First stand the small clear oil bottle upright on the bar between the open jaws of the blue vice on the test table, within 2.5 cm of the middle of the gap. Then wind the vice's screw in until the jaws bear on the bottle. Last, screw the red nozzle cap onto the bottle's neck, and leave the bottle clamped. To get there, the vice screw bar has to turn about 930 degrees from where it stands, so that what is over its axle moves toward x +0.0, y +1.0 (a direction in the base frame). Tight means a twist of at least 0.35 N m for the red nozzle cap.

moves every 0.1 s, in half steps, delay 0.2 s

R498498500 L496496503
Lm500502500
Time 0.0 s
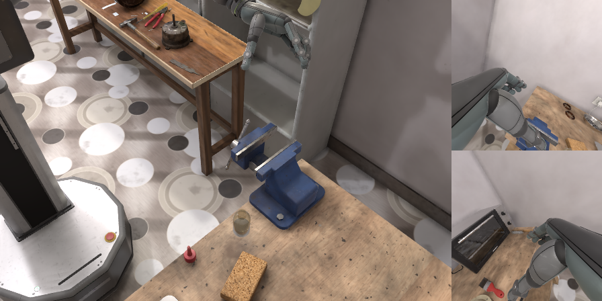C549 R331662268566555449439500421114t518487647i525624648m505625649r485625645l467623622e239674334 L533645446502552415401514506114t518513647i525376648m505376649r485375645l467377622e465608568

Li498500500m500523498r500513501l500503501
Li495500500m500552482r500549492l502526508
Li494500499m502564454r502570465l507563495
Li495500499m503546449r503558437l509571462
Lm502519464r502527445l506546446
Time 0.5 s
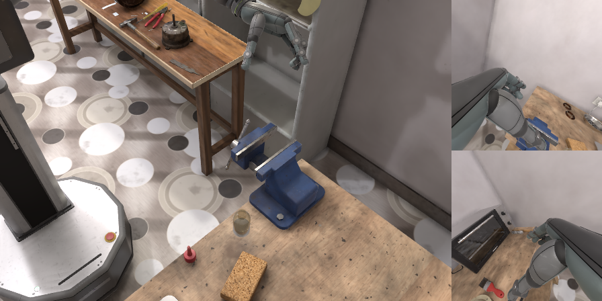C549 R331662268566555449439500421114t518487647i525624648m505625649r485625645l467623622e240674334 L533645446502552415401514506092t518513647i520377648m505429629r485425634l469409630e465608568

Lr501505470l501513457
Lm500501493l500500484
Lm500500495
Ll501500498
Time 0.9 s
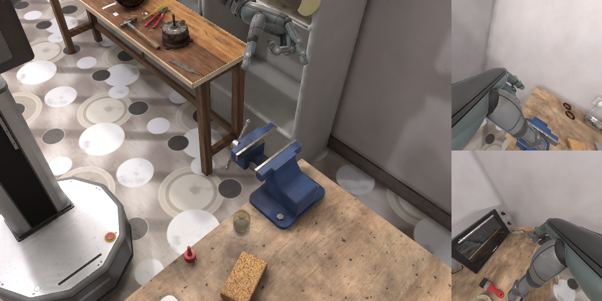C549 R331662268566555449439500421114t518487647i525624648m505625649r485625645l467623622e240674334 L533645446502552415401514506083t518513647i518376647m507448592r488452579l474455575e465608568

hold
Ll501500498
L496498503500498500500l501499498
L498498500500496500500
L499500496500492498500l500499499
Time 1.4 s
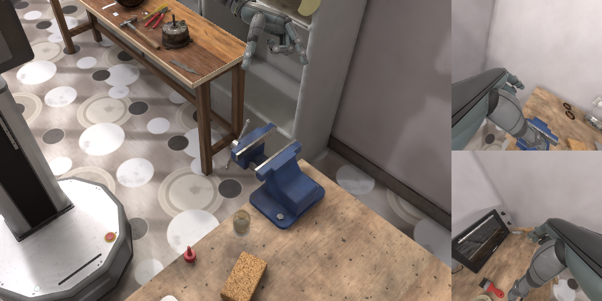C549 R331662268566555449439500421114t518487647i525624648m505625649r485625645l467623622e240674334 L533645446502552415401514506083t518513647i518376647m507448589r488453579l475455573e465608568

L500502492500488498500
L501504487502486500500l500500499
L499506484502484502500
L496508478505484503500
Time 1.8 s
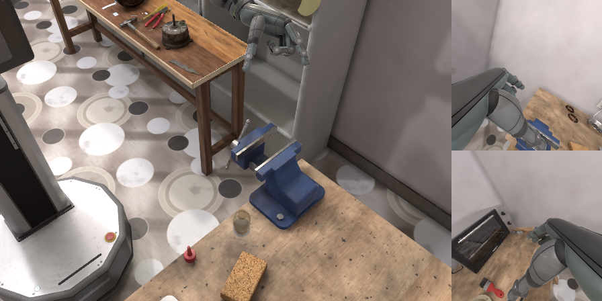C549 R331662268566555449439500421114t518487647i525624648m505625649r485625645l467623622e240674334 L534646445508552415401514500083t518513647i518376647m507448589r488452579l475454571e466614567

L490510473505484505500
L486512470506486507500
L481514467507488507500
L475514466507492507500
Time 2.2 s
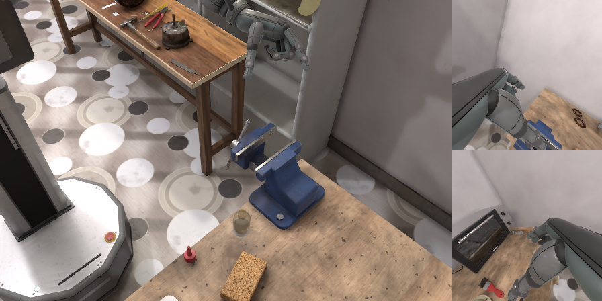C549 R331662268566555449439500421114t518487647i525624648m505625649r485625645l467623622e240674334 L533648441514555418401512491083t518513647i518376647m507448589r488453579l475454571e468627562

L473512469507494507500
L474508471507496507500
L477506476507498507500
L482504483
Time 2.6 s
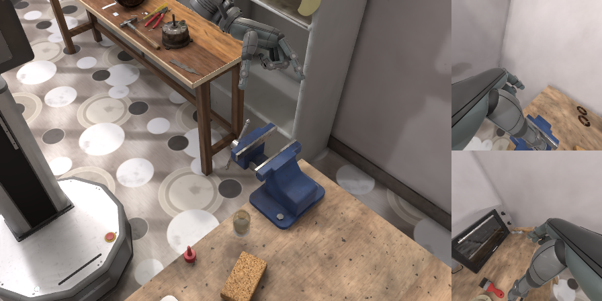C549 R331662268566555449439500421114t518487647i525624648m505625649r485625645l467623622e240674334 L530650435515559421401508487083t518513647i518376647m507448589r488453579l475454571e470640555

L488502492503500504500
hold
hold
hold
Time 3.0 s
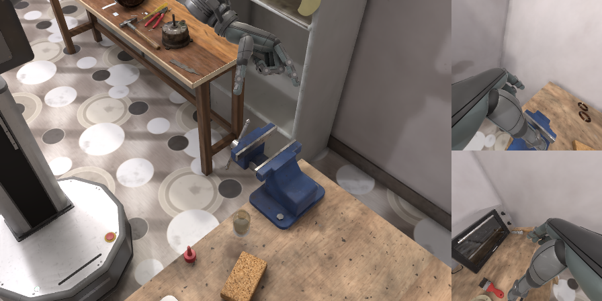C549 R331662268566555449439500421114t518487647i525624648m505625649r485625645l467623622e240674334 L527651433514561422401506487083t518513647i518376647m507448589r488453579l475454571e471643552

hold
hold
hold
L496496503
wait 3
L498496500
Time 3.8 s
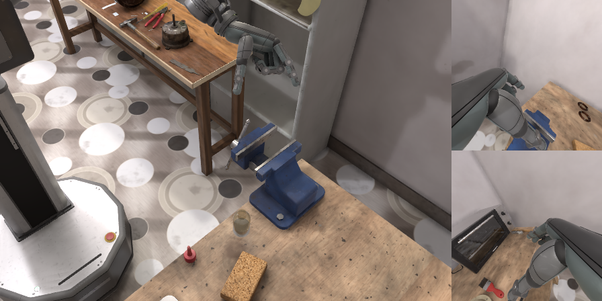C549 R331662268566555449439500421114t518487647i525624648m505625649r485625645l467623622e239674334 L527651433514561422401506487083t518513647i518376647m507448589r488453579l475454571e471643552

hold
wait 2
R496494503 L496500503
R496486503e502490502 Le497508495
R498478500e502482502 Le493508493
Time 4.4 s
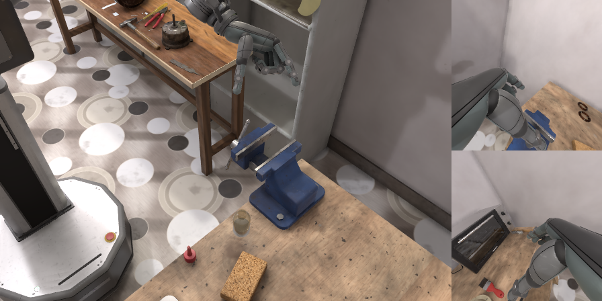C549 R331662268566555449439500421114t518487647i525624648m505625649r485625645l467623622e239674334 L527651433514561422401506487083t518513647i518376647m507448589r488453579l475454571e471643552

R498470500e505474503 Le490508492
R498466500e504470501 Le486510491
R498460500e503464493 Le488508490
R498454500e503458495 Le484506491
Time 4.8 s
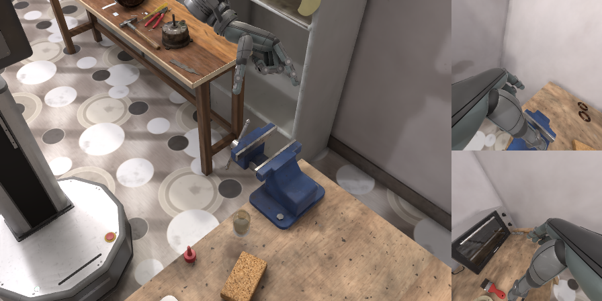C549 R331658268566555449439500421114t518487647i525624648m505625649r485625645l467623622e239670334 L527651433514561422401506487083t518513647i518376647m507448589r488453579l475454571e469643551

R498448500e504452501 Le479506488
R496446503e503450504 L498500502e475506487
R496444503e503450504 Le474506485
R496444503e504448501 Le472504485
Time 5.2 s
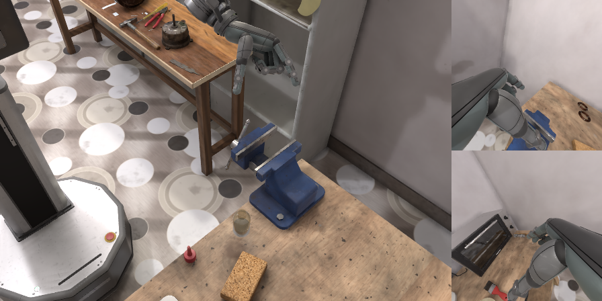C549 R331650268566555449439500421114t518487647i525624648m505625649r485625645l467623622e239662333 L527651433514561422401506487083t518513647i518376647m507448589r488453579l475454571e466643551

R498444500e504450501 Le472502485
R498446500e504450501 Le472498485
R498448500e505452503 Le472496485
R498452500e505456505 Le472496485
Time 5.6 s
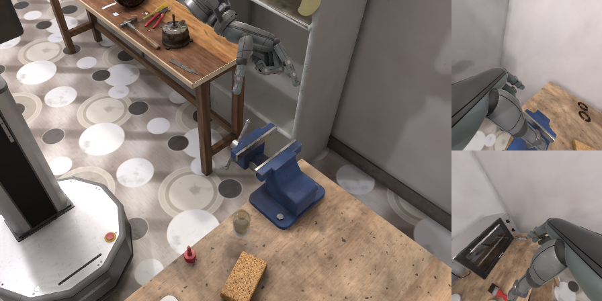C549 R331640268566555449439500421114t518487647i525624648m505625649r485625645l467623622e239652334 L527651433514561422401506487083t518513647i518376647m507448589r488453579l475454571e462643549

R498458502e505462505 L498498502e477496486
R498464502e505468503 L496496503e481496488
R498470502e504474501 Le485496489
R498476500e504480499
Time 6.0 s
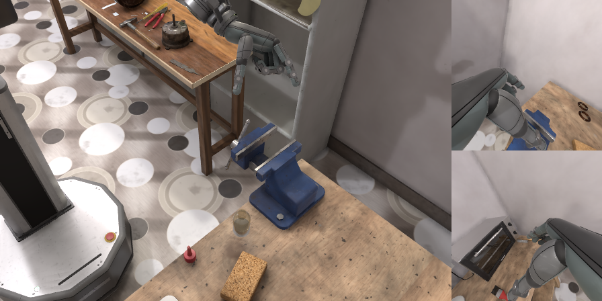C549 R331633268566555449439500421114t518487647i525624648m505625649r485625645l467623622e239645334 L527651433514561422401506487083t518513647i518376647m507448589r488453579l475454571e457641548

R498484500e502488500
hold
hold
L498496500
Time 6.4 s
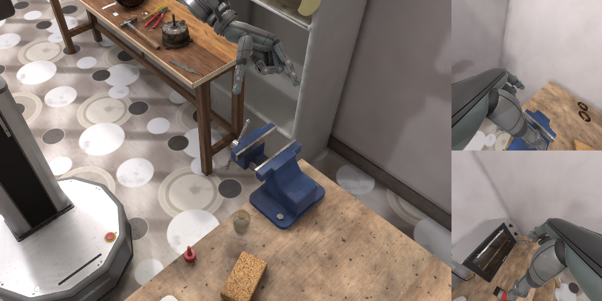C549 R331630268566555449439500421114t518487647i525624648m505625649r485625645l467623622e239642334 L527651433514561422401506487083t518513647i518376647m507448589r488453579l475454571e456641547

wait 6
L490504484505492503500t500497501i500509502
L483512465509484506500t500494501i500513502
L471522441514474509500t500491501i500514501
L464528426517468513500t500490500i500511500
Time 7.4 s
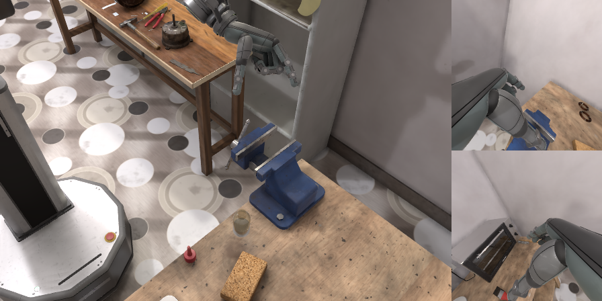C549 R331630268566555449439500421114t518487647i525624648m505625649r485625645l467623622e240642334 L526652431516563424401505484076t518510648i518384649m507448589r488453579l475454571e456644543

L458530415517466515500t500490500i500510500
R496498501 L458530413520464516500t500490500i500510500
L457532411520462516500t500489500i500505500
L457534411520462518500t500489500i500505500
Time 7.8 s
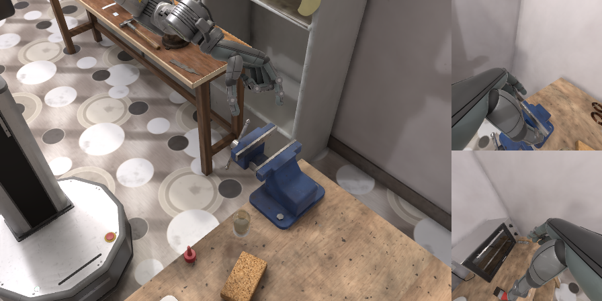C549 R331630268566555449439500421114t518487647i525624648m505625649r485625645l467623622e240642334 L521657419524571434406500466056t518497648i518399649m507448589r488453579l475454571e450662513

L455534409520462518500t500490500i500505500
L456534407522462518500t500495500i500509500m500500499r500500499
L456536407522460518500t500501500i500501500r500499500
L458536407522460518500t500499500i500499500
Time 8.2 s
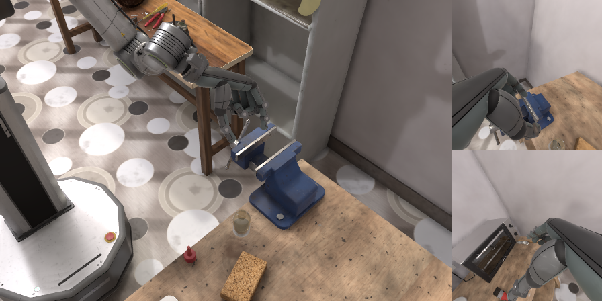C549 R331630268566555449439500421114t518487647i525624648m505625649r485625645l467623622e239642334 L514664404529581448416496446041t518485648i518406649m507448589r488453579l475454571e440670478

L461538410522460516500t500498500i500498500
L466540415522462516500m500500501
L476550425522462516500
L489560437520464516500
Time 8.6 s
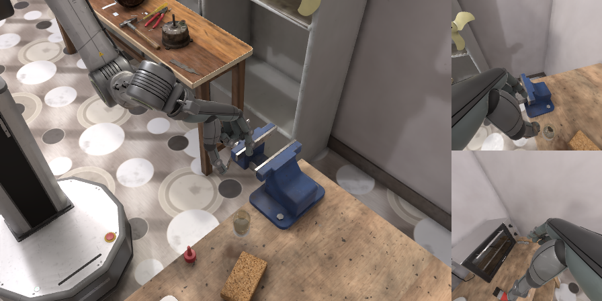C549 R331630268566555449439500421114t518487647i525624648m505625649r485625645l467623622e239642334 L508671389530589466431496428040t518484648i518405649m507448588r488452579l475454571e431665450

L500564451517466515500
L507560464515472513500
L506540480510480508500
L505520493
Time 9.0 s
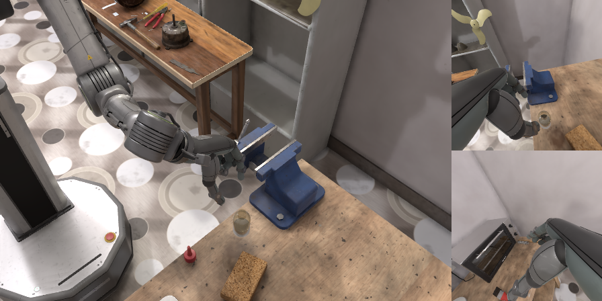C549 R331630268566555449439500421114t518487647i525624648m505625649r485625645l467623622e239642334 L507681380528594482447499415039t518484648i518405649m507448589r488452579l475454571e432656436

hold
hold
hold
hold
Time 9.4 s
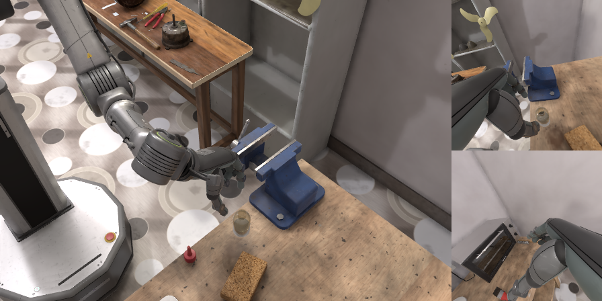C549 R331630268566555449439500421114t518487647i525624648m505625649r485625645l467623622e239642334 L507684379527595485451501413039t518484648i518405649m507448589r488452579l475454571e434653433

hold
hold
hold
L501500504
hold
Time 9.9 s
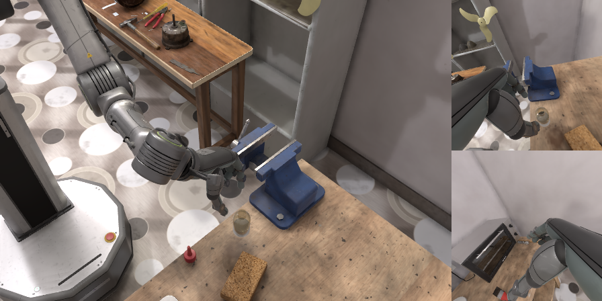C549 R331630268566555449439500421114t518487647i525624648m505625649r485625645l467623622e239642334 L507684379527595485451500413039t518484648i518405649m507448589r488452579l475454571e434653433

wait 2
L507520505i500501500
L513544503500500502500
L520572500t500495500i500505500m500500499r500500499
L524584495t500499500i500501500r500501500
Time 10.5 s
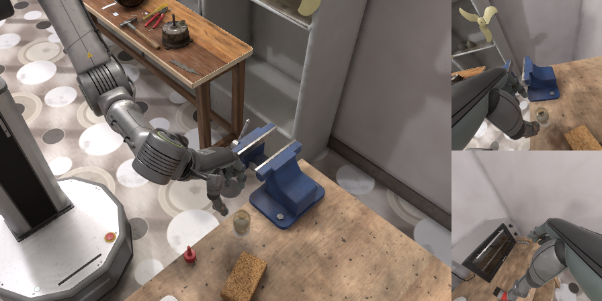C549 R331630268566555449439500421114t518487647i525624648m505625649r485625645l467623622e239642334 L508686379527595485451500413039t518484648i518406649m507448589r488452579l475454571e434653434

L523582493t500499500i500501500
L519568494t500495499i500506499m500500499r500500499l500500499
L511542496t500499500i500501500m500500501r500499500l500500501
L506520499t500497500i500504500m500500501
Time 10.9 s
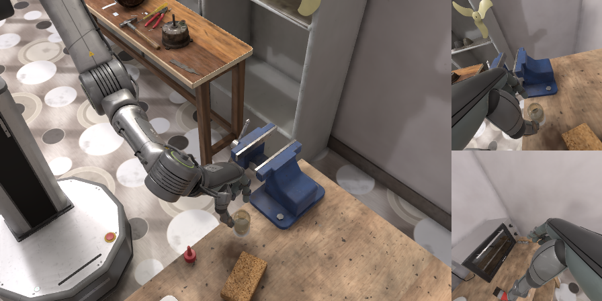C549 R331630268566555449439500421114t518487647i525624648m505625649r485625645l467623622e239642334 L512700378526596486451500413036t518482648i518408649m507448588r488453579l475454571e436651433

Lt500496500i500503500r500500501l500500501
hold
Lt500496500i500504500
Lt500496500i500504500
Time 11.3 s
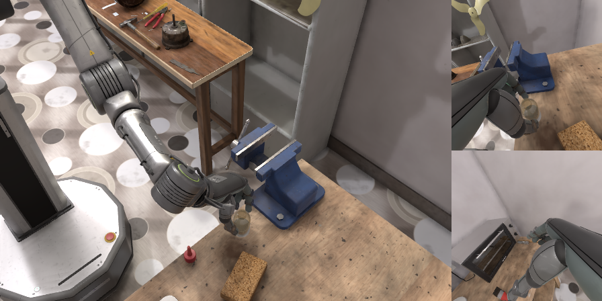C549 R331630268566555449439500421114t518487647i525624648m505625649r485625645l467623622e239642334 L513704377526595486451500413029t518477648i518413649m507448588r488452579l474454571e436651432

hold
Lt500496500i500504500
Lt500501500
Lt500498500i500502500r500500499l501500499
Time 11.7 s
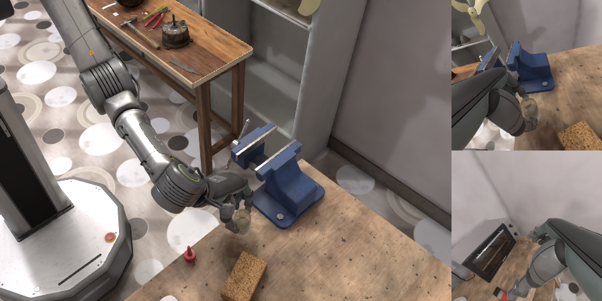C549 R331630268566555449439500421114t518487647i525624648m505625649r485625645l467623622e239642334 L513704377526595486451500413023t518473648i518416649m507448588r488452579l474454571e436651432

Lt500492498i500507498m500500497r500500497l501499497
Lt501486497i501511497m500500496r500500496
L499484504500502500500i501511497l501499497
L502458508500504500500t501487498i501512498m500500496r500500496l501499497
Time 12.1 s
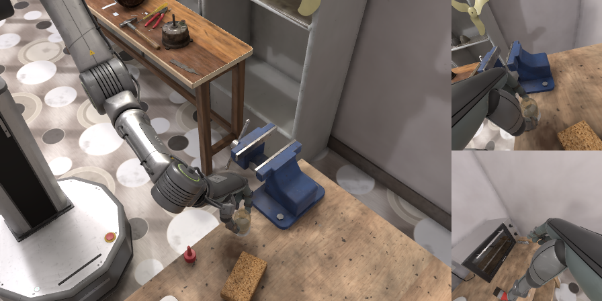C549 R331630268566555449439500421114t518487647i525624648m505625649r485625645l467623622e239642334 L513704377526595486451500413021t518472648i518418649m507448587r488452577l475453569e436651432

L502424510500508500500m500500496
L505394513500512500500m500500496r500500497l500500497
L506376519500516500500i502513497m500500496r500499497l500500497
L512370528500518500500
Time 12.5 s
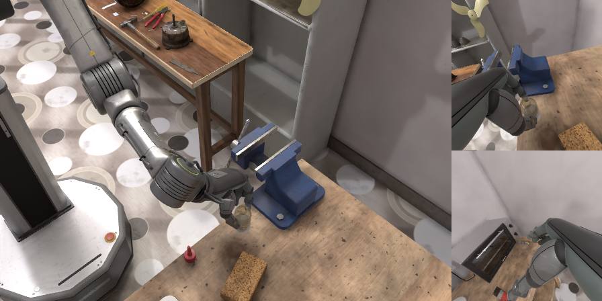C549 R331630268566555449439500421114t518487647i525624648m505625649r485625645l467623622e239642334 L513697378526595485448500414020t518471648i518418649m507448582r488452573l475452566e437652434

L518380549500518500500m500500497r500499497l500499497
L527396572500520500500m500500497r500499497
L539422598500520500500
L544452615500520500500i501512497m500499498r499499498l500499499
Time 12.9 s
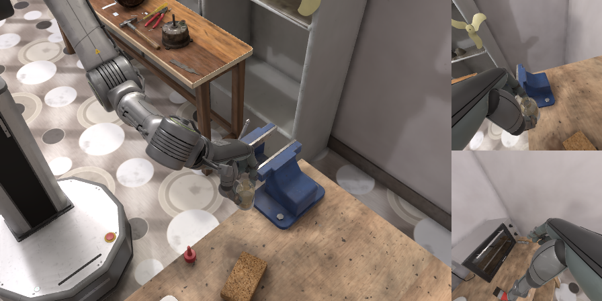C549 R331630268566555449439500421114t518487647i525624648m505625649r485625645l467623622e239642334 L515676382524595482440500420020t518471648i518418649m507448578r489451569l475452562e441653440

L548476625500518500500
L549490627500516500500
L544494615500514500500t502488497m500499499r500498499
L537498601500512500500
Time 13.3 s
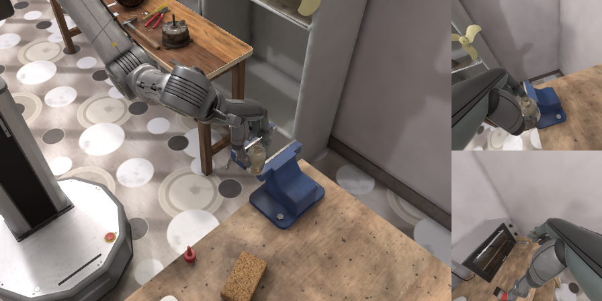C549 R331630268566555449439500421114t518487647i525624648m505625649r485625645l467623622e239642334 L523668401522595479431500427021t518471648i518418649m507447575r488450567l474451561e450657458

L527498572
L515498542
L506498517
hold
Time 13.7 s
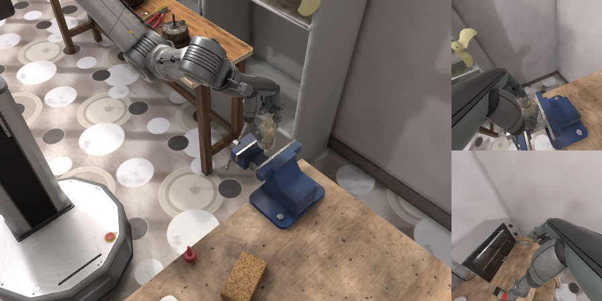C549 R331630268566555449439500421114t518487647i525624648m505625649r485625645l467623622e239642334 L529668416520595478427500432021t518471648i518418649m507446574r488448567l474450561e455658473

hold
hold
L498520502
L498542502500502500500
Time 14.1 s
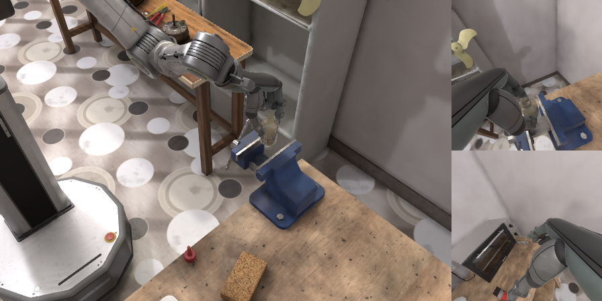C549 R331630268566555449439500421114t518487647i525624648m505625649r485625645l467623622e239642334 L529668417520595478427500432021t518471648i518418649m507446574r488448567l474450561e456658474

L496568503
L498578502
L498582502
L498576502
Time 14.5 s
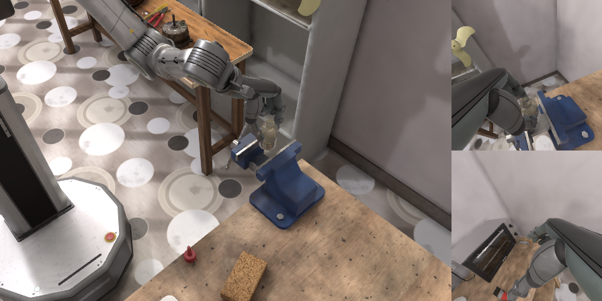C549 R331630268566555449439500421114t518487647i525624648m505625649r485625645l467623622e239642334 L529675417520595478426500433021t518471648i518418649m507446574r488448567l474450561e452661475

L498558502
L498536502
L498516502
hold
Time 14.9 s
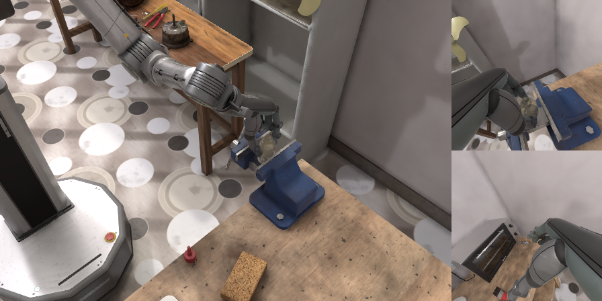C549 R331630268566555449439500421114t518487647i525624648m505625649r485625645l467623622e239642334 L529687417520596478426500433021t518471648i518418649m507446574r488448567l474450561e447664476

hold
Lt501491498i501509498
Lt500497499i500503499
Lt500501500i500499500
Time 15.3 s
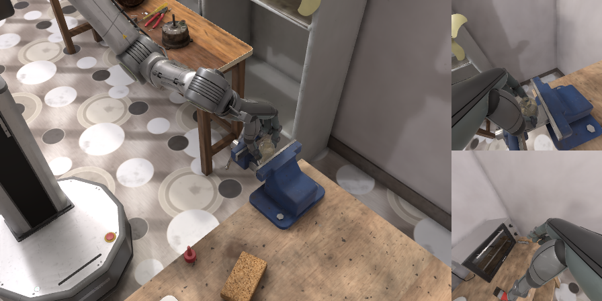C549 R331630268566555449439500421114t518487647i525624648m505625649r485625645l467623622e239642334 L529689417520595478426500433021t518471648i518418649m507446574r488448567l474450561e447665476

hold
Li500499500
Lt500501500i500499500
Lt500503500i500497500
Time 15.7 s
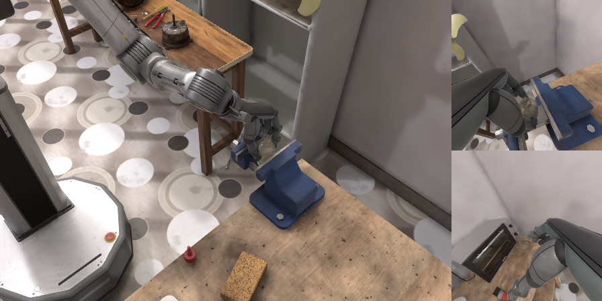C549 R331630268566555449439500421114t518487647i525624648m505625649r485625645l467623622e239642334 L529689417520595478426500433024t518473648i518417649m507446574r488448567l474450561e447665476

Lt500507500i500494500m500501504r500502503l500501502
L500498502t500508500i500492500m500502508r500503504l501503504
Lt500505500m500502509r500502508l501502506
Lm500501508r500501506l501501504
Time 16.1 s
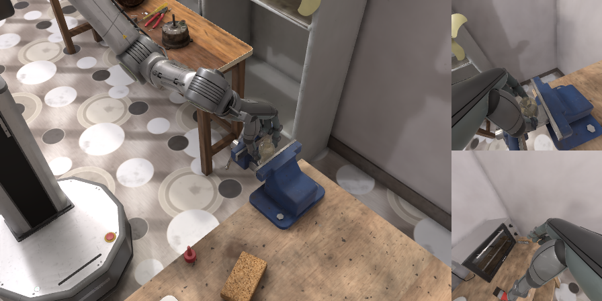C549 R331630268566555449439500421114t518487647i525624648m505625649r485625645l467623622e239642334 L529689417520595478426500433030t518478648i518412649m507447577r488450568l474451562e447665476

Lm500500506r500501505l500500502
Lr500501504l500500502
hold
L499492504m500500501r500500502l501500502
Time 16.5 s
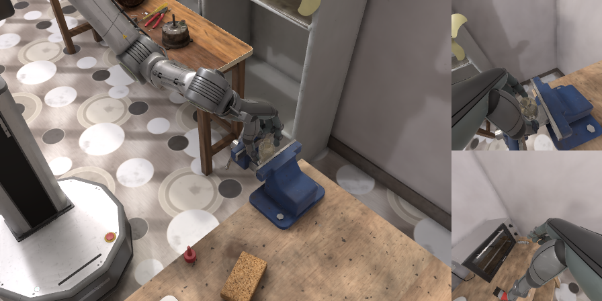C549 R331630268566555449439500421114t518487647i525624648m505625649r485625645l467623622e239642334 L529689417520595478426500433035t518481648i518408649m507448587r488452576l474453567e447665476

L495470507l501500502
L490442512498500498500
L480422522493498497500l500500502
L466418536489498494500
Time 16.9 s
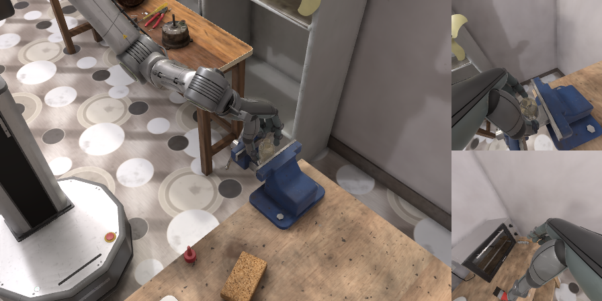C549 R331630268566555449439500421114t518487647i525624648m505625649r485625645l467623622e239642334 L528686417520595478426500433035t518481648i518408649m507448588r488452578l475453570e448664476

L455436550479494488500
L449460558470492482500
L443484561463492477500
L442496563460492476500
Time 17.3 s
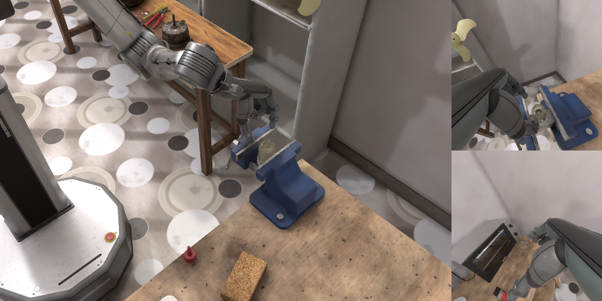C549 R331630268566555449439500421114t518487647i525624648m505625649r485625645l467623622e239642334 L523674423526592471428498431035t518481648i518408649m507448588r488452578l474453571e447666485

L441504561458492476500
L445512558458490476500
L451524551458490476500
L458536545458490476500
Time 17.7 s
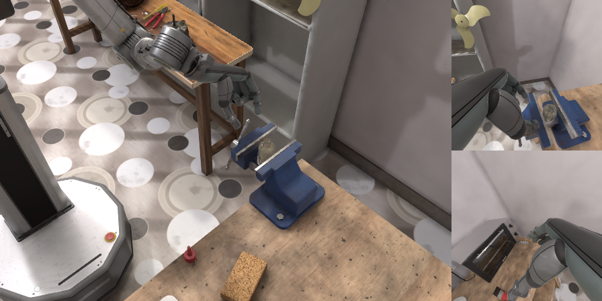C549 R331630268566555449439500421114t518487647i525624648m505625649r485625645l467623622e239642334 L514672432540579453430492429035t518481648i518408649m507448588r488452578l474453571e434673503

L465550538458492476500
L472560530458492476500
L479568525460492476500
L482574520460490476500
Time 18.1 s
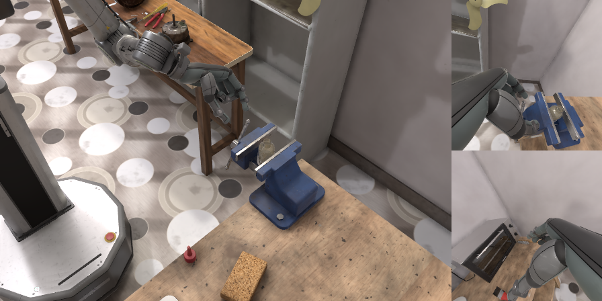C549 R331630268566555449439500421114t518487647i525624648m505625649r485625645l467623622e239642334 L508678438552559439433484428035t518481648i518408649m507448588r488452578l474453571e415679516

L483570518465492479500
L486560513470494482500
L492538510
L495520505
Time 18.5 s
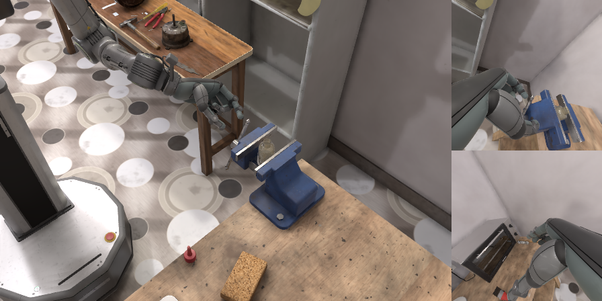C549 R331630268566555449439500421114t518487647i525624648m505625649r485625645l467623622e239642334 L506688441562537431434478429035t518481648i518408649m507448588r488452578l474453571e398681521

hold
hold
hold
hold
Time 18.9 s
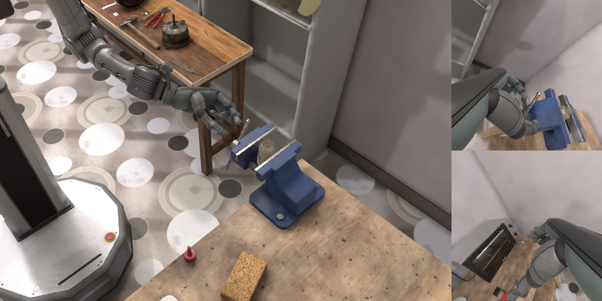C549 R331630268566555449439500421114t518487647i525624648m505625649r485625645l467623622e239642334 L505692441564531429434476429035t518481648i518408649m507448588r488452578l474453571e395682521

Lt505498501i500495500m500500502
Lt534481499i501477498m499501518r500501506l500501501
Lt558455484i506449488m497466554r498489541l499500519
Lt557431463i510437475m497404552r493439564l491474548
Lt524422448i510452473m499379516r491387537l479422543
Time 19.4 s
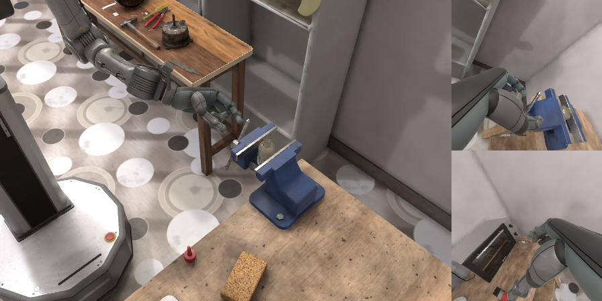C549 R331630268566555449439500421114t518487647i525624648m505625649r485625645l467623622e239642334 L505692441564531430434476429032t553463647i519382647m506446614r488454591l474455576e395682521

Lt491438455i508474479m501410483r494395500l477405510
Lt482465474i505490490l484435487
Lt491489492i501500501m500493494r500484488
Lt498508507i493527522m499524514r500507505l499500499
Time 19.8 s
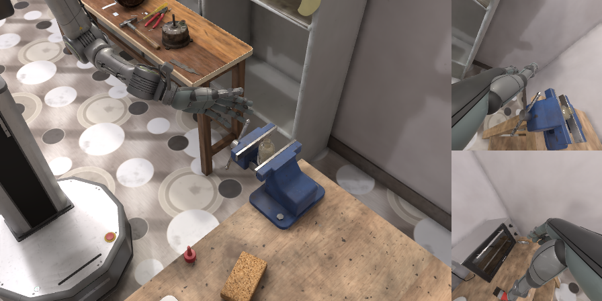C549 R331630268566555449439500421114t518487647i525624648m505625649r485625645l467623622e239642334 L505692441564531430434476429035t573381591i531332618m505325629r480338626l452363611e395682521

Lt492525515i489566535m499580518r502558520l503525513
Lt479541514i491594525m501614479r506605493l514572508
Lt464551501i497582507m503591448r508598453l521585476
Lt467542493i501548496m502541449r507553437l516562453
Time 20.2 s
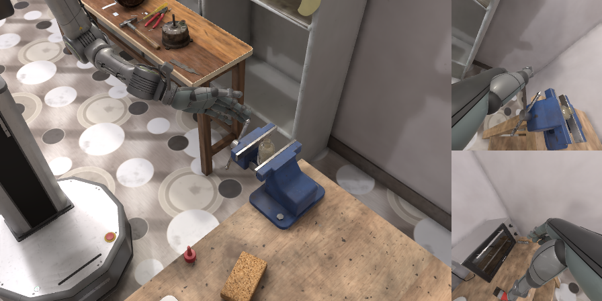C549 R331630268566555449439500421114t518487647i525624648m505625649r485625645l467623622e239642334 L505692441564531429434476429000t561402604i520394652m505407644r481399642l456393623e395682521

Lt476528492i501516497r503513460l511522460
Lt491510496i500504499m501502492l504503483
Lt495503497i500505498m500500494l502500493
L507500494t498502498i500503499l500499495
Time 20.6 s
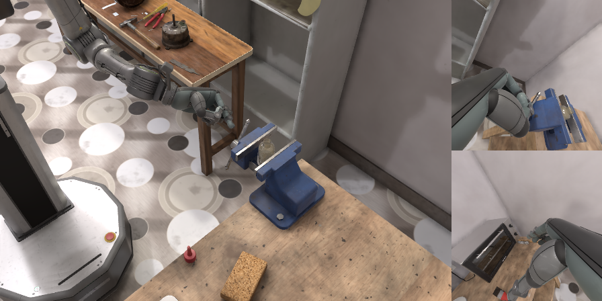C549 R331630268566555449439500421114t518487647i525624648m505625649r485625645l467623622e239642334 L505692441564531430434476429000t527445598i520440649m507448593r488452580l473455576e395682521

L516500480498498500500
L528500470t499500499
L537498470
L542502485
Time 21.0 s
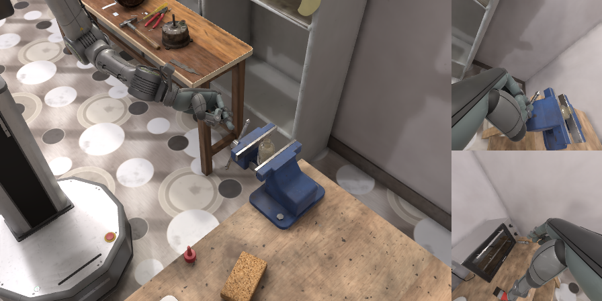C549 R331630268566555449439500421114t518487647i525624648m505625649r485625645l467623622e239642334 L507692439564531430434475429000t526448596i521444648m507448588r489453579l473454571e398682518

L545506509
L550524533
L554546546
L548578543i499497501
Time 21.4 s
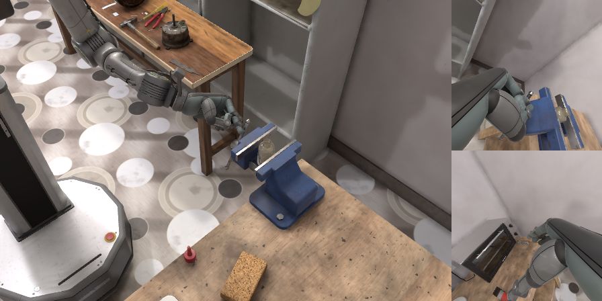C549 R331630268566555449439500421114t518487647i525624648m505625649r485625645l467623622e239642334 L515693438564531430434475429000t525448595i521447647m507448588r489453579l473454571e405681518

L533612530i499496501
L500626500i499495502
L463622467i499492503
L430586439i499491503
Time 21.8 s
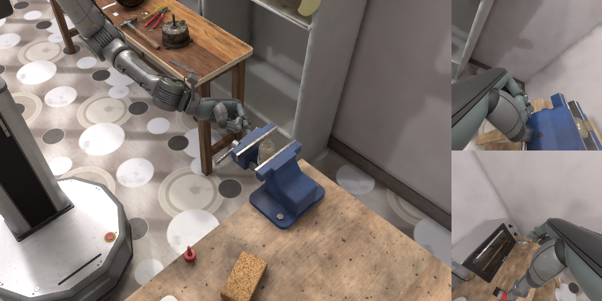C549 R331630268566555449439500421114t518487647i525624648m505625649r485625645l467623622e240642334 L521707442564530429434475429000t525448596i521449646m507448588r489453579l473454571e408680519

L408540419i499493502
L406480419
L420428431
R496498503 L453390459i499503499
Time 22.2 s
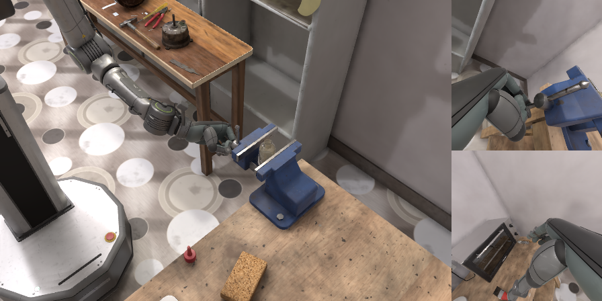C549 R332630268566555449439500421114t518487647i525624648m505625649r485625645l467623622e240642334 L509717431564531430434475429000t525447595i520435650m507448588r489453579l473454571e396684507

L492368491i501510498
L532372528i502512497
L570398561i502511497
R499496506 L590450578i501507498
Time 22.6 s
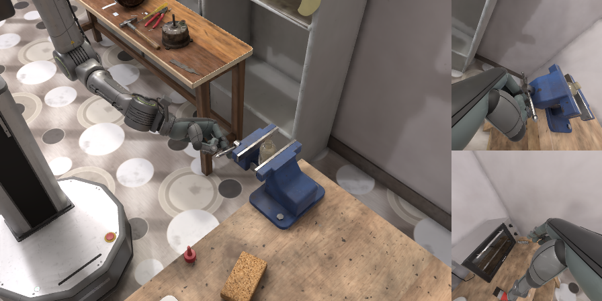C549 R331630267566555449439500421114t518487647i525624648m505625649r485625645l467623622e239642334 L505701427564532430435474428000t525447595i520439649m507448588r489453579l473454571e393684506

L597520584
L580572569
L552610544i499496501
L510626508i499495502
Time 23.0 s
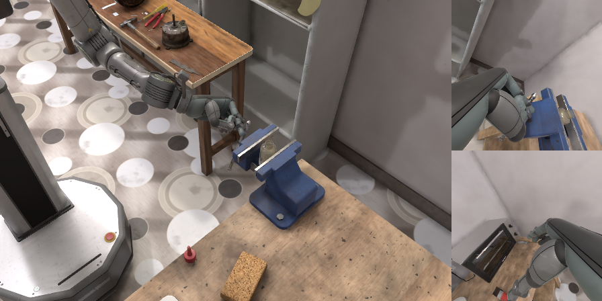C549 R331630268566555449439500421114t518487647i525624648m505625649r485625645l467623622e239642334 L519697439564530429434475429000t525448596i522454644m507448588r489453579l473454571e408680519

L468624472i498492503
R500498502 L433594440i497488505
L410550421i498489505
L408490419i499494502
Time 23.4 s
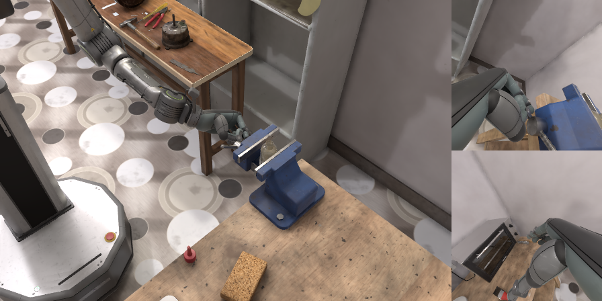C549 R331630268566555449439500421114t518487647i525624648m505625649r485625645l467623622e240642334 L518715437564530429434475429000t525447595i521446647m507448588r489453579l473454571e405682513

L420432431i499496501
L450392455i499500500
L487368488
R496498503 L529372523i501509498
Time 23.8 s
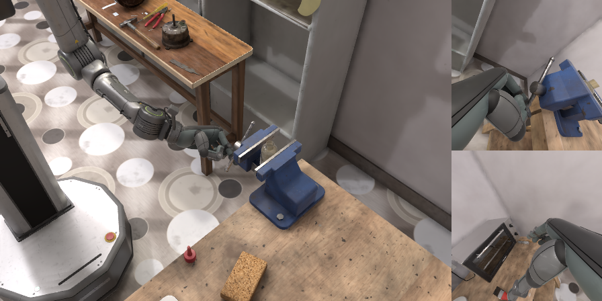C549 R331630268566555449439500421114t518487647i525624648m505625649r485625645l467623622e239642334 L505711426564532431435475428000t525447595i518429652m507448588r489453579l473454571e392685503

L569392555i502512497
R499496506 L593434575i501510497
L599506586i501505498
L582568573i500504499
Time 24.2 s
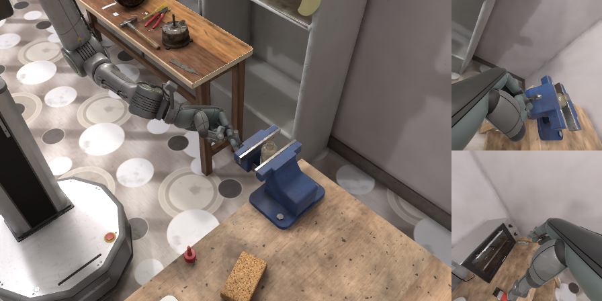C549 R330630268566555449439500421114t518487647i525624648m505625649r485625645l467623622e239642334 L512693431564531430435474429000t525447595i521444648m507448588r489453579l473454571e403682511

L554606546i500500501
L513624512i499494503
L472626475i498492503
R500498500 L437598444i498491504
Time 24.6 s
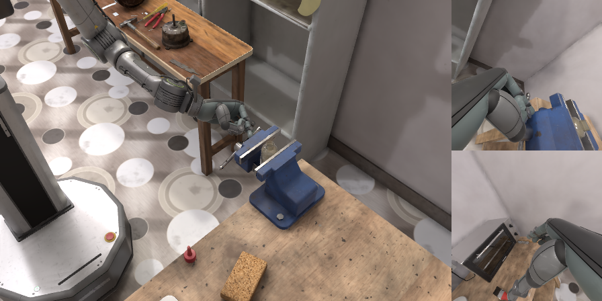C549 R331630268566555449439500421114t518487647i525624648m505625649r485625645l467623622e240642334 L523706440564530429434475429000t525448596i522454644m507448588r489453579l473454571e410680517

L412556420i498492503
R500498502 L406496419i499496501
L416438428i499499500
L441406451i500501499
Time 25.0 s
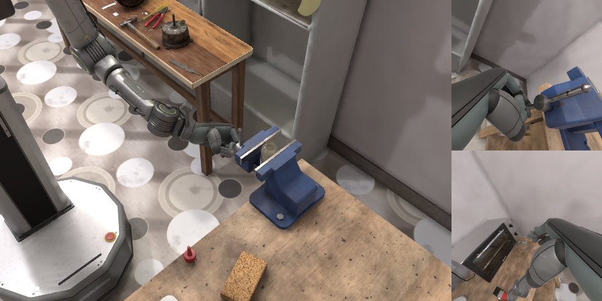C549 R332630268566555449439500421114t518487647i525624648m505625649r485625645l467623622e240642334 L512717429564531430434475429000t525447595i519436650m507448588r489453579l473454571e399684505

L470396474i501507498
R496496503 L490410492i502514497
L500436498i502515496
R499496504 Li502516496
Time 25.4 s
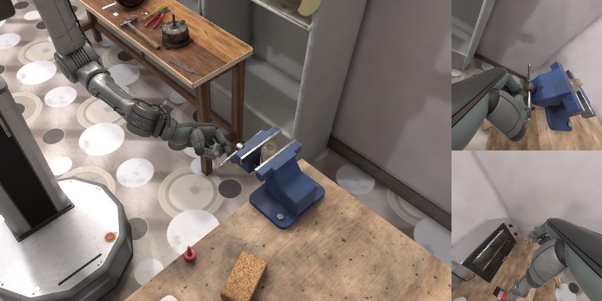C549 R331630268566555449439500421114t518487647i525624648m505625649r485625645l467623622e239642334 L505704423564532430435474428000t525447595i518429651m507448588r489453579l473454571e393685501

Li501507498
Li501505499
Li500500501
Li500499500
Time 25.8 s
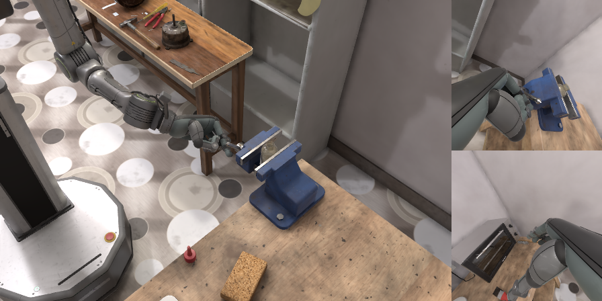C549 R331630268566555449439500421114t518487647i525624648m505625649r485625645l467623622e240642334 L505700423564531430434475429000t525447595i521444648m507448588r489453579l473454571e393685501

hold
L501496504i500501500
L503494505
L506490507i500500501
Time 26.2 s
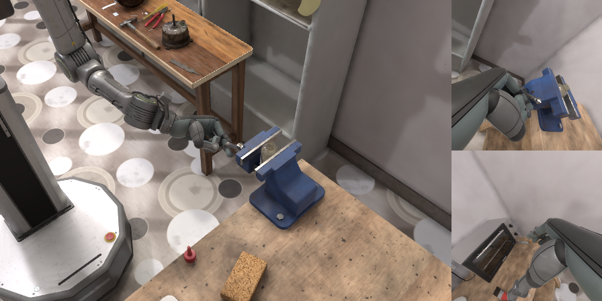C549 R331630268566555449439500421114t518487647i525624648m505625649r485625645l467623622e240642334 L505700423564531430434475429000t525447595i521444648m507448588r489453579l473454571e393685501

L506488507
L506486507
L506486507
L508484509
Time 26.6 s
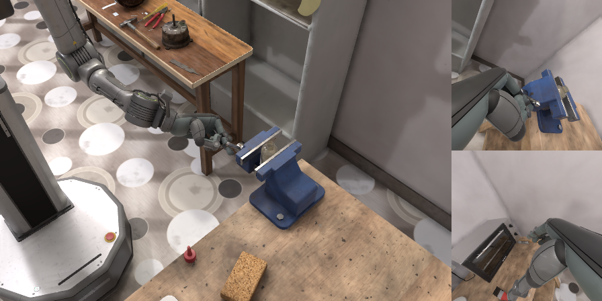C549 R331630268566555449439500421114t518487647i525624648m505625649r485625645l467623622e239642334 L506699424564531430434475429000t525447595i521444648m507448588r489453579l473454571e394684502

L508484509i499498501
L508486511
L508488511
L510488510
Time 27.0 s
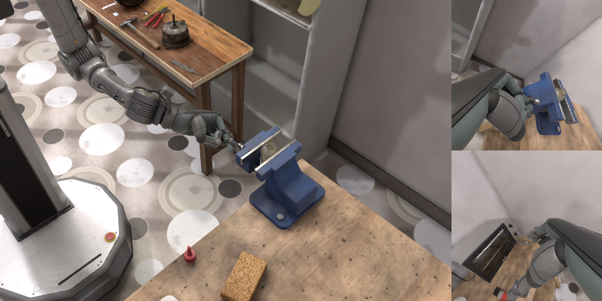C549 R331630268566555449439500421114t518487647i525624648m505625649r485625645l467623622e239642334 L507696425564531430434475429000t525447595i521444648m507448588r489453579l473454571e396684503

L510488510i500499500
L510488510
L510490510i500501500
L510492510i499498501
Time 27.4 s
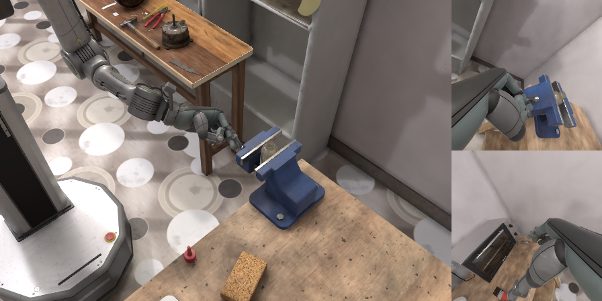C549 R331630268566555449439500421114t518487647i525624648m505625649r485625645l467623622e240642334 L508695426564531430434475429000t525447595i521445647m507448588r489453579l473454571e398684505

L511492512i500499501
L511492512i499496501
L511492514
L511494512
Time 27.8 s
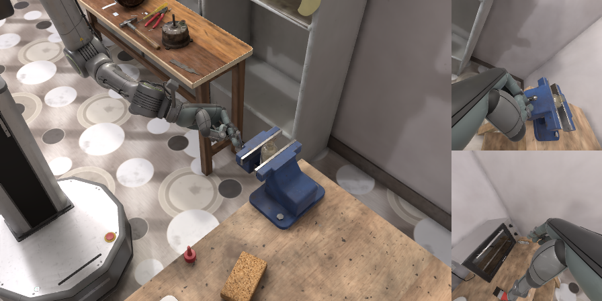C549 R331630268566555449439500421114t518487647i525624648m505625649r485625645l467623622e240642334 L510693427564531430434475429000t525447595i521445647m507448588r489453579l473454571e400684506

L513494512i499495502
L513496512i499494502
L513496514i499496501
L511498514i500499500
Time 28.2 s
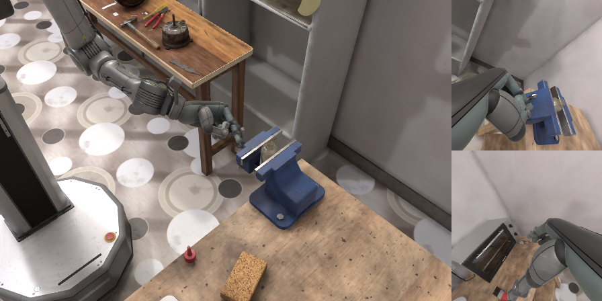C549 R331630268566555449439500421114t518487647i525624648m505625649r485625645l467623622e239642334 L511692429564531430434475429000t525447595i520442649m507448588r489453579l473454571e402683508

L511498514i499497501
L513498514i499495502
L513498514i499496501
L513500514i500499500
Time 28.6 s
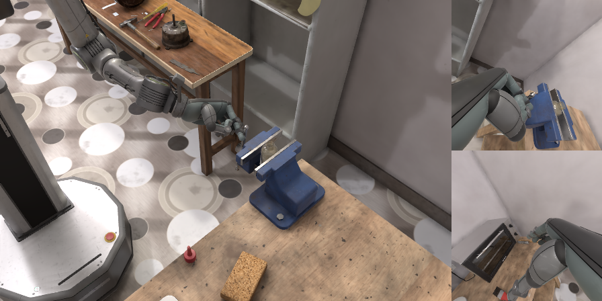C549 R331630268566555449439500421114t518487647i525624648m505625649r485625645l467623622e239642334 L513692430564531430434475429000t525447595i520442649m507448588r489453579l473454571e404682510

L511500514i500500499
L511502514
L511502514i499496501
L511502514i499496501
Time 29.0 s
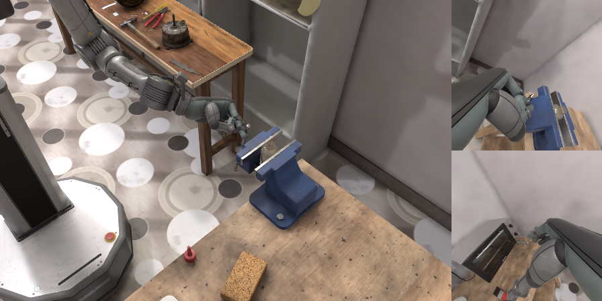C549 R331630268566555449439500421114t518487647i525624648m505625649r485625645l467623622e239642334 L515692432564531430434475429000t525448596i521446647m507448588r489453579l473454571e406682512

L511504514
L511504514i499495501
L511506514
L511506514
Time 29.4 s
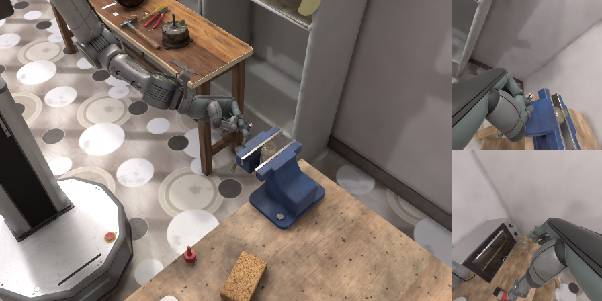C549 R331630268566555449439500421114t518487647i525624648m505625649r485625645l467623622e239642334 L517692434564531430434475429000t525448596i521447647m507448588r489453579l473454571e408681514

L511506514i499494502
L511508514
L511508514
L513510514i499493502
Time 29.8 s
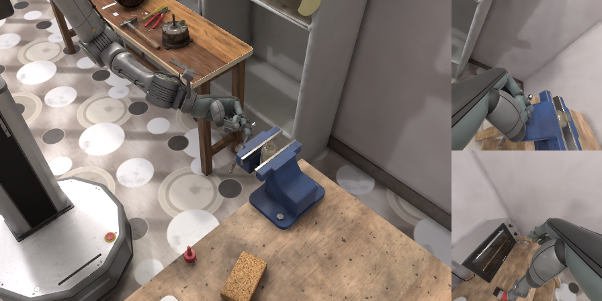C549 R331630268566555449439500421114t518487647i525624648m505625649r485625645l467623622e239642334 L519693435564531430434475429000t525448596i521447647m507448588r489453579l473454571e409680515

L513510514
L511512514
L511512514
L511514514i498488504
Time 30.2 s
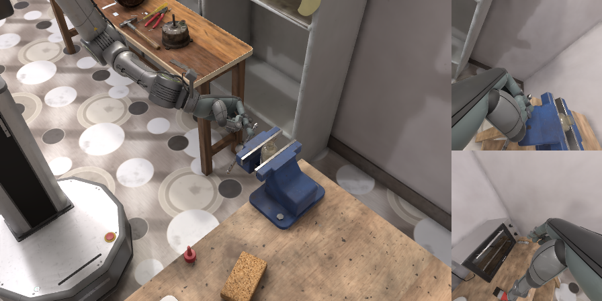C549 R331630268566555449439500421114t518487647i525624648m505625649r485625645l467623622e240642334 L520694436564531430434475429000t525448596i521448647m507448588r489453579l473454571e411680517

L511514514
L509516512i498490503
L509518512i498488503
L509518512i498488504
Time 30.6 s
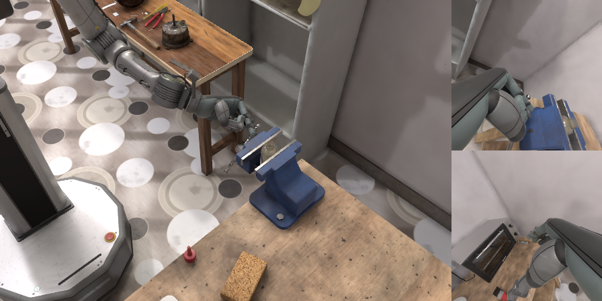C549 R331630268566555449439500421114t518487647i525624648m505625649r485625645l467623622e240642334 L521696438564530430434475429000t525448596i521447647m507448588r489453579l473454571e412679517

L509516512i498488503
L509518512
L508520511i497485504
L508522511i497482506
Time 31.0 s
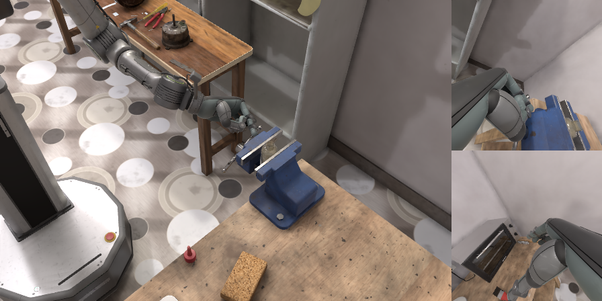C549 R331630268566555449439500421114t518487647i525624648m505625649r485625645l467623622e240642334 L523697439564530430434475429000t525447595i521448646m507448588r489453579l473454571e412679518

L508524511i496481506
L503500504500500500500
L501498504i497482505
Li497482505
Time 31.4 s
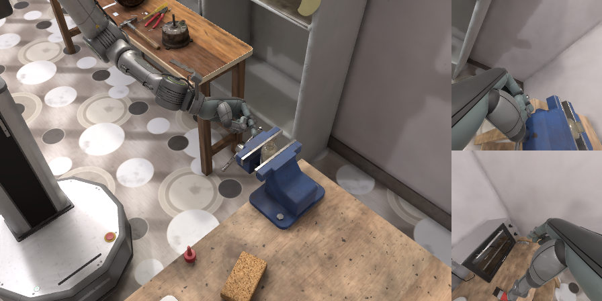C549 R330630268566555449439500421114t518487647i525624648m505625649r485625645l467623622e240642334 L523698439564530429434476429000t525447595i521448646m507448588r489453579l473454571e413679518

Li497482504
L501506506i496481504
Li498489503
L500508510i498492503
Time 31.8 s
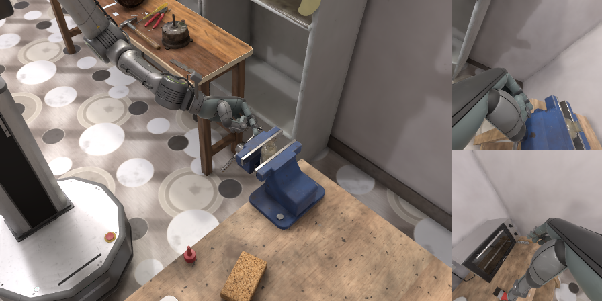C549 R331630268566555449439500421114t518487647i525624648m505625649r485625645l467623622e240642334 L523697438564530429434476429000t525447595i520441648m507448588r489453579l473454571e412679518

L492506522i499495502
L480502533i499496501
L463492550i499497501
L454486556i499498501
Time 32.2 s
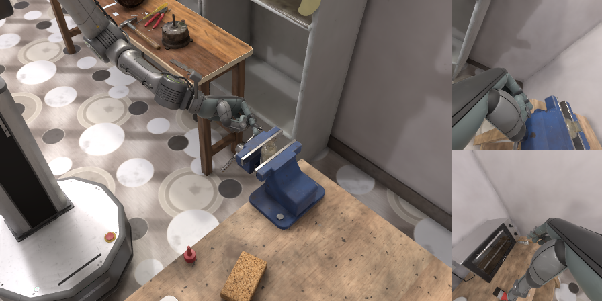C549 R331630268566555449439500421114t518487647i525624648m505625649r485625645l467623622e240642334 L522697440564530429433476429000t525447595i521443647m507448588r489453579l473454571e411679520

L464484542500500502500i500501500
hold
R500500500 L495498505
R502500500 Li500501500
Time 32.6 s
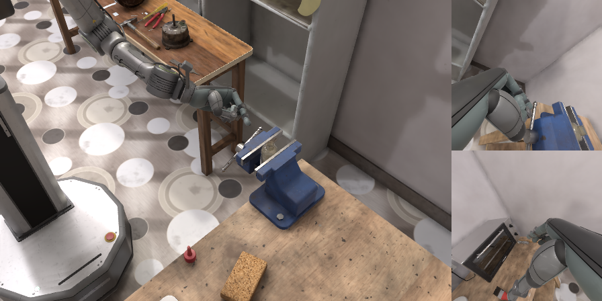C549 R331630268566555449439500421114t518487647i525624648m505625649r485625645l467623622e239642334 L516695447564531430434475429000t525447595i520442648m507448588r489453579l473454571e406678527

Li500501500
Li500502500
Lt500500505i500496502m500500502
L498498502t498503524i499476505m499498518
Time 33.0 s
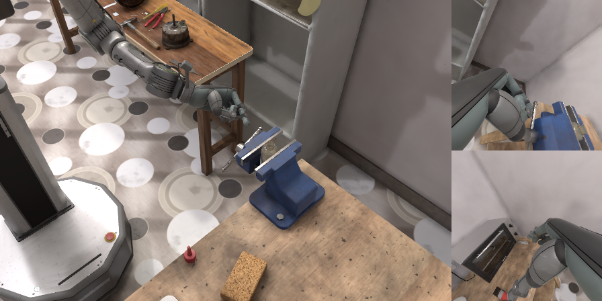C549 R331630268566555449439500421114t518487647i525624648m505625649r485625645l467623622e240642334 L516695447564531430434475429000t525447595i520443648m507448588r489453579l473454571e406678527

Lt496525547i502454504m499479545
Lt494553546i504449501m500443555l501500500
Lt495557527i506461497m501433539
R498498502 Lt497541505i503474495m501457514
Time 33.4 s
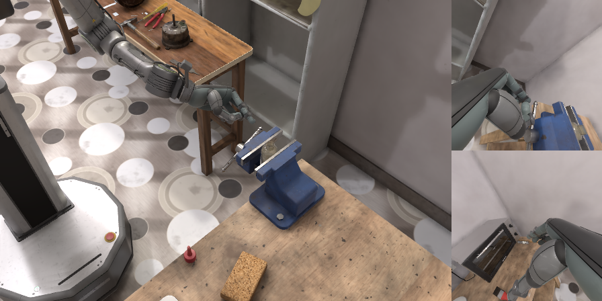C549 R331630268566555449439500421114t518487647i525624648m505625649r485625645l467623622e240642334 L516695447564531430434475429037t521470642i522403654m506427635r489453579l474454571e406678527

Lt499519497i504485496m501477501
hold
Li503493498
hold
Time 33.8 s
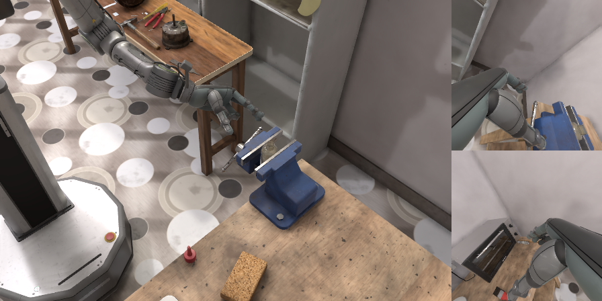C549 R331630268566555449439500421114t518487647i525624648m505625649r485625645l467623622e239642334 L516695447564531430434475429114t518512647i527381650m507377649r489453579l474454571e406678527

hold
L485478489507502503500t500496501i500501500m500501500
L472454475516506507500t500491501i500505501m500504500
L454426456525510513500t500489501i500508500m500508500
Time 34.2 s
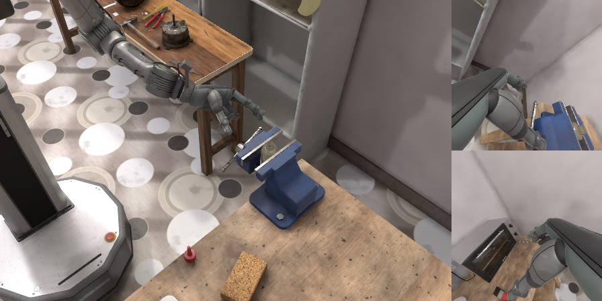C549 R331630268566555449439500421114t518487647i525624648m505625649r485625645l467623622e239642334 L516695447564532430434475429114t518512647i528377649m507376649r489453579l474454571e406678527

L446412446532514516500t500488500i500507499m500510500
L443410430537516519500t500489500i500506498m500511500
L445418420539518519500t500489500i500506499m500511500
L452438404539518521500t500489500i500508500m500511500
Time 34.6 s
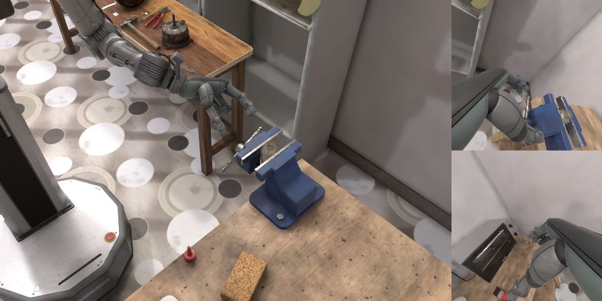C549 R331630268566555449439500421114t518487647i525624648m505625649r485625645l467623622e240642334 L507682439556548433431482430092t518497648i528389649m507387649r489453579l474454571e408680519

L457458392539518521500t500489500i500510500m500510500
L463480379539518521500t500489500i500511500m500510500
L467494370539518521500t500490500i500511500m500511500
L470504365539518519500t500492500i500511500m500511500
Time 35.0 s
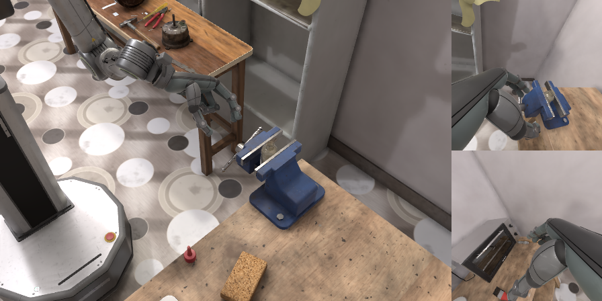C549 R331630268566555449439500421114t518487647i525624648m505625649r485625645l467623622e240642334 L499675422543568441426489433066t518484648i528400649m507400649r489453579l474454571e412682494

L472506365539518519500t500499500i500510500m500506500
L474508364539516519500t500499500i500505500m500505500
L474508364539516519500t500501500i501500500m500501500
R501496504 L474508364537516521500t500495499i500501499m500503499r500499498l501500498
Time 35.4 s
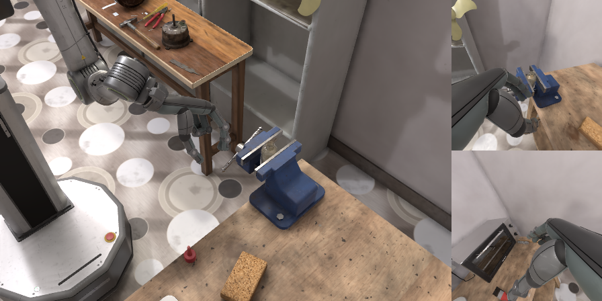C549 R331630268566555449439500421114t518487647i525624648m505625649r485625645l467623622e239642334 L494677399530584455421495439049t518478648i528412649m507410649r489453579l474454571e411678465

L472510365537518521500t500499500i500502500m500502500r500499500l501500500
L474520373537518519500t500498500i500501500m500501500l501500500
L476534382539516519500t500494499i500503500m500503500r500500498l500499499
L477558401537516519500t499500500i500499500m501500500r499500500l500499500
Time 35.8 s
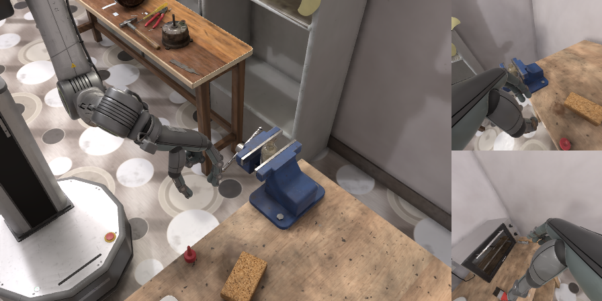C549 R331630268566555449439500421114t518487647i525624648m505625649r485625645l467623622e239642334 L489680377516595473415499447045t518476648i528413649m507413649r489452579l475454571e414667442

L481576418534516517500t500496500i500502500m500502500r500500499l500500499
L484582440530514516500t500503501i500499501m500499501r500500501l500501501
L487574458523512514500m500499500
L491548477514506509500i500499500m500499500
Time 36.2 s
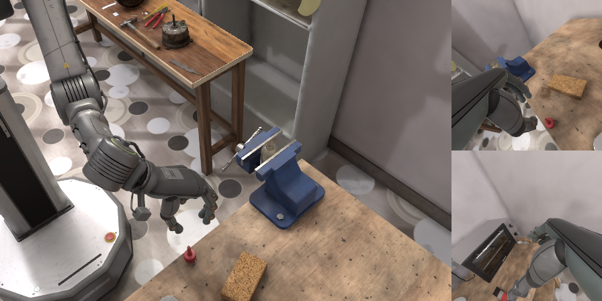C549 R331630268566555449439500421114t518487647i525624648m505625649r485625645l467623622e239642334 L485692362504600494411501454041t518473648i528414649m507414649r488452578l475453570e418657428

L496524493
hold
hold
hold
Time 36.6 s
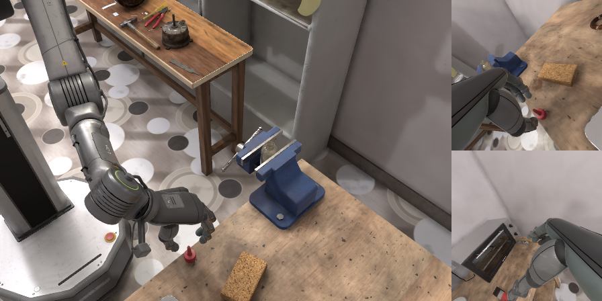C549 R331630268566555449439500421114t518487647i525624648m505625649r485625645l467623622e239642334 L483698359500600500410500457044t518475648i528413649m507413649r488452578l474454571e419653424

hold
L500516502500502500500t500498500
L500534502t500494499i500502500m500502500r500500499l500499499
L500556502t500498500i500501500m500501500r500500501l500499500
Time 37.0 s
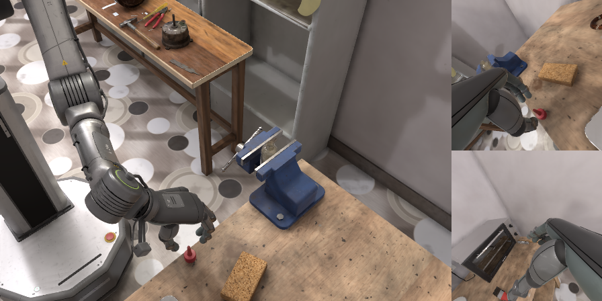C549 R331630268566555449439500421114t518487647i525624648m505625649r485625645l467623622e239642334 L483698359500600500410500457044t518475648i528413649m507413649r488452578l474454571e419653425

L500564502t500497500i500501500m500501500r499500500
L500560502t500502500i500501500m500501500r500500501l501500501
L498550502t500499500
L498530502t500496500i500505500m500505500
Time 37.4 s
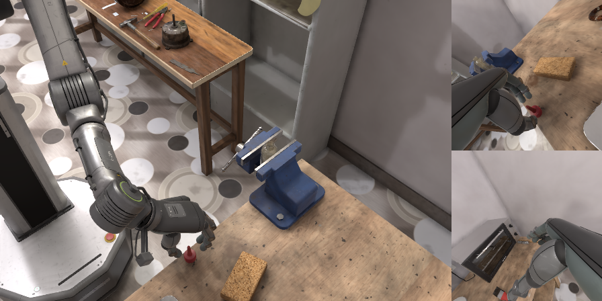C549 R331630268566555449439500421114t518487647i525624648m505625649r485625645l467623622e239642334 L484709359500600501410500457039t518471648i528415649m507415649r488452578l474453571e419653425

L499516504
Lt500496500i500505500m500505500
Lt500496500i500505500m500505500
Li500505500m500505500
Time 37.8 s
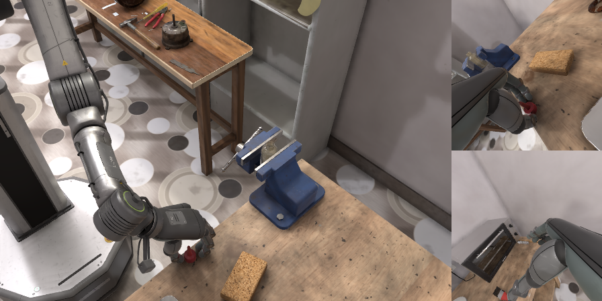C549 R331630268566555449439500421114t518487647i525624648m505625649r485625645l467623622e239642334 L483713359500600500410500457030t518468648i528420649m507420649r489452579l475453571e419653425

Lt499496500i500505500m500505500
Lt499496500i500505500m500505500
Lt499500500i500500499m500505500
Lt500498499i500501499m500501499
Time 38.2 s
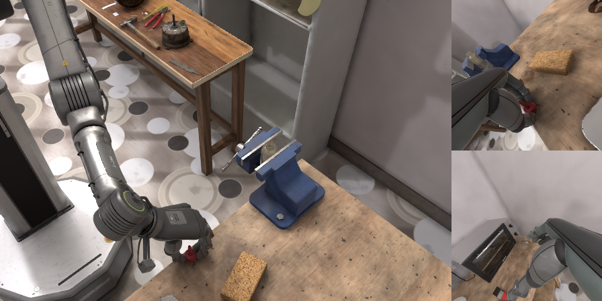C549 R331630268566555449439500421114t518487647i525624648m505625649r485625645l467623622e239642334 L483713359500600500410500457023t518465648i528425650m507425649r489452579l475453571e419653425

Lt501491498i499504499m500502499r500500498l500500498
Lt501485496i499507499m500504498r500500496l500500497
Lt501482495i499508498m500507497
L503486505500502498500i499509498r500500496l501500497
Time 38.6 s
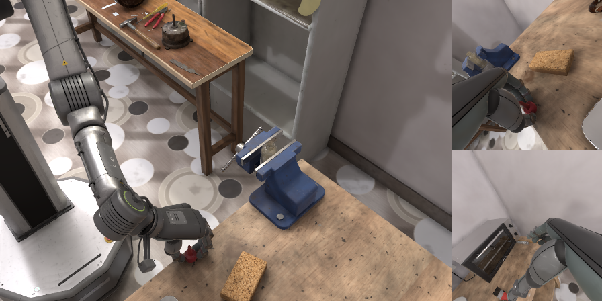C549 R331630268566555449439500421114t518487647i525624648m505625649r485625645l467623622e239642334 L483713359500600500410500457021t518464648i528425649m507426649r489452577l475453570e419653425

L507460513500508500500m499508497r500500497l501499497
L514426520500514500500t502484496r500500497l501499497
L520396529498520500500i498509497r500500497l500499497
L525378534498524500500r499499497l500500497
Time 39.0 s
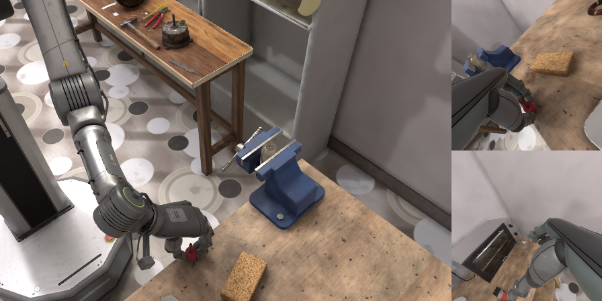C549 R331630268566555449439500421114t518487647i525624648m505625649r485625645l467623622e239642334 L485708360500600500408500461020t517464648i529426650m507427649r489452573l475452566e419655427

L530372539500526500500m500507497r499499497l500500497
L538374547500528500500
L549384559502530500500t503484495r500499497l500499498
L560402575500532500500
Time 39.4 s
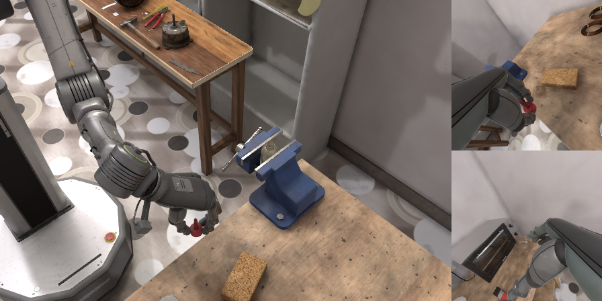C549 R331630268566555449439500421114t518487647i525624648m505625649r485625645l467623622e239642334 L489687365500600499403500474020t517464648i528426649m507427649r488451569l475452562e422658432

L572424589500532500500
L582446600500530500500r500498499l500499499
L587466605500528500500
L589478606500528500500
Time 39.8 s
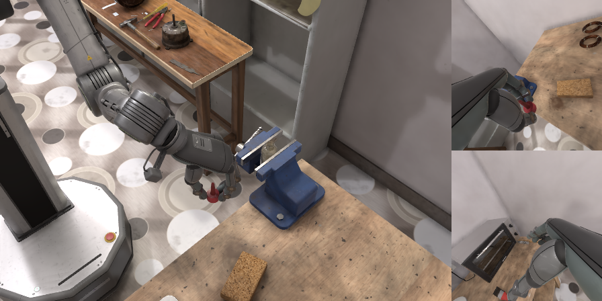C549 R331630268566555449439500421114t518487647i525624648m505625649r485625645l467623622e239642334 L501673379500600500400500492020t518464648i528426649m507427649r488450567l474451561e435659443

L590484608500528500500
L588488609500526500500
L588490610500526500500
L580498600500524500500
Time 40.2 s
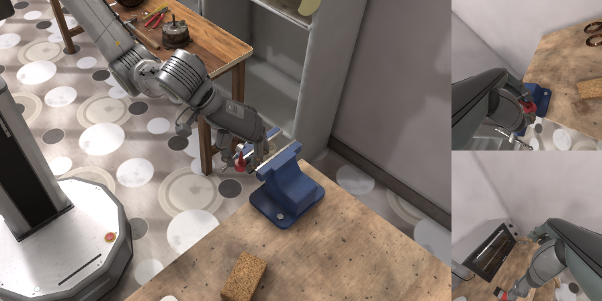C549 R331630268566555449439500421114t518487647i525624648m505625649r485625645l467623622e239642334 L516670396500600500400500509020t518464648i528426649m507427649r488449567l474450560e450659463

L568510584500522500500
L552522563498516500500
L538526547498512500500
L525522532498508500500
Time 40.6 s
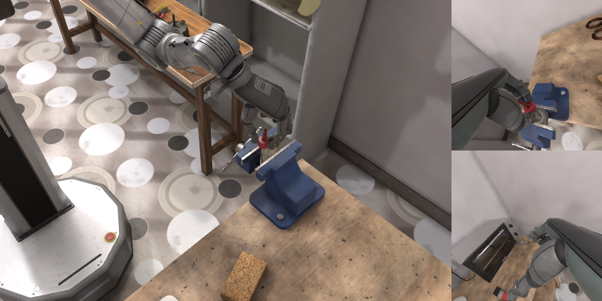C549 R331630268566555449439500421114t518487647i525624648m505625649r485625645l467623622e239642334 L528672411500600500402500522020t518464648i528426649m507427649r488449567l474450560e461655482

L512512518
hold
hold
hold
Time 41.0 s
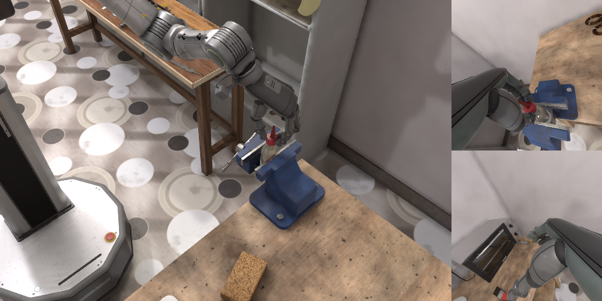C549 R331630268566555449439500421114t518487647i525624648m505625649r485625645l467623622e239642334 L531675414499600500403500525020t518464648i528426649m507427649r488449567l474450560e462654488

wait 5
L496502503
L496508503502500500500
L496512503502496500500
L498514502502492500500
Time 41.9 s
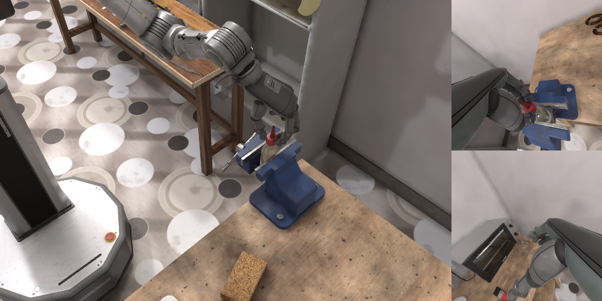C549 R331630268566555449439500421114t518487647i525624648m505625649r485625645l467623622e239642334 L531675415500600500403500525020t518464648i528426649m507427649r488449567l474450560e462654488

L498512502500482500500
L498510502500474498500
L498506502500464498500
L496504503500458498500
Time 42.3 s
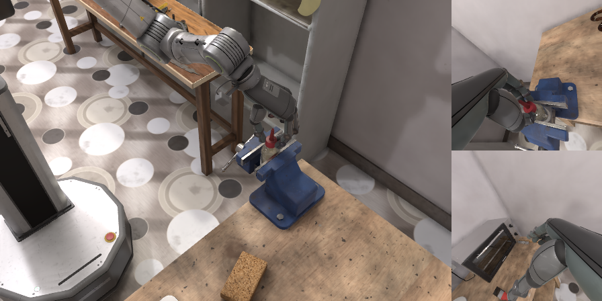C549 R331630268566555449439500421114t518487647i525624648m505625649r485625645l467623622e239642334 L531677415500600500401500517020t518464648i528426649m507427649r488449567l474450560e460656486

L496504501500454500500
L498502500500454500500
L500500498500454500500
L502498500502454500500i499510497m500506498
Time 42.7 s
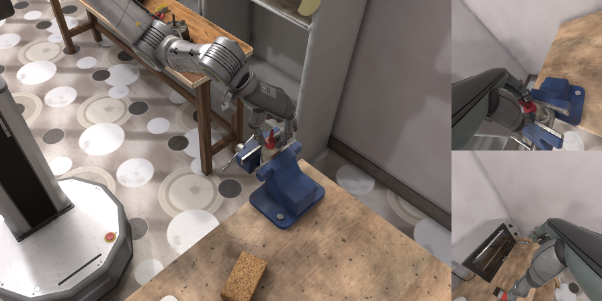C549 R331630268566555449439500421114t518487647i525624648m505625649r485625645l467623622e239642334 L531678415500600500400500492020t518464648i528426649m507427649r488449567l474450560e458657479

L502500502502452500500
L505498503502452500500
L503498504500454500500
L503498505500454500500
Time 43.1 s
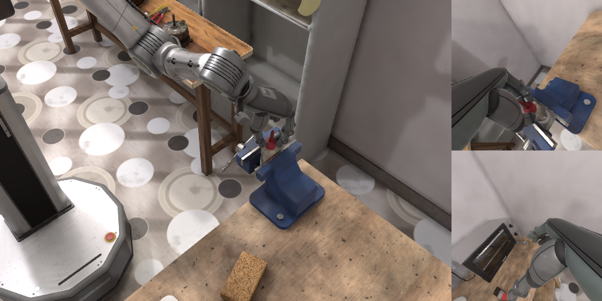C549 R331630268566555449439500421114t518487647i525624648m505625649r485625645l467623622e239642334 L531679415500600500406500465020t517464648i529426649m507427649r488449567l474450560e457655470

L501500506500456500500
L499502504500460500500
L498504502500468500500
L500506502500478500500
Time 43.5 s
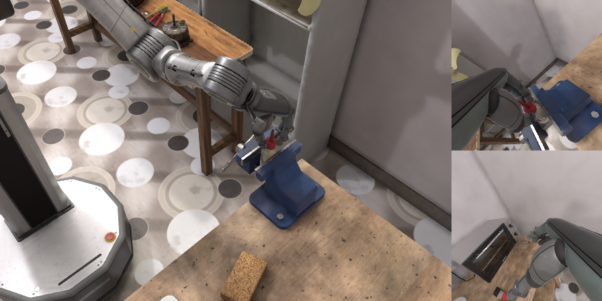C549 R331630268566555449439500421114t518487647i525624648m505625649r485625645l467623622e239642334 L531679415500600500418500442020t517464648i529427649m507427649r488449567l474450560e458652464

L500504502502486500500
hold
hold
Lt505484496i498509497
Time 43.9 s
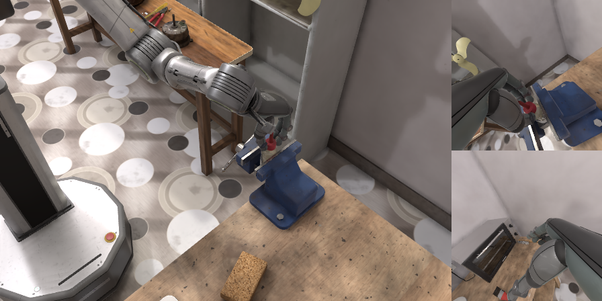C549 R331630268566555449439500421114t518487647i525624648m505625649r485625645l467623622e239642334 L531679415500600501425501434020t517464648i529427649m507427649r488449567l474450560e458651461

hold
hold
L501502504498546500500t506474492i497514495m500510496l501500501
L501502504498592500500t507462485i496519492m499516493
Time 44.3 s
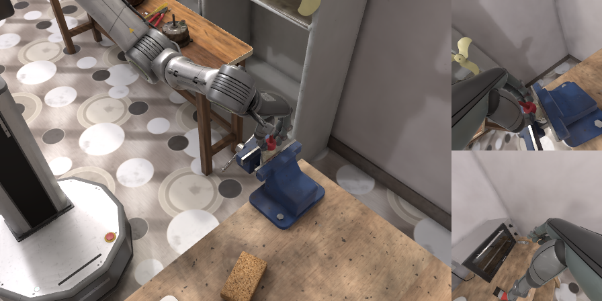C549 R331630268566555449439500421114t518487647i525624648m505625649r485625645l467623622e239642334 L531679415500600501425501434020t517464648i528427649m507427649r488449567l474450560e458651461

L501502504498630500500i497520492
L501502504500642500500t506461484
L501502504500640500500t506462484i497521492
L498502502498634500500l500500499
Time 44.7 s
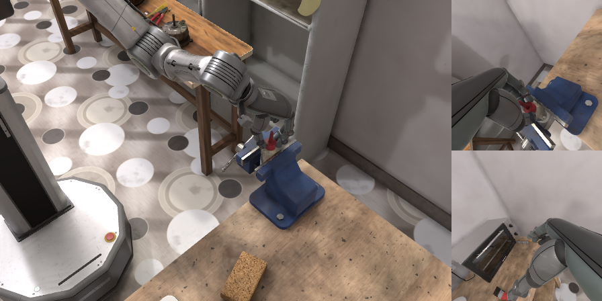C549 R331630268566555449439500421114t518487647i525624648m505625649r485625645l467623622e239642334 L531680415500600501401500488018t518464648i529427649m506429648r488449567l474450561e457657477

L498502502498624500500
L498502502496614501500
L499502504496606501500
L499502504496600501500
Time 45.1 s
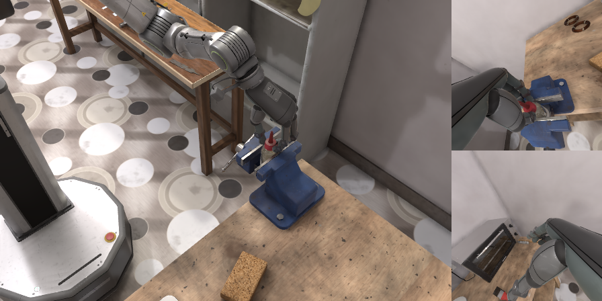C549 R331630268566555449439500421114t518487647i525624648m505625649r485625645l467623622e239642334 L531680415500600502418499557018t518463648i528427649m506429648r488449567l474450560e463653495

L499502504498596500500
L499502504498594500500
L499502504498592502500
L497502505498592502500
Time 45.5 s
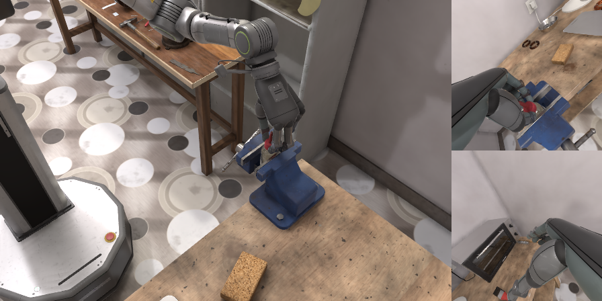C549 R331630268566555449439500421114t518487647i525624648m505625649r485625645l467623622e239642334 L531680415501600501462499592018t519463648i528427649m506429649r488449567l474450560e469646500

L497502505498592502500
L497502505498594500500
L497500505498586500500t503475492i498515495m501510496
L497500505500560500500t500494499i499504499m500502499
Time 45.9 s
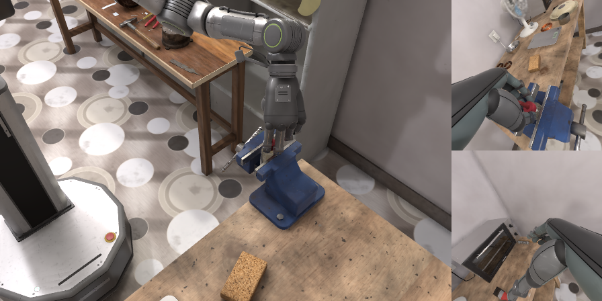C549 R331630268566555449439500421114t518487647i525624648m505625649r485625645l467623622e239642334 L531680414500600501513499599018t519463648i528426649m506429649r488449567l474450560e475639493

L497502505500532502500t500501500i500499500m499500500
L497502505500514502500m499500500
L499502504500496500500t500500499i500499500m500499500
L499500504500466500500t501500500
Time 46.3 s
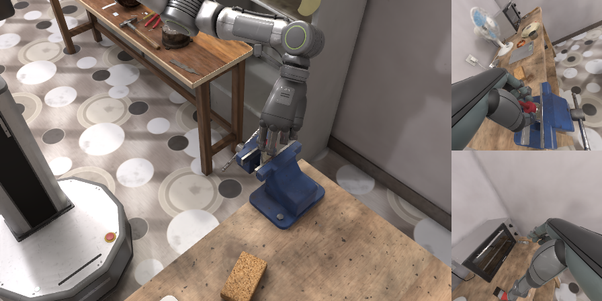C549 R331630268566555449439500421114t518487647i525624648m505625649r485625645l467623622e239642334 L531680414500600500539500592022t518465648i528424649m505427649r488449567l474450560e478634486

L499500504502436500500t501503500i500497500m500497500
L499500504500416500500t500507500i500492500m501492500r500501502l500502504
L498498502500410498500t499505500i499492500m501491500r500503508
R498498502 L498498500498408498500i500496500m501494500r500501506l501502507
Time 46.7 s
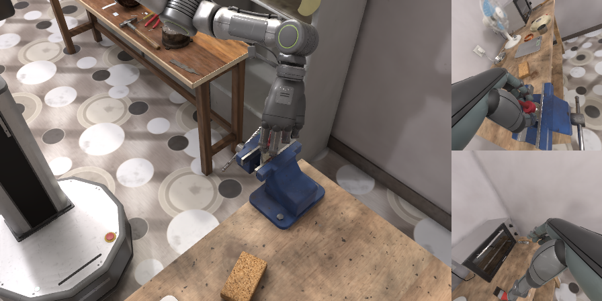C549 R331630268566555449439500421114t518487647i525624648m505625649r485625645l467623622e239642334 L531680415500600501512499599029t519468648i528421649m506423649r488449567l474451561e475639493

L496496499498410498500i500501500m501499500r500501503l501501504
L498498500498410498500t500499500r500500502
L498498500498408498500r500500502l500500502
L498498500500408498500r499499504
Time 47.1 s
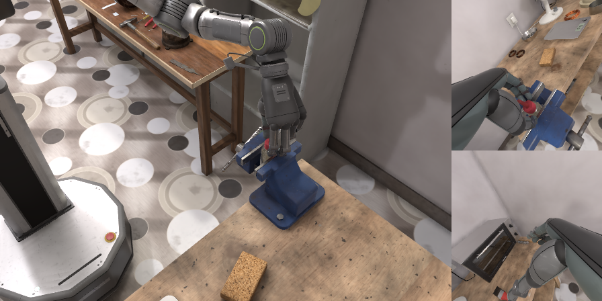C549 R331630268566555449439500421114t518487647i525624648m505625649r485625645l467623622e239642334 L531680415499600501461499592035t518471648i528418649m507418649r489451573l474453567e469646500

L498498500500404498500r500500502l500500502
L498496500500398498500r500500502l501500502
L498498502500388498500
L498498500502378498500r500501502
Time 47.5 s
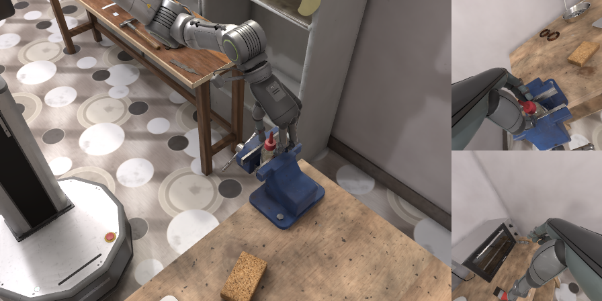C549 R331630268566555449439500421114t518487647i525624648m505625649r485625645l467623622e239642334 L531680415500600500418500557034t518470648i528418649m507418649r488451577l474453570e463653496

L498498500502366500500
L498498500502360500500
L498498500502358500500
L496496501504376499500t500497500i500503500m500503500
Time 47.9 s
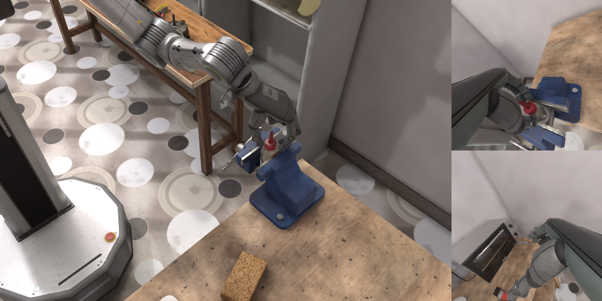C549 R331630268566555449439500421114t518487647i525624648m505625649r485625645l467623622e239642334 L531680415500600499401499487034t518470648i528418649m507418649r488452578l475453570e457657478

L496496501504416499500t500495500i500506500m500505500
L496496503504458501500m500505500
L498498502502484502500t500501500i500506500m500505500
L499498504502512502500i500506500m500505500
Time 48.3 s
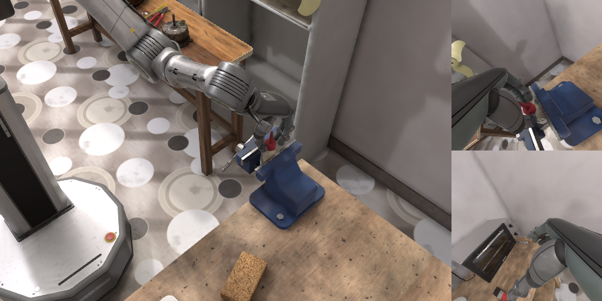C549 R331630268566555449439500421114t518487647i525624648m505625649r485625645l467623622e239642334 L531680415501600499423500436027t518467648i528423649m507422649r488452579l475453570e458652462

L500500502500554500500t500501500i500506500m500505500
L500500502500596500500i500501500m500505500
L499500504500626500500t501493499i499505499m500503499
L498500502500640500500t502478494i498511496m500508496r500500497l500500498
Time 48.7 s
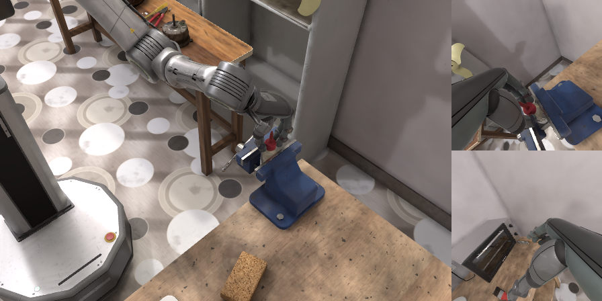C549 R331630268566555449439500421114t518487647i525624648m505625649r485625645l467623622e239642334 L531680415500600500411500454023t518469648i528428650m507428649r488452579l475453570e457654468

L498500502498638500500t503466488i497518493m499514493l500500497
L498500502498630500500t503463486i497520492m499516492r500500496
L496498503498620500500t504463485i496521492m499517492r500500497l501499497
L496498503498610500500i496521492r500500497l501499497
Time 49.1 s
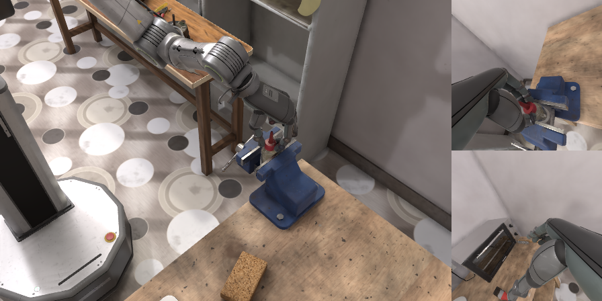C549 R331630268566555449439500421114t518487647i525624648m505625649r485625645l467623622e239642334 L531680415500600502405500531018t518465648i529429649m507430648r488452575l475453568e460656489

L496498503496600503500r500500497l501499497
L498498502496594503500r500499497l500500497
L498498502496592503500i495522491r500499497
L497498505498592502500r500499497l500500497
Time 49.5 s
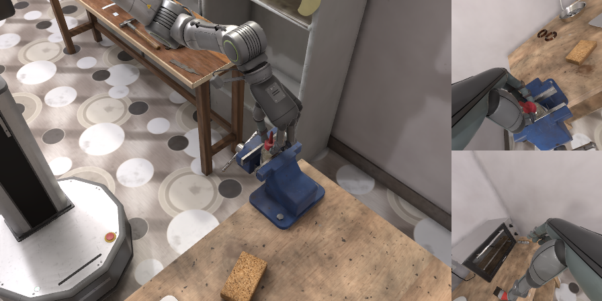C549 R331630268566555449439500421114t518487647i525624648m505625649r485625645l467623622e239642334 L531680414501600501440499580018t517464647i530429650m507430648r489452571l475452564e466650500

L497498505498590502500
L497498505500590502500r499499497l500499498
L497498505500592502500
R496498503 L497498505500594502500
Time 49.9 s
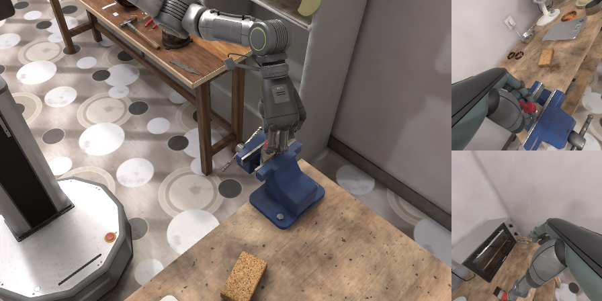C549 R331630268566555449439500421114t518487647i525624648m505625649r485625645l467623622e239642334 L531680414501600500489500599018t517464647i529428650m507429648r489451568l475452561e472643498

L497498505500584502500t503478493i497514495m499511495
L497498505500556502500t500496499i499502499m500502499r500500501
L499498506500528502500t500501500i500499500m500499500
L499498506500510502500
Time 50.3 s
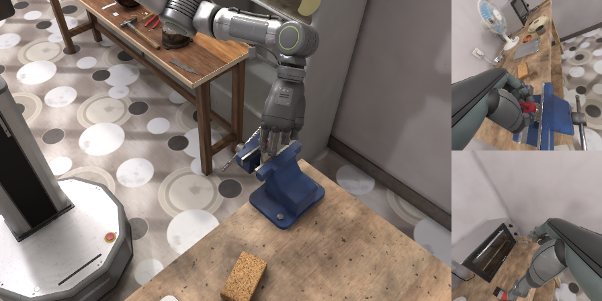C549 R331630268566555449439500421114t518487647i525624648m505625649r485625645l467623622e239642334 L531680414501600500536500593019t518465648i529428650m507429649r488450567l474451561e478635487

Lt500501500i500500499
Li500500499m500500499
Lt500504500i500497500m500497500
L497498505502500500500t500506500i499492500m500491500r500501502l500501502
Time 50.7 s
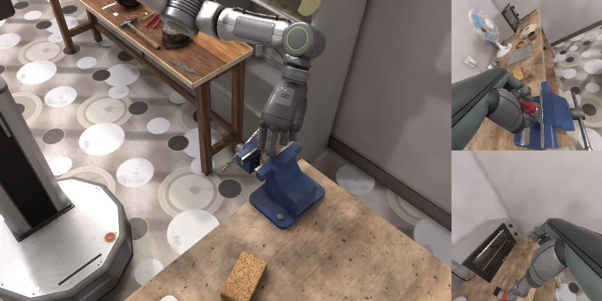C549 R331630268566555449439500421114t518487647i525624648m505625649r485625645l467623622e239642334 L531680414500600499540500592023t518466648i530425649m507427649r488451568l474451561e478634486

Lt500504500i499491499m501490500r501503504l501502506
Lt500501500i499496499r500501507l500501505
L498498500500498500500m500499500l500501503
L498498500500476500500r500500503l500500502
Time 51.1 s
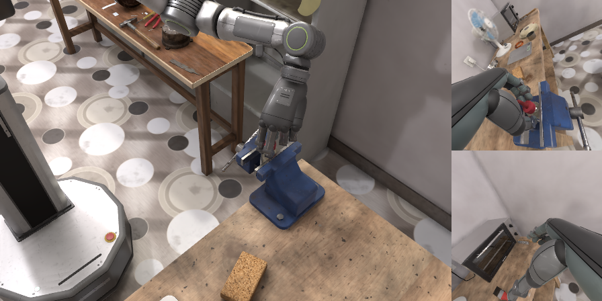C549 R331630268566555449439500421114t518487647i525624648m505625649r485625645l467623622e239642334 L531680415500600500540500592037t517471648i529417649m508417649r489453572l474453566e478634486

L500498500500446500500r500500503
L498498502500422500500m500501500l501500502
L499498504498410500500r500500502l500500502
L496496503498408498500r500500502l500500502
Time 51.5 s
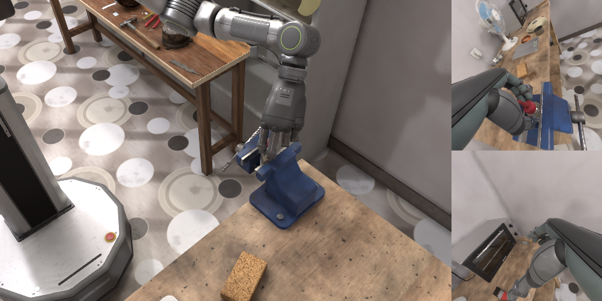C549 R331630268566555449439500421114t518487647i525624648m505625649r485625645l467623622e239642334 L531681415500600501518499598035t517471648i528418649m507418649r488452577l474453568e476638492

L498498500498408498500l500500502
L498498498498410498500
L498498500498410498500
L498498500500408498500
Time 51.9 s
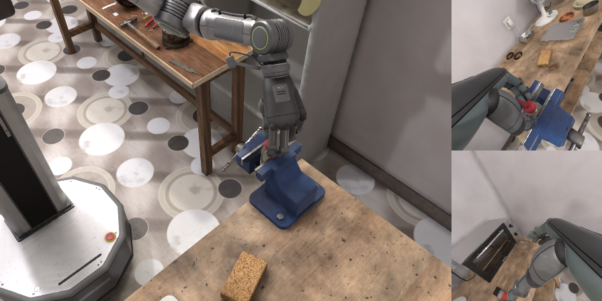C549 R331630268566555449439500421114t518487647i525624648m505625649r485625645l467623622e239642334 L531680415500600501465499594035t517471648i528418649m507418649r488452579l474453570e470646500

L498498500500406498500
L498498500500400500500
L498498502500392500500
L498498500500382500500
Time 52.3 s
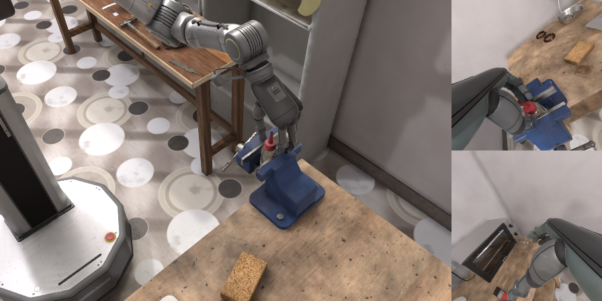C549 R331630268566555449439500421114t518487647i525624648m505625649r485625645l467623622e239642334 L531680415500600500422500562035t517471648i528418649m507418649r488452579l474453570e463653497

L498498500502372500500
L498498500502362500500
L498498500504358499500
L496498501504362499500m500501500
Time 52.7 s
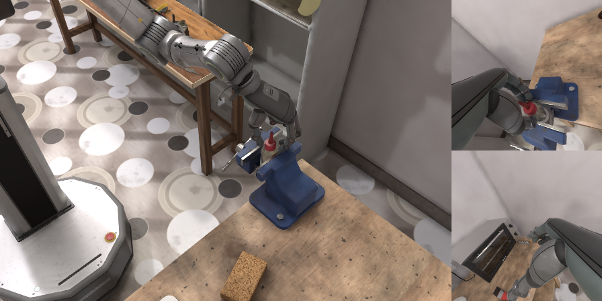C549 R331630268566555449439500421114t518487647i525624648m505625649r485625645l467623622e239642334 L531681415499600498400499495035t517471648i528418649m507418649r488452579l474453570e458657481

L496496501504398499500t500496500i500503500m500504500
L496498501504442499500m500504500
L496498503504478501500t500496500i500503500m500504500
L499498504502498502500t500496500i500503500m500504500
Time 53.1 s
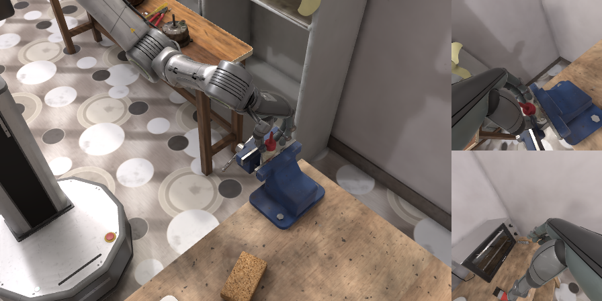C549 R331630268566555449439500421114t518487647i525624648m505625649r485625645l467623622e239642334 L531680414501600499423500436030t517468648i528420649m507421649r488452579l474453570e458652463

L499498504502536502500t500501500i500503500m500504500
L501500504500580500500i500503500m500504500
L501502504500618500500i500503500m500504500
L499500504500638500500i500503500m500499500
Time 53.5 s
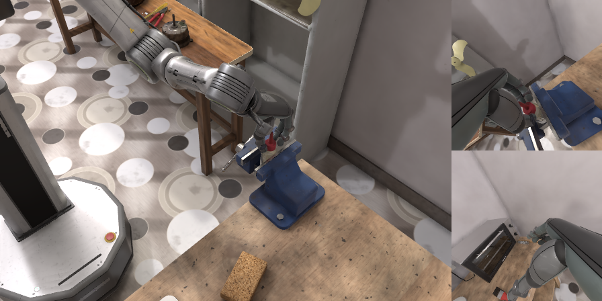C549 R331630268566555449439500421114t518487647i525624648m505625649r485625645l467623622e239642334 L531680414500600501414500448026t517468648i528423649m507426649r488452579l474453570e457654466

L499498504500640500500i500504500
L498498502498634500500
R500498502 L498498502498626500500i500501500
L496498501496614501500t501487497i499505498m500506498r500500499l501500499
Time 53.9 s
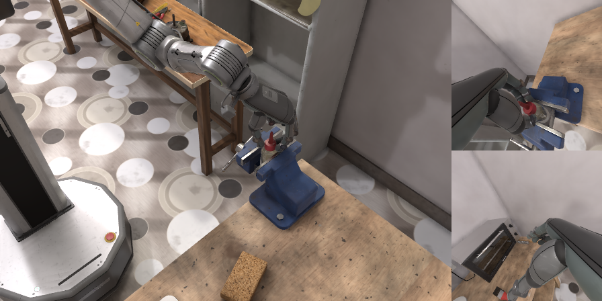C549 R331630268566555449439500421114t518487647i525624648m505625649r485625645l467623622e239642334 L531681415500600502403500523025t518469648i529426649m507425649r488452579l474453570e459657486

L496498503496606501500t503473492i498511496m500513495r500500497l501500497
L496496503496598503500t504463486i497518493m499517492r500500496
L498496502496594503500m499515493l501500497
L498496500496592503500i496520493m499516493r500500496l501499497
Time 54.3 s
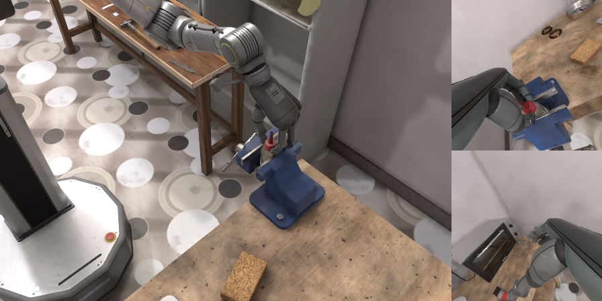C549 R331630268566555449439500421114t518487647i525624648m505625649r485625645l467623622e239642334 L531681415500600502436499576019t518464647i529426649m507428648r489453576l475453568e465651499

L498496500496592501500
L498496502498592500500r500500497l500500497
L498496502498592500500i497521492r500499497l500500497
L498496502500592500500
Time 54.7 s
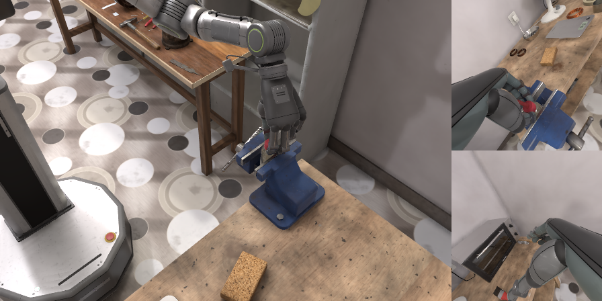C549 R331630268566555449439500421114t518487647i525624648m505625649r485625645l467623622e239642334 L531681415500600501484499599018t519463647i528426649m507429648r489453572l475452565e472643498

L496496503500590500500t502473490i498517494m500512494r500500498
L496496503500568500500t500489497i498506498m500505498r500501500l500500501
L496496503500540502500t500501500i499500500m499500500r500501502
Li499499500m499500500
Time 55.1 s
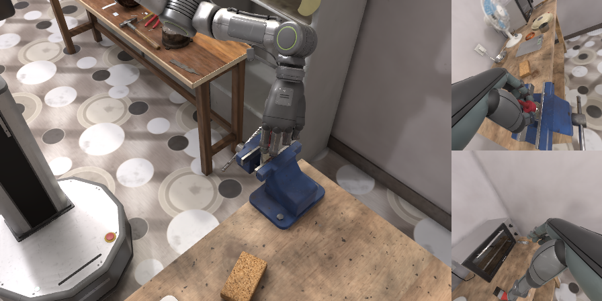C549 R331630268566555449439500421114t518487647i525624648m505625649r485625645l467623622e239642334 L531681414501600500533500594019t519464647i529426649m507429648r489452570l475452563e477635488

L497496505500502500500m500499500
L497496505500474500500t500500499i500499500
L499498504500444500500t500502500i500498500m501498500
L498498502500420500500t500506500i500494499m501493499r500500502l500500502
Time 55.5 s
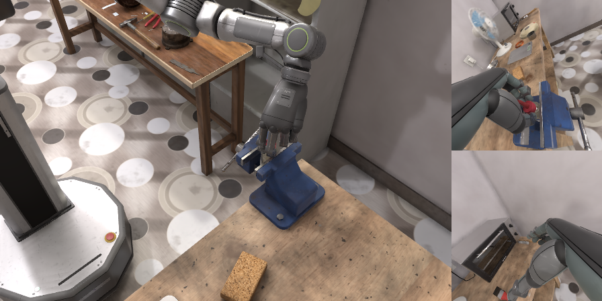C549 R331630268566555449439500421114t518487647i525624648m505625649r485625645l467623622e239642334 L531681414500600500537500593023t519466647i528423650m507426649r489453572l475452564e478634486

L498498502500410498500m501491500r500499504l500501504
L498496502498406498500t499503501i500497500m500492500r499499504l500501504
L498496500498406498500m500498501r499499504l500501504
L498498498498408498500r500500503
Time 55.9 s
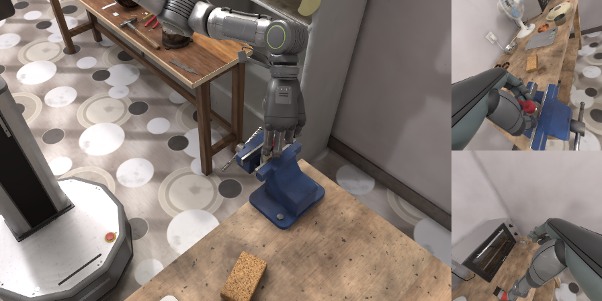C549 R331630268566555449439500421114t518487647i525624648m505625649r485625645l467623622e239642334 L531681415500600501490499600036t518471648i528418649m508417649r489452575l474453567e473642497

L498498498498408498500r500500502l500500502
L498498500500408498500
L498498500500406498500r500500501l501500501
L500496500500400498500
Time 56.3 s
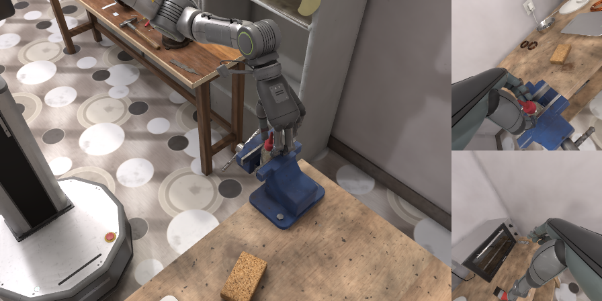C549 R331630268566555449439500421114t518487647i525624648m505625649r485625645l467623622e239642334 L531681415499600500441499580035t518471648i528418649m508418649r488452578l474454570e466649500

L500496500500392498500
L500496500502382498500
L498498500502370498500
L498496500502360498500
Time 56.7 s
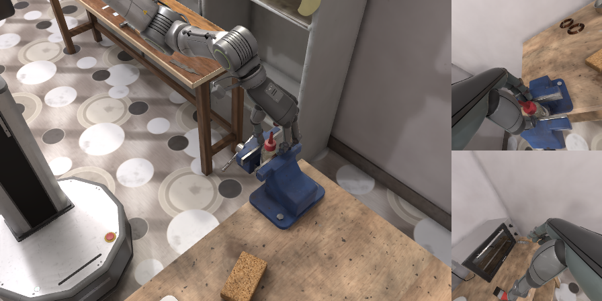C549 R331630268566555449439500421114t518487647i525624648m505625649r485625645l467623622e239642334 L531681415499600499405499532035t518471648i528418649m508418649r488452579l475454571e460656490

L496496501502356498500
L496496501504364499500t500497500i500502500m500502500
L496496501504404499500t500494500i500505500m500505500
L498496500504446499500i500505500m500505500
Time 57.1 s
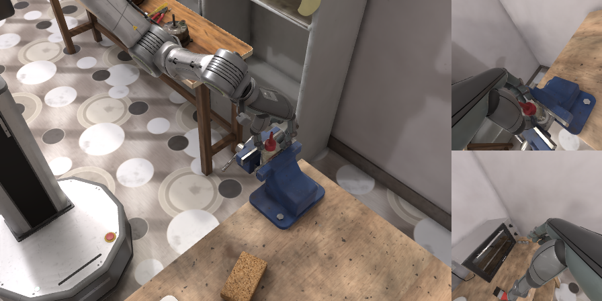C549 R331630268566555449439500421114t518487647i525624648m505625649r485625645l467623622e239642334 L531681415500600498411499454034t518470648i528419649m508419649r488452579l475454571e457655469

Lt500499500i500505500m500505500
Li500505500m500505500
Li500505500m500505500
Li500506500m500505500
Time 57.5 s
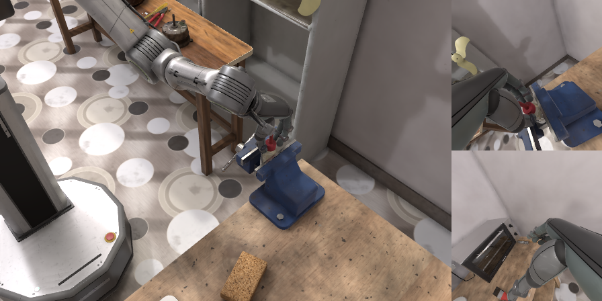C549 R331630268566555449439500421114t518487647i525624648m505625649r485625645l467623622e239642334 L531681415500600500425500434025t517468648i528425649m508425649r488452579l475454571e458652462

Li500506500m500501500
Lt501490498i499504499m500504498r500500499
Lt503475493i498509496m499510495r500500497l500499498
Lt504463486i497515493m499516492r500500496l500500497
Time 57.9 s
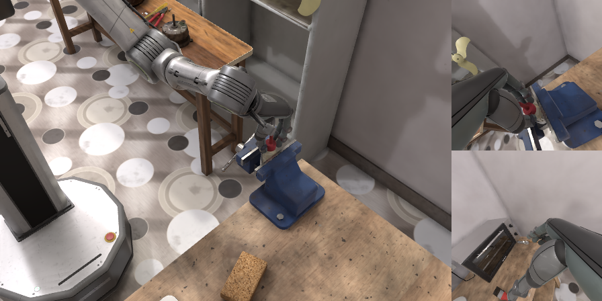C549 R331630268566555449439500421114t518487647i525624648m505625649r485625645l467623622e239642334 L531681415500600500425500434022t517468648i528429650m508428649r488452579l475454571e458651461

L498498502500520500500t503472490i498513495m499512494l501500497
L501498504500556500500r500500496l501499497
L501498504500592500500t504471490i497515495m500514494l501499497
L501498504500612500500m500514494r500500497l500499497
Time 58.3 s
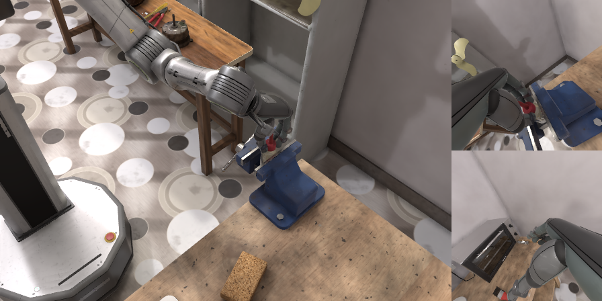C549 R331630268566555449439500421114t518487647i525624648m505625649r485625645l467623622e239642334 L531681414500600501418500443019t517465648i528429649m507428649r489452574l475453567e457653464

L501498504500618500500t504467487i497516493m499515493r500499497l500500497
L500498502498620500500t504463485i497519492m499517492r500499497
L500498502498620500500r500499497l500499497
L498498502498618500500i497518493r499499497
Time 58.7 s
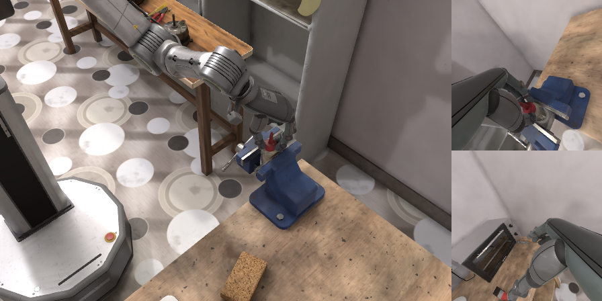C549 R331630268566555449439500421114t518487647i525624648m505625649r485625645l467623622e239642334 L531681414500600501400500505018t518465648i528429649m507429649r489452570l475452563e458657481

L499498504498606500500
L499498504496582501500r499499498l500499499
L499498504496560501500
L499498504498546500500
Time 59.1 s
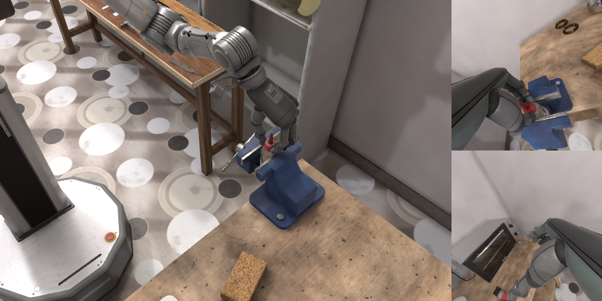C549 R331630268566555449439500421114t518487647i525624648m505625649r485625645l467623622e239642334 L531681414501600501422500562018t518465648i529429649m508429649r488451567l474451561e463653496

L498498502498540500500r500498499
L500498502498540502500
L501498504498540502500
L499498504500540502500
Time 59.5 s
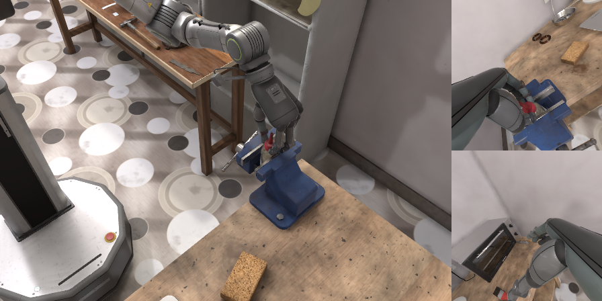C549 R331630268566555449439500421114t518487647i525624648m505625649r485625645l467623622e239642334 L531681414501600500440500580018t518465648i529429649m508429649r488449566l474450561e466650500

L499498504500540500500
L499498504500540500500
L499498504500540500500
L499498504500540500500
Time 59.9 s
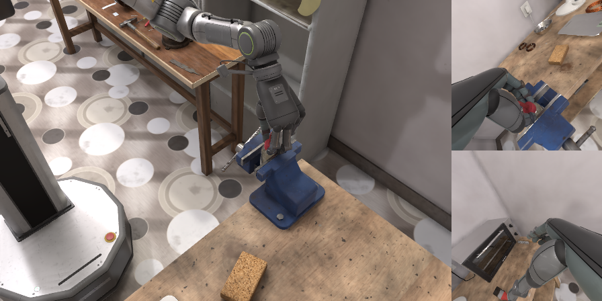C549 R331630268566555449439500421114t518487647i525624648m505625649r485625645l467623622e239642334 L531681414501600500461500592018t518465648i529429649m508429649r488449566l474450561e469647500

L499498504500540502500
L499498504500540502500
L499498504500540502500
L499498504500540500500
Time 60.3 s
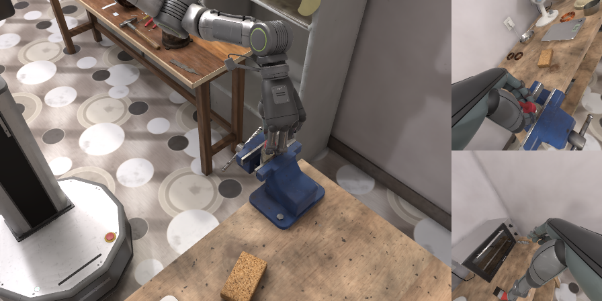C549 R331630268566555449439500421114t518487647i525624648m505625649r485625645l467623622e239642334 L531681414500600500483500599018t518465648i529429649m508429649r488449566l474450561e471644499

L499498504500540500500
L499498504500540500500
L499498504500540502500
L499498504502540502500
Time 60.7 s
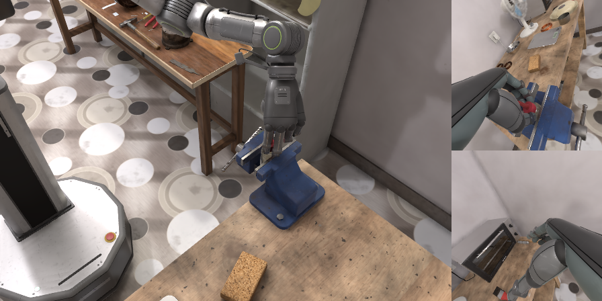C549 R331630268566555449439500421114t518487647i525624648m505625649r485625645l467623622e239642334 L531681414501600500506500600018t518465648i529429649m508429649r488449566l474450561e474640495

L499498504502540502500
L499498504502540500500
L499498504500540500500
L499498504500540500500
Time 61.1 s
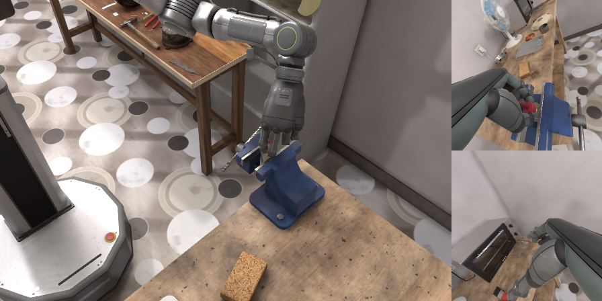C549 R331630268566555449439500421114t518487647i525624648m505625649r485625645l467623622e239642334 L531681414500600500529500596018t518464648i529429649m508429649r488449566l474450561e477636489

L499498504500540502500
L499498504502540502500i496520492
L497500505502540500500
L497500505502540500500
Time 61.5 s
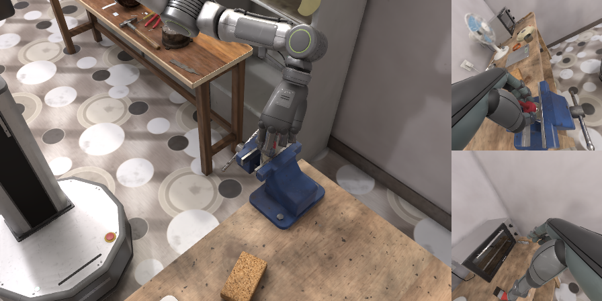C549 R331630268566555449439500421114t518487647i525624648m505625649r485625645l467623622e239642334 L531681414500600499550501587018t520464648i529428649m508429649r488449566l474450561e479631481

L497500507502542500500
L499500506502542500500t498464485
L497500507502542500500
L497500507502540500500t495465485m499514493
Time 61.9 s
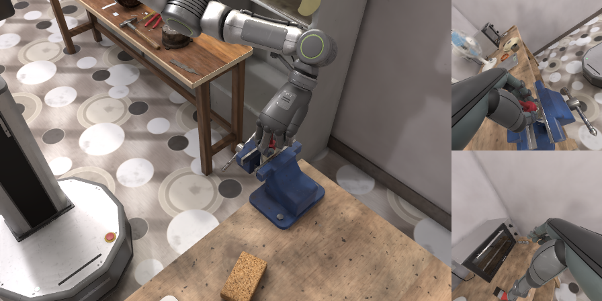C549 R331630268566555449439500421114t518487647i525624648m505625649r485625645l467623622e239642334 L531681414500600500569500573017t524464648i530428649m508430648r488449566l474450561e482625473

L497500507502536502500
L497500507502524502500
L496498509502514500500t492465485i495522491
L496498509t490466486
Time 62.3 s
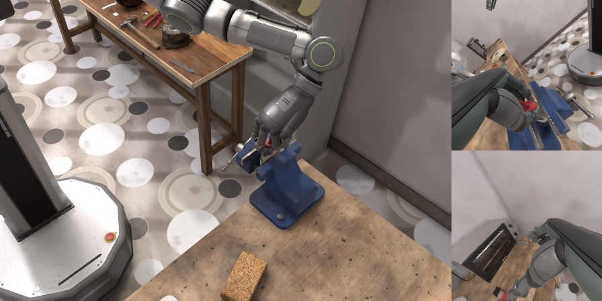C549 R331630268566555449439500421114t518487647i525624648m505625649r485625645l467623622e239642334 L531681414500600500582500558017t526463647i530427649m507431648r488449566l474450561e483616463

hold
hold
Lt488466486
hold
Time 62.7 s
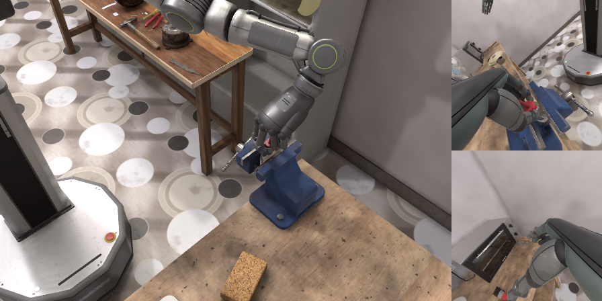C549 R331630268566555449439500421114t518487647i525624648m505625649r485625645l467623622e239642334 L531681414500600500583500556017t526463647i528426650m507431648r488449566l474450561e483616463

L497500507500504500500
Lt487466485m500513494
hold
L497498507502502500500t486466485
hold
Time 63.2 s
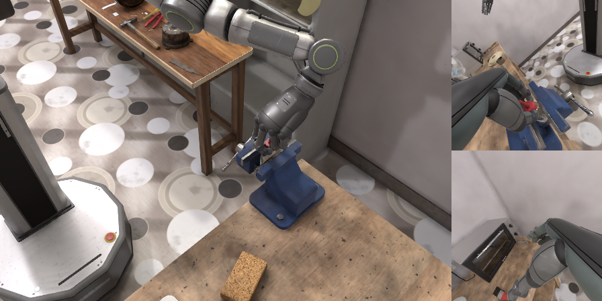C549 R331630268566555449439500421114t518487647i525624648m505625649r485625645l467623622e239642334 L531681414500600499583500555017t525463647i528427649m507431648r488449566l474450561e483615462

Lt485466485m499513494
hold
hold
L497498505500500500500
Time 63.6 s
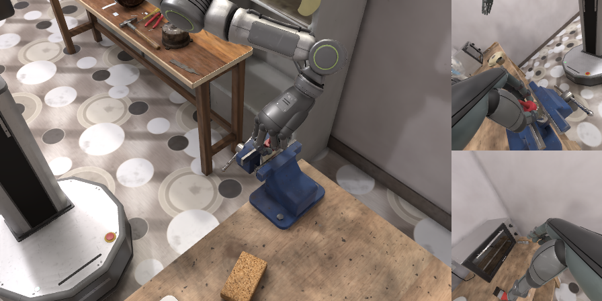C549 R331630268566555449439500421114t518487647i525624648m505625649r485625645l467623622e239642334 L531681414500600500583500556017t524463647i528427650m507430648r488449566l474450561e483615462

hold
hold
hold
L497498505500504498500t494477492i498515495m500509496
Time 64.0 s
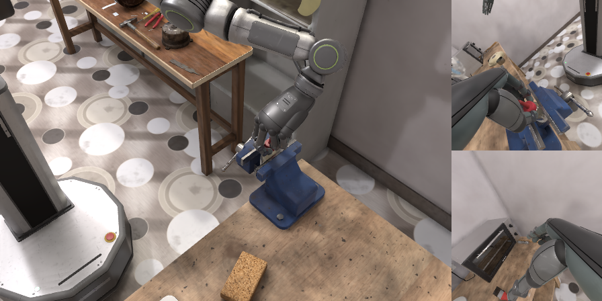C549 R331630268566555449439500421114t518487647i525624648m505625649r485625645l467623622e239642334 L531681414499600500583501556017t523463647i528427649m507430648r488449566l474450561e483615462

L497500507502506498500t497495499i500504499m500502499
Lt500501500i500499500m500499500
hold
L497500507500488500500t498501500i499500500m500499500
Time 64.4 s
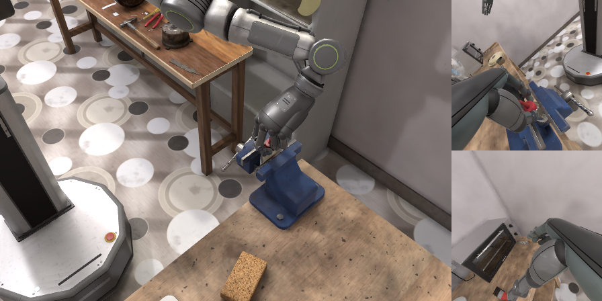C549 R331630268566555449439500421114t518487647i525624648m505625649r485625645l467623622e239642334 L531681414500600500584500555020t525464648i528425650m507429649r488449566l474450561e483615461

L495500507500472500500t498501500m500499500
L495500507500458500500t498503500i500498500m500496500
L495500507500452500500t496507500i500493499m500489500r500502504l500502504
L497500505500450500500t496505500m501488500
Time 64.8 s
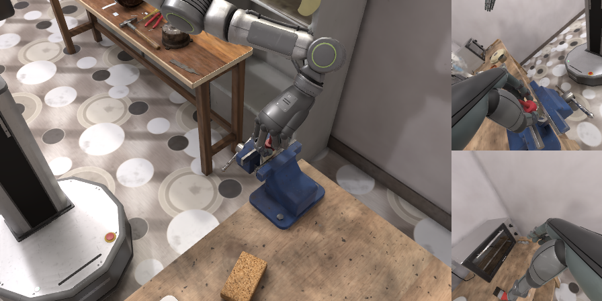C549 R331630268566555449439500421114t518487647i525624648m505625649r485625645l467623622e239642334 L531681414500600500577499564024t524466648i528423650m507427649r488449566l474450561e482621468

L496498503500448500500t496502500i500496499m501492500r500502508l501502507
L496498501498436500500i501500500m501499500r500501506
R498498500 L496498503498422500500t498499500i500501500l500500504
L496498503498410500500r500500502l500500502
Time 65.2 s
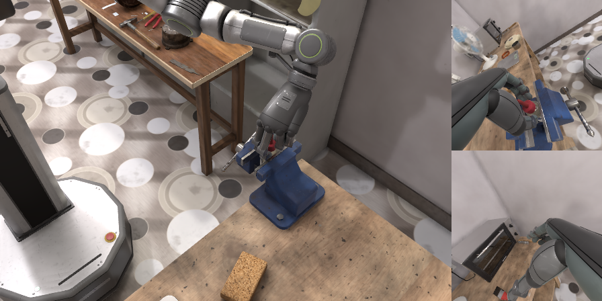C549 R331630268566555449439500421114t518487647i525624648m505625649r485625645l467623622e239642334 L531681414500600501554499584036t519471648i528417649m508416649r488452574l474453567e480630479

L496498503498406498500r500500502l500500502
L496498503498406498500r500500502
L498498500498408498500r500500502
L498498500498424498500t500497500i500503500m500503500l501501501
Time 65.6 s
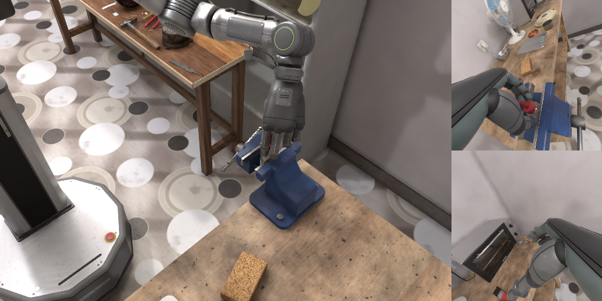C549 R331630268566555449439500421114t518487647i525624648m505625649r485625645l467623622e239642334 L531681415500600501504499600035t518470648i528418649m508418649r488452577l474453570e474640495

L498498498498452498500t500496500i500505500m500504500
L498498500m500504500
L498498502500492500500t500496500i500505500m500504500
Li500505500m500504500
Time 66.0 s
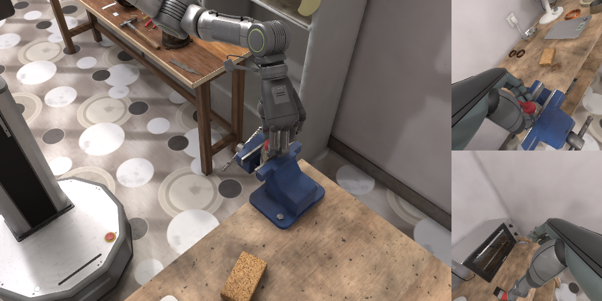C549 R331630268566555449439500421114t518487647i525624648m505625649r485625645l467623622e239642334 L531681414500600501470500595028t518467648i528422649m508421649r488452578l475454571e470646500

Lt500501500i500505500m500504500
Li501500500m500504500
Li500499499m500504500
Lt500493499i499505499m500502499
Lt502479494i498512497m499508496r500500497l500499497
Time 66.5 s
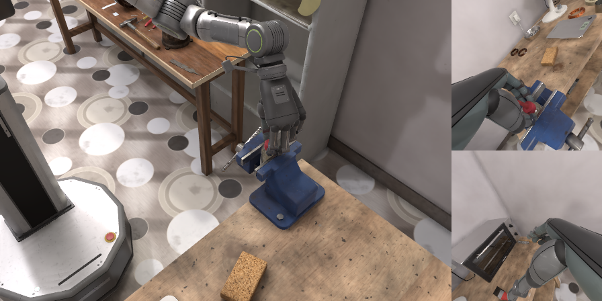C549 R331630268566555449439500421114t518487647i525624648m505625649r485625645l467623622e239642334 L531681414500600501469499595024t518467648i529425649m508426649r488452578l475454571e470646500

Lt502477494i498513497m499509496l501500497
Lt502476492i498513495m499510495r500500496l501499497
L498498502500502500500t503475491i498514495m500511495r500500497l501499497
L500498500500514500500t503475491i498515495m500512495r500500497
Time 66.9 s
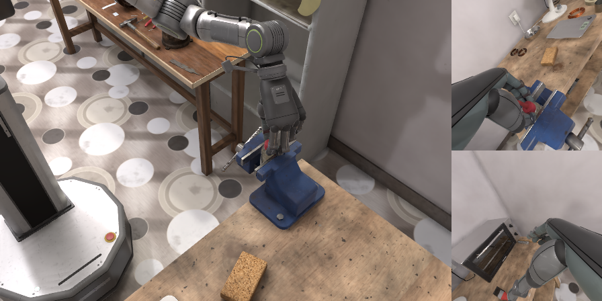C549 R331630268566555449439500421114t518487647i525624648m505625649r485625645l467623622e239642334 L531681415500600501469499595020t518464648i528426649m507427648r488452575l475453568e470646500

L498498500500526500500r500500497l500500497
L498498500498536500500r500499497l500500497
L498498502498540500500
L496498503500540500500t500473490i497516494r500499497l500499497
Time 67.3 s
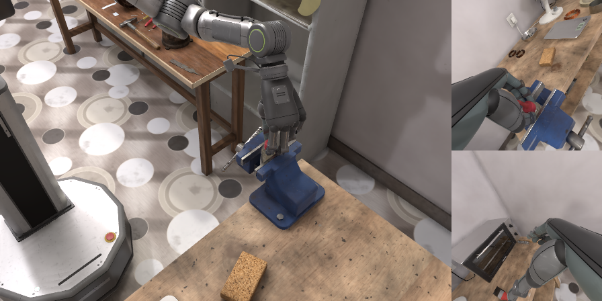C549 R331630268566555449439500421114t518487647i525624648m505625649r485625645l467623622e239642334 L531681414500600501478499597019t519464647i529427649m508428648r488452572l475453565e471644499

L496498501500540500500t499469489i496519494m499512495r499499497
L494498501500542500500t498466486i496521492m499513494
L494498501500542500500t498464485i496522492r499499498l500499499
L494498501500542500500t496465485r500498498
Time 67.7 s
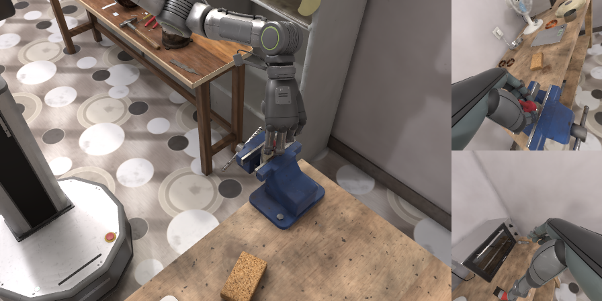C549 R331630268566555449439500421114t518487647i525624648m505625649r485625645l467623622e239642334 L531681414500600500500500600018t523463648i528426650m507430648r488450568l474452562e474641495

L492498502500542500500t494465485i497523491l500499499
L493498504500534500500
L493498504500526500500t491465485m500510495
L493498504500520502500
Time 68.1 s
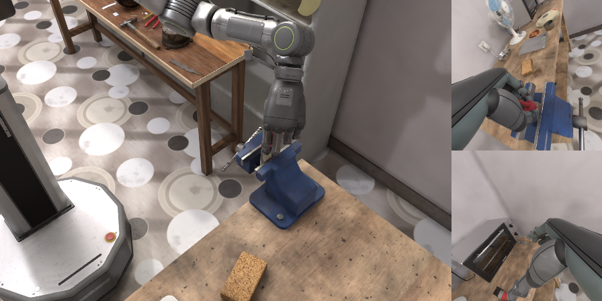C549 R331630268566555449439500421114t518487647i525624648m505625649r485625645l467623622e239642334 L532681414501600500523500597016t526463647i528426650m506431647r488449566l474450561e476637490

L493498504502518502500t488466485
L493498504502516502500
L492498502502516500500t487466485
L493498504500516500500
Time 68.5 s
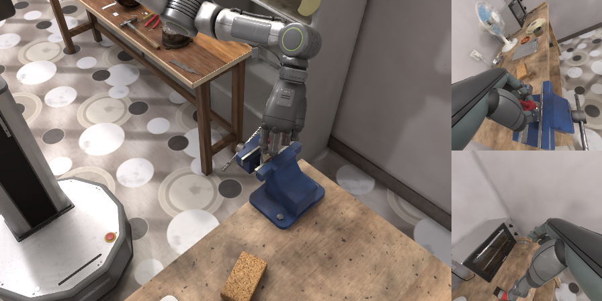C549 R331630268566555449439500421114t518487647i525624648m505625649r485625645l467623622e239642334 L532681414500600500533500594016t527462647i528426650m506432647r488449566l474450560e478635487

L493498504500516500500t485466485
L493498504500518500500
L493498504502518500500t484466485
L496496503500498500500
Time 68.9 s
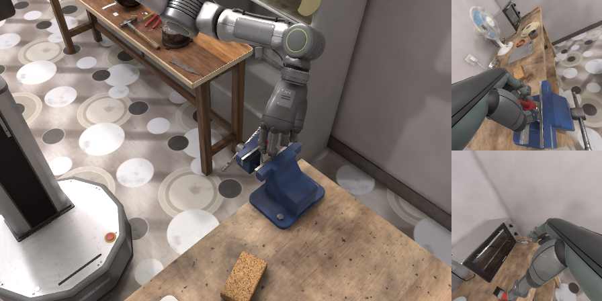C549 R331630268566555449439500421114t518487647i525624648m505625649r485625645l467623622e239642334 L531681414500600500540500592016t527462647i528426650m506432647r488449566l474450560e478634485

hold
hold
hold
Lt484466485m501510496
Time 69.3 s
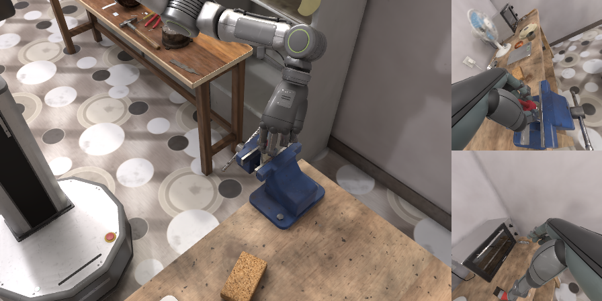C549 R331630268566555449439500421114t518487647i525624648m505625649r485625645l467623622e239642334 L531681414500600500539500592016t526462647i528426650m506431647r488449566l474450560e478634486

L496496501500502500500t492477492i498515495m501507497
Lt497495499i500504499m500502499
L496494503500500500500t499500500i500499500m500500499
Lt499500500m500499500
L496484503500496500500
L496458503500488500500
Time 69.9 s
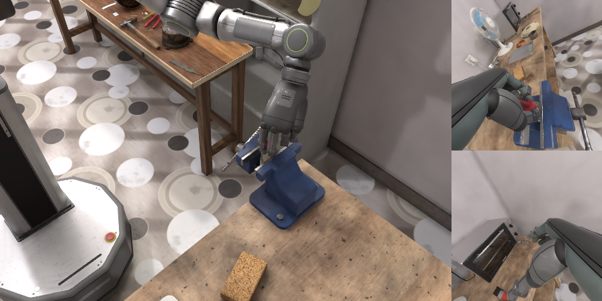C549 R331630268566555449439500421114t518487647i525624648m505625649r485625645l467623622e239642334 L532681414500600499538500592019t528464648i529424650m505431648r488449566l474450560e478634486

L495428503500480498500t498502499i500498499m500497499
L488400509499470496500t496506499i499494499m500492499r500501502l500501502
L475396515497466495500t494510500i500491499m501487500r500504504l501504504
L456416525492468489500t494511501i500490500m501486501r500501506l500501505
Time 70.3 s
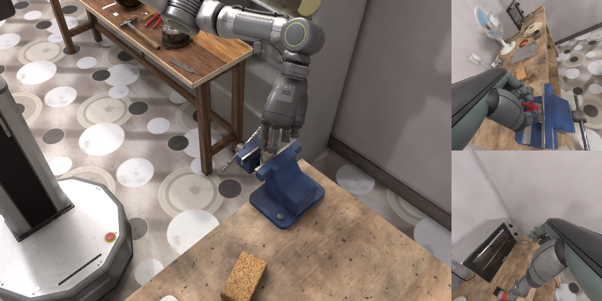C549 R331630268566555449439500421114t518487647i525624648m505625649r485625645l467623622e239642334 L531674414501600500531500595022t526465647i528423649m506428647r488449566l474450560e479633491

L443440532487474484500t496511501i500490500m501488501r500501504l501501503
L431460541481480479500t497511500i500490500m501489501r500498505l501500506
L422468547481480475500t498507500r500499504
L412472551480482473500r500499504l501501504
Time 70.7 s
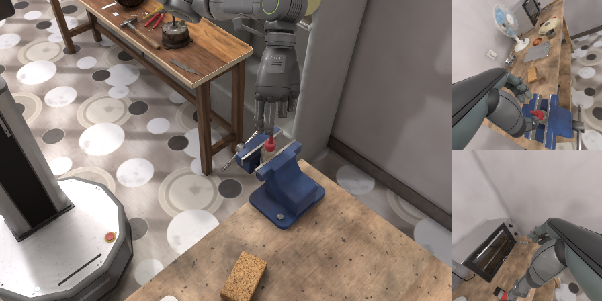C549 R331630268566555449439500421114t518487647i525624648m505625649r485625645l467623622e239642334 L525660418508600496514503599050t520478648i528410649m507411648r488451572l474453565e476635509

L412474549480482473500r500500502l500500502
L417476544481484477500r500501501
L443482528487488484500r500501501
L468490515r500501501
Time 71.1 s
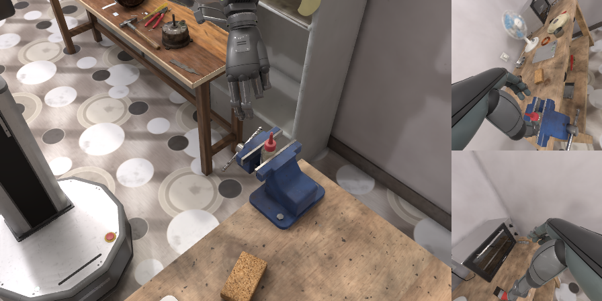C549 R331630268566555449439500421114t518487647i525624648m505625649r485625645l467623622e239642334 L512655425525596487505513599060t518484648i528405649m507406649r488450577l475454570e469636532

Lr500501501
Lr500501501
hold
hold
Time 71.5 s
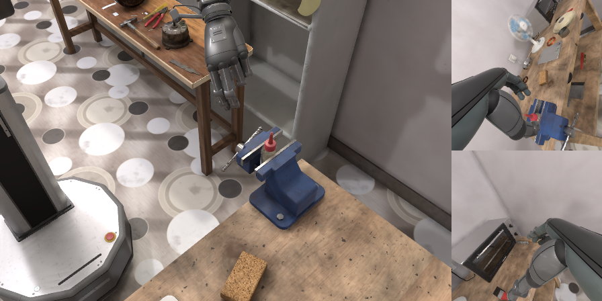C549 R331630268566555449439500421114t518487647i525624648m505625649r485625645l467623622e240642334 L507654428530594484501517599060t518484648i528405649m507406649r488451578l474453571e467636536

hold
hold
L496498503
hold
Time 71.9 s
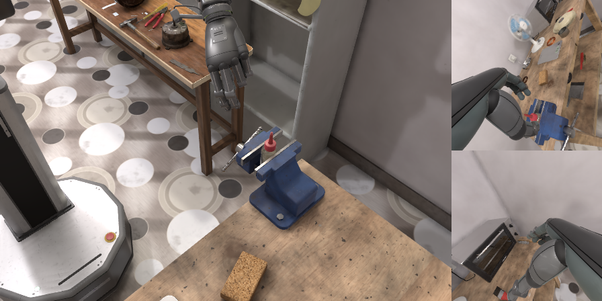C549 R331630268566555449439500421114t518487647i525624648m505625649r485625645l467623622e239642334 L507654428530594484501517599060t518484648i528405649m507406649r488452578l474453571e467635537

hold
hold
hold
hold
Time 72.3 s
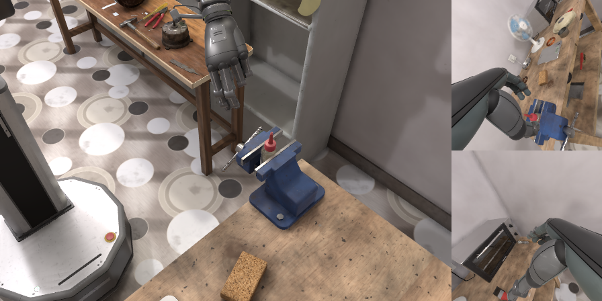C549 R331630268566555449439500421114t518487647i525624648m505625649r485625645l467623622e239642334 L507654428530594484501517599060t518484648i528405649m507406649r488452578l474453571e467635537

hold
L498498502
hold
hold
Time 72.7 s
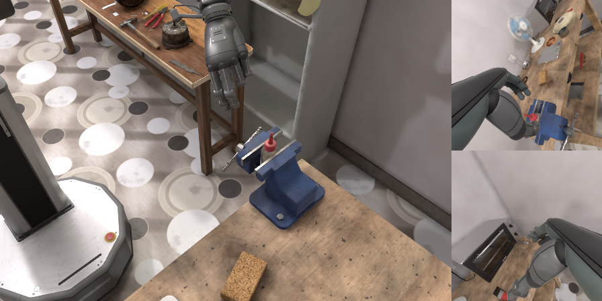C549 R331630268566555449439500421114t518487647i525624648m505625649r485625645l467623622e239642334 L507654428530594484501517599060t518484648i528405649m507406649r488452578l474453571e467635537

done
